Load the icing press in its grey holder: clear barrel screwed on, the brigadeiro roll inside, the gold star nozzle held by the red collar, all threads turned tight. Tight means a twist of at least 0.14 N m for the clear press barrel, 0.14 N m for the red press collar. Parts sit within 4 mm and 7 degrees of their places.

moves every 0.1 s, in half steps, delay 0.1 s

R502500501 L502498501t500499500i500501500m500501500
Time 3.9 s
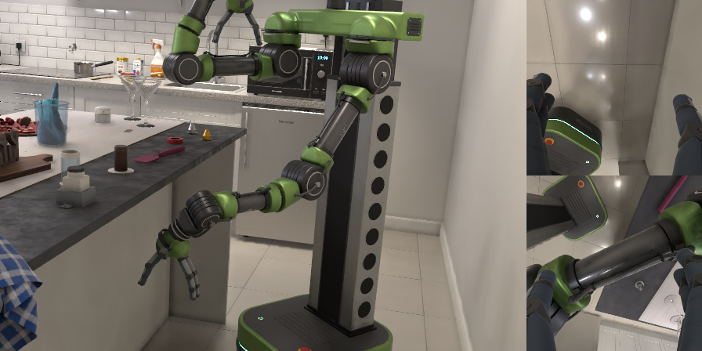C514 R480508767499600499403499478126t500425646i512574647m488574647e438532748 L448663618492600496404494529126t500575645i512426647m488426647e536599670

L507498497499498502500t500491500i500509500m500509500
L516498492497494505500t500488500i500512500m500512500
L534496483494486513500t500489500i500511500m500511500
R503498502 L553494471489478519500t500489500i500511500m500511500
L572492461485470524500t500489500i500511500m500511500
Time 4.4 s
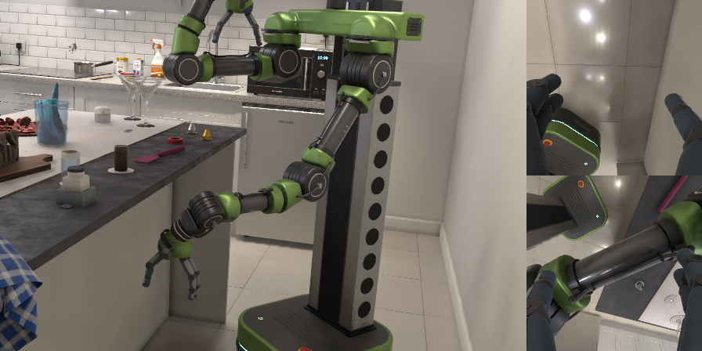C514 R480508767499600499403499478126t500425646i512574647m488574647e438532748 L450663617490599494404492526110t500564646i512437647m488437647e538601671

L585492453483464527500t500489500i500511500m500511500
L593492449482460529500t500489500i500511500m500511500
L596492445484458530500t500489500i500511500m500511500
L601492442485456528500t500489500i500511500m500511500
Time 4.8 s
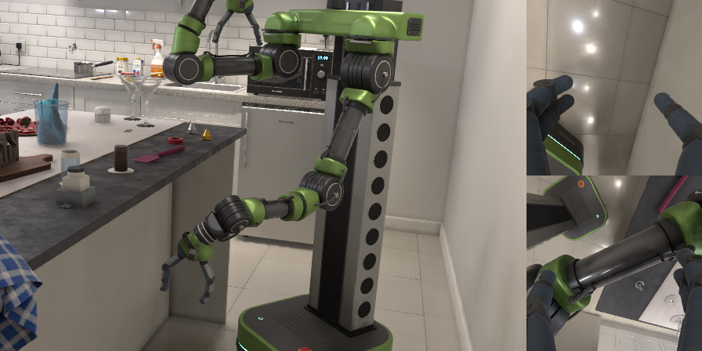C514 R480507767499600499403499478126t500425646i512574647m488574647e438532748 L461662610479596484402481511085t500552646i512449647m488449647e551609678

L606492438487456525500t500494500i500505500m500505500
L611490434489454522500t500497500i500503500m500503500
L616490430494450518500t500497500i500503500m500503500
L618490427502448511500i500502500m500502500
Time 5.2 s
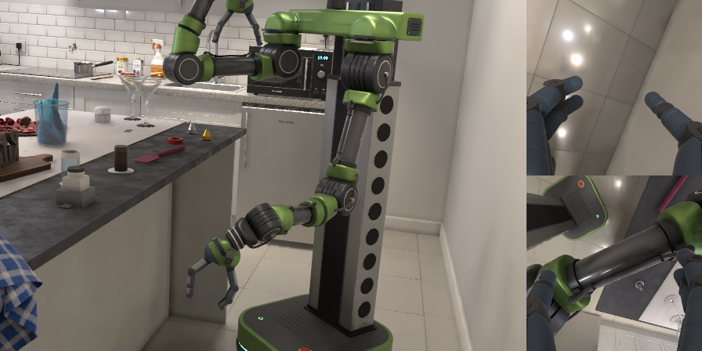C514 R480507767499600499403499478126t500425646i512574647m488574647e438532748 L476661600471591471406467490067t500543646i512458647m488458647e563614686

L619490426508448506500t500493499i500506499m500506499
L614488426516450499500t500498500i500501500m500501500
L609488430521452495500t500494499i500505499m500505499
L601488434526456491500t500501500i500501500m500501500
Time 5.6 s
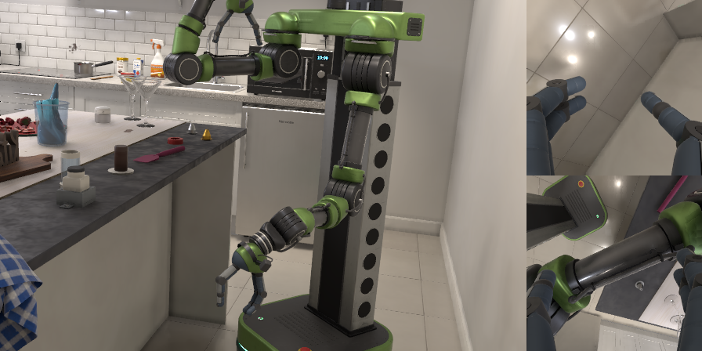C514 R480507767499600499403499478126t500425646i512574647m488574647e438532748 L494660589475591467414463464058t500538645i512462646m488462646e568615688

L594490437530458489500
L589490441534460487500t500502500
L585490443535462486500
L580490446536464484500
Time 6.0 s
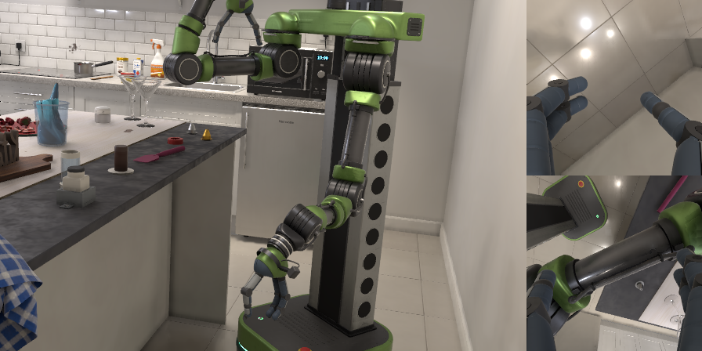C514 R480507767499600499403499478126t500425646i512574647m488574647e438532748 L510658579486596476424474441058t500538645i512463646m488463646e567614681

L573490449536466484500
L562492458530470485500
L548492468523478489500
L533494482515486493500
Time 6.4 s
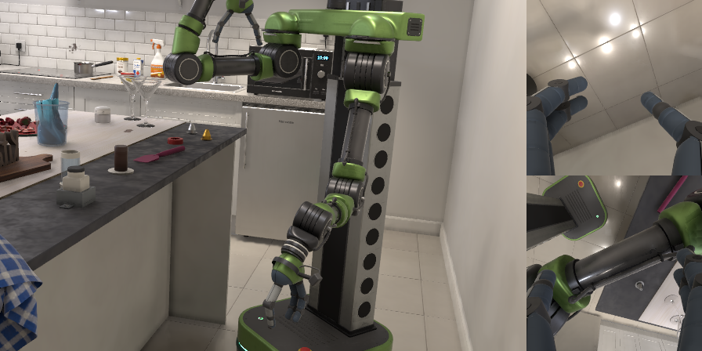C514 R480507766499600499403499478126t500425646i512574647m488574647e438532748 L521658571496600493435492425058t500538645i512463646m488463646e565609669

L519494491508492496500
hold
hold
hold
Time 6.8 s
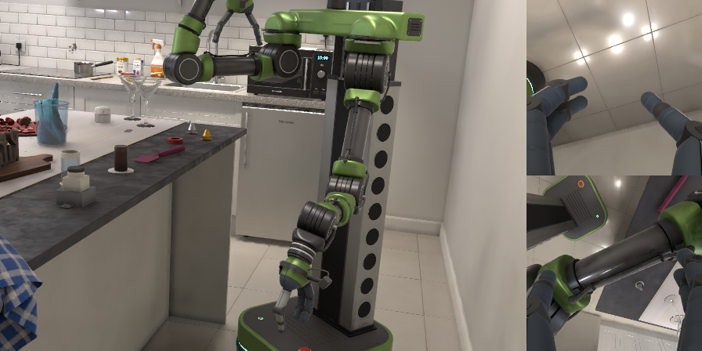C514 R480507766499600499403499478126t500425646i512574647m488574647e438532748 L526657568500600500440500420058t500538645i512463646m488463646e565607664

R500500503 L499498502
hold
R500498503 L499496502
R500492503e500496500 L500490503e500492497
R500484503e500488500 L500482503e500484497
R502474504e500478500 L500472503e500472497
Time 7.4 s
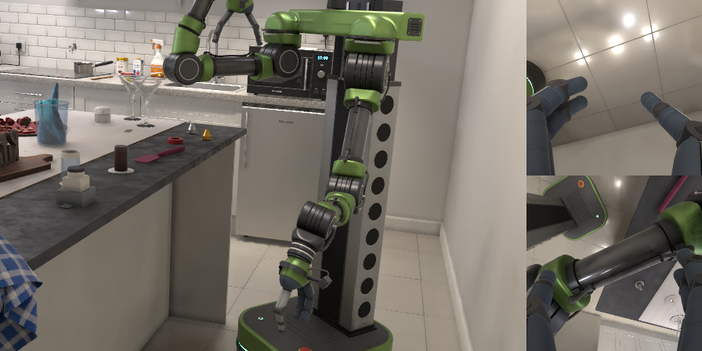C514 R480507766499600499403499478126t500425646i512574647m488574647e438531748 L525657568500600500440500420058t500538645i512463646m488463646e565607664

R502466504e500470500 L500464503e500464497
R502456504e500460500 L502454501e500454497
R500448503e500452500 L502446501e500446497
R500438503e500442500 L502436501e498440496
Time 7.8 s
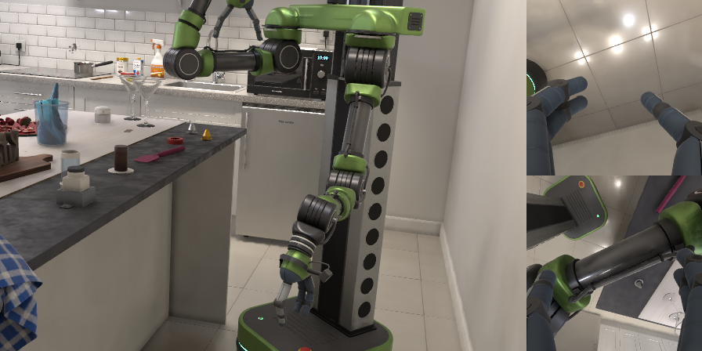C514 R480503766499600499403499478126t500425646i512574647m488574647e438527748 L525652568500600500440500420058t500538645i512463646m488463646e565602664

R500430503e500434500 L500428503e498438496
R502428504e500432500 L500426503e498438496
R502430504e500434500 L500428503e498438496
R502436504e500440500 L499434502e498438496
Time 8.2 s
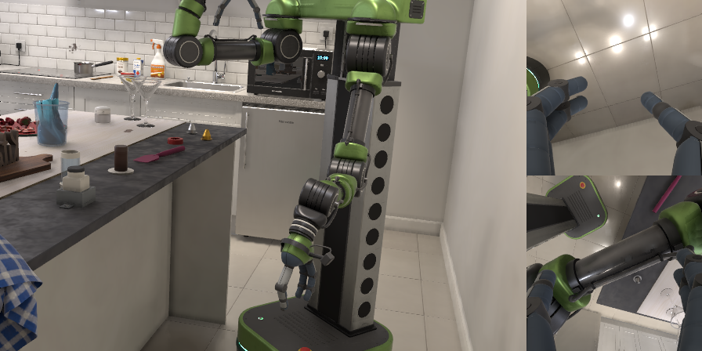C514 R480493766499600499403499478126t500425646i512574647m488574647e438517748 L526642568500600500440500420058t500538645i512463646m488463646e565593664

R500440503e500444500 L500438500e498438496
R500442503e500444500 L500440500e498438496
R500440503e500444500 L502438501e500440497
R502442504e500446500 L500440503e500440497
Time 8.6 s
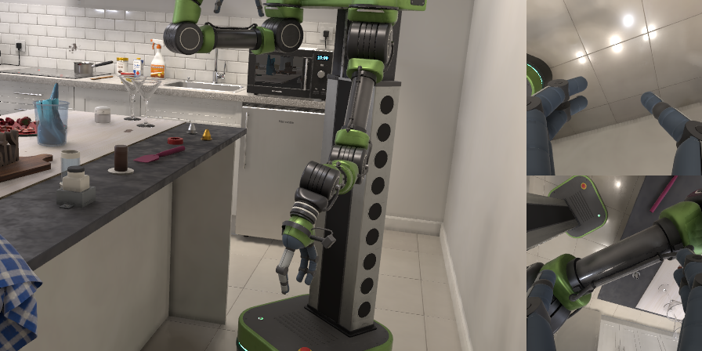C514 R480483766499600499403499478126t500425646i512574647m488574647e438507748 L525632568500600500440500420058t500538645i512463646m488463646e564584664

R502440504e500444500 L500438503e498440499
R502442504e500446500 L500440503e498440499
R500440503e500444500 L500438503e500440497
R500440503e500444500 L500440503e500440497
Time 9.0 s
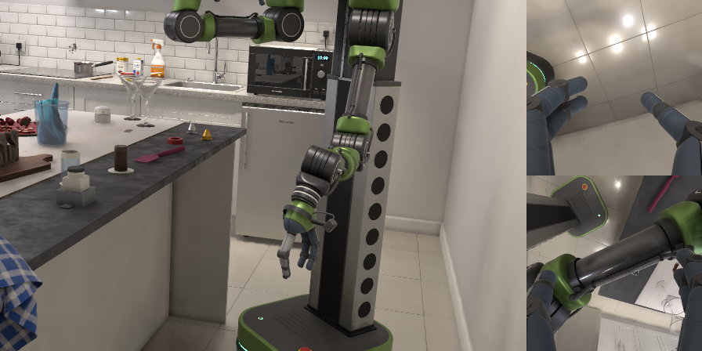C514 R480474766499600499403499478126t500425646i512574647m488574647e438498748 L525623568500600500440500420058t500538645i512463646m488463646e564575664

R500442503e500446500 L502440501e500440497
R502444504e500446500 L502442501e500440497
R502444504e500448500 L502442501e500440497
R502440504e500444500 L500438503e500440497
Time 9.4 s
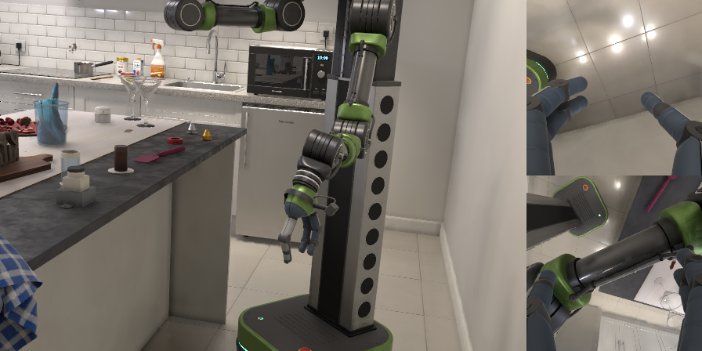C514 R480465766499600499403499478126t500425646i512574647m488574647e438489748 L525614568500600500440500420058t500538645i512463646m488463646e565566664

R500440503e500444500 L500438503e500440497
R500442503e500446500 L500440503e500440497
R500440503e500444500 L500438503e500440497
R502442504e500446500 L500440503e500440497
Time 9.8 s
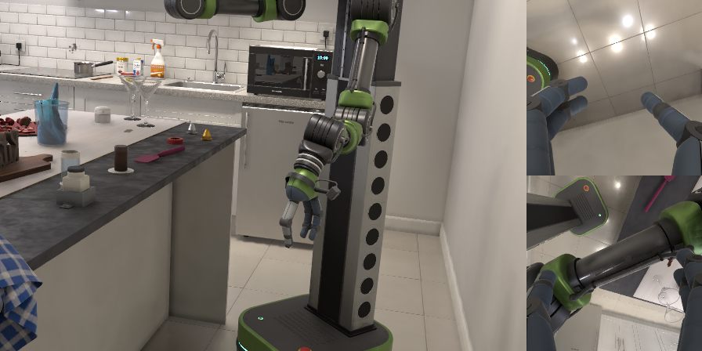C514 R480456766499600499403499478126t500425646i512574647m488574647e438480748 L525605568500600500440500420058t500538645i512463646m488463646e565557664

R502440504e500442500 L500438503e500440497
R502442504e500446500 L500440503e500440497
R502442504e500444500 L500440503e500440497
R502440504e500444500 L502440501e498440496
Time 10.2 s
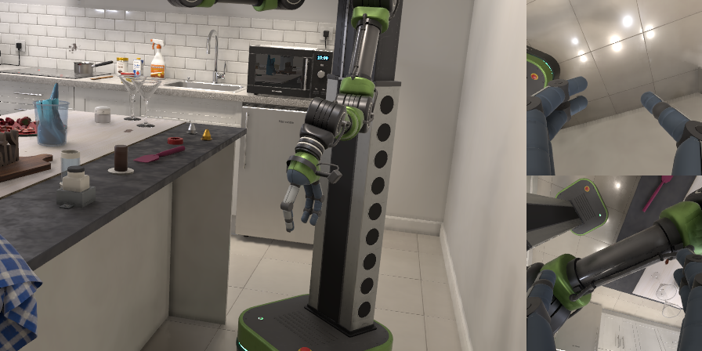C514 R480447766499600499403499478126t500425646i512574647m488574647e438471748 L525596568500600500440500420058t500538645i512463646m488463646e565548664

R500440503e500444500 L502440501e498440496
R500442503e500446500 L502440501e498440496
R500444503e500448500 L500440503e500440497
R502444504e500448500 L500440503e500440497
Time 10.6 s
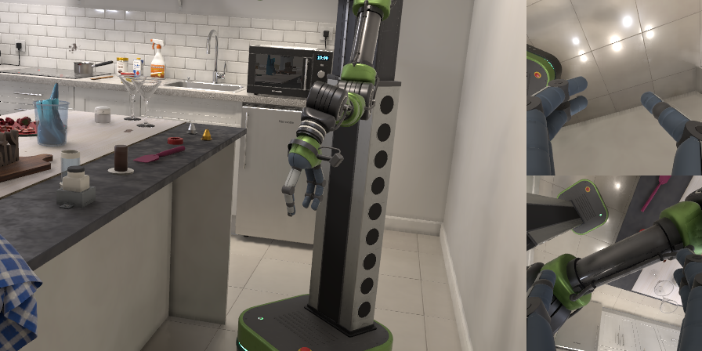C514 R480438766499600499403499478126t500425646i512574647m488574647e438462748 L525587568500600500440500420058t500538645i512463646m488463646e565539664

R502442504e500446500 L500440503e500440497
R501442506e500444500 L500440503e500440497
R501440506e500444500 L500440503e500440497
R501442506e500446500 L500440503e500440497
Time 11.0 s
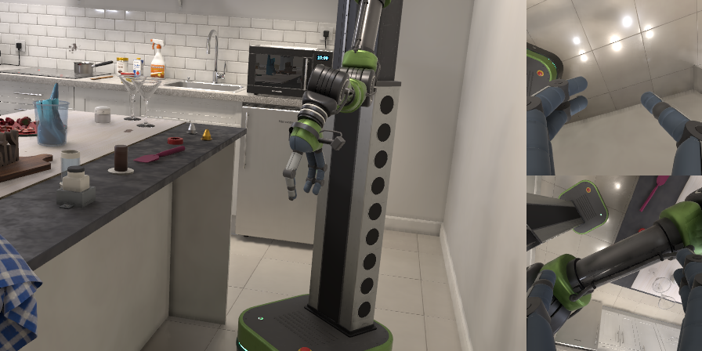C514 R480429766499600499403499478126t500425646i512574647m488574647e438453748 L525579568500600500440500420058t500538645i512463646m488463646e565530664

R502444504e500448500 L500442503e500440497
R502448504e500452500 L500446503e500440497
R500456503e502460501 L500454503e500442497
R500464503e502468501 L502464504e500454497
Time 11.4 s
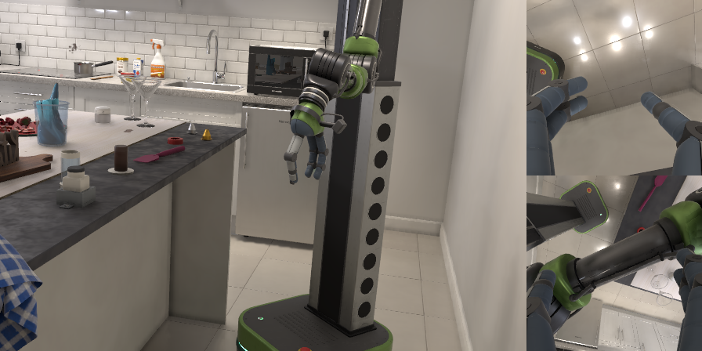C514 R480420766499600499403499478126t500425646i512574647m488574647e438445748 L525570568500600500440500420058t500538645i512463646m488463646e565521664

R500474503 L502474504e500468497
L502482504
hold
hold
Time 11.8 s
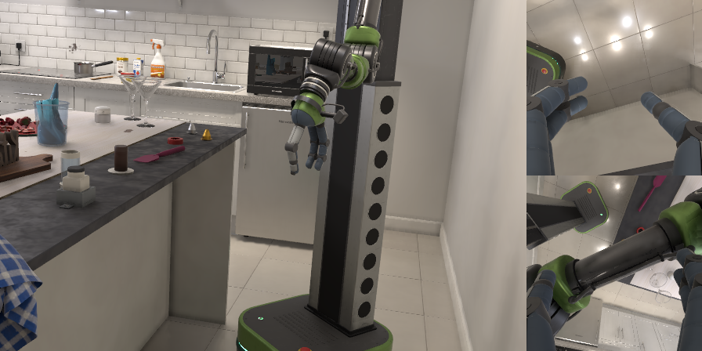C514 R480416766499600499403499478126t500425646i512574647m488574647e438440748 L525566568500600500440500420058t500538645i512463646m488463646e565515664

hold
hold
B500501498
B501503492
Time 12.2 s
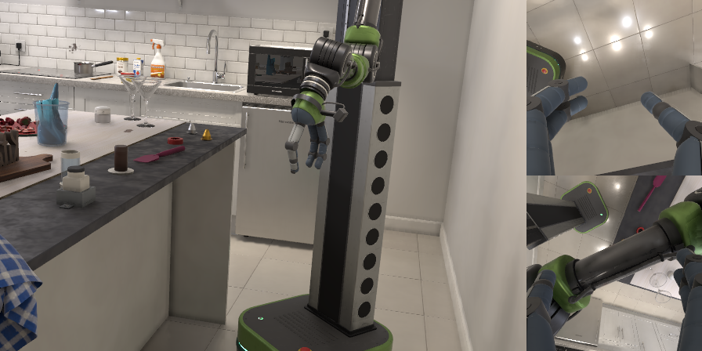C514 R480416766499600499403499478126t500425646i512574647m488574647e438440748 L525565568500600500440500420058t500538645i512463646m488463646e565515664

B503507481
L500498500 B505511469
B507516457
B509519447
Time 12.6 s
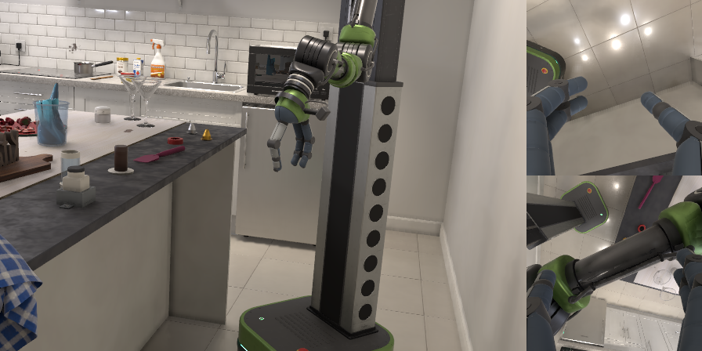C514 R481416769499600499401499484126t500425646i512574647m488574647e438440751 L514565568500600500435500424058t500538645i512463646m488463646e560515662

B510522438
B512525431
B513527425
B514529420
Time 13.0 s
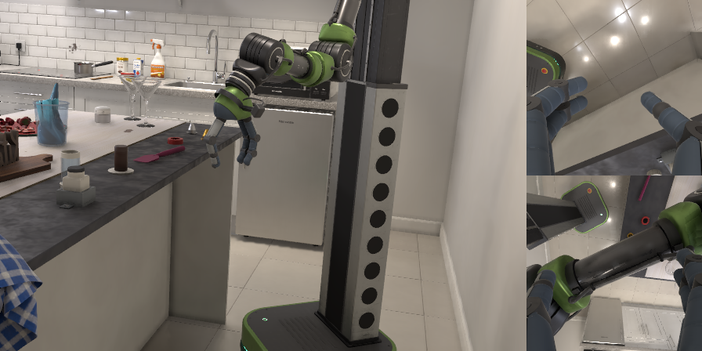C514 R484416773499600499400499502126t500425646i512574647m488574647e439440763 L481565570500600500422500437058t500538645i512463646m488463646e545515654

B514529417
B514530416
B515529417
B514529419
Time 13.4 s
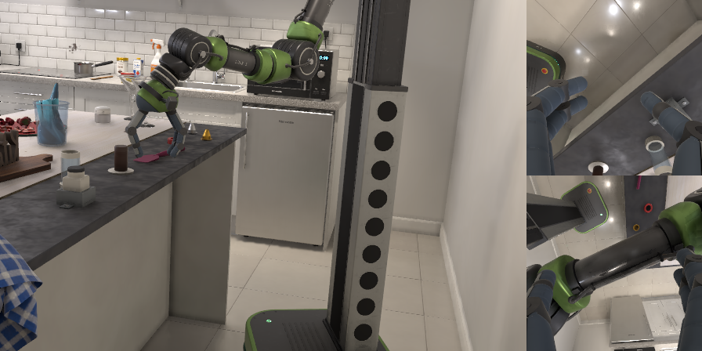C514 R490416778499600499403499525126t500425646i512574647m488574647e444440779 L439565581500600500410500457058t500538645i512463646m488463646e521515649

B513527423
B512525429
B511522437
L505496503 B509520446
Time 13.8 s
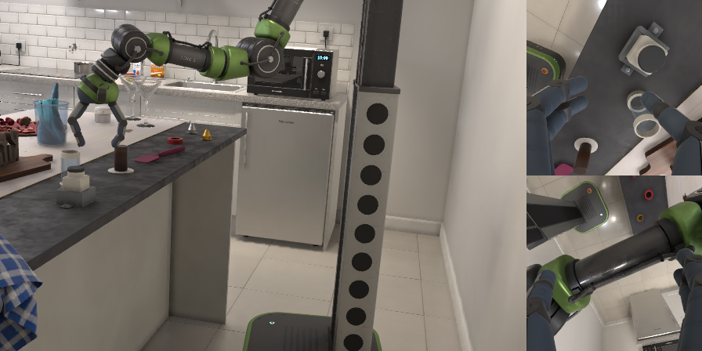C514 R496416781499600500411499545126t500425646i512574647m488574647e451440793 L404565600500600500403500477058t500538645i512463646m488463646e498515649

B507516456
B505512466
B503508478
B501504490
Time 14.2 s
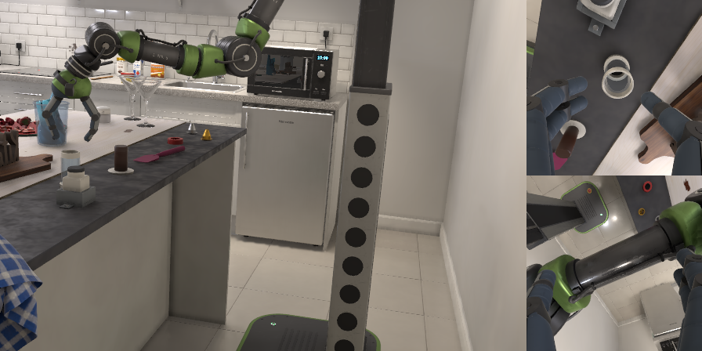C514 R500416783499600500417499555126t500425646i512574647m488574647e457440800 L387565614500600500401500489058t500538645i512463646m488463646e485515651

hold
hold
hold
hold
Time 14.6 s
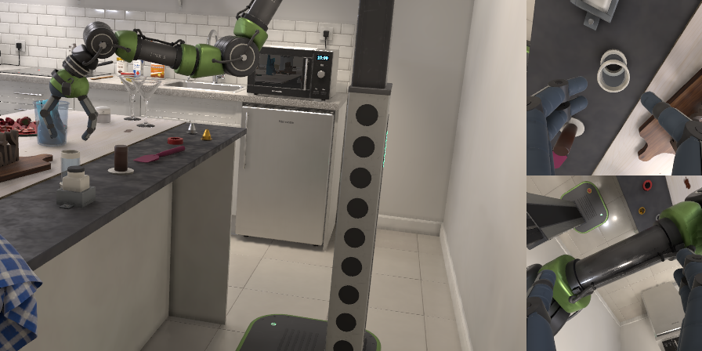C514 R501416783498600500417499556126t500425646i512574647m488574647e458440801 L387565615500600500401500490058t500538645i512463646m488463646e484515652

hold
L502506497
L503516492
L504536491
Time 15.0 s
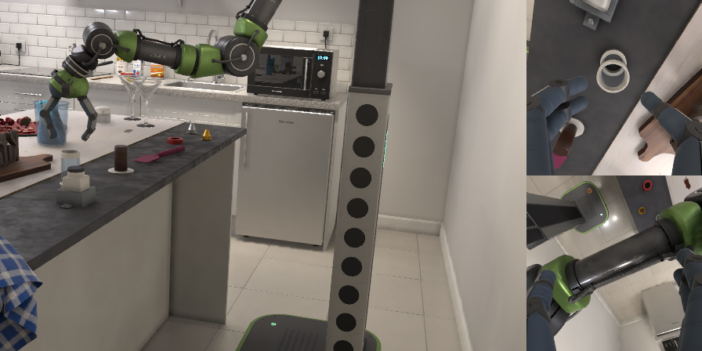C514 R500416783499600500417499556126t500425646i512574647m488574647e458440801 L386565615500600500401500490058t500538645i512463646m488463646e483515652

L503552492
L503560495
L504558498t500497500i500503500m500503500
L503546500
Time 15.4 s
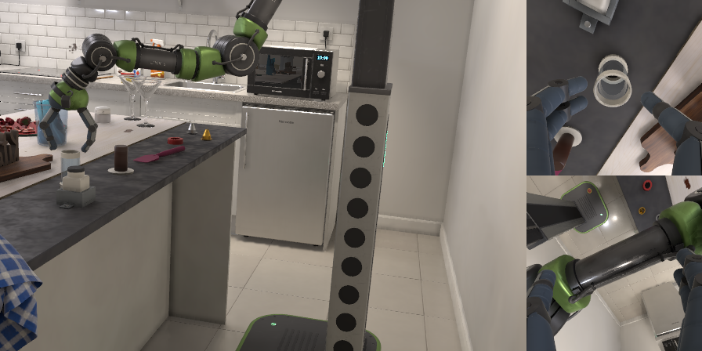C514 R501416783498600500417499556126t500425646i512574647m488574647e458440801 L387573613500600500401500490058t500538645i512463646m488463646e483515651

L503534502
L503520502t500496500i500503500m500503500
Lt500499500i500501500m500501500
hold
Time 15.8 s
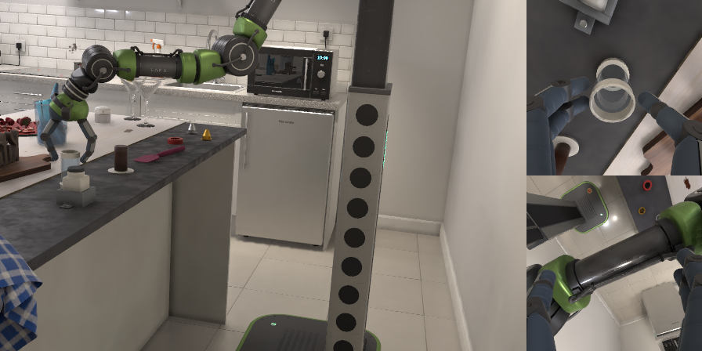C514 R500416783499600500417499556126t500425646i512574647m488574647e458440801 L387579613500600500401500490051t500534645i512466646m488466646e483514651

Lt500496500i500504500m500504500
L502498501t500495500i500505500m500505500
hold
Lt500495500i500505500m500505500
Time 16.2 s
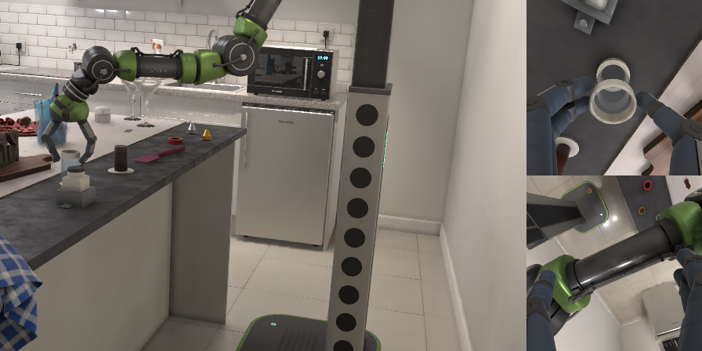C514 R500416783498600500417499556126t500425646i512574647m488574647e458440801 L387579613500600500401500490044t500531645i512470646m488470646e483515651

Lt500495500i500505500m500505500
Lt500499500i500501500m500501500
Lt500496499i500503499m500503499
Lt500491497i500506498m500506498
Lt500490497i500508498m500508498
Lt500489497i500509498m500508498
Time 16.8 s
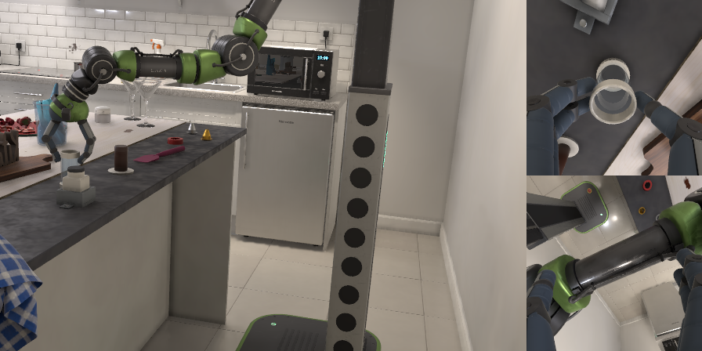C514 R500416783498600500417499556126t500425646i512574647m488574647e458440801 L387579613500600500401500490038t500528645i512472646m488473646e483514651

hold
Lm500509498
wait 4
L505496503
hold
hold
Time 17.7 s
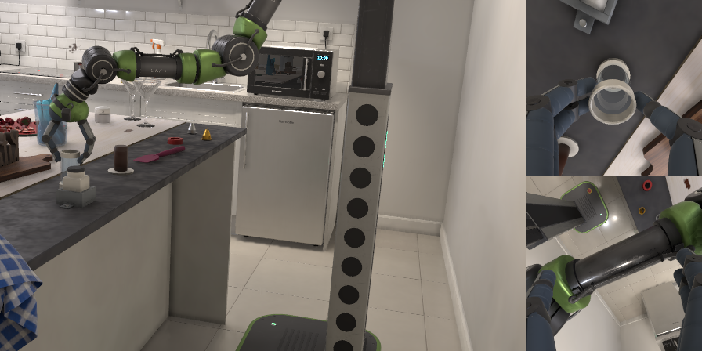C514 R500416783498600500417499556126t500425646i512574647m488574647e458440801 L387579613500600500401500490037t500527645i512473646m488473646e483514651

L504496501
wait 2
L502482501500498500500
L502464501500496500500
L504432498500492500500
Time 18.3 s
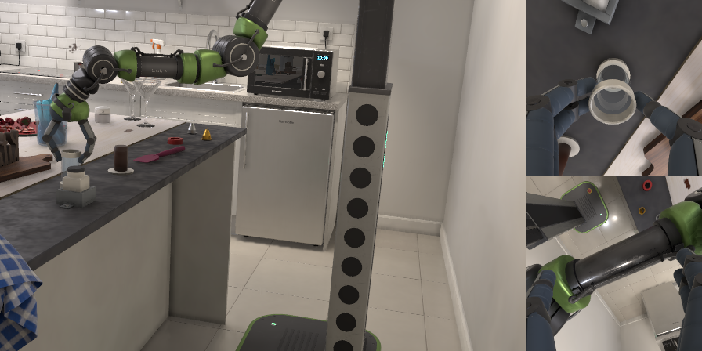C514 R500416783498600500417499556126t500425646i512574647m488574647e458440801 L387579613500600500401500489037t500527645i512473646m488473646e483515651

L507404490500488500500
L515382472500486500500
L524374453500484500500
L535386427500482500500
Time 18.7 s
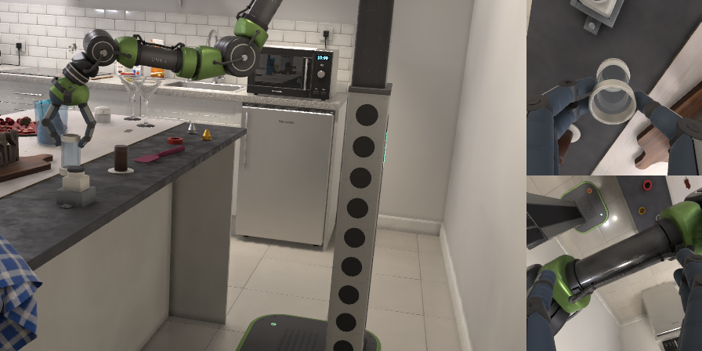C514 R500416783499600500417499556126t500425646i512574647m488574647e458440801 L387567612500600500401500484037t500527645i512473646m488473646e484515651

L544410404500482500500
L550450388500482500500
L550486388500484500500
L541514411501486498500
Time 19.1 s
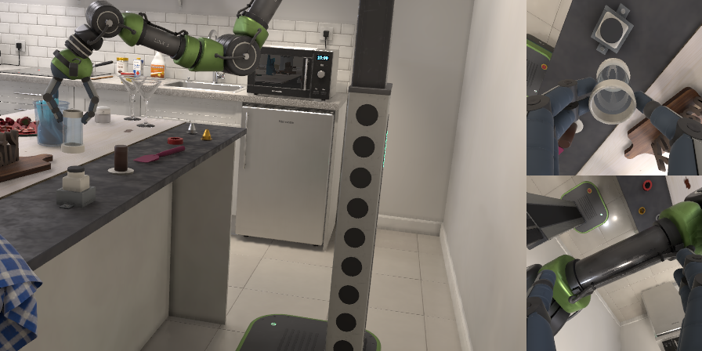C514 R500416783498600500417499556126t500425646i512574647m488574647e458440801 L393552599499600500403499475037t500527645i512473646m488473646e484514646

L529524442
L516520470498494499500
hold
hold
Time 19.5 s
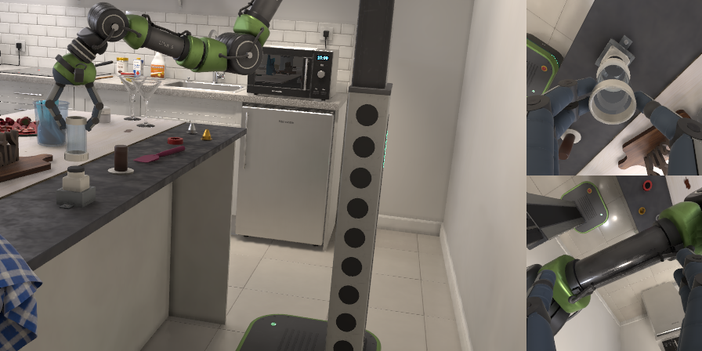C514 R500415783498600500417499556126t500425646i512574647m488574647e458440801 L398555588500600501405500469037t500527645i512473646m488473646e485513642

hold
hold
hold
L501506498
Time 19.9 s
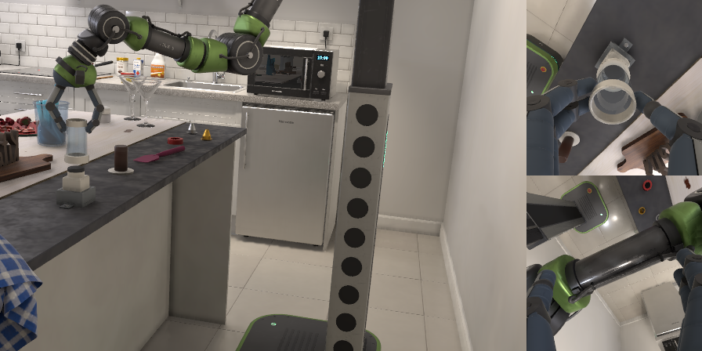C514 R500416783499600500417499556126t500425646i512574647m488574647e458440801 L398555587500600500405500469037t500527645i512473646m488473646e485513642

L501516498
L501524498
L503528500
L502528501
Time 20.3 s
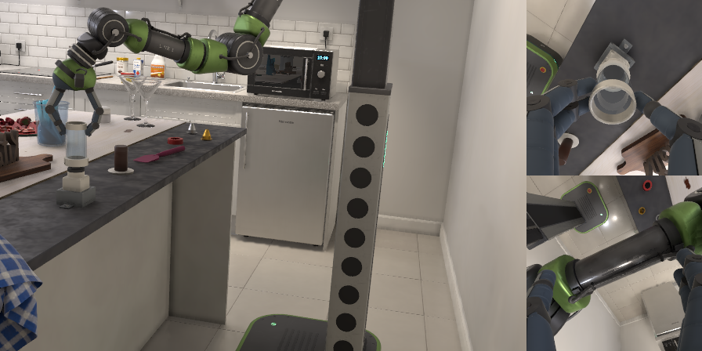C514 R500416783498600500417499556126t500425646i512574647m488574647e458440801 L398557587500600500405500469037t500527645i512473646m488473646e485513642

L502526501500508500500
L502518501500542500500
L503510502500584500500
L503502502502616501500
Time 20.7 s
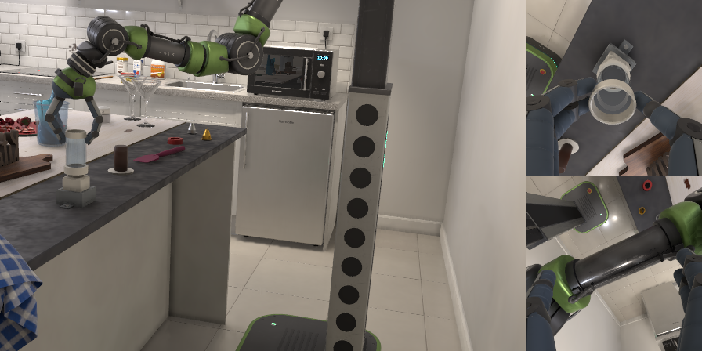C514 R500416783498600500417499556126t500425646i512574647m488574647e458440801 L398562587501600500404501473037t500527645i512473646m488473646e485513642

L503500502500634503500
L502500501500642503500
L502500501500644503500
L503500502502644501500
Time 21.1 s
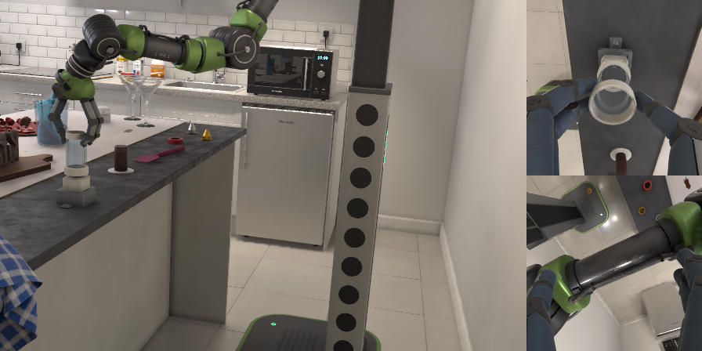C514 R501416783498600500417499556126t500425646i512574647m488574647e458440801 L398562587501600499407501536037t500527645i512473646m488473646e482508635

L502500504503644500500
L504498505503644500500
L504498505503638500500
L505498506503602500500
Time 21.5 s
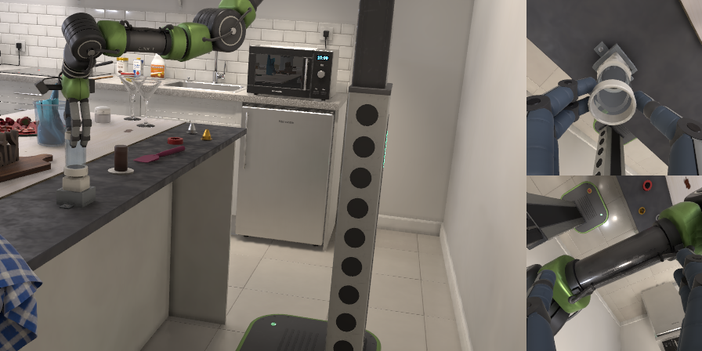C514 R501416783498600500417499556126t500425646i512574647m488574647e458440801 L398562587500600499457501590037t500527645i512473646m488473646e472497626

L505498506503560500500
hold
hold
hold
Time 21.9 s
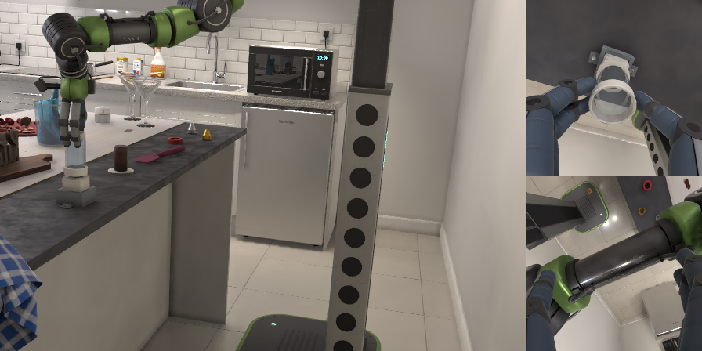C514 R500416783499600500417499556126t500425646i512574647m488574647e458440801 L398562587499600500500500600037t500527645i512473646m488473646e465488622

hold
L504496501500504500500t500493499i500507499m500506499
L504494501500500500500t500498500i500502500m500502500
L503494500500464500500t500501500i500499500m500499500
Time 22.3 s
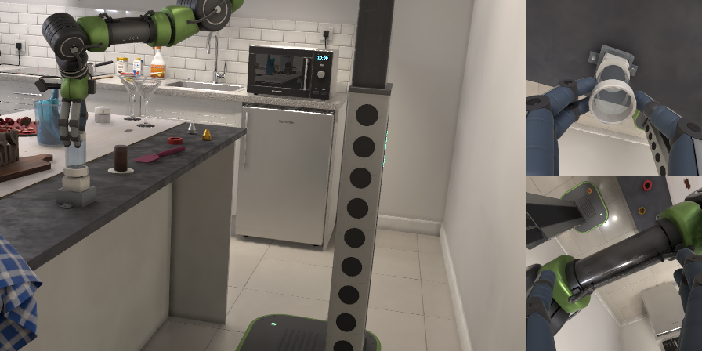C514 R500416783498600500417499556126t500425646i512574647m488574647e458440801 L398562587500600500501500600037t500527645i512473646m488473646e465487622

L503496500500418500500t500502500i500498500m500498500
L502496501500380500500t500503500i500496500m500497500
L505496503500362500500t500504500i500495500m500496500
L504496505502356501500t500506500i500495500m500495500
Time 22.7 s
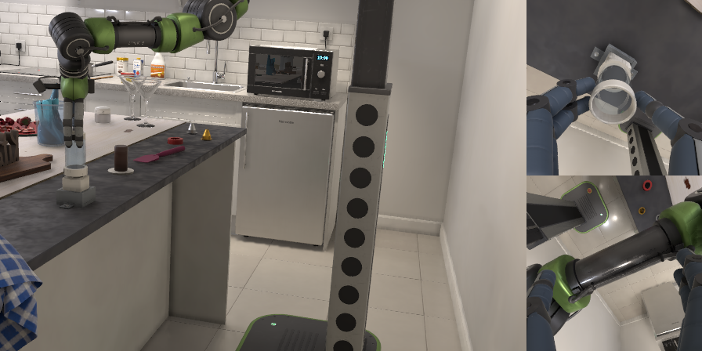C514 R500416783499600500417499556126t500425646i512574647m488574647e458440801 L398562586500600500471500596042t500530645i512471646m488471646e470494624

L504496505502354501500
L502496504502354501500t500503500
L500496503500360503500t500496500i500504500m500504500
L500496503500394503500
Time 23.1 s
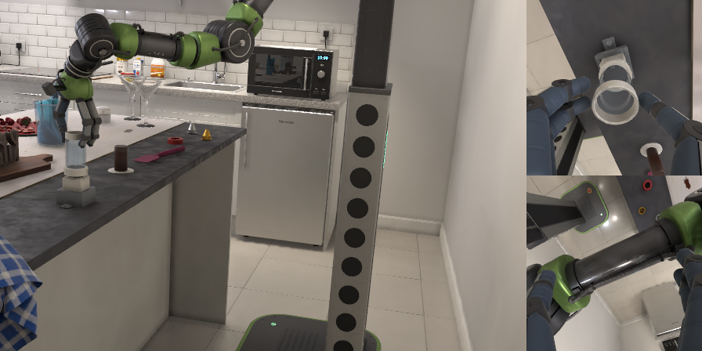C514 R501415783498600500417499556126t500425646i512574647m488574647e458440801 L398562587501600500413501548052t500535645i512466646m488467646e480507633

L500496503499434504500i500505500
Lt500495500i500505500m500505500
L503498502499496502500t500495500i500505500m500505500
L503498502500540500500
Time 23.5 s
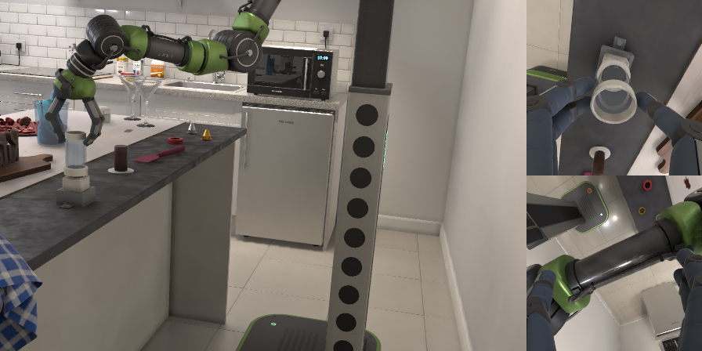C514 R500416783499600500417499556126t500425646i512574647m488574647e458440801 L398562587500600500400500504042t500530645i512471646m488471646e484511639

L503500502498584499500t500498500i500501500m500501500
L503500502500620500500t500494498i500504499m500504499
L503500502500638500500t500489497i500507498m500507498
L503500502502644501500
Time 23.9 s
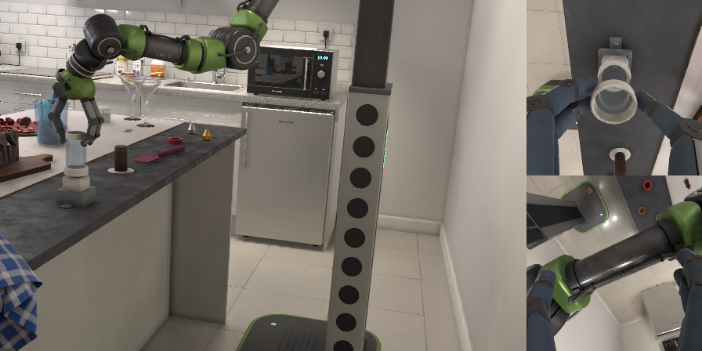C514 R500416783498600500417499556126t500425646i512574647m488574647e458440801 L398562587500600499406501535039t500529645i512473647m488473647e482509635

L502498504502646501500t500489497i500509498m500509498
L503498502502646501500
L503498502502640501500t500492499i500506499m500506499
L505496503503608500500t500498500i500502500m500502500
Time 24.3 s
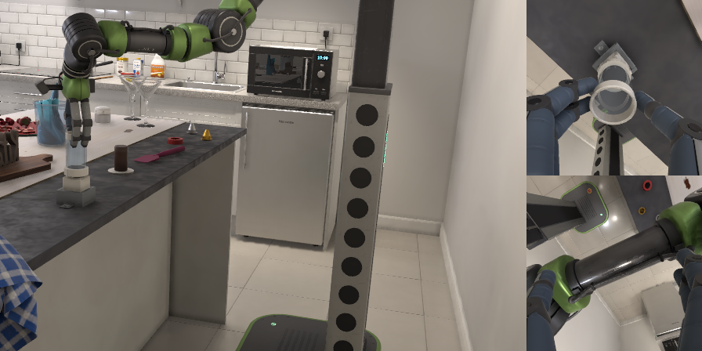C514 R500416783498600500417499556126t500425646i512574647m488574647e458440801 L398562587500600499457501590037t500528645i512474646m488473646e472498626

L504496505503560500500t500501500i500499500m500499500
L502496504502488501500t500502500i500498500m500498500
L502496501500426500500t500503500i500496500m500496500
L503496502500384500500t500504500i500495500m500495500
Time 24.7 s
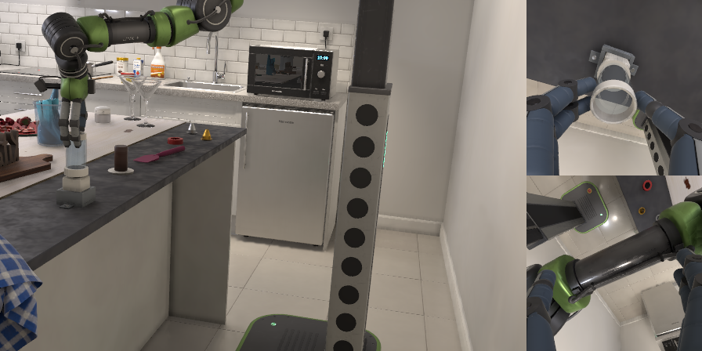C514 R500416783499600500417499556126t500425646i512574647m488574647e458440801 L398562587500600500498500600041t500530645i512472646m488472646e465488622

L503496502500364500500t500505500i500494500m500495500
L504496505502356501500m500496500
L502496504500354503500
L502496504500354503500
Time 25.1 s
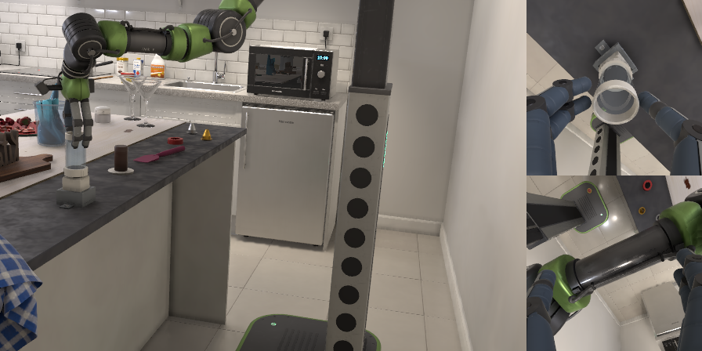C514 R501415783498600500417499556126t500425646i512574647m488574647e458440801 L398562586501600499438501578050t500534645i512467646m488467646e475501628

L500496503500360503500t500496500i500504500m500504500
L500496503500394503500i500505500m500505500
L500496503500434503500t500495500
Lt500495500i500505500m500505500
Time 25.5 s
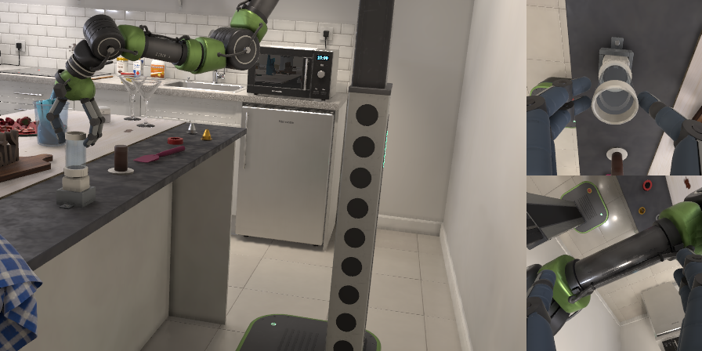C514 R500416783499600500417499556126t500425646i512574647m488574647e458440801 L398562587501600500401501516047t500533645i512468646m488469647e483510637

L503498502499494502500t500496500i500505500m500505500
L503498502500540500500t500496500i500505500m500505500
L503500502500584500500t500498500i500501500m500502500
L503500502500620500500t500493498i500503499m500504499
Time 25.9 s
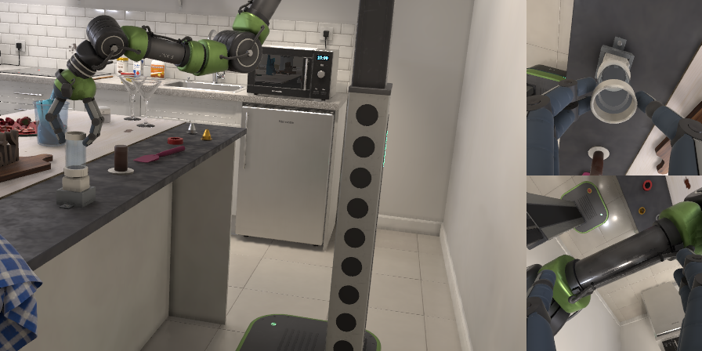C514 R500416783499600500417499556126t500425646i512574647m488574647e458440801 L398562587500600500400500507040t500530645i512473647m488473647e484511638

L503500502500638500500t500489497i500506498m500506498
L502500504500644503500i500507498m500507498
L502498504502646501500t500489497i500508498m500508498
L503498502502646501500
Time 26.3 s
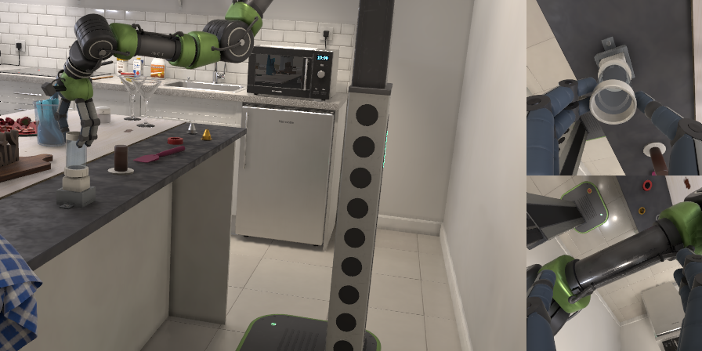C514 R500416783498600500417499556126t500425646i512574647m488574647e458440801 L398563587501600499426501567038t500528645i512473646m488473646e478504631

L503498502502640501500t500492499i500506499m500506499
L503496502502608501500t500497500i500502500m500502500
L504496505503560500500t500501500i500499500m500499500
L502496504503488500500t500502500i500498500m500498500
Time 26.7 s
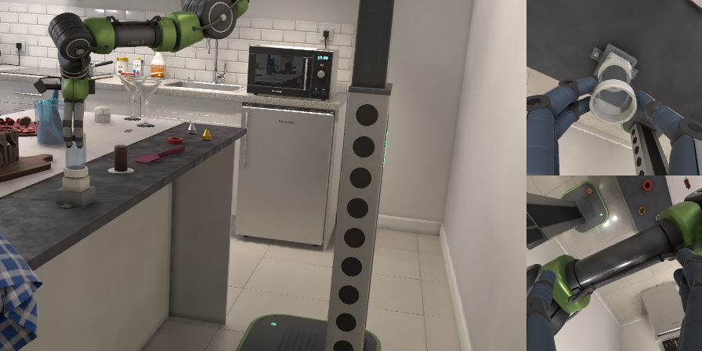C514 R500416783498600500417499556126t500425646i512574647m488574647e458440801 L398563587500600499490501599038t500529645i512473646m488473646e466490623

L503496502500426500500t500503500i500496500m500496500
L503496502500384500500t500504500i500496500m500495500
L505496503500364500500t500506500i500495500m500495500
L502494504502356501500t500504500i500496500m500496500
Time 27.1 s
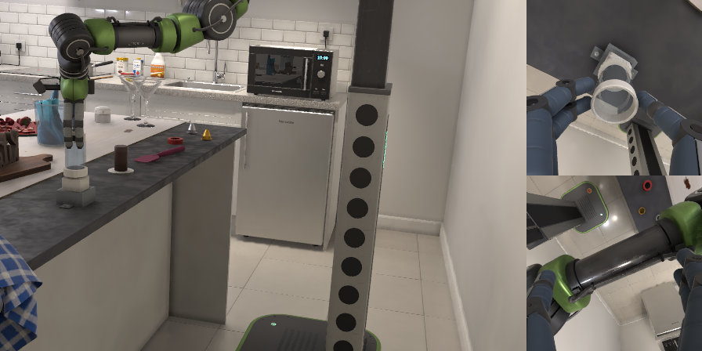C514 R500416783499600500417499556126t500425646i512574647m488574647e458440801 L398563586501600499471501596045t500532645i512470646m488470646e470494625

L502496504500354503500
L500496503500354503500
L500496503500360503500t500496500i500504500m500504500
L500496503500394503500t500490500m500505500
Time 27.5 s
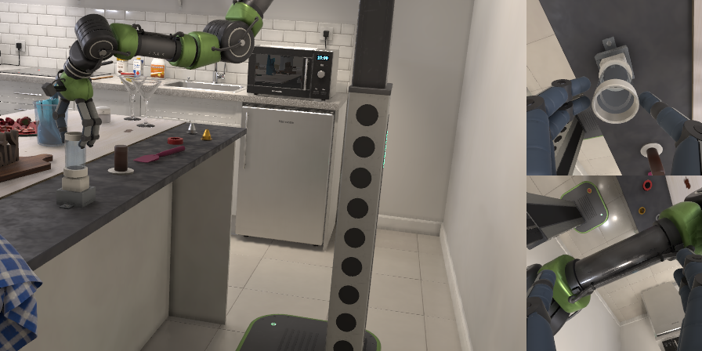C514 R501416783498600500417499556126t500425646i512574647m488574647e458440801 L398563586501600500413501549052t500536645i512466646m488466646e480507633

L500496503500434503500t500494500i500505500
Lt500496500i500505500m500505500
L503498502499496502500t500497500i500505500m500505500
L503498502500540500500t500501500m500505500
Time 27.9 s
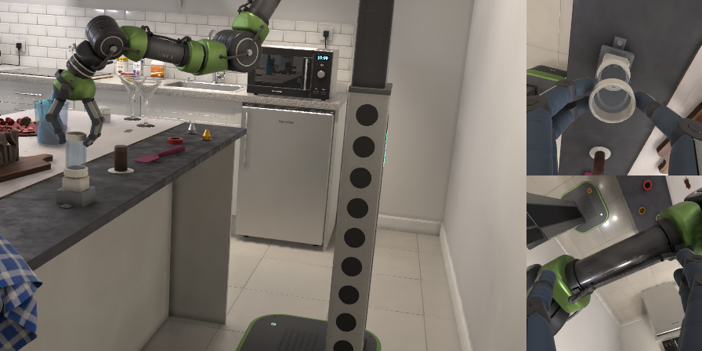C514 R500416783499600500417499556126t500425646i512574647m488574647e458440801 L398562587500600501400500504041t500529645i512471646m488471646e484511638

L503500502500584500500t500496500i500501500m500502500
L503498502500620500500t500491498i500504499m500503499
L503500502499638502500t500487496i500506498m500505498
L503500502500644503500t500489497m500506498
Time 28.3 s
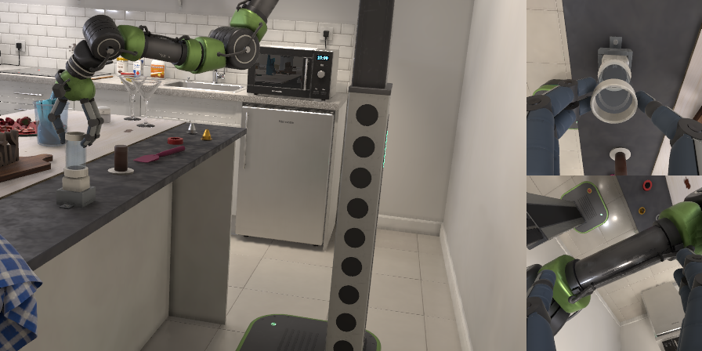C514 R500416783498600500417499556126t500425646i512574647m488574647e458440801 L398563587501600500406501535039t500529645i512473647m488473647e482508635

L503498502502646501500t500489497i500509498m500509498
L503498502502646501500t500490498
L505498503503640500500
L504498505503604500500
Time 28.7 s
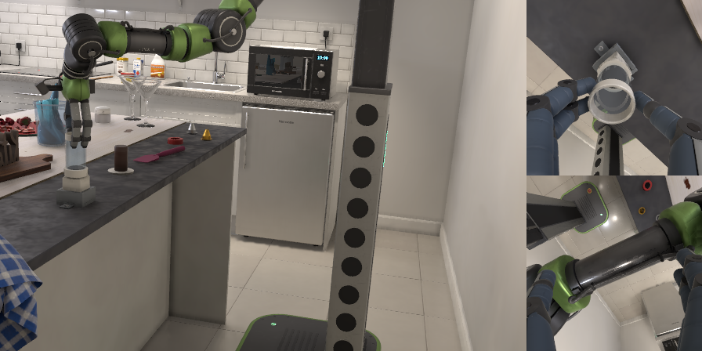C514 R500416783498600500417499556126t500425646i512574647m488574647e458440801 L398563587500600499456501590037t500527645i512473646m488473646e472498626

L505496506503562500500
hold
hold
hold
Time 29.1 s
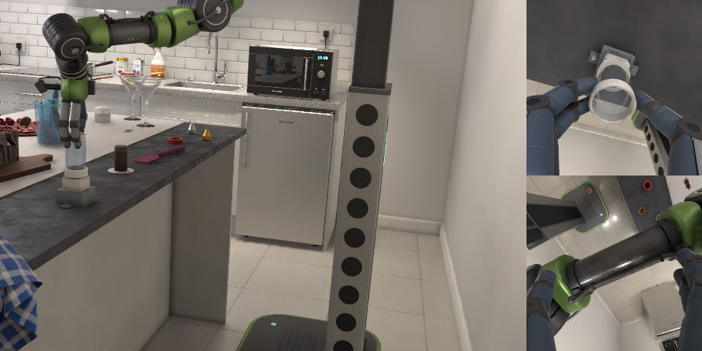C514 R500416783499600500417499556126t500425646i512574647m488574647e458440801 L398563587500600500500500600037t500527645i512473646m488473646e465487622

hold
L503496502500504500500t500492498i500506499m500506499
L503496502500498500500t500497500i500502500m500502500
L502496501500464500500t500501500i500499500m500499500
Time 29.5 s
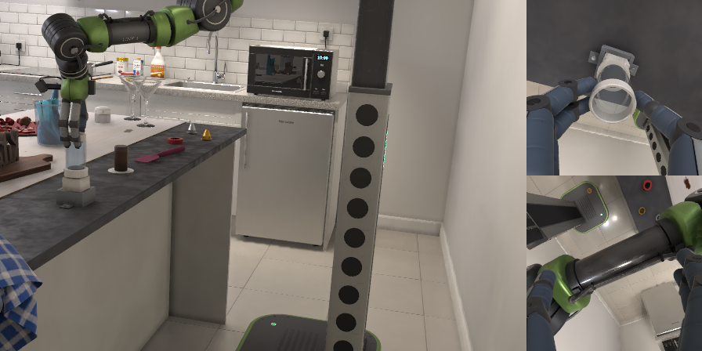C514 R500416783498600500417499556126t500425646i512574647m488574647e458440801 L398563587500600500502500600037t500527645i512473646m488473646e465487622

L502496501500418500500t500502500i500498500m500498500
L503498500500382500500t500503500i500497500m500497500
L503498502500364500500t500504500i500496500m500496500
L505496503502358501500t500506500i500495500m500495500
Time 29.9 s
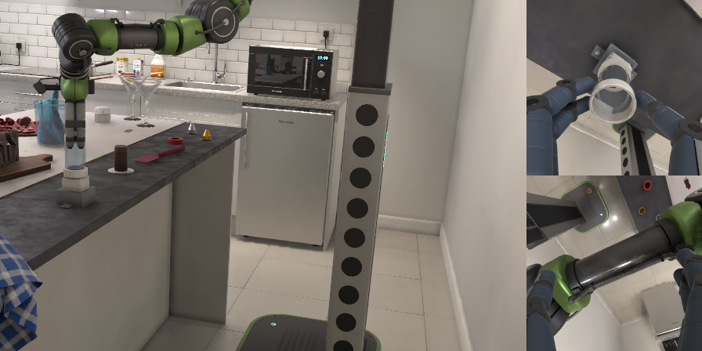C514 R500416783499600500417499556126t500425646i512574647m488574647e458440801 L398563586500600499462501593043t500530645i512470646m488470646e469494624

L504496505502356501500
L502496504500354503500
L502496504500354503500
L500496503500354503500m500499500
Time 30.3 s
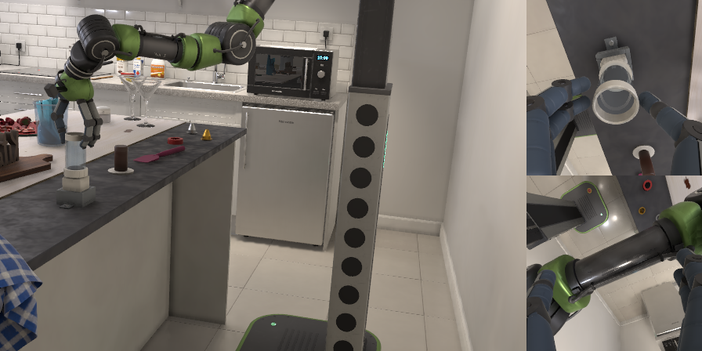C514 R500416783498600500417499556126t500425646i512574647m488574647e458440801 L398563586501600500409501541052t500535645i512466646m488466646e480506633

L500496503500362503500t500496500i500504500m500504500
L499496502499396504500t500493500i500505500m500505500
L499496502498436503500t500495500
L500498503499470502500t500495500i500505500m500505500
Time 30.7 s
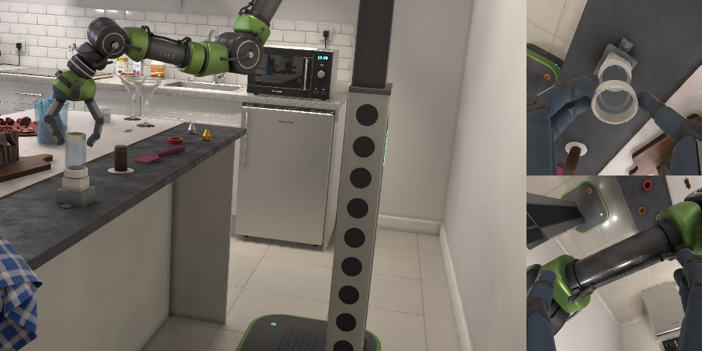C514 R500416783499600500417499556126t500425646i512574647m488574647e458440801 L398563586500600501403500474045t500531645i512469647m488469646e485513641

L502498501500494500500t500495500i500505500m500505500
L503498502500538500500t500499500i500501500m500501500
L503498502500584500500t500496499i500502499m500503499
L503498502500620500500t500492498i500505499m500505499
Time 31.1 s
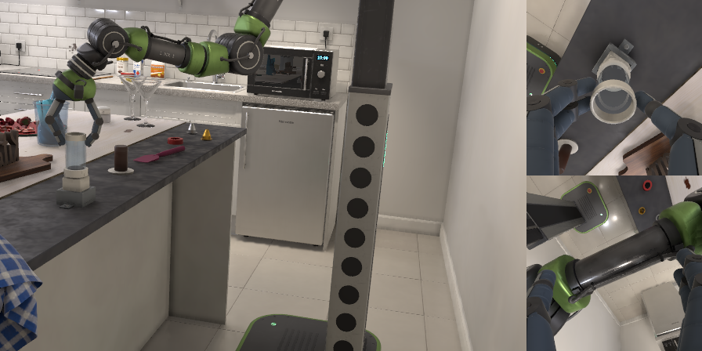C514 R500416783498600500417499556126t500425646i512574647m488574647e458440801 L398563587500600500403500475040t500529646i512472647m488472647e485513642

L503500502500638500500t500489497i500507498m500507498
L503498502500644503500
L500498503500646503500t500489497i500508498m500509498
L500498503502646504500
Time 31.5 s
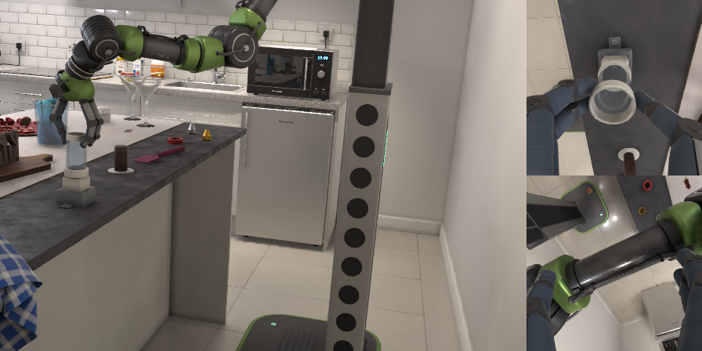C514 R500416783498600500417499556126t500425646i512574647m488574647e458440801 L398563587501600500410501544038t500527645i512473646m488473646e482508635

L500498503502646501500
L503498502502644501500t500490498
L505498503502638501500t500493499i500506499m500507499
L505496503502606501500t500497500i500502500m500502500
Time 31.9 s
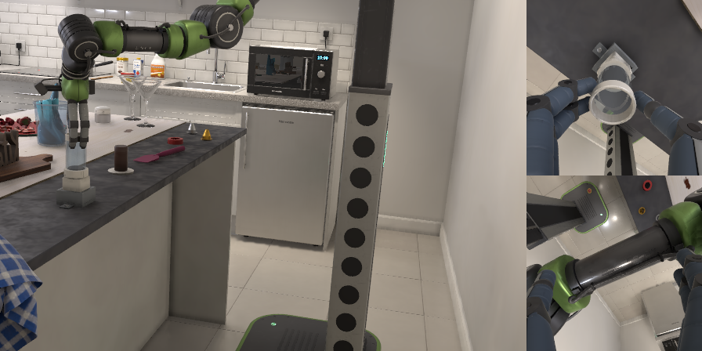C514 R500416783498600500417499556126t500425646i512574647m488574647e458440801 L398563587500600499466501594037t500527645i512473646m488473646e472497626

L504496505503560500500t500501500i500499500m500499500
L502496504502488501500t500502500i500498500m500497500
L503496502500428500500t500503500i500496500m500496500
L504496501500384500500t500504500i500495500m500495500
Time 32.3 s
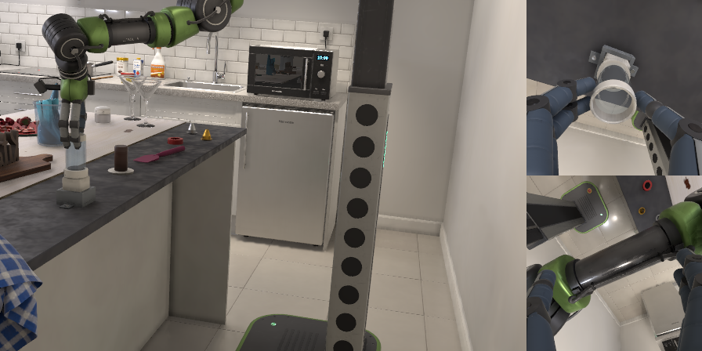C514 R500416783499600500417499556126t500425646i512574647m488574647e458440801 L398563587500600500493500600042t500530645i512472646m488471646e465488622

L503496502500364500500t500505500i500495500
L502496504502356501500m500497500
L502496504500356503500m500498500
L502496504500354503500
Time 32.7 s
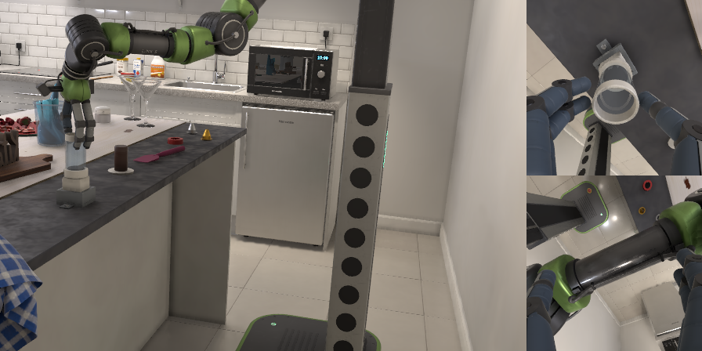C514 R501415783498600500417499556126t500425646i512574647m488574647e458440801 L398563586501600499431501572051t500534645i512467646m488467646e475501628

L500496503500356503500
L500496503500354503500i500499500
L500496503500362503500t500496500i500504500m500504500
L500496503499394504500t500495500m500505500
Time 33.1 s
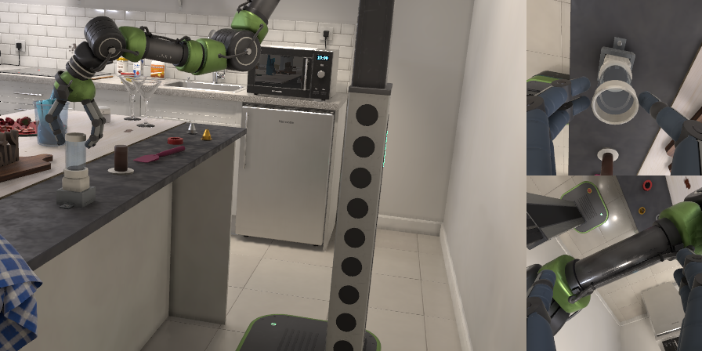C514 R500416783499600500417499556126t500425646i512574647m488574647e458440801 L398563586501600500400501503052t500535645i512466646m488466646e483510637

L500496503498434503500
Lt500495500i500504500m500505500
L502498501500494500500t500495500i500504500m500505500
L502498501500534500500i500504500
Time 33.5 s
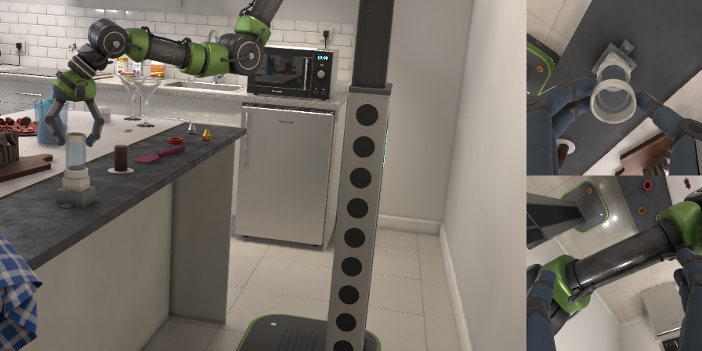C514 R500416783499600500417499556126t500425646i512574647m488574647e458440801 L398563587500600500406500467041t500530645i512471646m488471646e486513642

L503498502500574500500t500499500i500501500m500500501
L503498502500604500500t500496499i500502500m500503500
L503500502500620500500t500491498i500505499m500506499
L502500501502626501500t500489497i500508499m500509498
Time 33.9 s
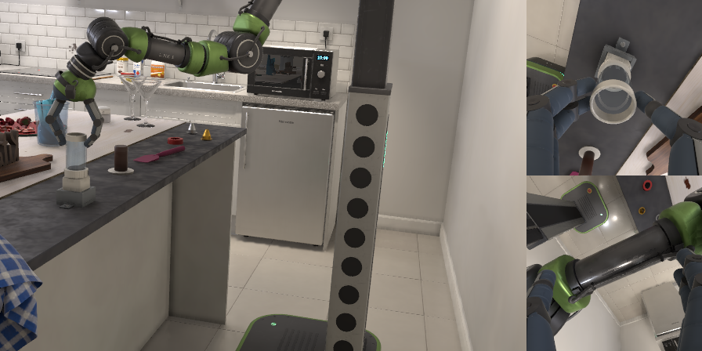C514 R500416783498600500417499556126t500425646i512574647m488574647e458440801 L398563587501600500400501502039t500529645i512472646m488472647e485512640

L500498503500628503500i500507498
L500498503500628503500t500489497i500509498m500510497
L502498504500626503500
L503498502502626501500
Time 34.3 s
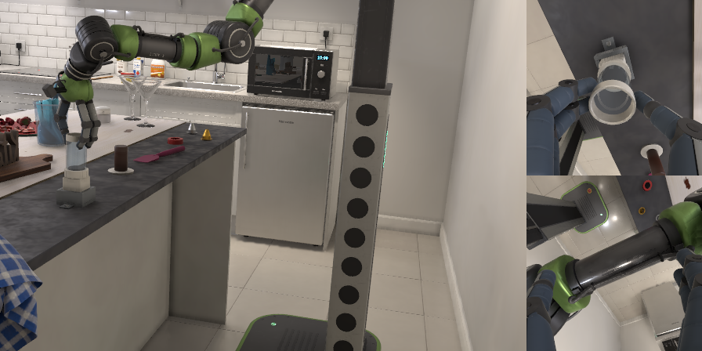C514 R500416783498600500417499556126t500425646i512574647m488574647e458440801 L398563587501600499423501564037t500527645i512473646m488473647e479506632

L503498502502620501500m500509498
L503496502502590501500
L503496502502554501500
hold
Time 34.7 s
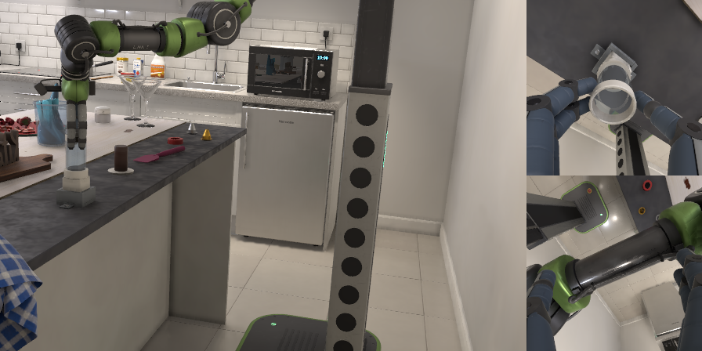C514 R500416783498600500417499556126t500425646i512574647m488574647e458440801 L398564587500600500471500596037t500527645i512473646m488473646e470495625

hold
hold
hold
L503498502500520500500
L503498502500538500500
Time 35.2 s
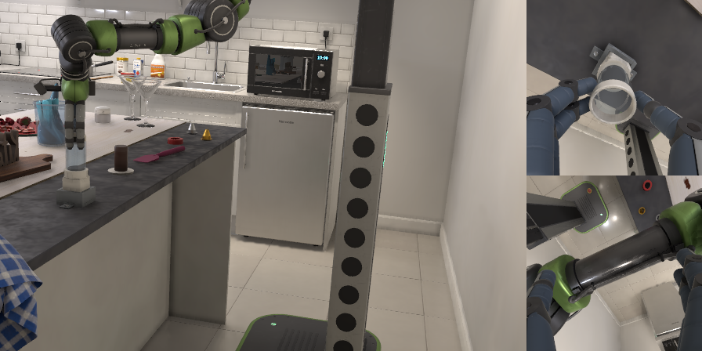C514 R500416783498600500417499556126t500425646i512574647m488574647e458440801 L398563587500600500476500597037t500527645i512473646m488473646e469493624

L503498502500538500500
hold
L503496502
hold
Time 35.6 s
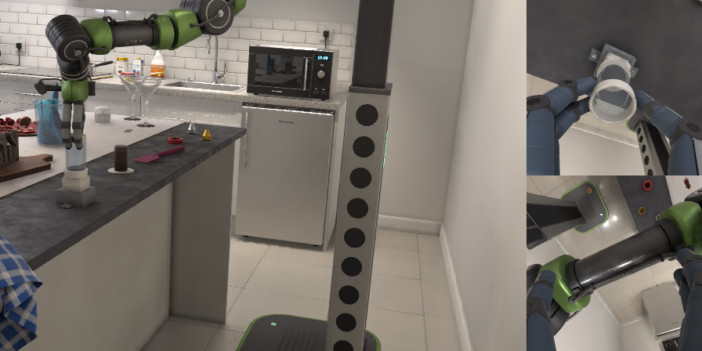C514 R501416783498600500417499556126t500425646i512574647m488574647e458440801 L398564587500600500491500600037t500527645i512473646m488474646e466489622

hold
hold
L503496502500498500500t500494499i500505499m500504499
L502496501500494500500t500501500i500501500m500500501
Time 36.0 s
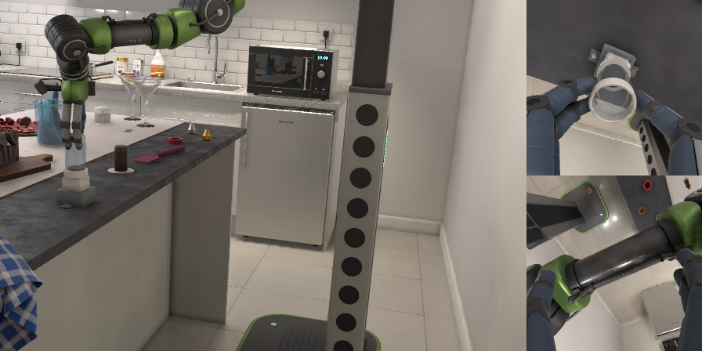C514 R500416783498600500417499556126t500425646i512574647m488574647e458440801 L398563587500600500493500600037t500527645i512472646m488474646e466489622

L502496501500492500500t500502500i500499500m500498500
L503496502500490500500t500503500i500497500m500497500
Lt500503500i500496500m500496500
Lt500506500i500493500m500492500
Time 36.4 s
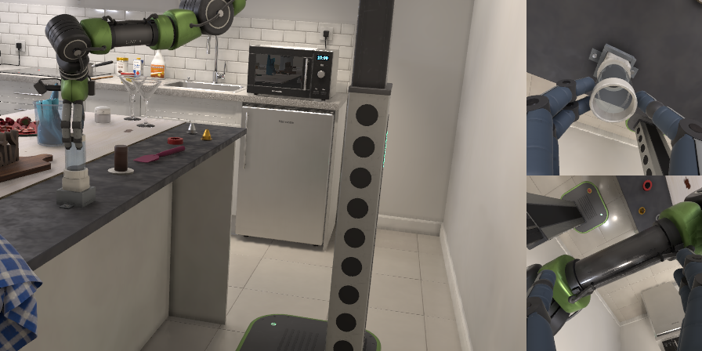C514 R500416783499600500417499556126t500425646i512574647m488574647e458440801 L398563587500600500489500599042t500530645i512470647m488472647e466489623

Li500495500
hold
Lt500502500
hold
L503496502
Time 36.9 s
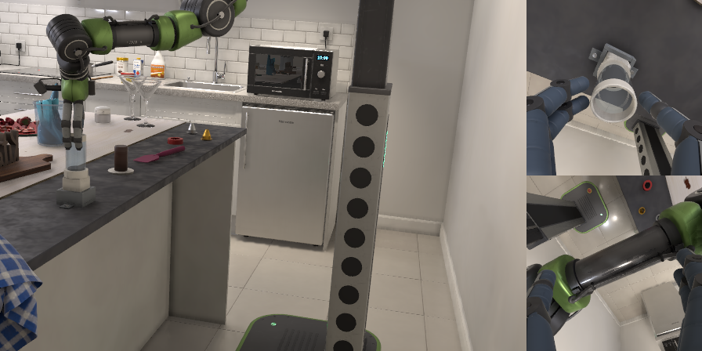C514 R500416783498600500417499556126t500425646i512574647m488574647e458440801 L398563587500600500487500599054t500536645i512465647m488465647e467490623

L503484502500496500500
L503468502499492502500m500501500
L503452502497488505500t500496500i500503500m500503500
L505442506496484509500t500498500i500502500m500502500
L507440522489482519500t500496500i500503500m500503500
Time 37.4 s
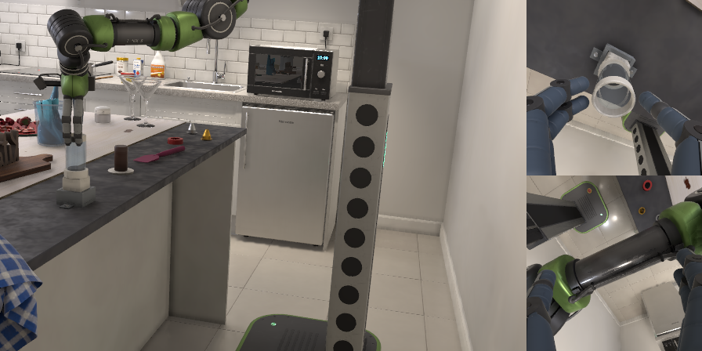C514 R500416783499600500417499556126t500425646i512574647m488574647e458440801 L398560587499600500484500599053t500536645i512465647m488465647e468492624

L511446540485482528500t500500501i500501500m500501500
L514458559482482536500t500501500
L517468573483480542500t500501500
L518480582486480544500
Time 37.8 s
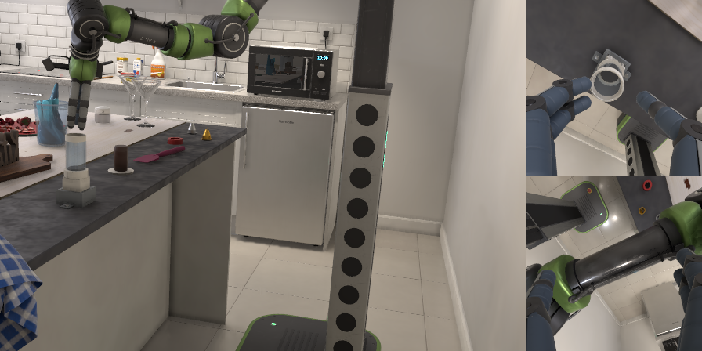C514 R500416783499600500417499556126t500425646i512574647m488574647e458440801 L398552591488599492475504597049t500534646i512467647m488467647e477504632

L518490589487480545500
L519500594492480546500
L518506602496478547500
L521512611505476545500
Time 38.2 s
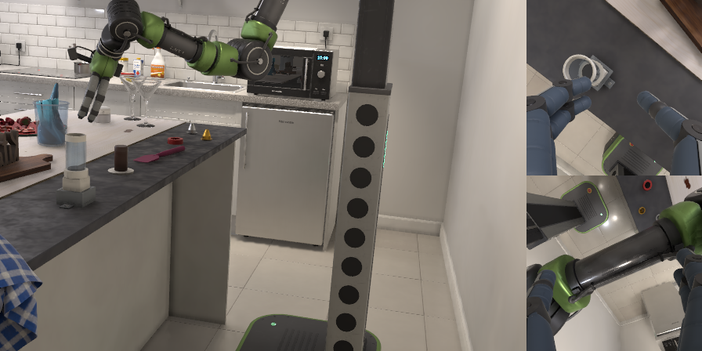C514 R500416783499600500417499556126t500425646i512574647m488574647e458440801 L400550603467593483464504593050t500534645i512467647m488467647e493518647

L521518623511476543500
L522524631518474533500
L520530637527474521500
L518534633533474506500
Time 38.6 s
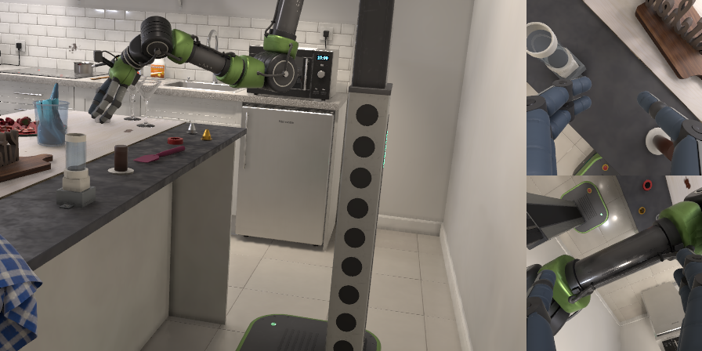C514 R500416783499600500417499556126t500425646i512574647m488574647e458440801 L402552621449584480452492587050t500534645i512467647m488467647e511525661

L515538626536474491500
L513538613535476478500
L510538600533476472500
L509536590527478465500
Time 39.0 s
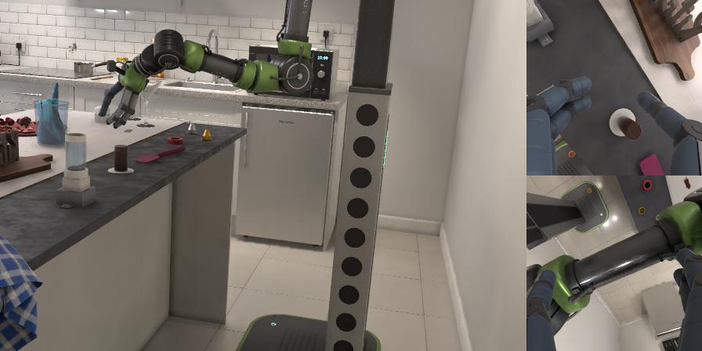C514 R501416783498600500417499556126t500425646i512574647m488574647e458440801 L405558641452587488440478577050t500534645i512467647m488467647e520526668

L508538582523480460500
L507538573520480458500
L506540568516480457500
L504544557511480457500
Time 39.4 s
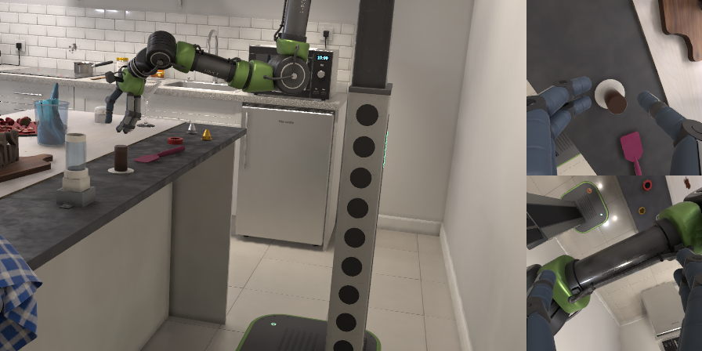C514 R500416783498600500417499556126t500425646i512574647m488574647e458440801 L406564654471596496428481567050t500534645i512467647m488467647e518526668

L502546548507482459500
L502540531504486466500
L502530518503490475500
L503518510
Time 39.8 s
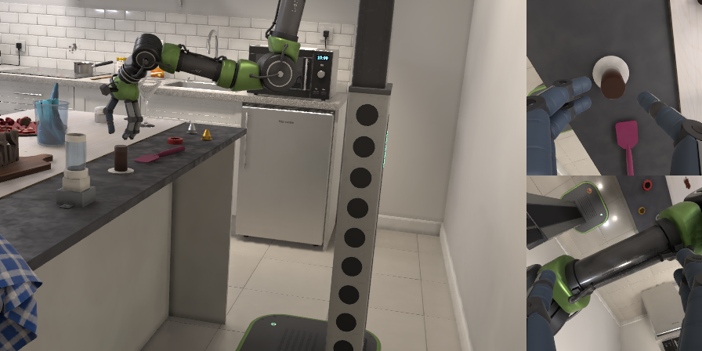C514 R500416783498600500417499556126t500425646i512574647m488574647e458440801 L407572663493600499419495558050t500534645i512467647m488467647e510525667

hold
hold
hold
hold
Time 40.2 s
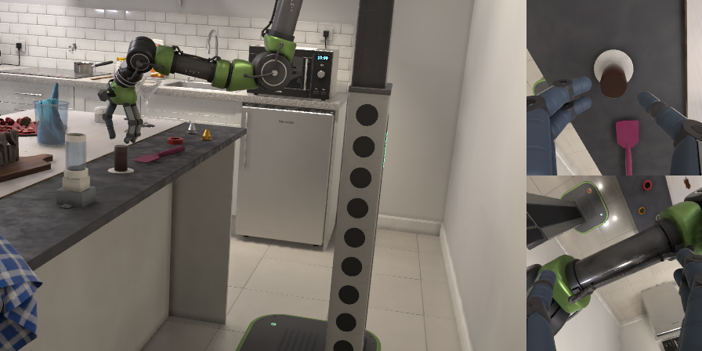C514 R500416783498600500417499556126t500425646i512574647m488574647e458440801 L407574664500600500417500556050t500534645i512467647m488467647e507524667

hold
hold
hold
L501500498
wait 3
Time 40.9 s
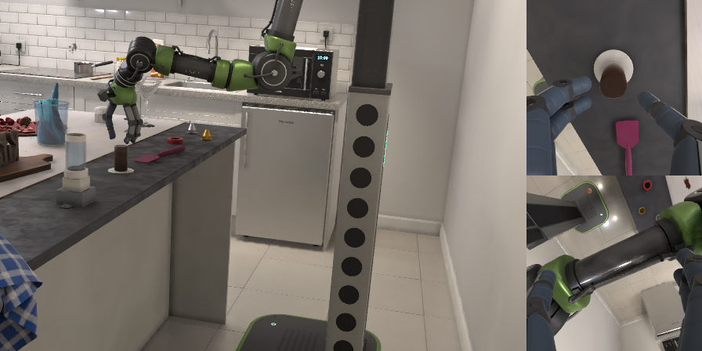C514 R500416783499600500417499556126t500425646i512574647m488574647e458440801 L407574664500600500417500556050t500534645i512467647m488467647e507524667

L501512498
L500526500t500497500i500503500m500503500
L502538501
L502540501t500497500
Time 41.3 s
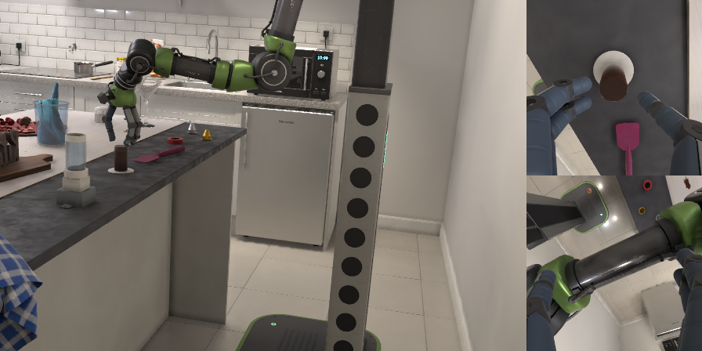C514 R500416783498600500417499556126t500425646i512574647m488574647e458440801 L407576664500600500417500556048t500533645i512468647m488468647e507524667

L503528500t500497499i500503499m500503499
L503516500t500499500i500501500m500501500
hold
Lt500497500i500503500m500504500
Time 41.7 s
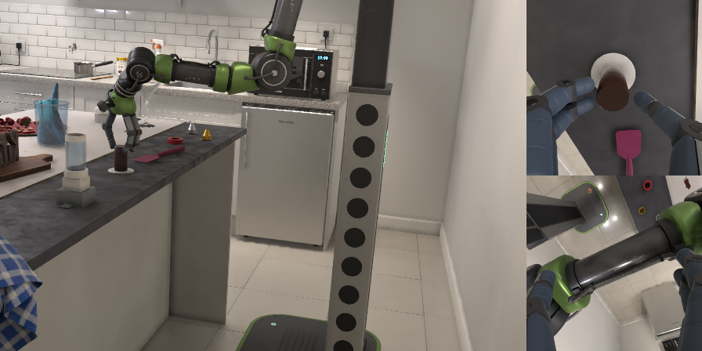C514 R500416783498600500417499556126t500425646i512574647m488574647e458440801 L407581664500600500417500556042t500530645i512471646m488471646e507524667

Lt500489500i500511500m500511500
Lt500497500i500502500m500502500
Lt500498500i500502500m500502500
Lt500499500i500501500m500501500
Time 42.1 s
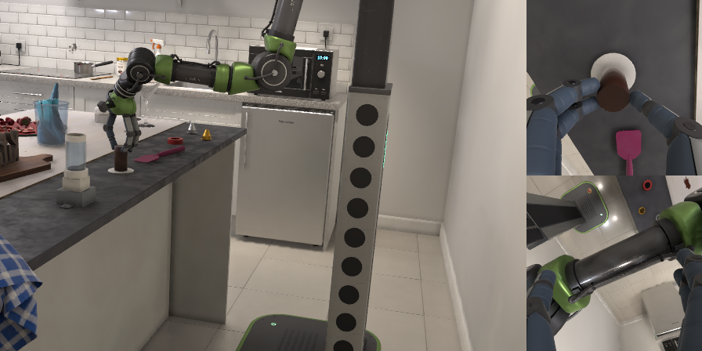C514 R500416783498600500417499556126t500425646i512574647m488574647e458440801 L407581664500600500417500556033t500526645i512475647m488475647e507524667

Lt500495499i500504499m500505499
Li500505499
hold
Lt500496499
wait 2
L503484500
L501464498
L501432488
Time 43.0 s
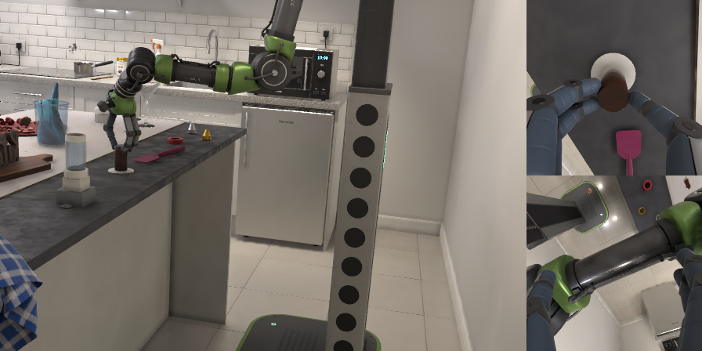C514 R500416783498600500417499556126t500425646i512574647m488574647e458440801 L407580664500600500417500556029t500523645i512477646m488477646e507524667

L500402476
L496384450
L495380428
L491388405
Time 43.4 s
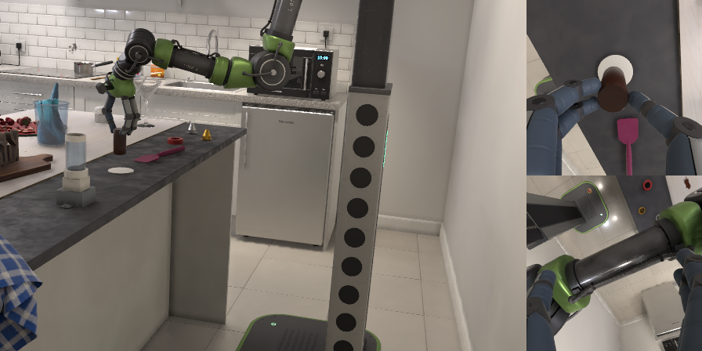C514 R500416783498600500417499556126t500425646i512574647m488574647e458440801 L406566659499600500417499556028t500523645i512478646m488478646e506524666

L490398390
L489410377
L488418369
L487428363
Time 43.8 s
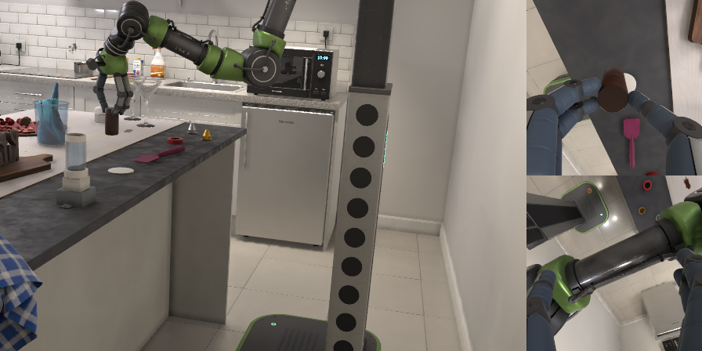C514 R500416783498600500417499556126t500425646i512574647m488574647e458440801 L404551643499600500417499556028t500523645i512478646m488478646e498522661

L487436360
L486444357
L487452356
L487460353
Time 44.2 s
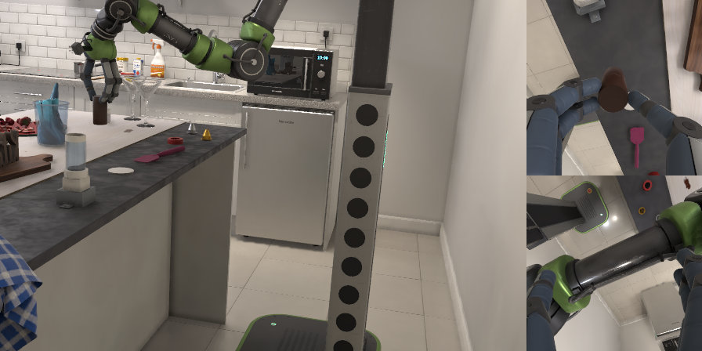C514 R500416783498600500417499556126t500425646i512574647m488574647e458440801 L402542621499600500417499556028t500523645i512478646m488478646e489517651

L487468353
L487480356
L489492364
L491508395
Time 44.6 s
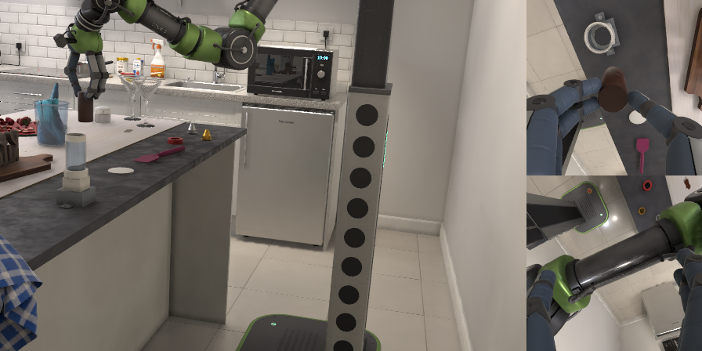C514 R500416783498600500417499556126t500425646i512574647m488574647e458440801 L399538598500600501417500556028t500523645i512478646m488478646e481510639

L497516429
L500516463
hold
hold
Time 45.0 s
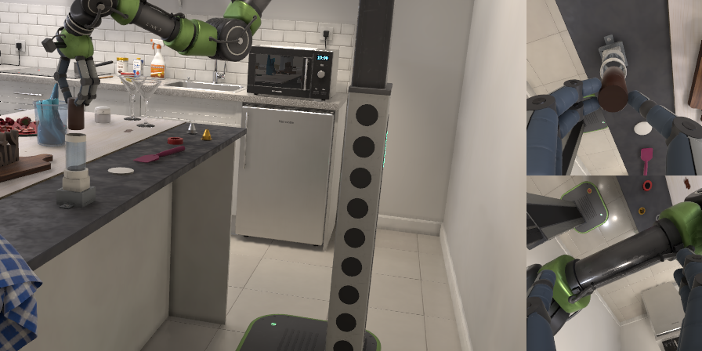C514 R500415783498600500417499556126t500425646i512574647m488574647e458440801 L398540587500600501417499556028t500523645i512478646m488478646e478504631

hold
L503498502
hold
hold
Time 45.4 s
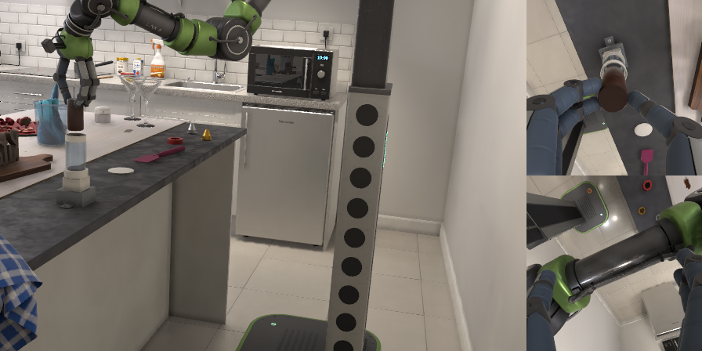C514 R500416783499600500417499556126t500425646i512574647m488574647e458440801 L398540586500600500417500556028t500523645i512478646m488478646e478504631

hold
hold
L504496505
hold
hold
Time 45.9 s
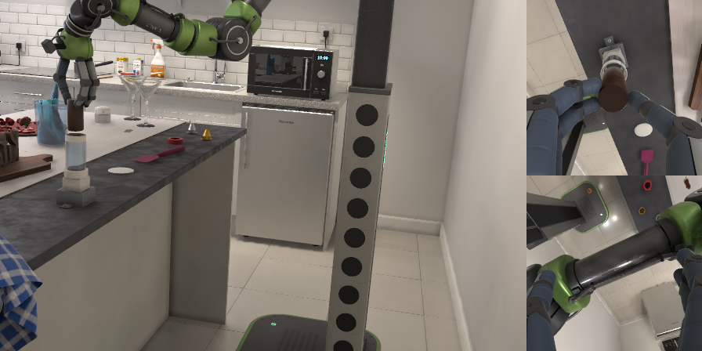C514 R500416783498600500417499556126t500425646i512574647m488574647e458440801 L398540587500600500417500556028t500523645i512478646m488478646e478504631

L503496502
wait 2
L503502502498500499500
L502510504497500498500
L502518504
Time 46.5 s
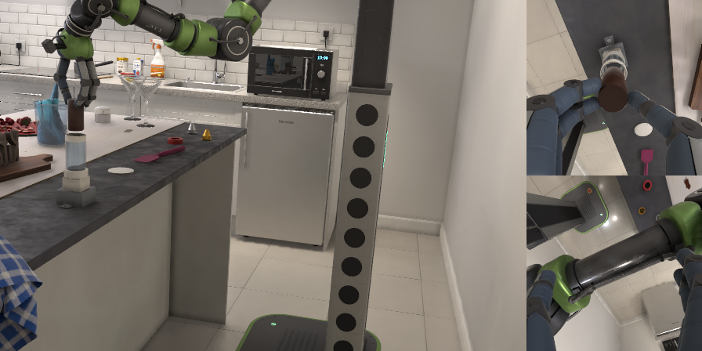C514 R500416783498600500417499556126t500425646i512574647m488574647e458440801 L398540587500600500417500556028t500523645i512478646m488478646e478504631

L502522504
L502532504
L503540502
L503552502
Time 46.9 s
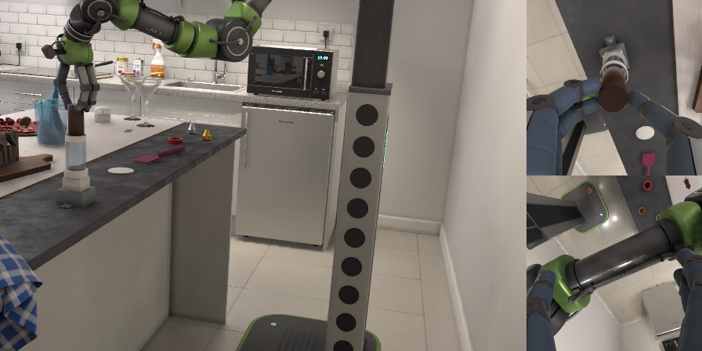C514 R500416783498600500417499556126t500425646i512574647m488574647e458440801 L398544587501600499417501556028t500523645i512478646m488478646e478505632

L503558502
L503554502499500502500t500497499m500504499
L503544502
L503526502
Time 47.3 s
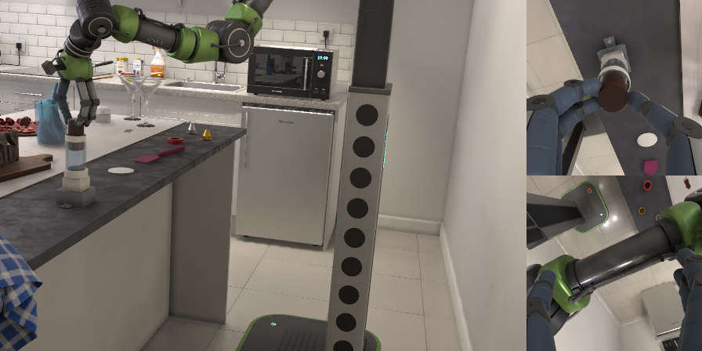C514 R500416783498600500417499556126t500425646i512574647m488574647e458440801 L398553587501600499417501556027t500523645i512478646m488478646e479506632

Lm500503499
L503502502
hold
hold
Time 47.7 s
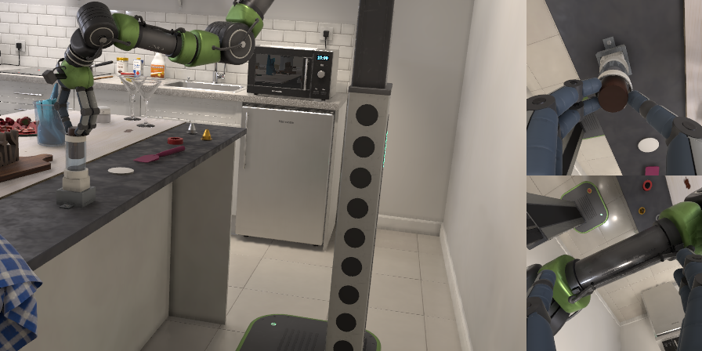C514 R500416783498600500417499556126t500425646i512574647m488574647e458440801 L398556587500600498417501556027t500522645i512478646m488478646e480506633

hold
L503498502500496500500t500499500i500501500m500501500
L502498501500494500500t500501500i500500501m500500501
Lt500502500i500498500m500498500
Lt500503500i500497500m500497500
Lt500504500i500495500m500495500
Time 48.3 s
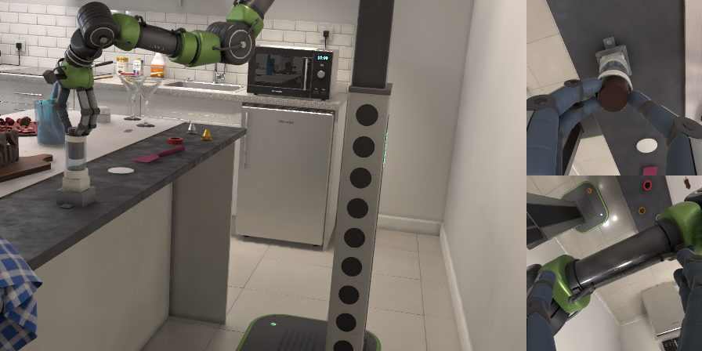C514 R500416783498600500417499556126t500425646i512574647m488574647e458440801 L398556587500600498416501554029t500524645i512478647m488478647e480506633

Lt500505500i500495500m500494500
Li500496500
Lt500503500
hold
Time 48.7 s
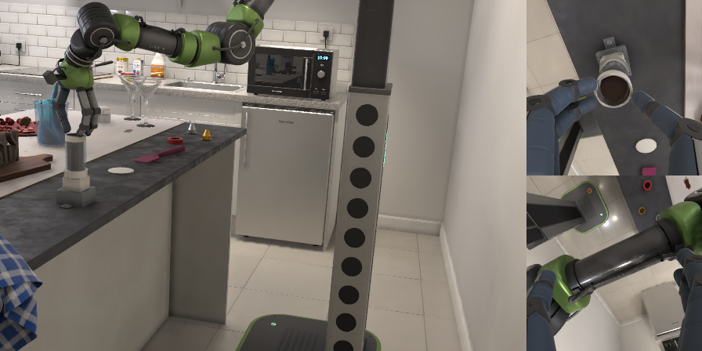C514 R500416783499600500417499556126t500425646i512574647m488574647e458440801 L398557587500600499416501554039t500528645i512473647m488473646e480506633

Li500499500m500499500
L505494503t500502500i500498500m500498500
L506486509498502503500
L511476523495504507500
L518470554492508514500
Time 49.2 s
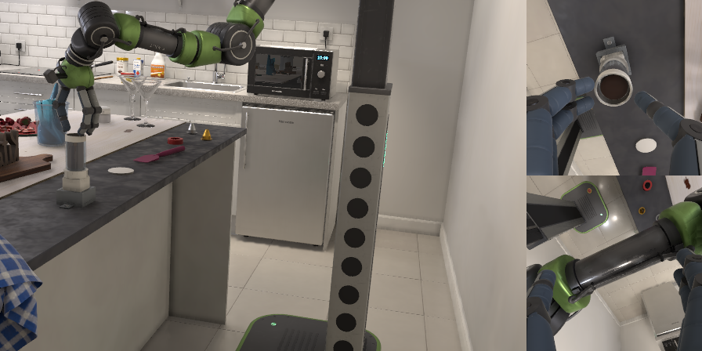C514 R500416783498600500417499556126t500425646i512574647m488574647e458440801 L398556587500600498416501554044t500531645i512470647m488470646e480507633

L528468591489510519500
L536474622487514525500
L543480639486514530500
L546488649488516531500
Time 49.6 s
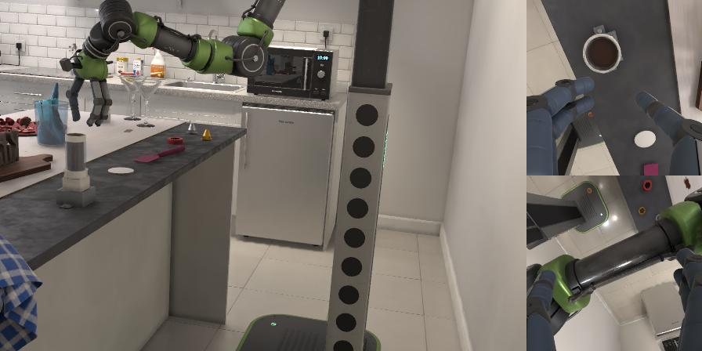C514 R500416783499600500417499556126t500425646i512574647m488574647e458440801 L401552600489599492419496559044t500531645i512470647m488470646e488514642

L547494651490516532500
L545500650491518530500
L545504650494518530500
L546506649496518529500
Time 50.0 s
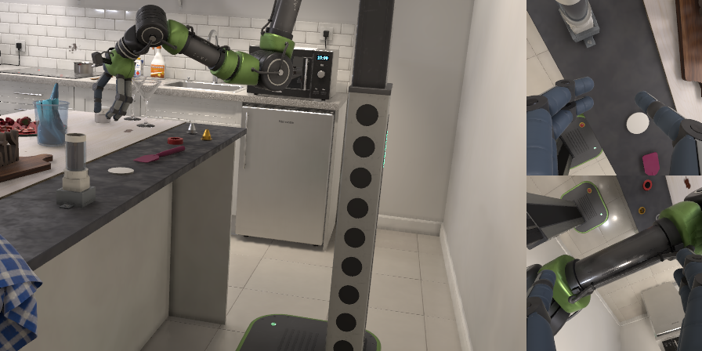C514 R501416783499600500417499556126t500425646i512574647m488574647e458440801 L408551623472595488426487566044t500531645i512470647m488470646e506523658

L546508649499518529500
L545508647502518528500
L545510647506520526500
L545512647508520523500
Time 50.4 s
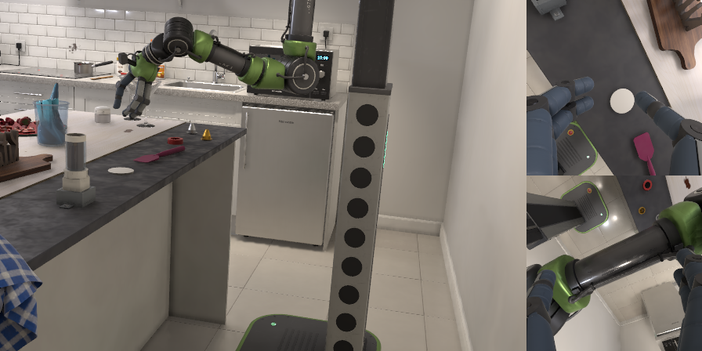C514 R500416783499600500417499556126t500425646i512574647m488574647e458440801 L414552646457590490436477573044t500531645i512470647m488470646e525526670

L543512646509520521500
L543514646512520518500
L543516643514520515500
L543516643516522512500
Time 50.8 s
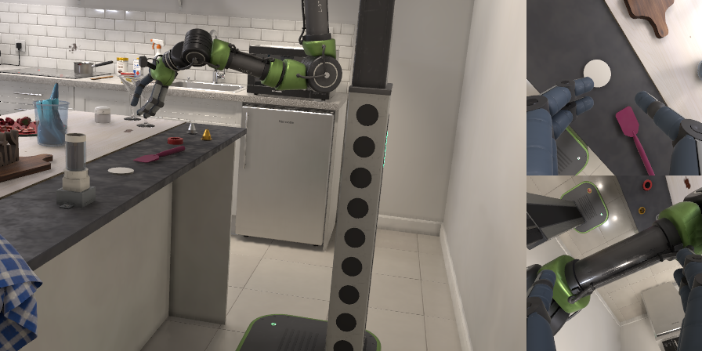C514 R501416783498600500417499556126t500425646i512574647m488574647e458440801 L420554669447585499447467578044t500531645i512470647m488470646e541524674

L543516643517522507500
L543518643518522503500
L542518645516522499500
L542520645515522496500
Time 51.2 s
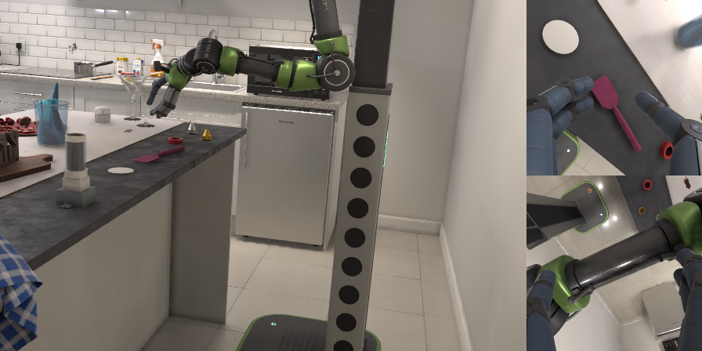C514 R501416783498600500417499556126t500425646i512574647m488574647e458440801 L426557692445582512457459580044t500531645i512470647m488470646e550522670

L540518644513522492500
L540518644513522489500
L539518646510522485500
L539520646507520483500
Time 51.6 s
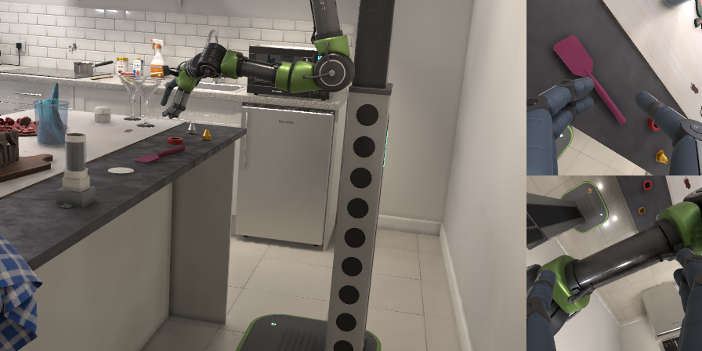C514 R500416783498600500417499556126t500425646i512574647m488574647e458440801 L432560714450583523464456582044t500531645i512470647m488470646e550522663

L539520646504520481500
L538522647500520480500
L539522648496520478500
L539522648492520477500
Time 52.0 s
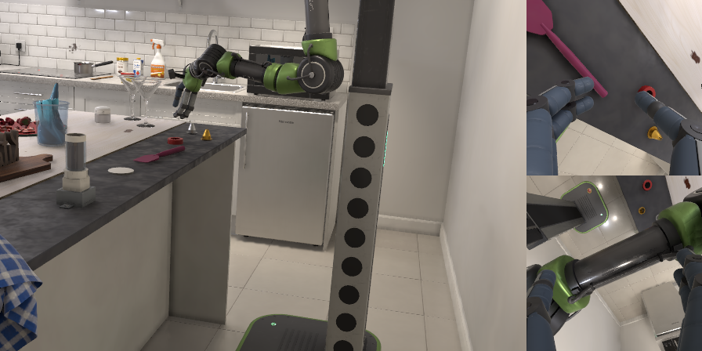C514 R500416783498600500417499556126t500425646i512574647m488574647e458440801 L437563737461587529469458585044t500531645i512470647m488470646e540524660

L540522647489518477500
L540524647485518477500
L539526646483518476500
L538528647480518476500
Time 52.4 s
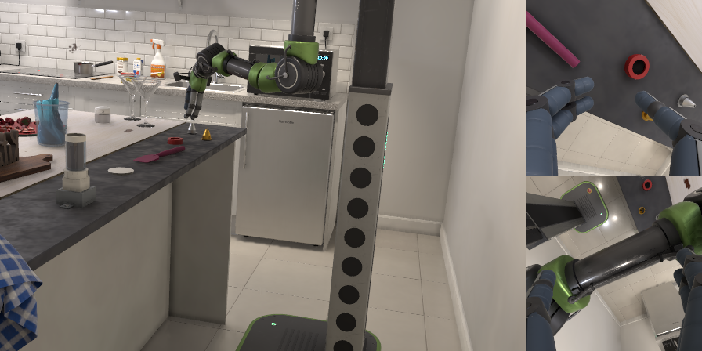C514 R500416783498600500417499556126t500425646i512574647m488574647e458440801 L443568760475593526472467590044t500531645i512470647m488470646e526526667

L538530647479518478500
L538532647476518478500
L539534646472516480500
L537538637472516480500
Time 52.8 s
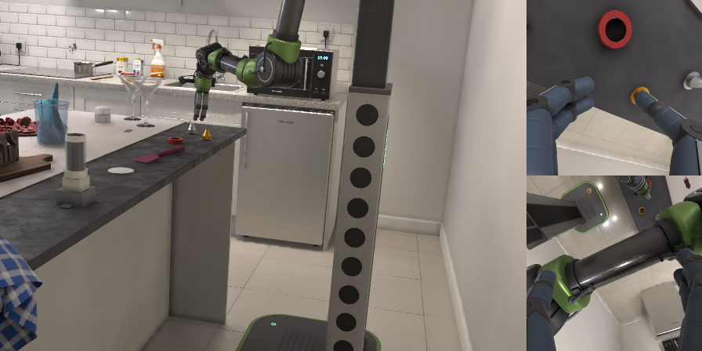C514 R500416784498600500417499556126t500425646i512574647m488574647e458440801 L449573782489598516478481596044t500531645i512470647m488470646e513524684

L535542626473514483500
L528542596478512487500
L520538566484510491500
L511526533
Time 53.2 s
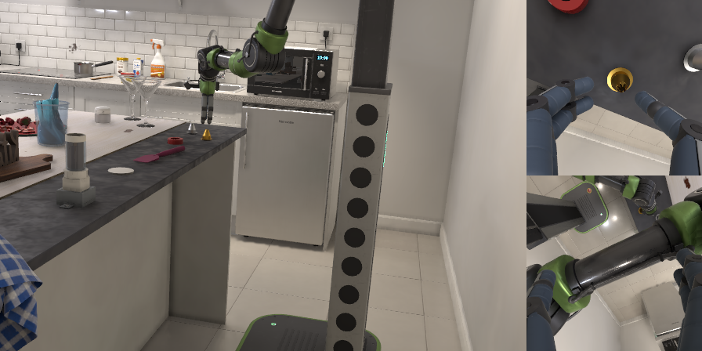C514 R501416784498600500417499556126t500425646i512574647m488574647e458440801 L454580801498600502484497599044t500531645i512470647m488470646e502516706

hold
hold
hold
L502498497500500500500
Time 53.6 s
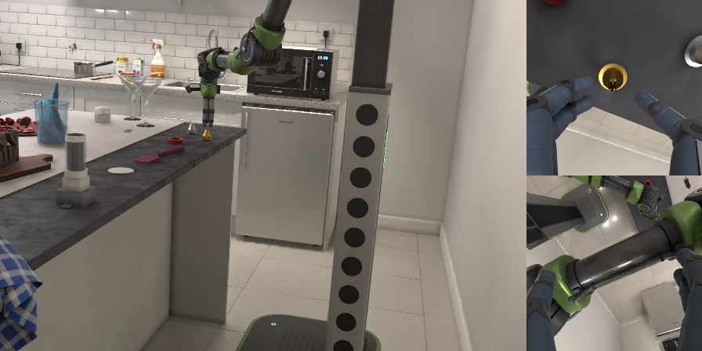C514 R501416784498600500417499556126t500425646i512574647m488574647e458440801 L455582804500600500486500599044t500531645i512470647m488470646e500512712

L501498498
L501500498
L503512500
L503526500
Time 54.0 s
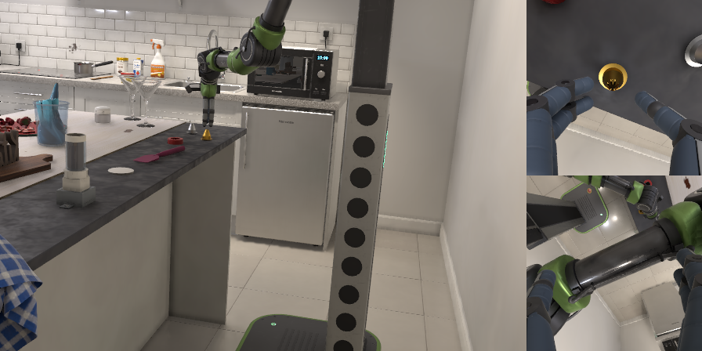C514 R501416784498600499417499556126t500425646i512574647m488574647e458440801 L455583804500600500486500599044t500531645i512470647m488470646e500512712

L504546501
L504560498t500497500i500503500m500503500
L504558498t500498500i500502500m500502500
L502548497i500503500m500503500
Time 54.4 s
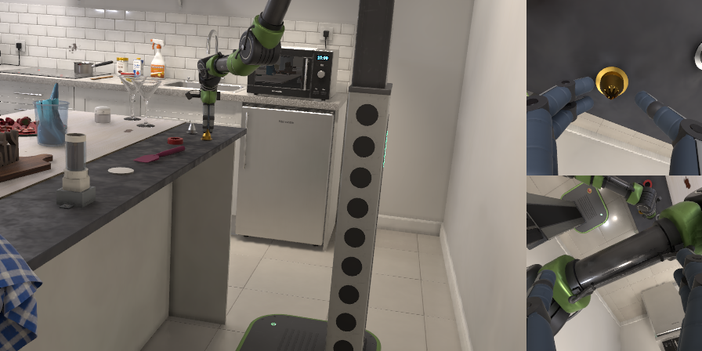C514 R501416784498600500417499556126t500425646i512574647m488574647e458440801 L455590804500600500486500599042t500530645i512471647m488471646e499511714

L502530497t500498500
Lt500495499i500504499m500504499
Lt500499500i500501500m500501500
Lt500497500i500504500m500503500
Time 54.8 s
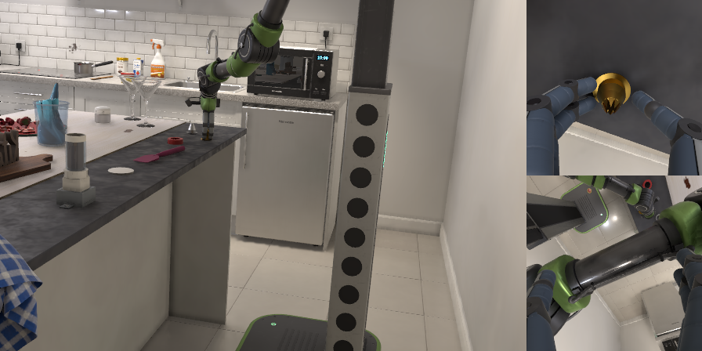C514 R501416784498600499417499556126t500425646i512574647m488574647e458440801 L455595804500600500486500599036t500527645i512474646m488474646e498510716

Lt500495501i500506501m500506501
Lt500490500i500511500m500511500
Lt500492500i500507500m500507500
Lt500498499i500503499m500502499
Lt500496498i500504498m500503498
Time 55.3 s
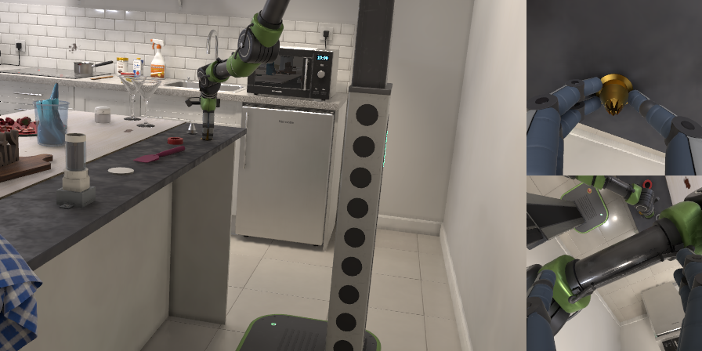C514 R501416784498600500417499556126t500425646i512574647m488574647e458440801 L455595804500600500486500599027t500522646i512479648m488479647e498510716

hold
Lt500493498i500507498m500506498
Lt500494499m500506499
hold
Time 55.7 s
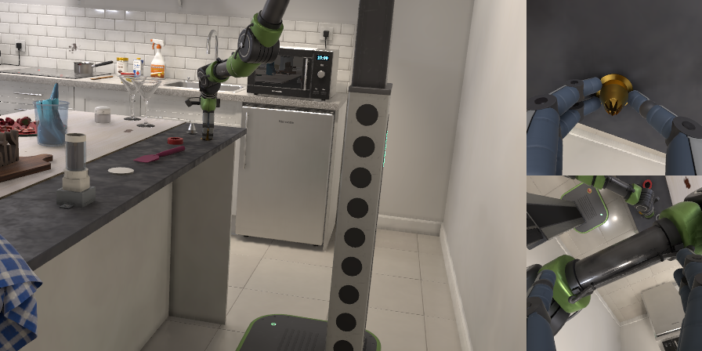C514 R501416784498600499417499556126t500425646i512574647m488574647e458440801 L455595804500600500486500599027t500522645i512478647m488478647e498510716

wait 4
L501498496
L501500496
hold
L501500496
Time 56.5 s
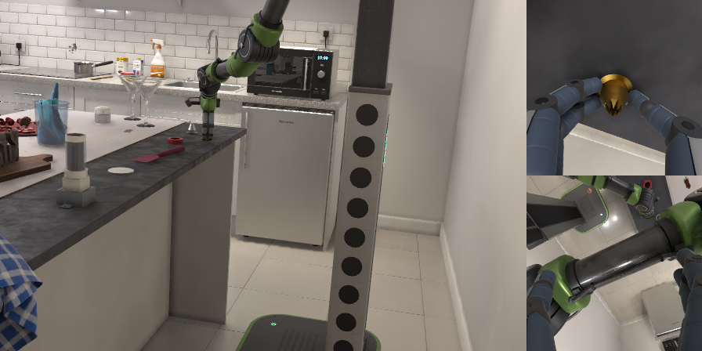C514 R501416784498600499417499556126t500425646i512574647m488574647e458440801 L455595804500600500486500599026t500522645i512479647m488479647e498510716

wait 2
L501484496
L500468490500498500500
L493448468500496500500
L485436438500494500500
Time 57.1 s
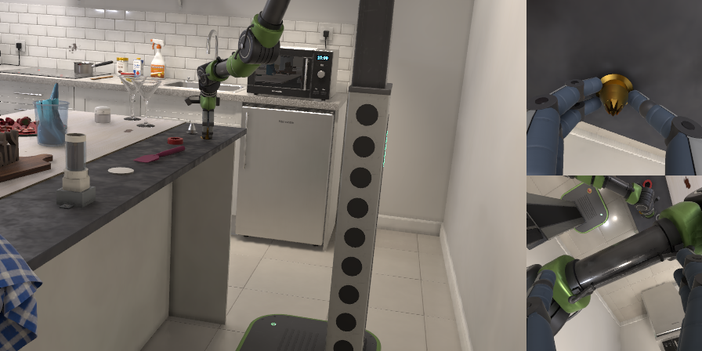C514 R500416784498600499417499556126t500425646i512574647m488574647e458440801 L455592804500600500486500599026t500522645i512479647m488479647e498510715

L478434401500494500500
L471436376500494500500
L467442361500492500500
L466446355500492500500
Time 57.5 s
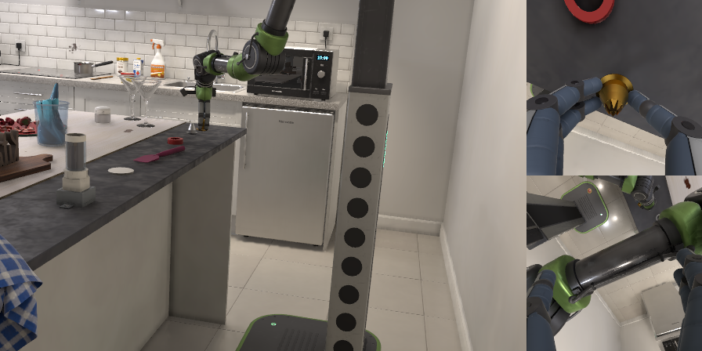C514 R501416784498600499417499556126t500425646i512574647m488574647e458440801 L451583790500600500483500598026t500522645i512479647m488479647e502517703

L465452352500492500500
L464454351498492499500
L464458351498492499500
L462460350498492499500
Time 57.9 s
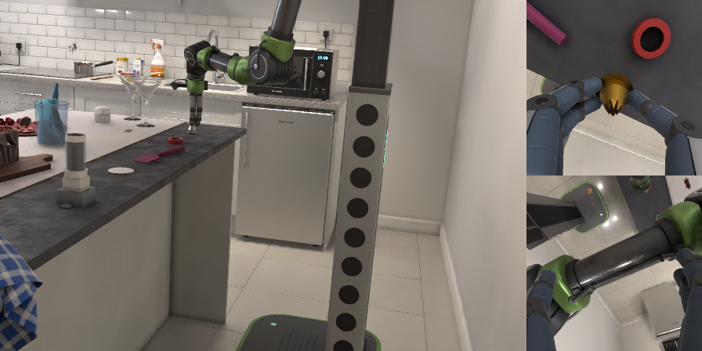C514 R501416784498600499417499556126t500425646i512574647m488574647e458440801 L445575767500600501478500598026t500522645i512479647m488479647e508523688

L462462350499492502500
L463464348499492502500
L465464350499492502500
L465466350498492499500
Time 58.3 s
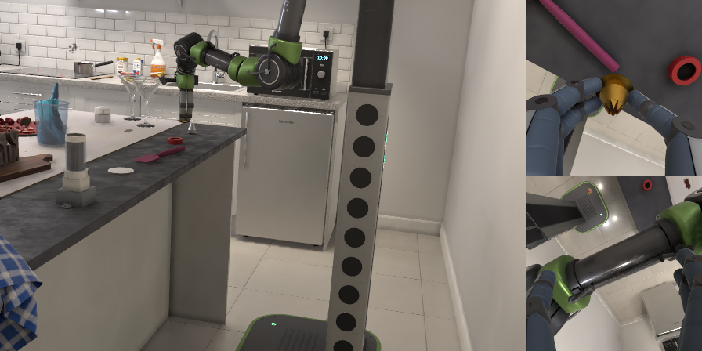C514 R501416783498600499417499556126t500425646i512574647m488574647e458440801 L439570744500600501474499597026t500522645i512479647m488479647e513525678

L462468350498492499500
L462468350498492499500
L462470350497492500500
L463470348497492500500
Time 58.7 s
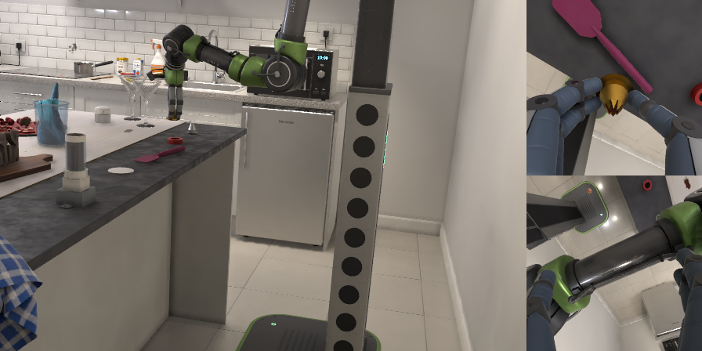C514 R501416783498600500417499556126t500425646i512574647m488574647e458440801 L433565721500600501470499595026t500522645i512479647m488479647e517526673

L463472348497492500500
L463470348500492500500
L463472348500492500500
L463472348500492500500
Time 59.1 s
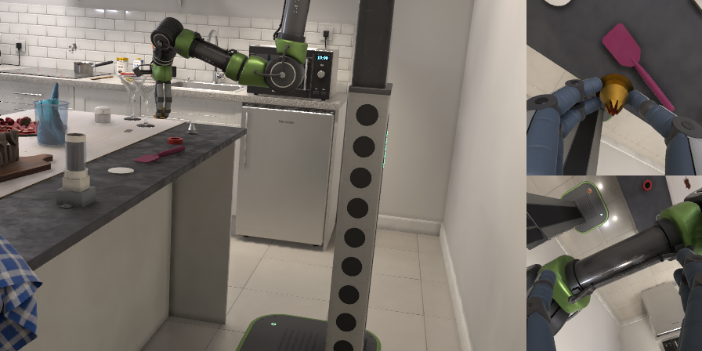C514 R501416783498600500417499556126t500425646i512574647m488574647e458440801 L427560698500600501466500594026t500522645i512479647m488479647e517526671

L462474347497492500500
L460474349497492500500
L462476350497492500500
L463476348497492500500
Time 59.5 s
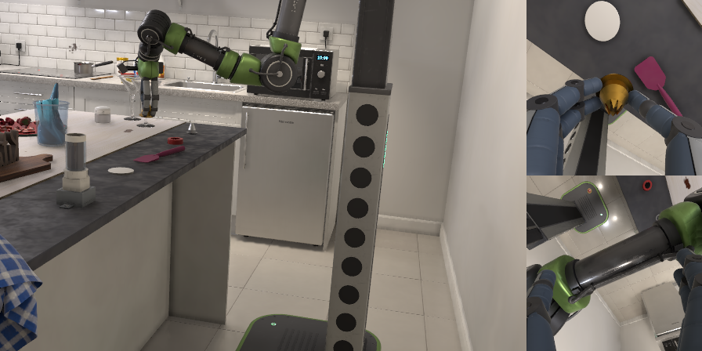C514 R500416783498600500417499556126t500425646i512574647m488574647e458440801 L421557675500600501462500592026t500522645i512479647m488479647e512525668

L463476348498492499500
L463476348498492499500
L463478348500492500500
L463480348499492502500
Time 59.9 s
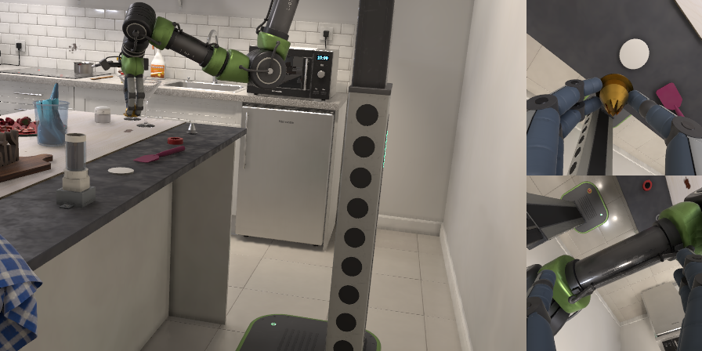C514 R500416783498600500417499556126t500425646i512574647m488574647e458440801 L415553652501600500458500591026t500522645i512479647m488479647e502523663

L463480348499492502500
L463482348497492500500
L463482348498492499500
L463484348498492499500
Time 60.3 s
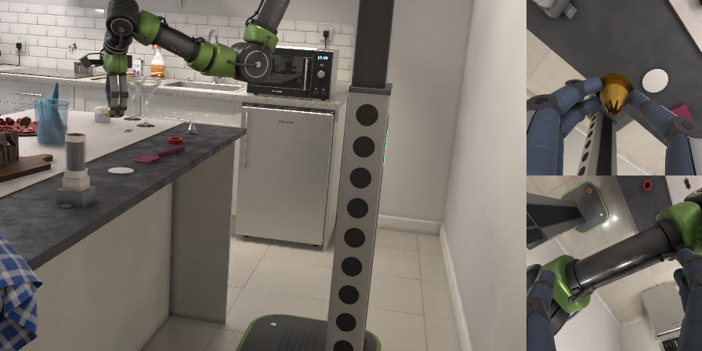C514 R500416783498600500417499556126t500425646i512574647m488574647e458440801 L409551628500600500454500589026t500522645i512479647m488479647e492519653

L463488348500492500500
L463490348499492502500
L465498352499492502500
L468504362497492500500
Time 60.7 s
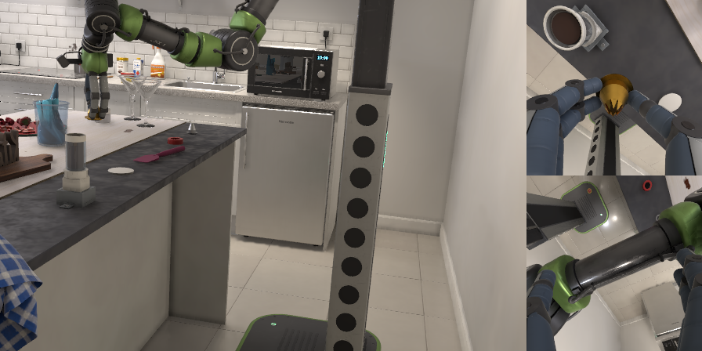C514 R500416783498600500417499556126t500425646i512574647m488574647e458440801 L402549605501600501450500587026t500522645i512479647m488479647e482511640

L476512392
L483516427499496502500
L493514461
L499508484499498502500
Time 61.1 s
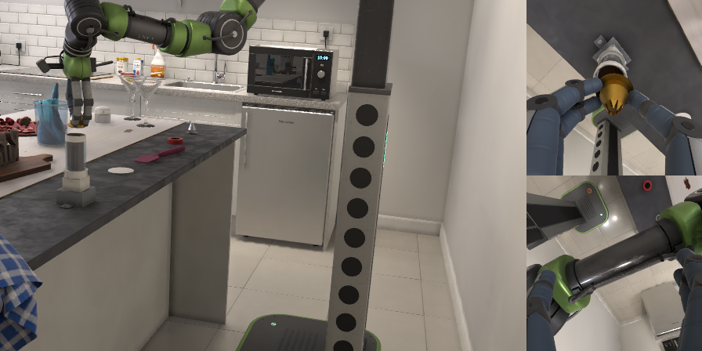C514 R500415783498600500417499556126t500425646i512574647m488574647e458440801 L398552588501600501448500585026t500522645i512479647m488479647e474501629

hold
hold
hold
hold
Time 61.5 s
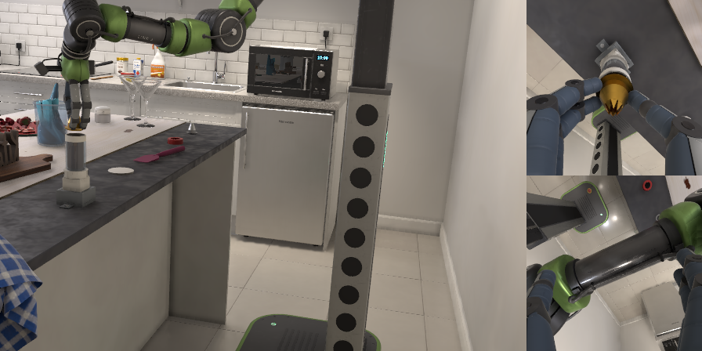C514 R500416783498600500417499556126t500425646i512574647m488574647e458440801 L398552587500600500447500585026t500522645i512479647m488479647e474499627

hold
hold
L502496504
L504496505
hold
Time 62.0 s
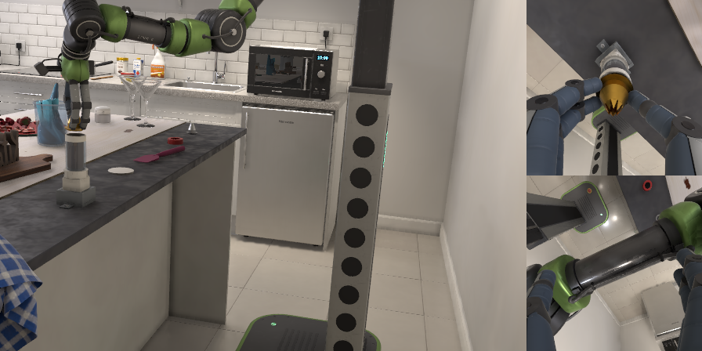C514 R500416783499600500417499556126t500425646i512574647m488574647e458440801 L398552586500600500447500585026t500522645i512479647m488479647e474499627

hold
hold
hold
L503504502
L504512501
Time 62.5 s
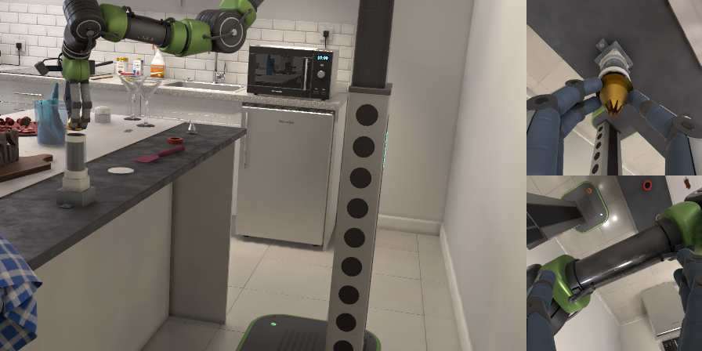C514 R500416783498600500417499556126t500425646i512574647m488574647e458440801 L398552587500600500447500585026t500522645i512479647m488479647e474500627

L506516502
L504514501
L503512502
L503508502
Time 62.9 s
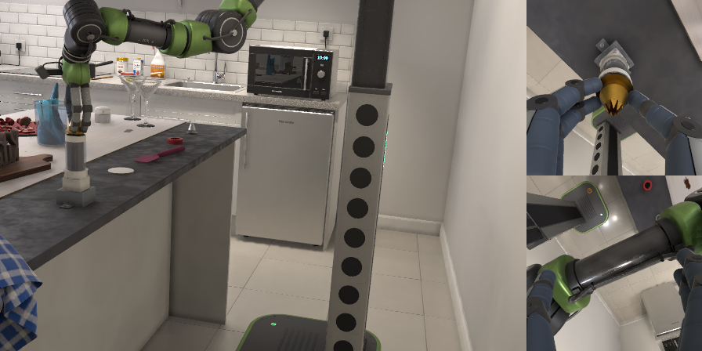C514 R500416783498600500417499556126t500425646i512574647m488574647e458440801 L398555587500600500447500585026t500522645i512479647m488479647e474500627

L503506502
hold
hold
hold
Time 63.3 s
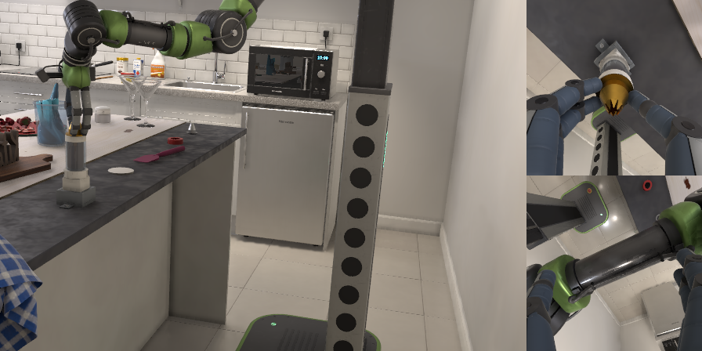C514 R500416783498600500417499556126t500425646i512574647m488574647e458440801 L398556587500600500447500585026t500522645i512479647m488479647e474500628

L502498501500498500500t500497499i500503499m500503499
L502498501500494500500t500500499i500501500m500501500
Lt500502500i500498500m500498500
Lt500503500i500497500m500497500
L503498502t500504500i500495500m500495500
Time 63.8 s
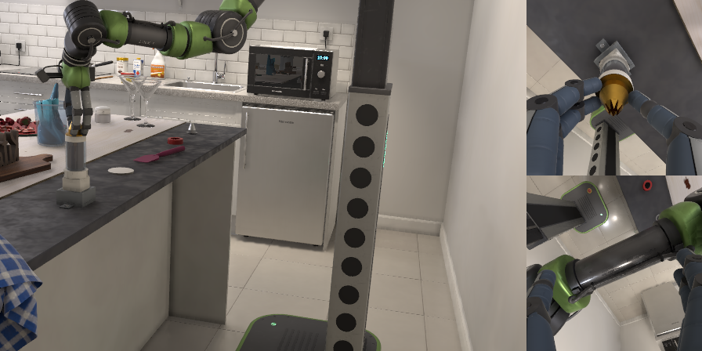C514 R500416783499600500417499556126t500425646i512574647m488574647e458440801 L398556587500600500445500584029t500524645i512478647m488478647e474500628

Li500495500m500495500
Lt500502500
Li500499499
L503494502t500504500i500497499m500496499
L503482502t500512500i500489499m500489499
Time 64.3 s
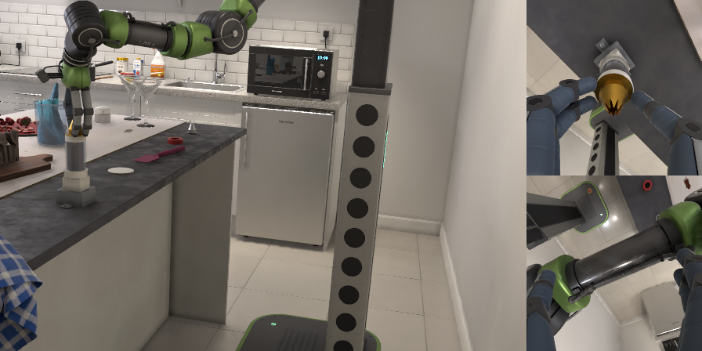C514 R500416783498600500417499556126t500425646i512574647m488574647e458440801 L398556587500600500445500583037t500527645i512473647m488473647e475500628

L503464502t500516500i500485500m500485499
L504440505499502502500m500488500
L505422513497502505500t500507500
L510424544491502513500
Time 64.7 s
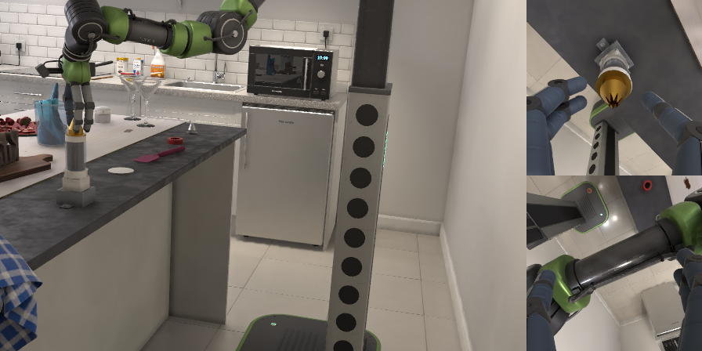C514 R500416783499600500417499556126t500425646i512574647m488574647e458440801 L398552587500600500445500583063t500541645i512461647m488461646e475500628

L517436583488502521500
L525456621485504528500
L530472644486504534500
L533486656487504535500
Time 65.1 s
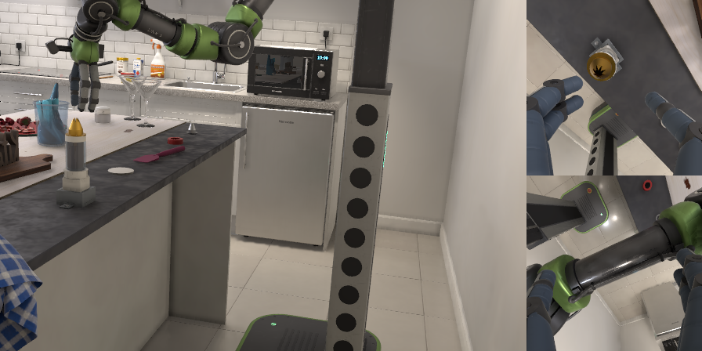C514 R500416783499600500417499556126t500425646i512574647m488574647e458440801 L399542596491599494446500584068t500543645i512458647m488458647e481508636

L534494659492504536500
L534500659494504535500
L533504656497506535500
L532508655500506534500
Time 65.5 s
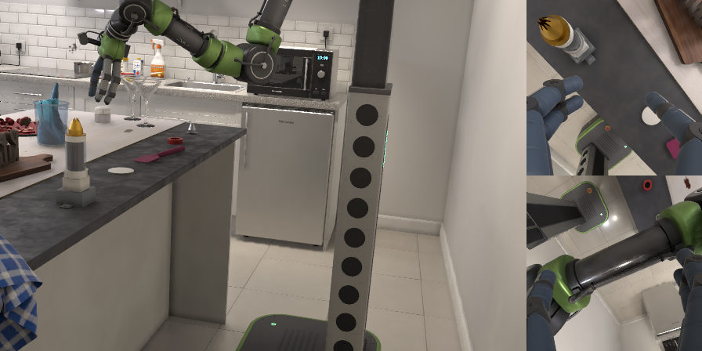C514 R500416783499600500417499556126t500425646i512574647m488574647e458440801 L404541620473595488448495585068t500543645i512458647m488458647e497520653

L532510655504506532500
L532514655508506530500
L532516655510508527500
L530518654514508525500
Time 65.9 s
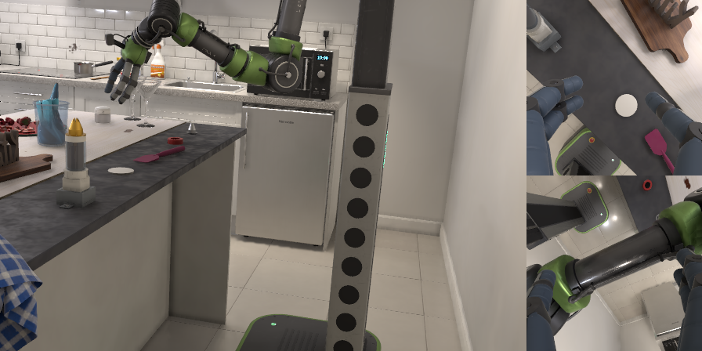C514 R500416783499600500417499556126t500425646i512574647m488574647e458440801 L408542644456589490452486587068t500543645i512458647m488458647e515525666

L528518653518510520500
L530520651520510517500
L528522650521510512500
L528526650523510506500
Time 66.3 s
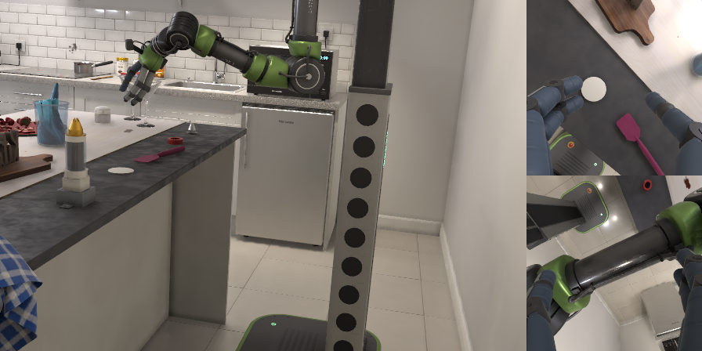C514 R501416783498600500417499556126t500425646i512574647m488574647e458440801 L411545668446584499458475587068t500543645i512458647m488458647e530526671

L528526650522510501500
L528528650521510495500
L528528650520510492500
L526530649518510488500
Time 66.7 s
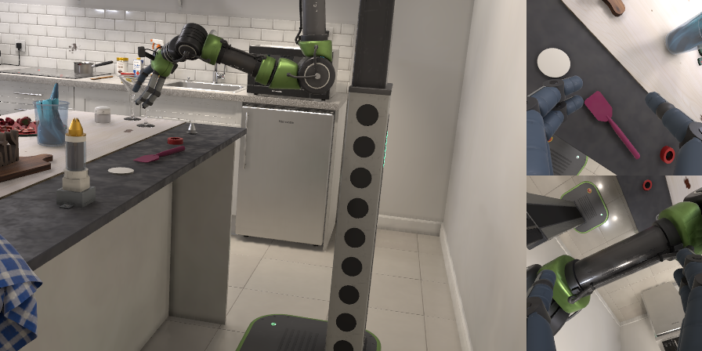C514 R501416783498600500417499556126t500425646i512574647m488574647e458440801 L415549691445583510463465586068t500543645i512458647m488458647e538525670

L526532649516510484500
L524534649512510479500
L524536649509508477500
L524538649506508475500
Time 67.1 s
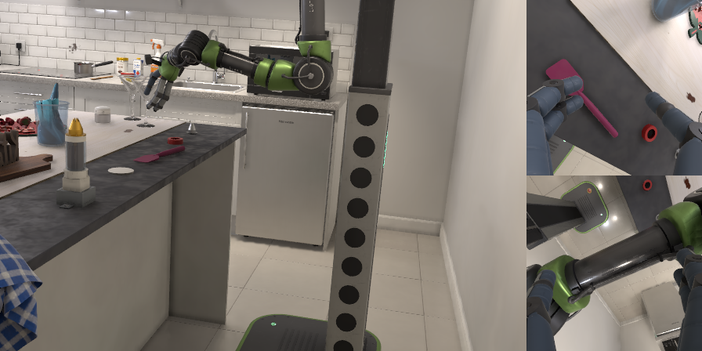C514 R501416783498600500417499556126t500425646i512574647m488574647e458440801 L419554714452585520464460584068t500543645i512458647m488458647e535525667

L525540651501508474500
L524544649496508470500
L525546648492506470500
L523552647489506467500
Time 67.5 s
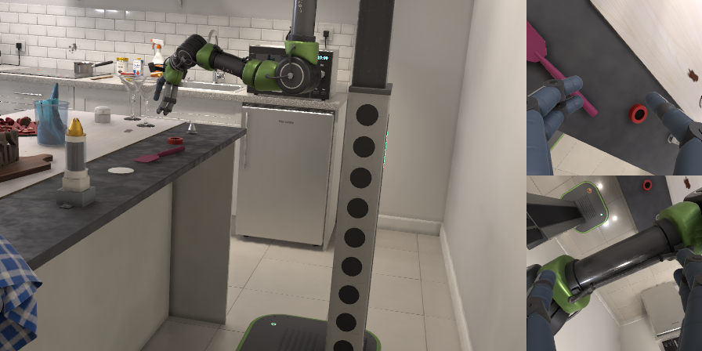C514 R500416783498600500417499556126t500425646i512574647m488574647e458440801 L422561738465591523462464585068t500543645i512458647m488458647e525526669

L523556644486504468500
L522564641482504470500
L521572636478504469500
L520584620476504471500
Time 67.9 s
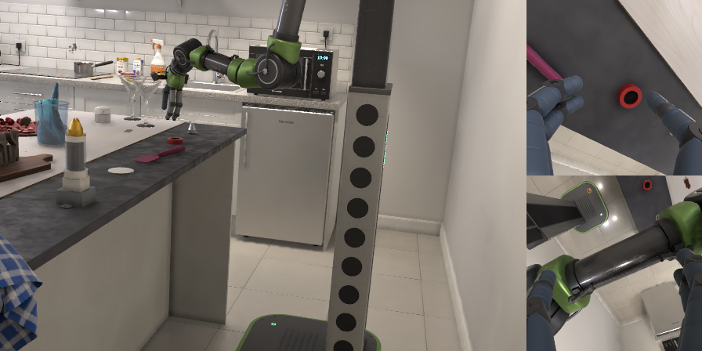C514 R500416783498600500417499556126t500425646i512574647m488574647e458440801 L426570760482597516459477589068t500543645i512458647m488458647e511524680

L517590603477504474500
L513582571481502479500
L510566541484502484500
L507542517
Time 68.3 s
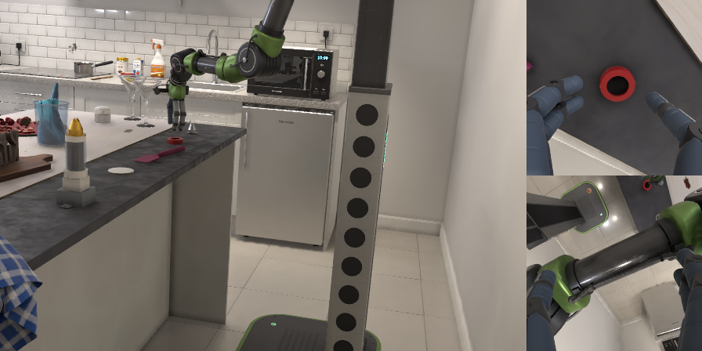C514 R500416784498600500417499556126t500425646i512574647m488574647e458440801 L429583777496600504459495591068t500543645i512458647m488458647e498518697

hold
hold
hold
hold
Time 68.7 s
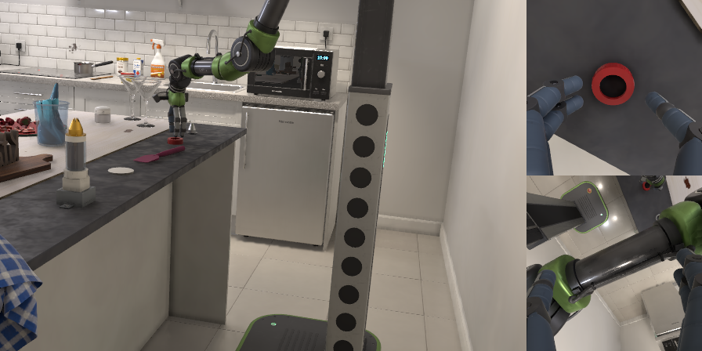C514 R501416784498600500417499556126t500425646i512574647m488574647e458440801 L429589780500600500459500591068t500543645i512458647m488458647e495515701

hold
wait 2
L501500496
L499500494
hold
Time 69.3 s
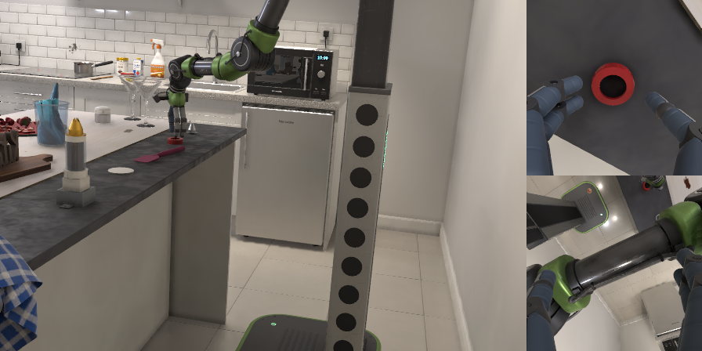C514 R500416784498600499417499556126t500425646i512574647m488574647e458440801 L429589780500600500459500591068t500543645i512458647m488458647e495515701

hold
hold
hold
L503504500
L503512500
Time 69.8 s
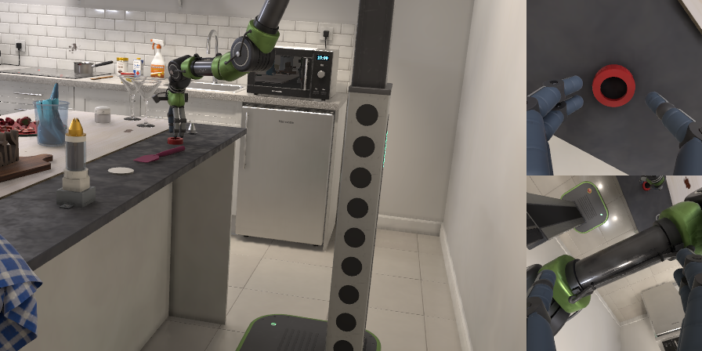C514 R501416784498600500417499556126t500425646i512574647m488574647e458440801 L429589779500600500459500591068t500543645i512458647m488458647e494515701

L504524501
L504534501t500499500
L503534500t500496500i500503500m500503500
L503528500t500497500
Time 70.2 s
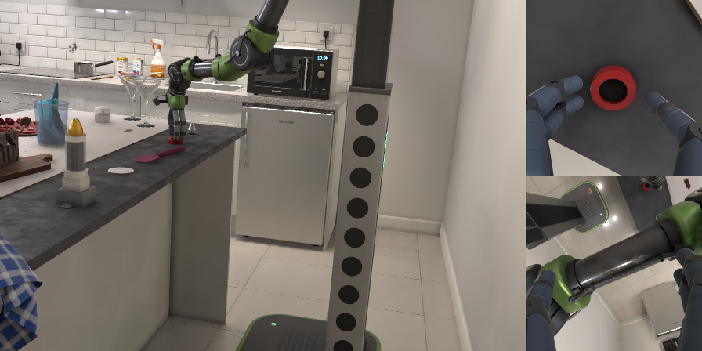C514 R501416784498600500417499556126t500425646i512574647m488574647e458440801 L429592779500600500459500591068t500543645i512458647m488458647e494515702

L501516498t500496500i500504500m500504500
Lt500499500i500501500m500501500
L502502497
Lt500496500i500504500m500504500
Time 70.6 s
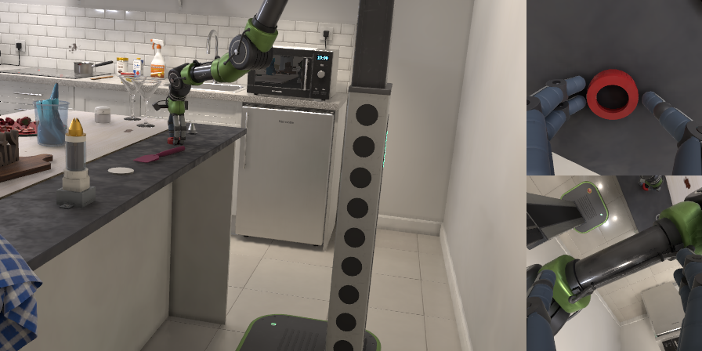C514 R500416784498600500417499556126t500425646i512574647m488574647e458440801 L429596780500600500459500591061t500539645i512461647m488461647e493514703

Lt500495500i500505500m500505500
hold
Lt500495500i500505500m500505500
Lt500495500i500505500m500505500
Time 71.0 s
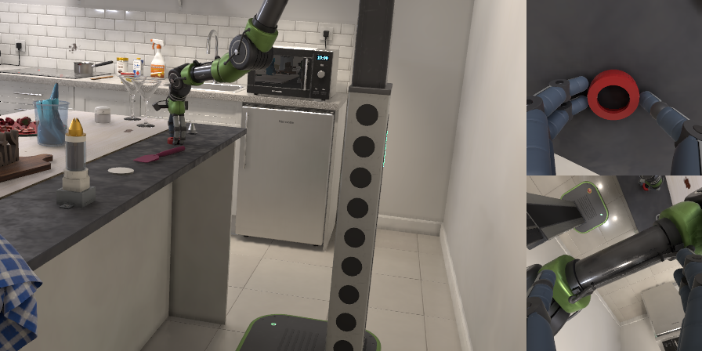C514 R501416784498600500417499556126t500425646i512574647m488574647e458440801 L429596779500600500459500591052t500535645i512465647m488465647e493514703

Li500505500m500505500
Lt500499500i500501500m500502500
Lt500495499i500504499m500505499
Lt500490498i500507499m500508499
Lt500489497i500508498m500509498
Lt500488497i500509498m500510498
hold
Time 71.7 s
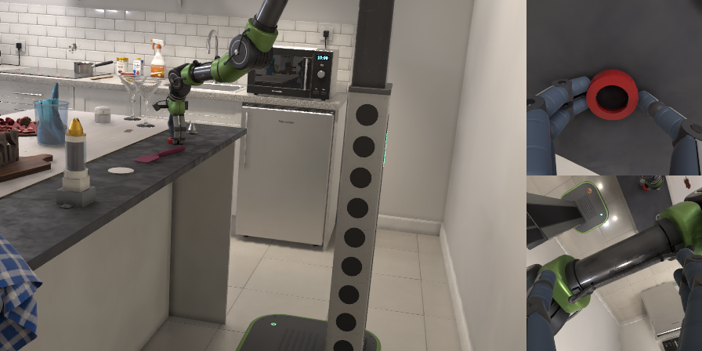C514 R501416784498600500417499556126t500425646i512574647m488574647e458440801 L429596779501600500459500591048t500532645i512467646m488466647e493514703

Lt500490498
Li500509499
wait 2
L501484498500496500500
L502468494500494500500
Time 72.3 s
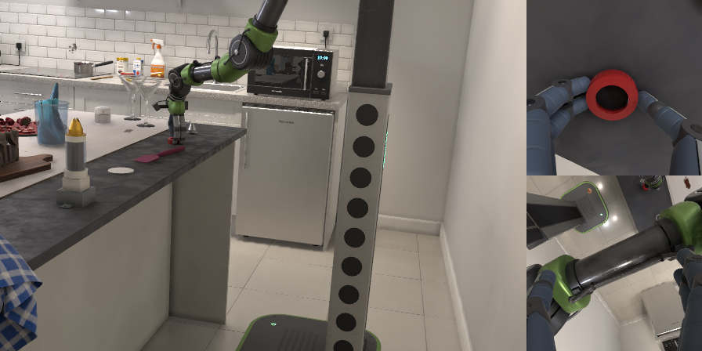C514 R501416784498600500417499556126t500425646i512574647m488574647e458440801 L429596779500600500459500591047t500531645i512467646m488467646e493514703

L497440476500486500500
L495418452499480502500
L490408421500474500500
L484408398500470500500
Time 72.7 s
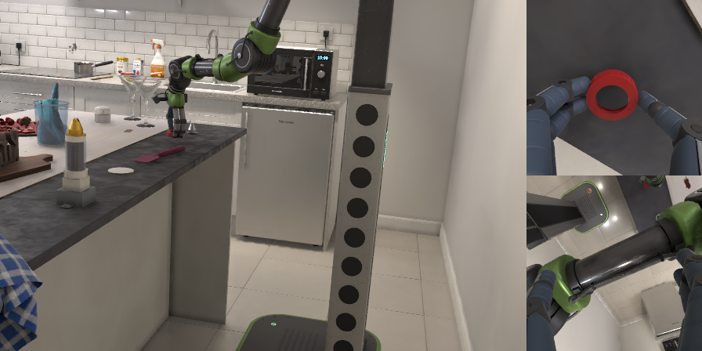C514 R500416784498600499417499556126t500425646i512574647m488574647e458440801 L429587776500600500453500588047t500531645i512467647m488467646e496516700

L483416380500468500500
L480422370500468500500
L482430364500468500500
L480434363500470500500
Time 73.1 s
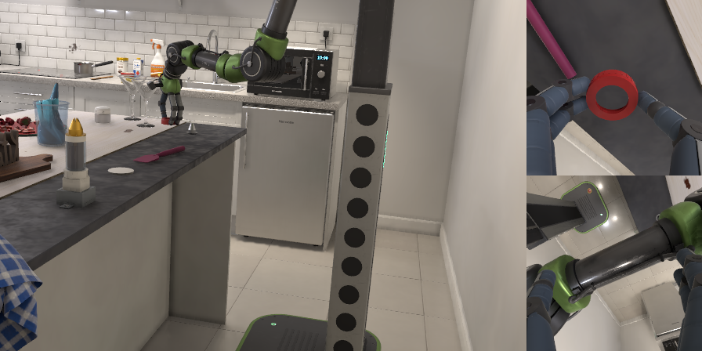C514 R501416783498600499417499556126t500425646i512574647m488574647e458440801 L426574758500600501439500579047t500531645i512467647m488467646e502521689

L481440361497470500500
L479442360497470500500
L479446357497468500500
L479448357498468499500
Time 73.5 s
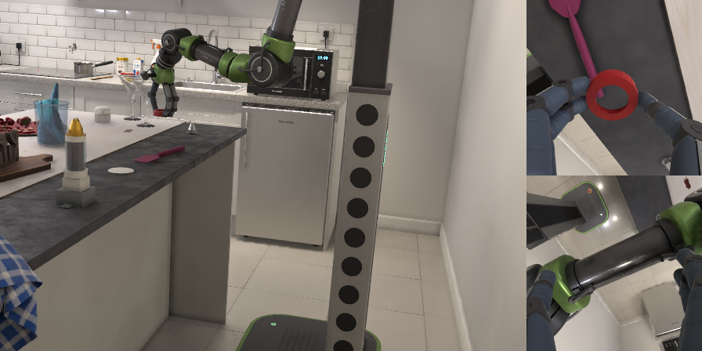C514 R501416783498600499417499556126t500425646i512574647m488574647e458440801 L422565737500600500427500568047t500531645i512467647m488467646e507524680

L480452356498468499500
L479452357500468500500
L478456354500468500500
L477456356499468502500
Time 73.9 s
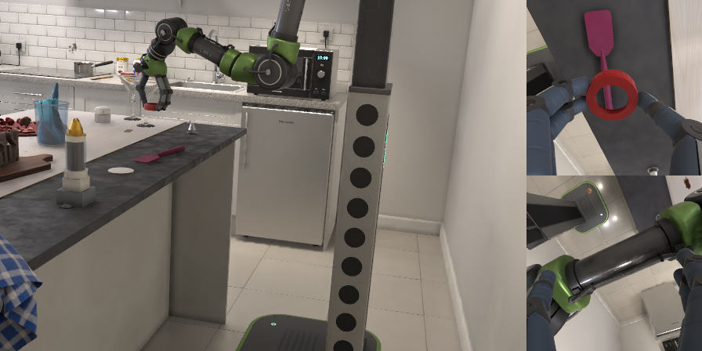C514 R500416783498600500417499556126t500425646i512574647m488574647e458440801 L419558715500600501416500555047t500531645i512467647m488467646e511525675

L478458354497468500500
L480458356497470500500
L480460356498470499500
L478462354498470499500
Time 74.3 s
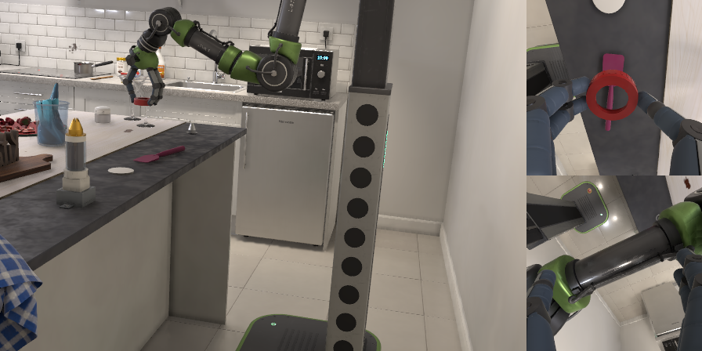C514 R500416783498600500417499556126t500425646i512574647m488574647e458440801 L415551693500600500408500540047t500531645i512467647m488467646e512525672

L478464354498468499500
L477464353497468500500
L477466353499468502500
L480466353499468502500
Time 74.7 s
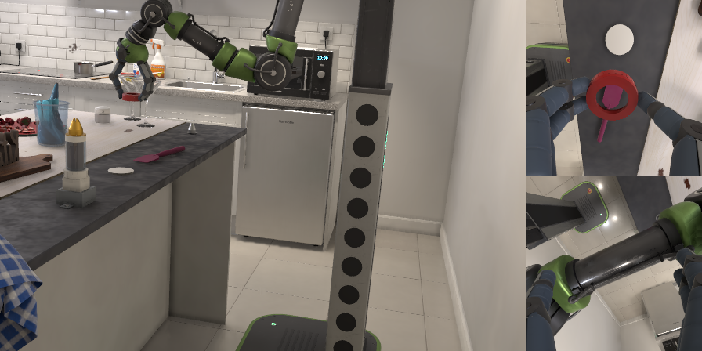C514 R500416783498600500417499556126t500425646i512574647m488574647e458440801 L411546671500600500403500524047t500531645i512467647m488467646e508525669

L480470353500468500500
L480470353498468499500
L478472352498468499500
L478474352497468500500
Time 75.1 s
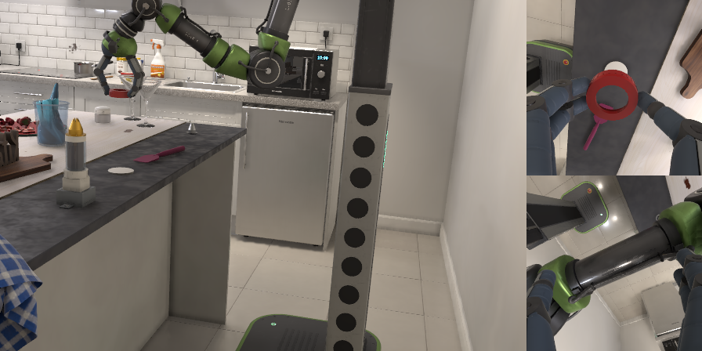C514 R500416783498600500417499556126t500425646i512574647m488574647e458440801 L408541648500600501400500508047t500531645i512467647m488467646e502523665

L478476352497470500500
L478478352499470502500
L481482351499470502500
L481486351499468502500
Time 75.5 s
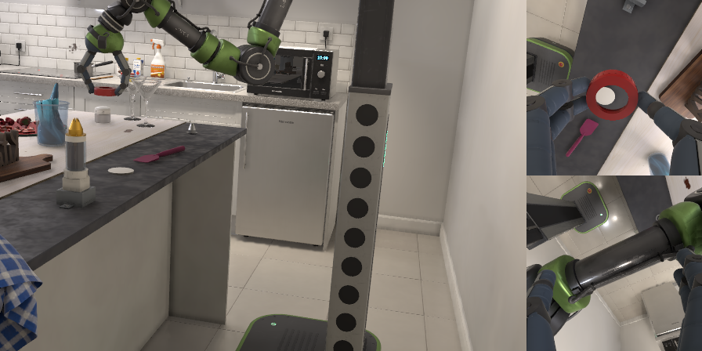C514 R500416783498600500417499556126t500425646i512574647m488574647e458440801 L404538625500600501400500491047t500531645i512467647m488467646e494520658

L481492351498468499500
L480500353498468499500
L479512360498470499500
L482526374499472502500
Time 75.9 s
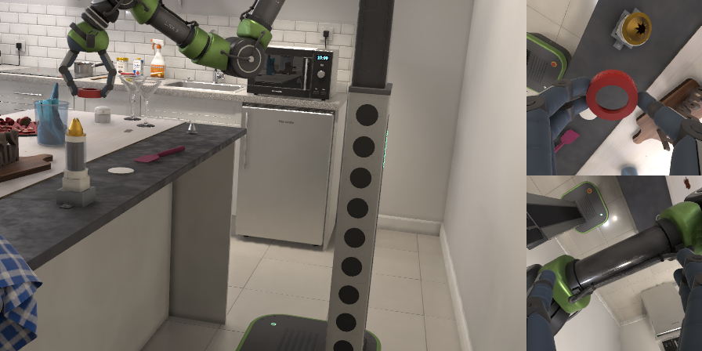C514 R500416783498600500417499556126t500425646i512574647m488574647e458440801 L400537602501600501403501474047t500531645i512467647m488467646e487515648

L487534405499476502500
L494536439499482502500
L498526472
hold
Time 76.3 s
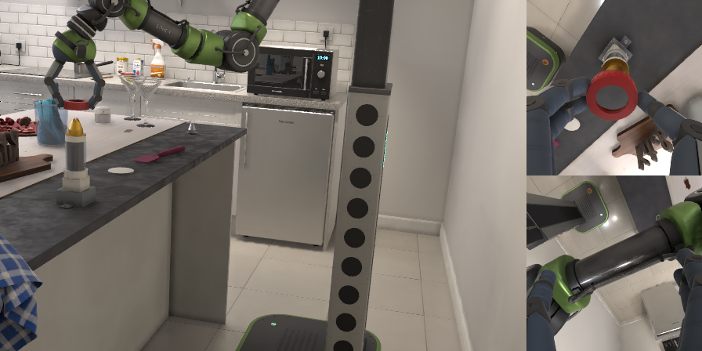C514 R500416783498600500417499556126t500425646i512574647m488574647e458440801 L398543587500600501407501463047t500531645i512467647m488467646e482511641

hold
L503500502497500500500
hold
hold
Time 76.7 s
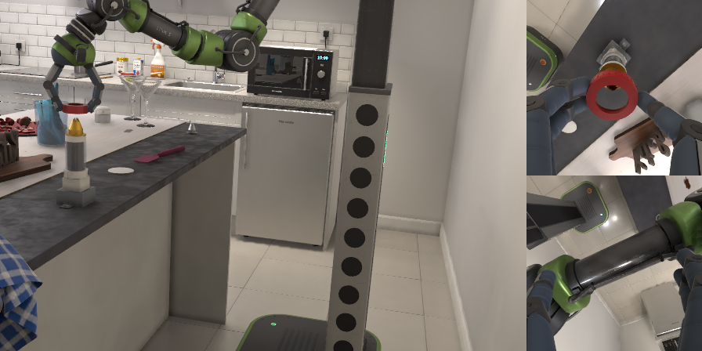C514 R500416783498600500417499556126t500425646i512574647m488574647e458440801 L398544586500600500408500462047t500531645i512467647m488467646e483511641

L503510500
L501524498
L503546500
L502560501
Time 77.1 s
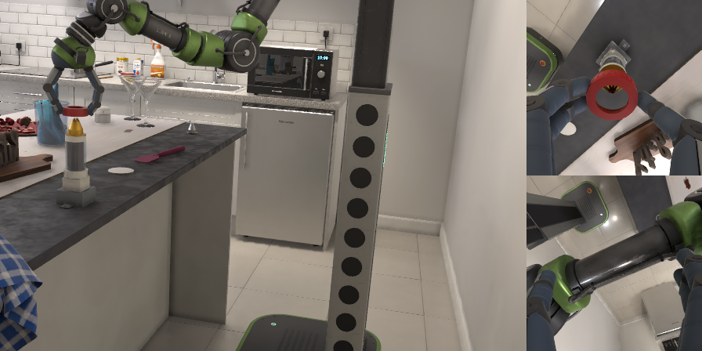C514 R500416783498600500417499556126t500425646i512574647m488574647e458440801 L398546586500600500408500462047t500531645i512467647m488467646e483511641

L503560502
L503552502
L503538502
L503528502500506500500
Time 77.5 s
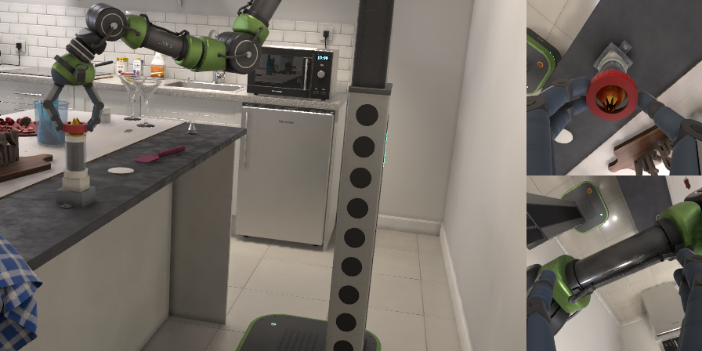C514 R500416783498600500417499556126t500425646i512574647m488574647e458440801 L398555586500600500408500462047t500531645i512467647m488467646e484512642

L503516502500538500500
L503508502500576500500
L502502501500606500500
L502502501502622501500
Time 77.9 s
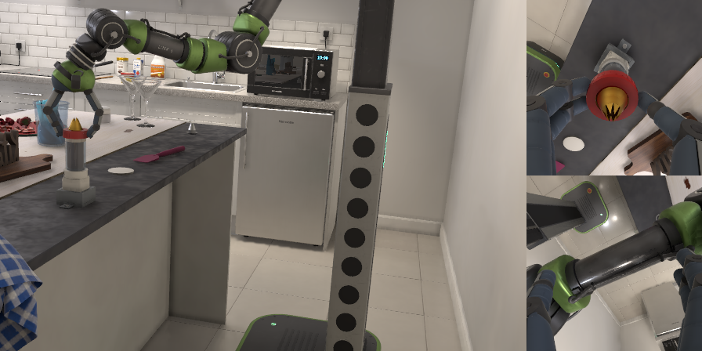C514 R501416783498600500417499556126t500425646i512574647m488574647e458440801 L398558586501600500402501482047t500531645i512467647m488467646e484512641

L502502501502628501500
L502502504502630501500
L503502502500632503500
L503500502502632501500
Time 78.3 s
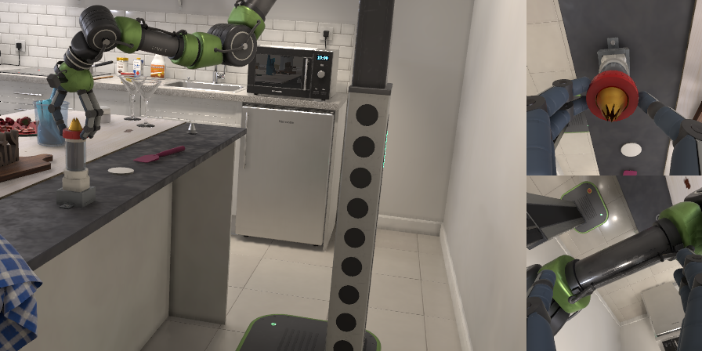C514 R501416783498600500417499556126t500425646i512574647m488574647e458440801 L398558587501600499411501546047t500532645i512468646m488467646e481508634

L503500502502632501500
L503500502503632500500
L505500503503632500500
L505500503503624500500
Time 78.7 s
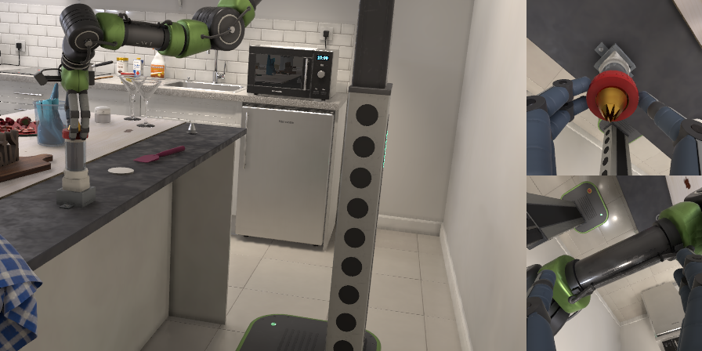C514 R501416783498600500417499556126t500425646i512574647m488574647e458440801 L398558587500600498461501592047t500532645i512468646m488467646e473498627

L507500505503592500500
L507500505503556500500
hold
hold
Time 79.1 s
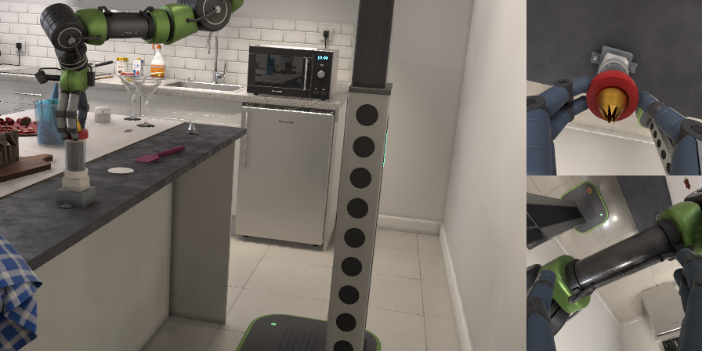C514 R500416783498600500417499556126t500425646i512574647m488574647e458440801 L398558587499600500508500600047t500532645i512468646m488467646e465487622

hold
hold
L504498501500502497500t500492499i500507499m500507499
L503496500500498497500t500497500i500502500m500502500
L503496500498460499500t500501500i500499500m500499500
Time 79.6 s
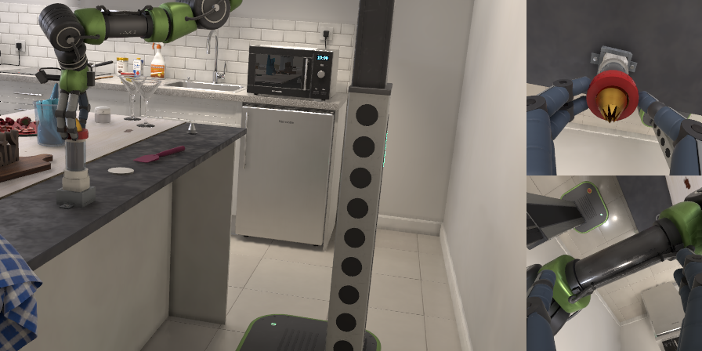C514 R500416783498600500417499556126t500425646i512574647m488574647e458440801 L398558587499600500510500599047t500532645i512468646m488467646e464486622

L503498500498412499500t500502500i500498500m500498500
L504498501500374500500t500503500i500496500m500497500
L504496501502354501500t500504500i500495500m500495500
L503494502500346503500t500506500i500495500
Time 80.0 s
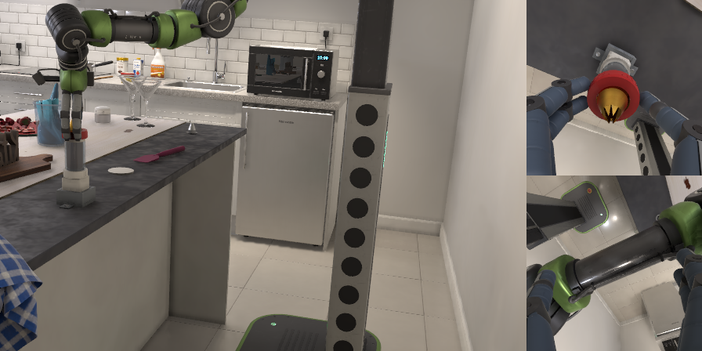C514 R500416783499600500417499556126t500425646i512574647m488574647e458440801 L398558586501600499477501597052t500535645i512466647m488465646e469493624

L504496505500344503500t500506500
L502496504500344503500
L501496506500352503500t500496500i500505500m500504500
L499496504500388503500t500492500i500505500m500505500
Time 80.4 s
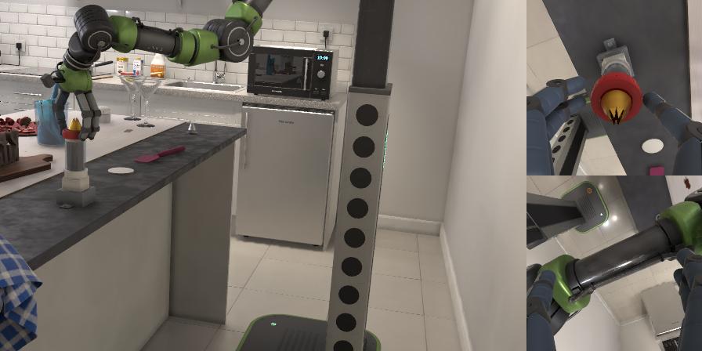C514 R501415783498600500417499556126t500425646i512574647m488574647e458440801 L398558586501600499413502550062t500541645i512461647m488461646e480506633

L499496504500430503500t500490500i500505500
L502496501500466503500t500495500i500505500m500505500
L502498501499494502500t500501500i500505500m500505500
L503500502500542500500t500498500i500501500m500502500
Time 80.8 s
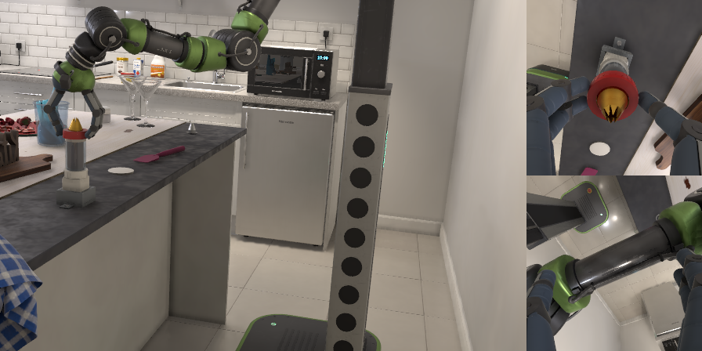C514 R500416783499600500417499556126t500425646i512574647m488574647e458440801 L398558586500600500400500503050t500533645i512466647m488465646e484511638

L503500502500590500500t500493498i500503499m500504499
L503500502500628500500t500487498i500505499m500506499
L503498502502648501500i500507499m500507499
L503498502502654501500t500488498i500508499m500508499
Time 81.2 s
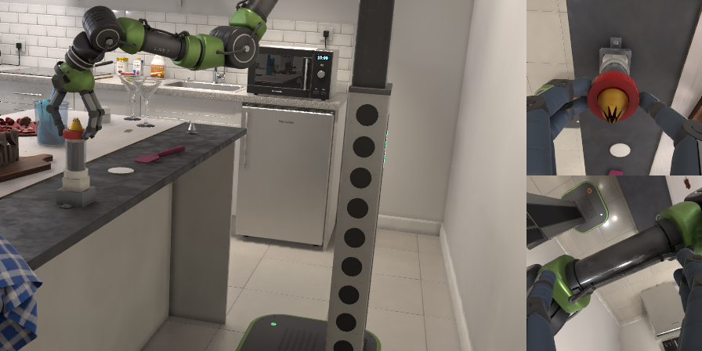C514 R501416783498600500417499556126t500425646i512574647m488574647e458440801 L398558586501600500406501535048t500533645i512468646m488467646e481508635

L503498502502656501500t500489498m500509499
L503498502502658501500
L503498502503650500500t500492499i500506499m500507499
L505498503503614500500t500497500i500502500m500502500
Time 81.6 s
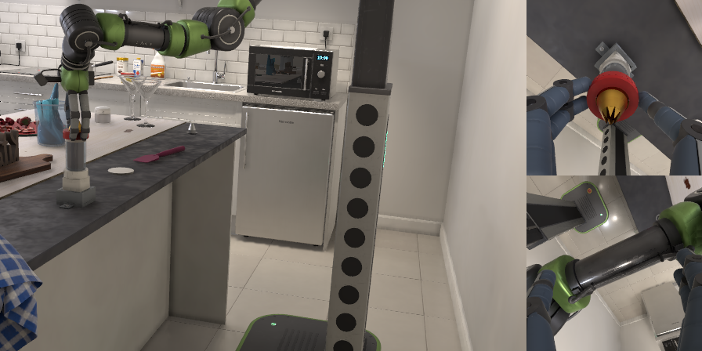C514 R500416783498600500417499556126t500425646i512574647m488574647e458440801 L398558586500600498462502592047t500532645i512468647m488467646e471496626

L507496505503564500500t500501500i500499500m500499500
L505498503501488498500t500502500i500498500m500497500
L503498502500422500500t500503500i500496500m500496500
L503498502500376500500t500504500i500495500m500495500
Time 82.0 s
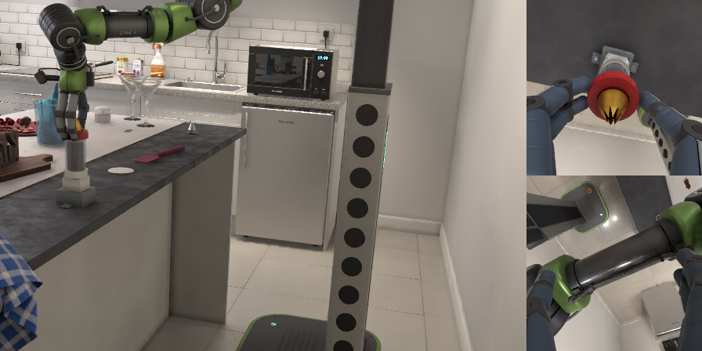C514 R500416783499600500417499556126t500425646i512574647m488574647e458440801 L398558586500600500506500600051t500534645i512467647m488466647e464487622

L505494503500354500500t500506500i500495500
L504494505502346501500t500506500i500496500
L504494505502344501500
L502496504500344503500t500501500
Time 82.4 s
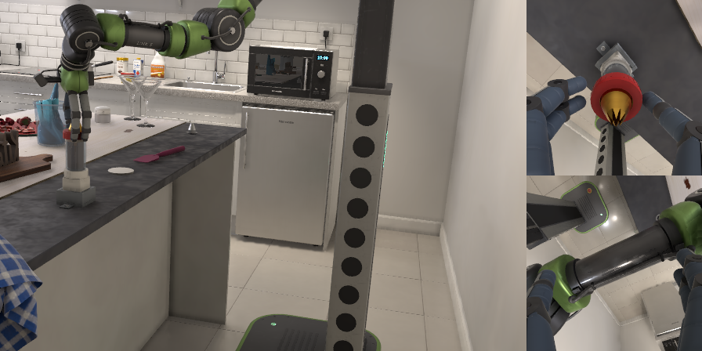C514 R501415783498600500417499556126t500425646i512574647m488574647e458440801 L398558586501600499441502581061t500540645i512462647m488461647e474500628

L500496503500352503500t500495500i500504500m500504500
L500496503499388504500t500489500i500505500m500505500
L500496503499430504500t500494500
Lt500495500i500505500m500505500
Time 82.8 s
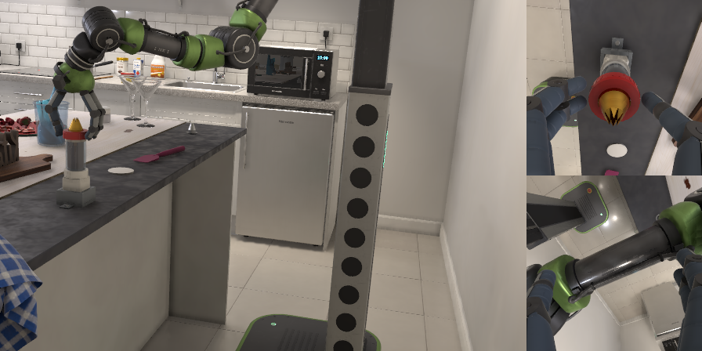C514 R500416783499600500417499556126t500425646i512574647m488574647e458440801 L398558586501600500401501516057t500537645i512463647m488463647e483510637

L503498502499494502500t500501500i500505500m500505500
L503500502500542500500t500498500i500501500m500501500
L502500504500590500500t500494499i500503499m500504499
L503500502500628500500t500489498i500505499m500506499
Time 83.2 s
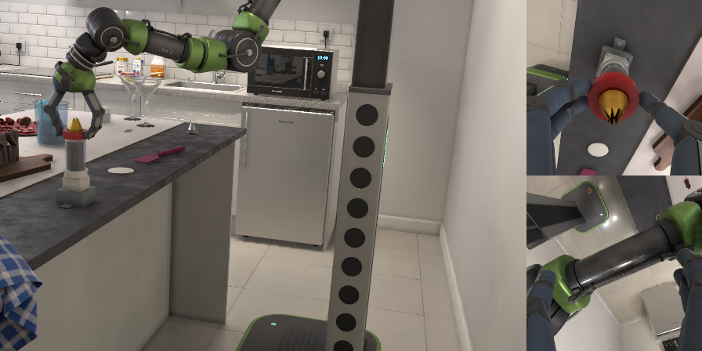C514 R500416783498600500417499556126t500425646i512574647m488574647e458440801 L398558586500600500400500506050t500534645i512468647m488466647e484511638

L503498502500648500500t500488498i500507499m500507499
L503498502502654501500t500488498i500508499m500509499
L502498504502656501500
L503498502503656500500
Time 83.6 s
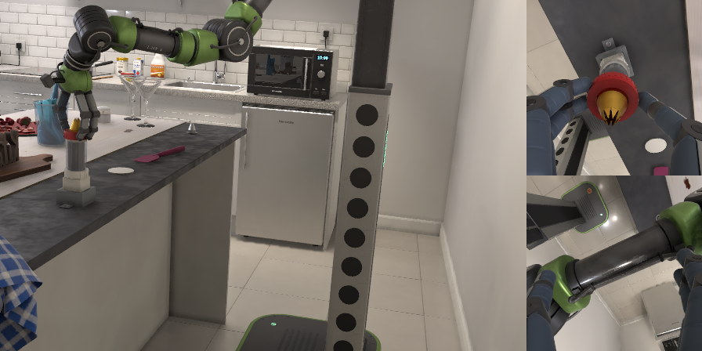C514 R500416783498600500417499556126t500425646i512574647m488574647e458440801 L398558586501600499428501569048t500532645i512468646m488466647e477503630

L503498502503650500500t500492498i500506499m500507499
L505498503503614500500t500497500i500502500m500502500
L504496505503564500500t500501500i500499500m500499500
L505496503501488498500t500502500i500498500m500498500
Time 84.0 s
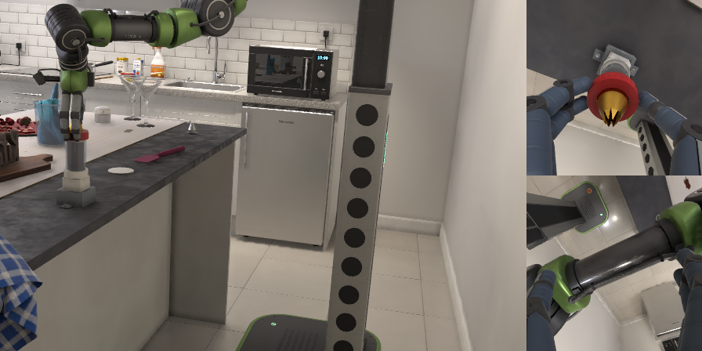C514 R500416783498600500417499556126t500425646i512574647m488574647e458440801 L398558586500600499498501600048t500532645i512468647m488467647e465488622

L503498502500422500500t500503500i500496500m500496500
L504498501500376500500t500504500i500495500m500495500
L503496502500354500500t500506500i500494500
L502494504502346501500t500506500
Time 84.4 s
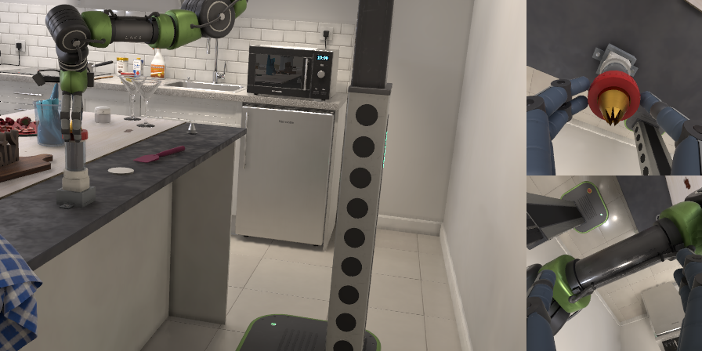C514 R500416783499600500417499556126t500425646i512574647m488574647e458440801 L398559586500600499478501597055t500536645i512465647m488463647e469493624

L502496504500344503500
L502496504500344503500t500501500
L502496504500350503500t500495500i500504500m500504500
L499496504499388504500t500489500i500505500m500505500
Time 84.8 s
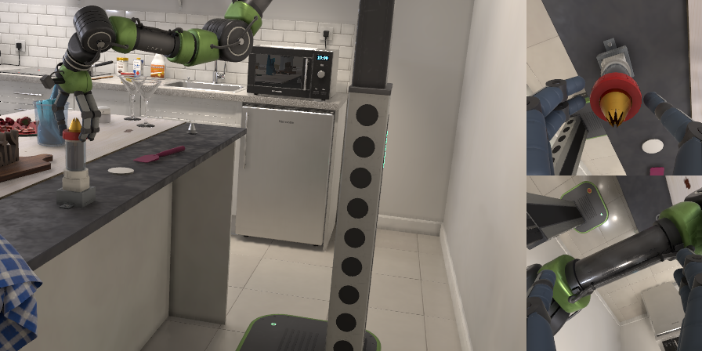C514 R501416783498600500417499556126t500425646i512574647m488574647e458440801 L398559586501600499413502550063t500541645i512461647m488461647e479506633

L499496504499430504500t500494500m500505500
Lt500495500i500505500m500505500
L503496502500494500500t500501500i500505500m500505500
L503498502500542500500i500505500m500501500
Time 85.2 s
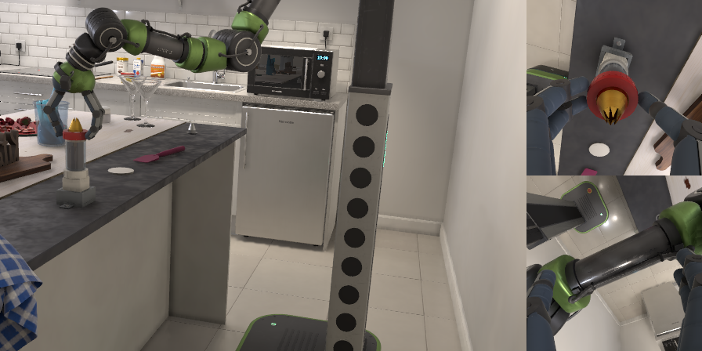C514 R500416783499600500417499556126t500425646i512574647m488574647e458440801 L398558586500600500400500503052t500534645i512465647m488465647e484511638

L503498502500590500500t500496499i500502499m500503499
L503500502500628500500t500490498i500503499m500504499
L503498502500648500500t500487498i500505499m500508499
L503498502502654501500i500506499
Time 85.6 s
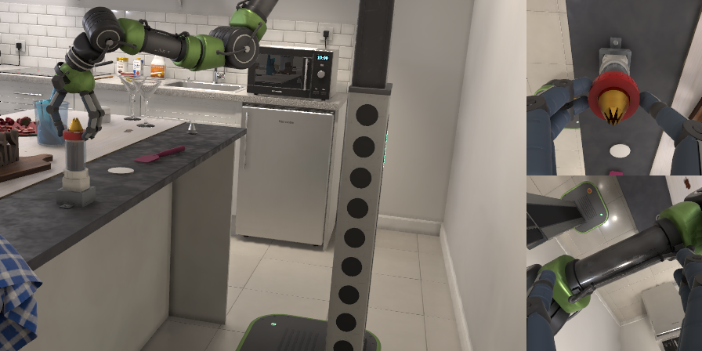C514 R500416783498600500417499556126t500425646i512574647m488574647e458440801 L398559586501600499407501536049t500534645i512468646m488467646e481508635

L503498502502656501500t500489498i500508499m500509499
L503498502503656500500m500510498
L505498503503650500500
L504498505504612498500
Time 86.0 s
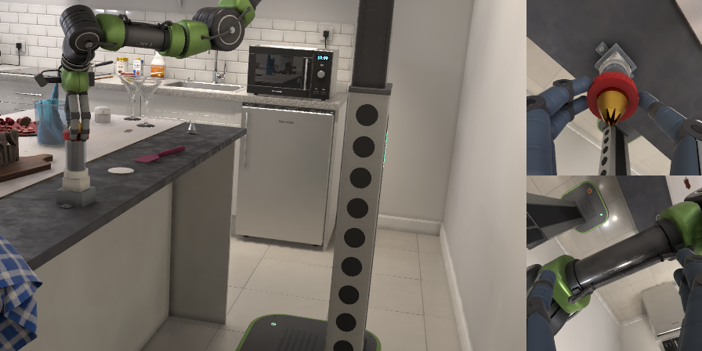C514 R500416783498600500417499556126t500425646i512574647m488574647e458440801 L398559586500600498462501592048t500532645i512468646m488467647e471496626

hold
hold
hold
L506496502
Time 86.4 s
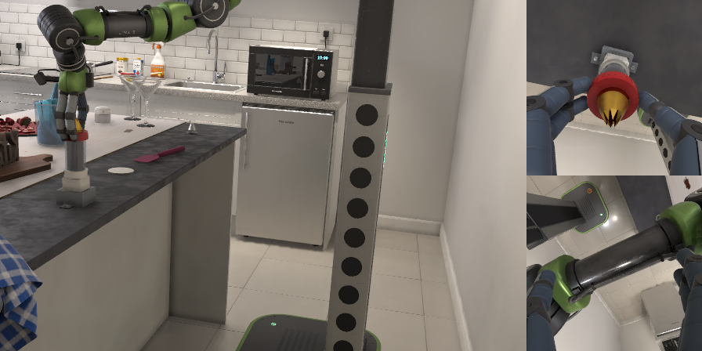C514 R500416783499600500417499556126t500425646i512574647m488574647e458440801 L398559587500600500509500600047t500532645i512468646m488467646e463485621

hold
hold
hold
L503496502499504502500t500492499i500506499m500507499
L503496502499498502500t500497500i500502500m500502500
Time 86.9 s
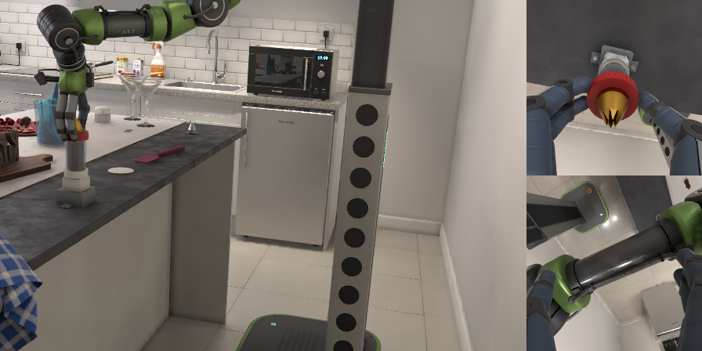C514 R500416783498600500417499556126t500425646i512574647m488574647e458440801 L398559587501600500510500600047t500532645i512468646m488467646e463485621

L503496502499460502500t500501500i500499500m500499500
L504498501500414500500t500502500i500498500m500498500
L504498501500374500500t500503500i500496500m500497500
L503496502502356501500t500504500i500495500m500495500
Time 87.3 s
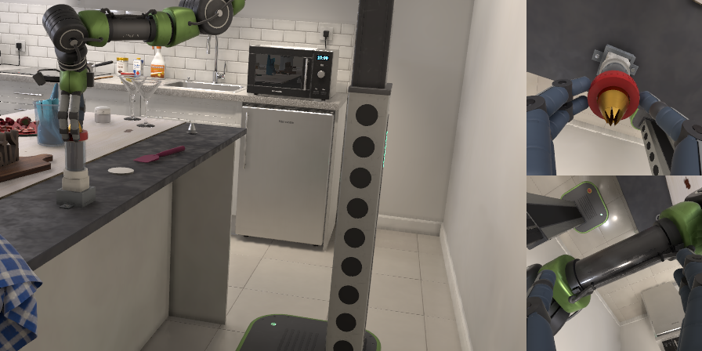C514 R500416783499600500417499556126t500425646i512574647m488574647e458440801 L398559586500600499487501599051t500535645i512467647m488466647e466489623

L502496504502348501500t500506500i500494500
L504496505500346503500i500496500
L502496504500344503500t500504500
L502496504500346503500t500501500
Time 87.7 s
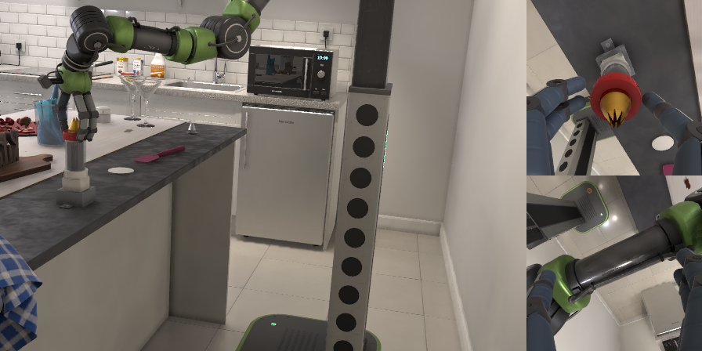C514 R501415783498600500417499556126t500425646i512574647m488574647e458440801 L398559586502600499420502560062t500540645i512461647m488461647e477503630

L502496504500346503500
L500496503499352504500t500496500i500504500m500504500
L500496503499388504500t500490500i500505500m500505500
L498496503498430503500t500494500m500505500
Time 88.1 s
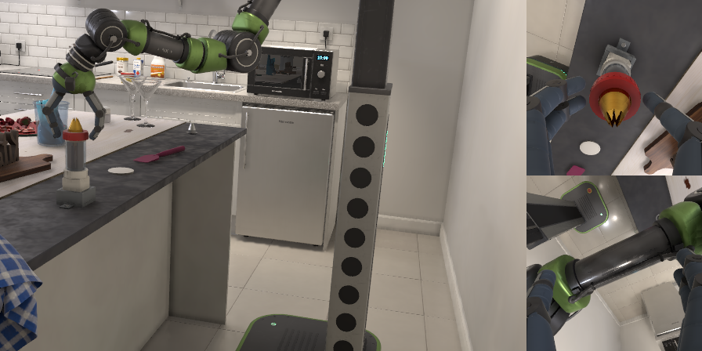C514 R500416783499600500417499556126t500425646i512574647m488574647e458440801 L398559586502600501401502483060t500539645i512462647m488462647e484511639

Lt500495500i500505500m500505500
L500498503499494502500t500496500i500505500m500505500
L503498502500542500500t500499500i500501500m500501500
L503500502500590500500t500496499i500502499m500503499
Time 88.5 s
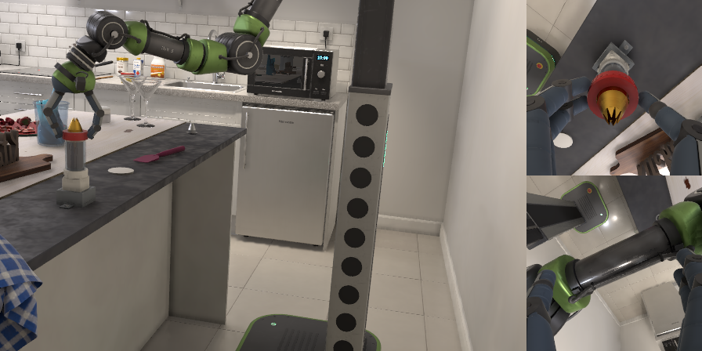C514 R500416783499600500417499556126t500425646i512574647m488574647e458440801 L398558586500600500407500464050t500534645i512467647m488466647e485513642

L503500502500628500500t500491498i500505499m500506499
L503500502500646500500t500488498i500508499m500508499
L502498501502652501500t500489498m500508499
L502498501502654501500t500489498i500508499m500509499
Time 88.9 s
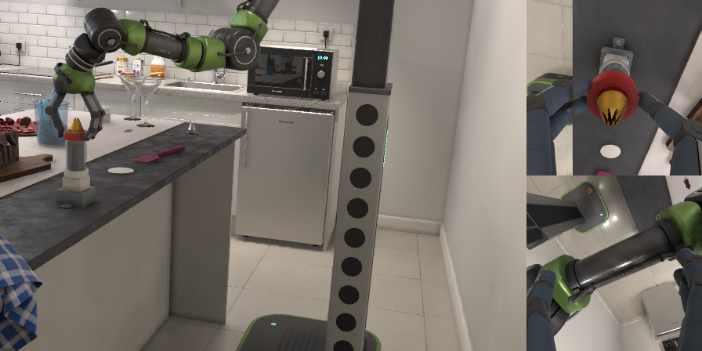C514 R500416783498600500417499556126t500425646i512574647m488574647e458440801 L398559586502600499403502526048t500532645i512468646m488467647e483510637

L502498501503656502500
L503498502503656502500
L503500502502656501500
L505498503503648500500t500492499i500506499m500507499
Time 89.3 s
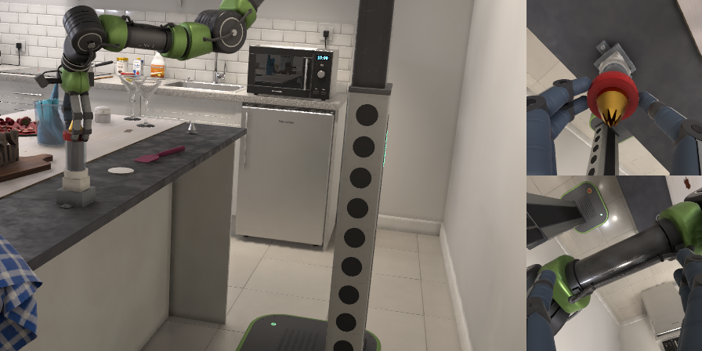C514 R500416783498600500417499556126t500425646i512574647m488574647e458440801 L398559586500600499453501588048t500532645i512468646m488467647e474500628

L505498503503614500500t500497500i500502500m500502500
L505496503503564500500t500501500i500499500m500499500
L505498503501488498500t500502500i500498500m500498500
L503498502498422499500t500503500i500496500m500496500
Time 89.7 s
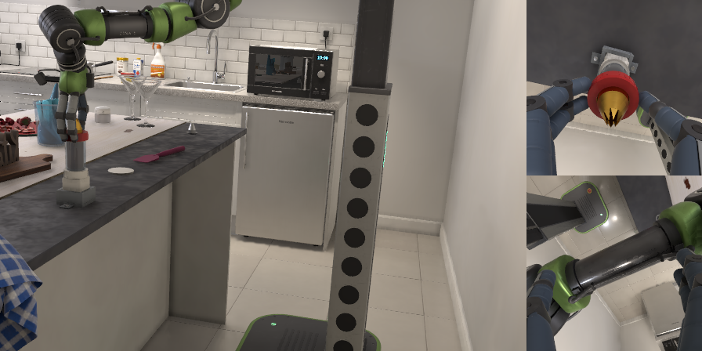C514 R500416783499600500417499556126t500425646i512574647m488574647e458440801 L398559587500600500508500600050t500534645i512467647m488466647e464486622

L504498501498376499500t500504500i500495500m500495500
L503494502499356502500t500506500i500495500
L504494505500348503500t500506500i500496500m500497500
L501496506500346503500t500504500
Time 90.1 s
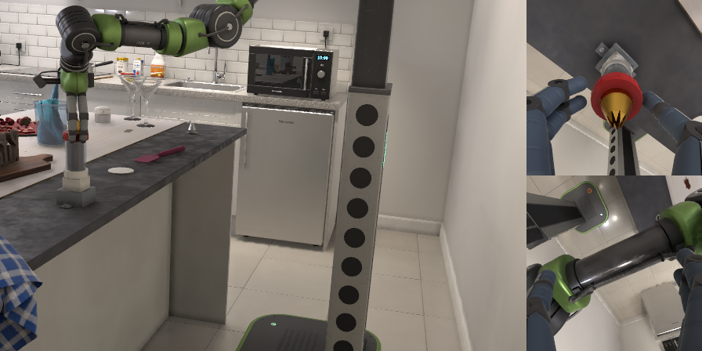C514 R501415783498600500417499556126t500425646i512574647m488574647e458440801 L398559586501600499450502587060t500539645i512462647m488462647e471497626

L502496504500344503500t500501500
L500496503500344503500
L502496504500346503500
L500496503499352504500t500496500i500504500m500504500
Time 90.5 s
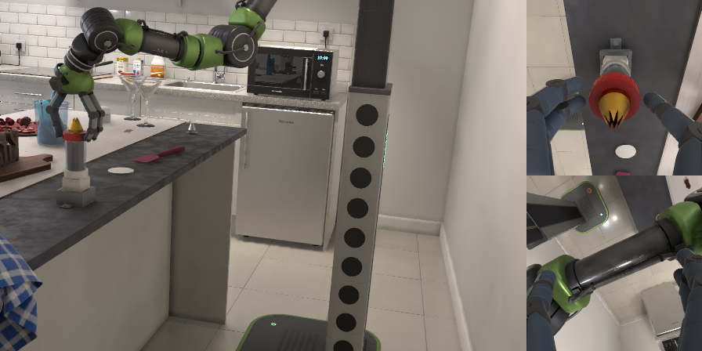C514 R500416783499600500417499556126t500425646i512574647m488574647e458440801 L398559586502600500402502522063t500541645i512461647m488461647e481508635

L500496503499388504500t500489500i500505500m500505500
L499496502499430504500m500505500
Lt500495500i500505500m500505500
L502498501499494502500t500501500i500505500m500505500
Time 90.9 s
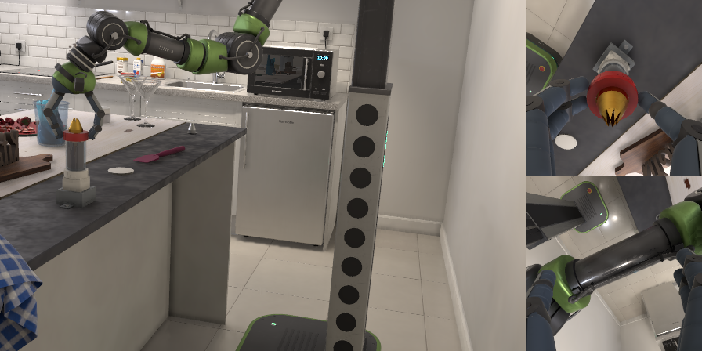C514 R500416783499600500417499556126t500425646i512574647m488574647e458440801 L398559586500600500406500465051t500533645i512465647m488465647e485513642

L503498502500536500500t500501500i500505500m500501500
L503498502500578500500t500495499i500501499m500502499
L503500502500612500500t500489498i500503499m500504499
L502500504500630500500t500486497i500505499m500507499
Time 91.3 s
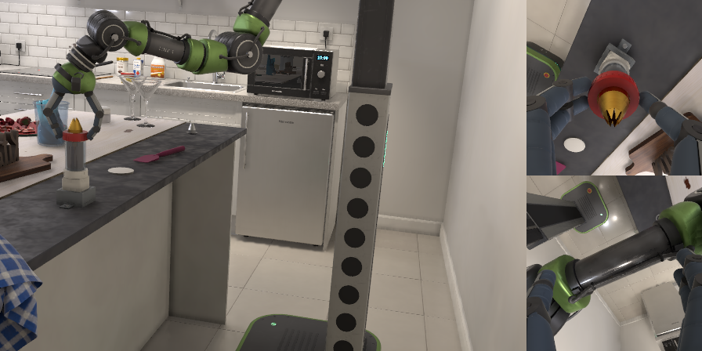C514 R500416783498600500417499556126t500425646i512574647m488574647e458440801 L398559586501600500401501484050t500534645i512467646m488466647e485512641

L502498501500636503500i500507499
L503498502500638503500i500508499m500508499
L503498502502638501500m500509499
L503498502502638501500
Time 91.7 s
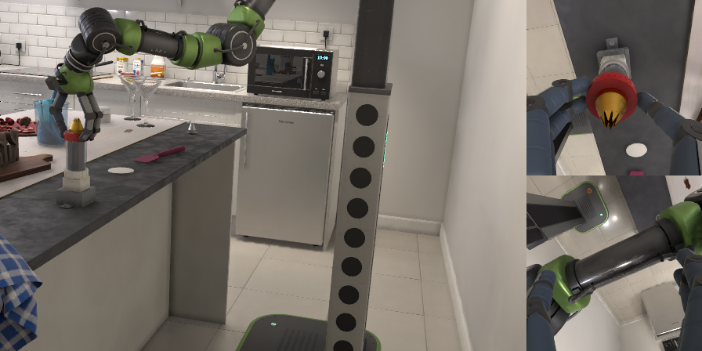C514 R500416783498600500417499556126t500425646i512574647m488574647e458440801 L398559586501600499414501552047t500531645i512468646m488466647e480507634

L503498502502638501500
L503498502502630501500
L505498506503598500500
Li500502500m500511498
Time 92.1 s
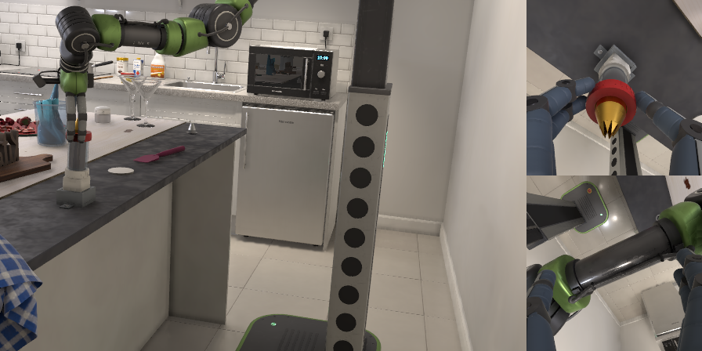C514 R500416783499600500417499556126t500425646i512574647m488574647e458440801 L397559586499600499468501595043t500529644i512472646m488465647e471496626

Lt500494499i500502499
hold
hold
hold
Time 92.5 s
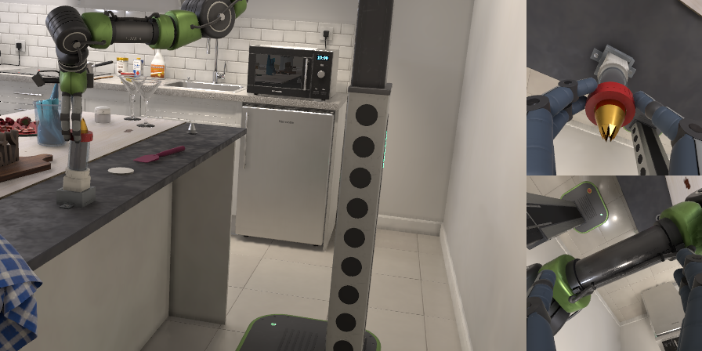C514 R500416783498600500417499556126t500425646i512574647m488574647e458440801 L397559587500600500485500599042t500528644i512474645m488465647e467491623

L507498500498530499500
L509498501498554499500
L509498501498556499500
hold
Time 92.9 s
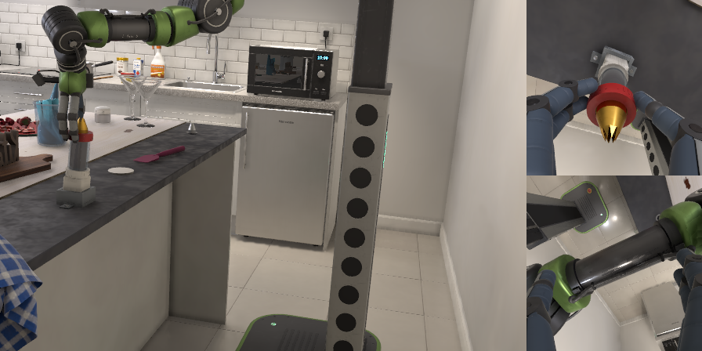C514 R500416783499600500417499556126t500425646i512574647m488574647e458440801 L397559587500600500501500600042t500529644i512474645m488466647e465488622

hold
Li500499501m500509498
Lt500495500
Lt500496500i500498501m500508499
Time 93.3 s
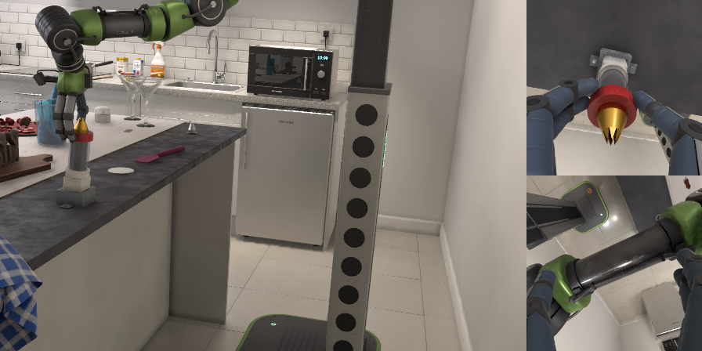C514 R500416783499600500417499556126t500425646i512574647m488574647e458439801 L397559587500600501512499599041t500528644i512474645m488467646e463485621

Lt500497500i500499500m500505499
L510498500498504499500t500499500i500500499m500502500
L510498500498498499500t500500499m500499500
L508498499498460499500t500502499i500498500m500498500
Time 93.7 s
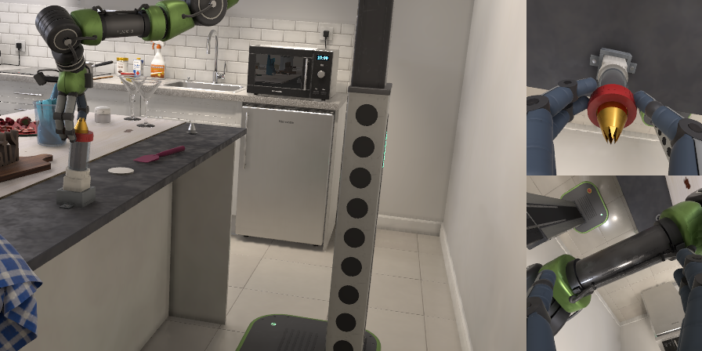C514 R500416783499600500417499556126t500425646i512574647m488574647e458439801 L397559587500600501512499599043t500529645i512473645m488466647e463484621

L508498499498416499500t500503500i500496501m500497500
L507498497498376499500t500504500i500495501m500496500
L506498502500364500500t500502501i500498501m500504500
L504496505500392500500i500499501
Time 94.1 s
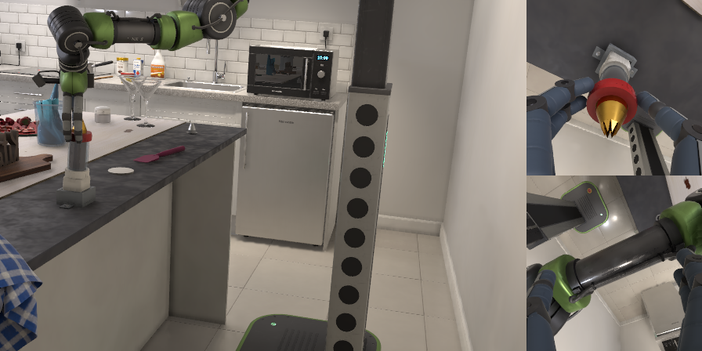C514 R501415783498600500417499556126t500425646i512574647m488574647e458440801 L398559586501600500472501596050t500534645i512470646m488463647e468492623

L503496507500432503500t500501501i500499501
Lm500505500
L502498501499492502500t500496500i500502500m500501500
L503498500500520500500t500491498i500506499m500503499
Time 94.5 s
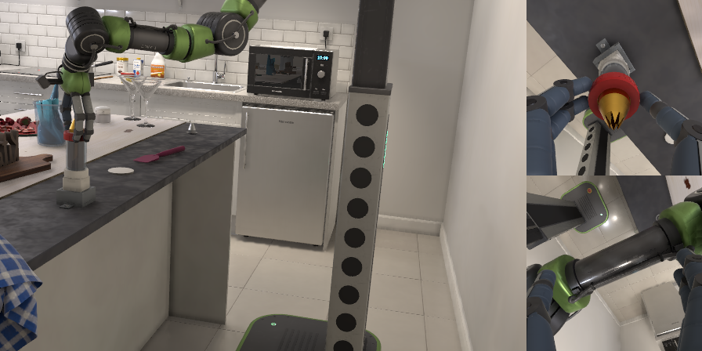C514 R500416783499600500417499556126t500425646i512574647m488574647e458440801 L398559587500600500438500578051t500536646i512468647m488467647e475501628

L504498501500548500500t500487497i500509498m500506498
L504498501500570500500m500508498
L503498502500576500500t500489497i500510498m500509498
L503498502500560500500t500489498m500509499
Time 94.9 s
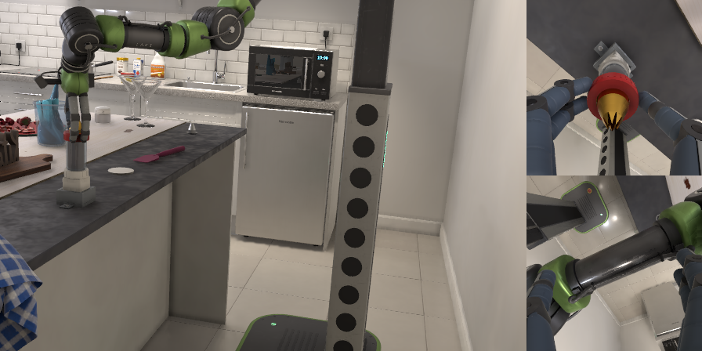C514 R500416783498600500417499556126t500425646i512574647m488574647e458440801 L398559586500600500457500590047t500532645i512469646m488467646e473498627

Lm500508499
hold
hold
hold
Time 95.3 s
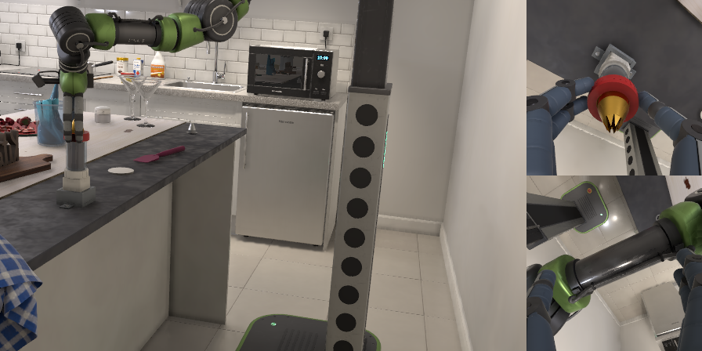C514 R500416783499600500417499556126t500425646i512574647m488574647e458440801 L397559586500600500476500597046t500532645i512471646m488467646e469493624

hold
L505496503500498500500t500492498i500506499m500507499
L505496503500494500500t500497500i500502500m500502500
L505496503500490500500t500501500i500499500m500499500
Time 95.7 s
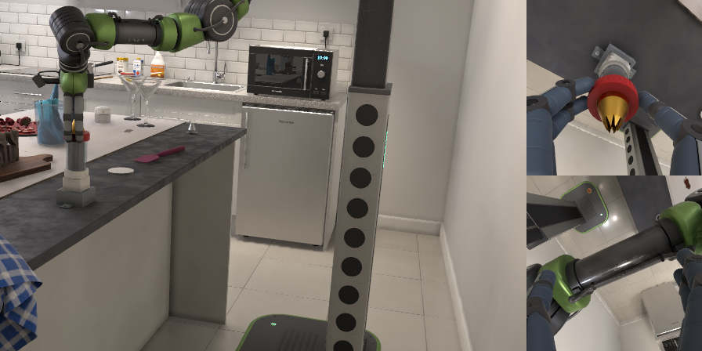C514 R500416783498600500417499556126t500425646i512574647m488574647e458440801 L398559586500600500476500597046t500532645i512470646m488467646e469493624

L506496502500490500500t500502500i500498500m500498500
L505496503500492500500t500503500i500497500m500497500
Lt500504500i500496500m500496500
Lt500507500i500490500m500493500
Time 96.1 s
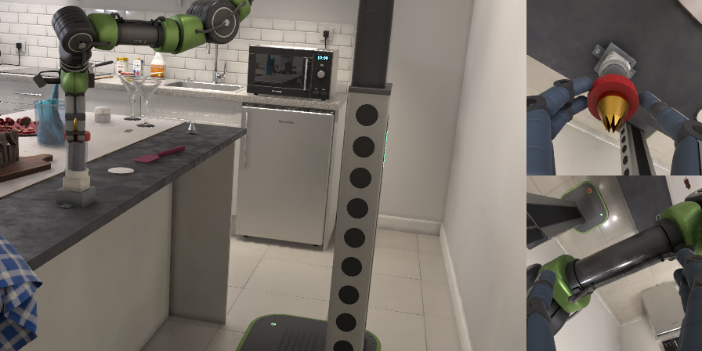C514 R500416783498600500417499556126t500425646i512574647m488574647e458440801 L398559587500600500471500596052t500535645i512468646m488464647e470494625

Li500489500m500496500
Li500493500
Li500498500
Li500501500
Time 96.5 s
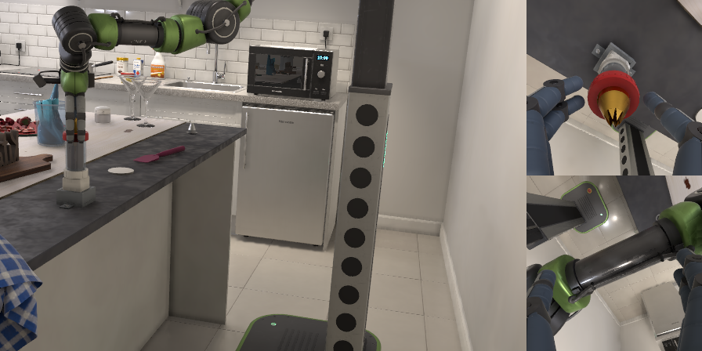C514 R500416783499600500417499556126t500425646i512574647m488574647e458440801 L398559587500600500470500595065t500541645i512459647m488460647e470494625

hold
L505496503
hold
hold
L505496503
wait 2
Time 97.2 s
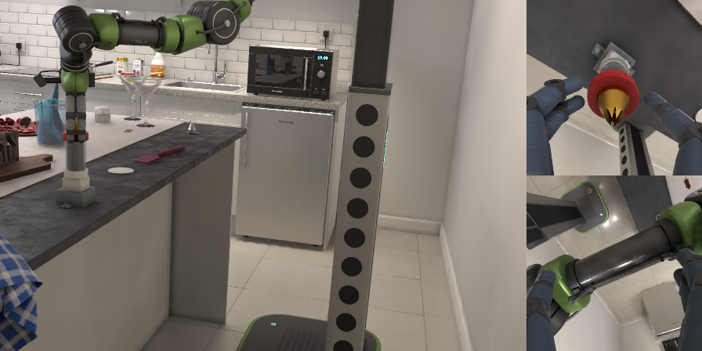C514 R500416783498600500417499556126t500425646i512574647m488574647e458440801 L398559587500600500470500595065t500541645i512459647m488460647e470495625

hold
L503482502t500504500i500497500m500496500
L503464502500498500500t500505500i500495500m500495500
L503436502500496500500m500495500
L503416502499494502500i500497500
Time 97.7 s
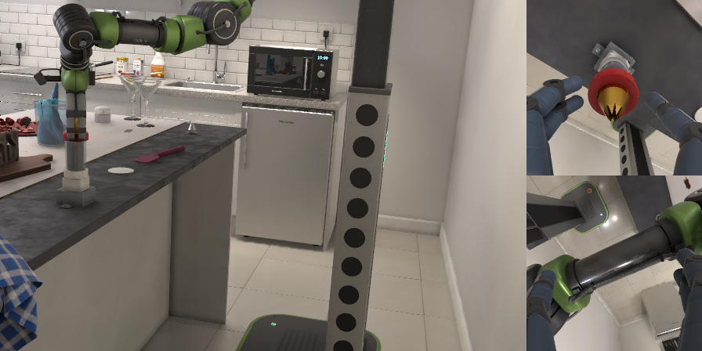C514 R500416783498600500417499556126t500425646i512574647m488574647e458440801 L398557587500600500470500595069t500544645i512457647m488458647e470495625

L505422503495496511500
L507440505487496522500
L511460508480498532500
L516470512475498539500
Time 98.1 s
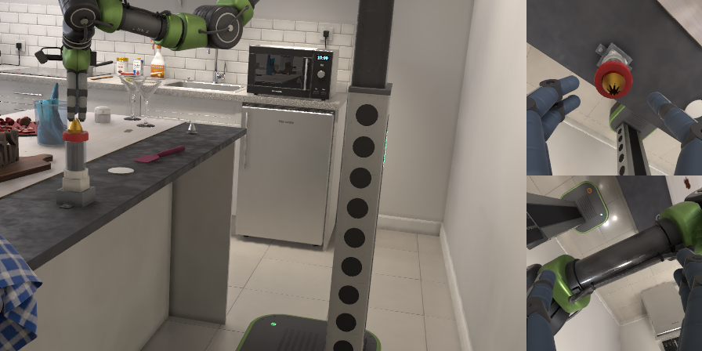C514 R500416783499600500417499556126t500425646i512574647m488574647e458440801 L398546587496600497468501595074t500546645i512455647m488455647e473498627

L522474513473498542500
L529476518471498543500
L535480523472498546500
L543482529473498545500
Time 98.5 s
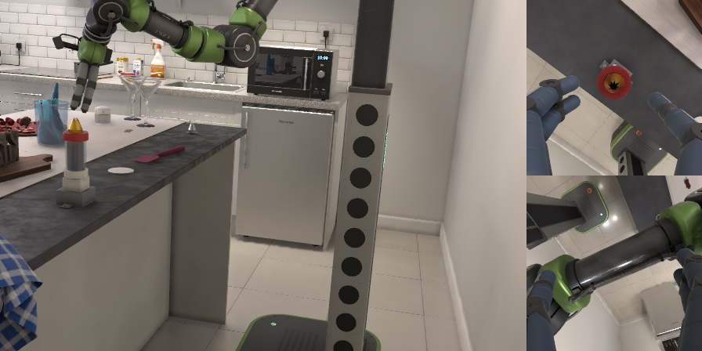C514 R500416783499600500417499556126t500425646i512574647m488574647e458440801 L400542588475596484466507594074t500546645i512455647m488455647e484510635

L561486539477496540500
L577488550484494530500
L594490562497494510500
L601492565509494494500
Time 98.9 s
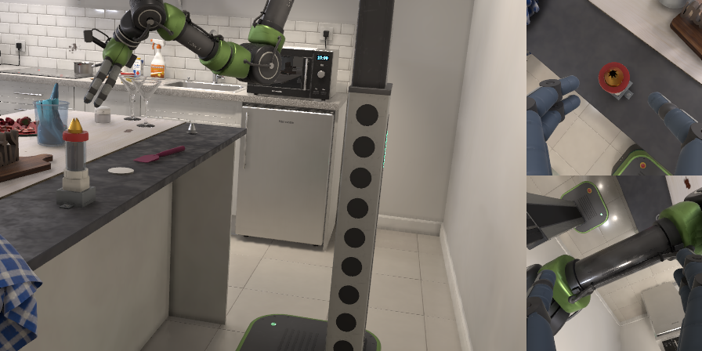C514 R500416783499600500417499556126t500425646i512574647m488574647e458440801 L407540593456585471462511592074t500546645i512455647m488455647e499520647

L589492558512494487500
L569494544511496488500
L542496527
hold
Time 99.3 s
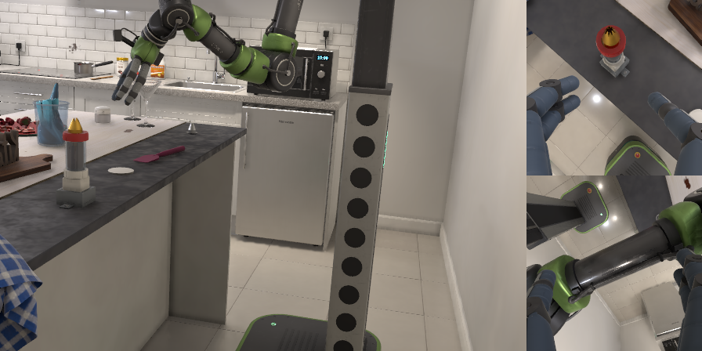C514 R501416783498600500417499556126t500425646i512574647m488574647e458440801 L421539602459587473459509591074t500546645i512455647m488455647e508523655

hold
hold
hold
hold
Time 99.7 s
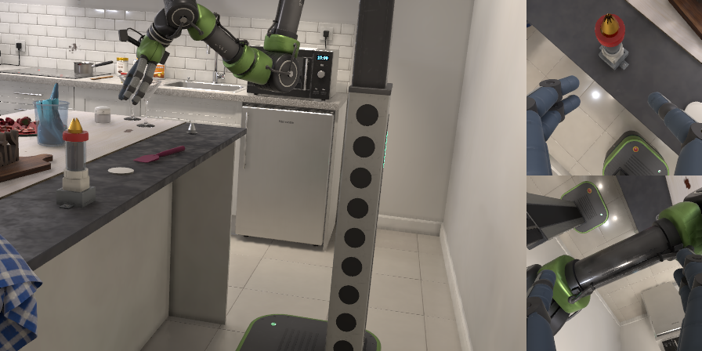C514 R500416783499600500417499556126t500425646i512574647m488574647e458440801 L423539604461588474459508591074t500546645i512455647m488455647e510524656

hold
hold
hold
hold
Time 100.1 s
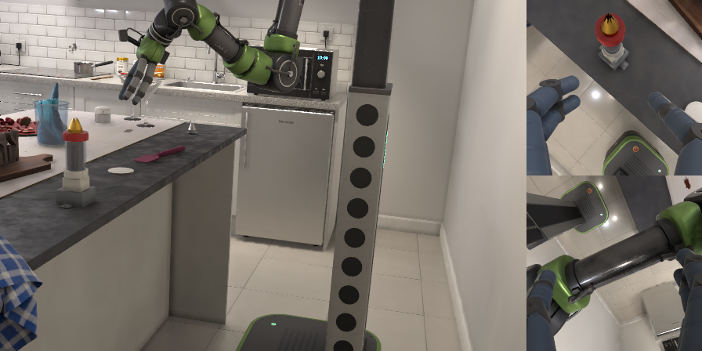C514 R500416783498600500417499556126t500425646i512574647m488574647e458440801 L423539604461588474459508591074t500546645i512455647m488455647e510524656

hold
hold
hold
hold
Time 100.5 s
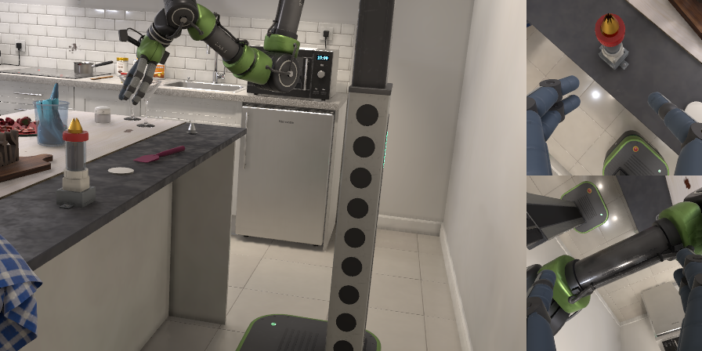C514 R500416783498600500417499556126t500425646i512574647m488574647e458440801 L423539604461588474459508591074t500546645i512455647m488455647e510524656

done
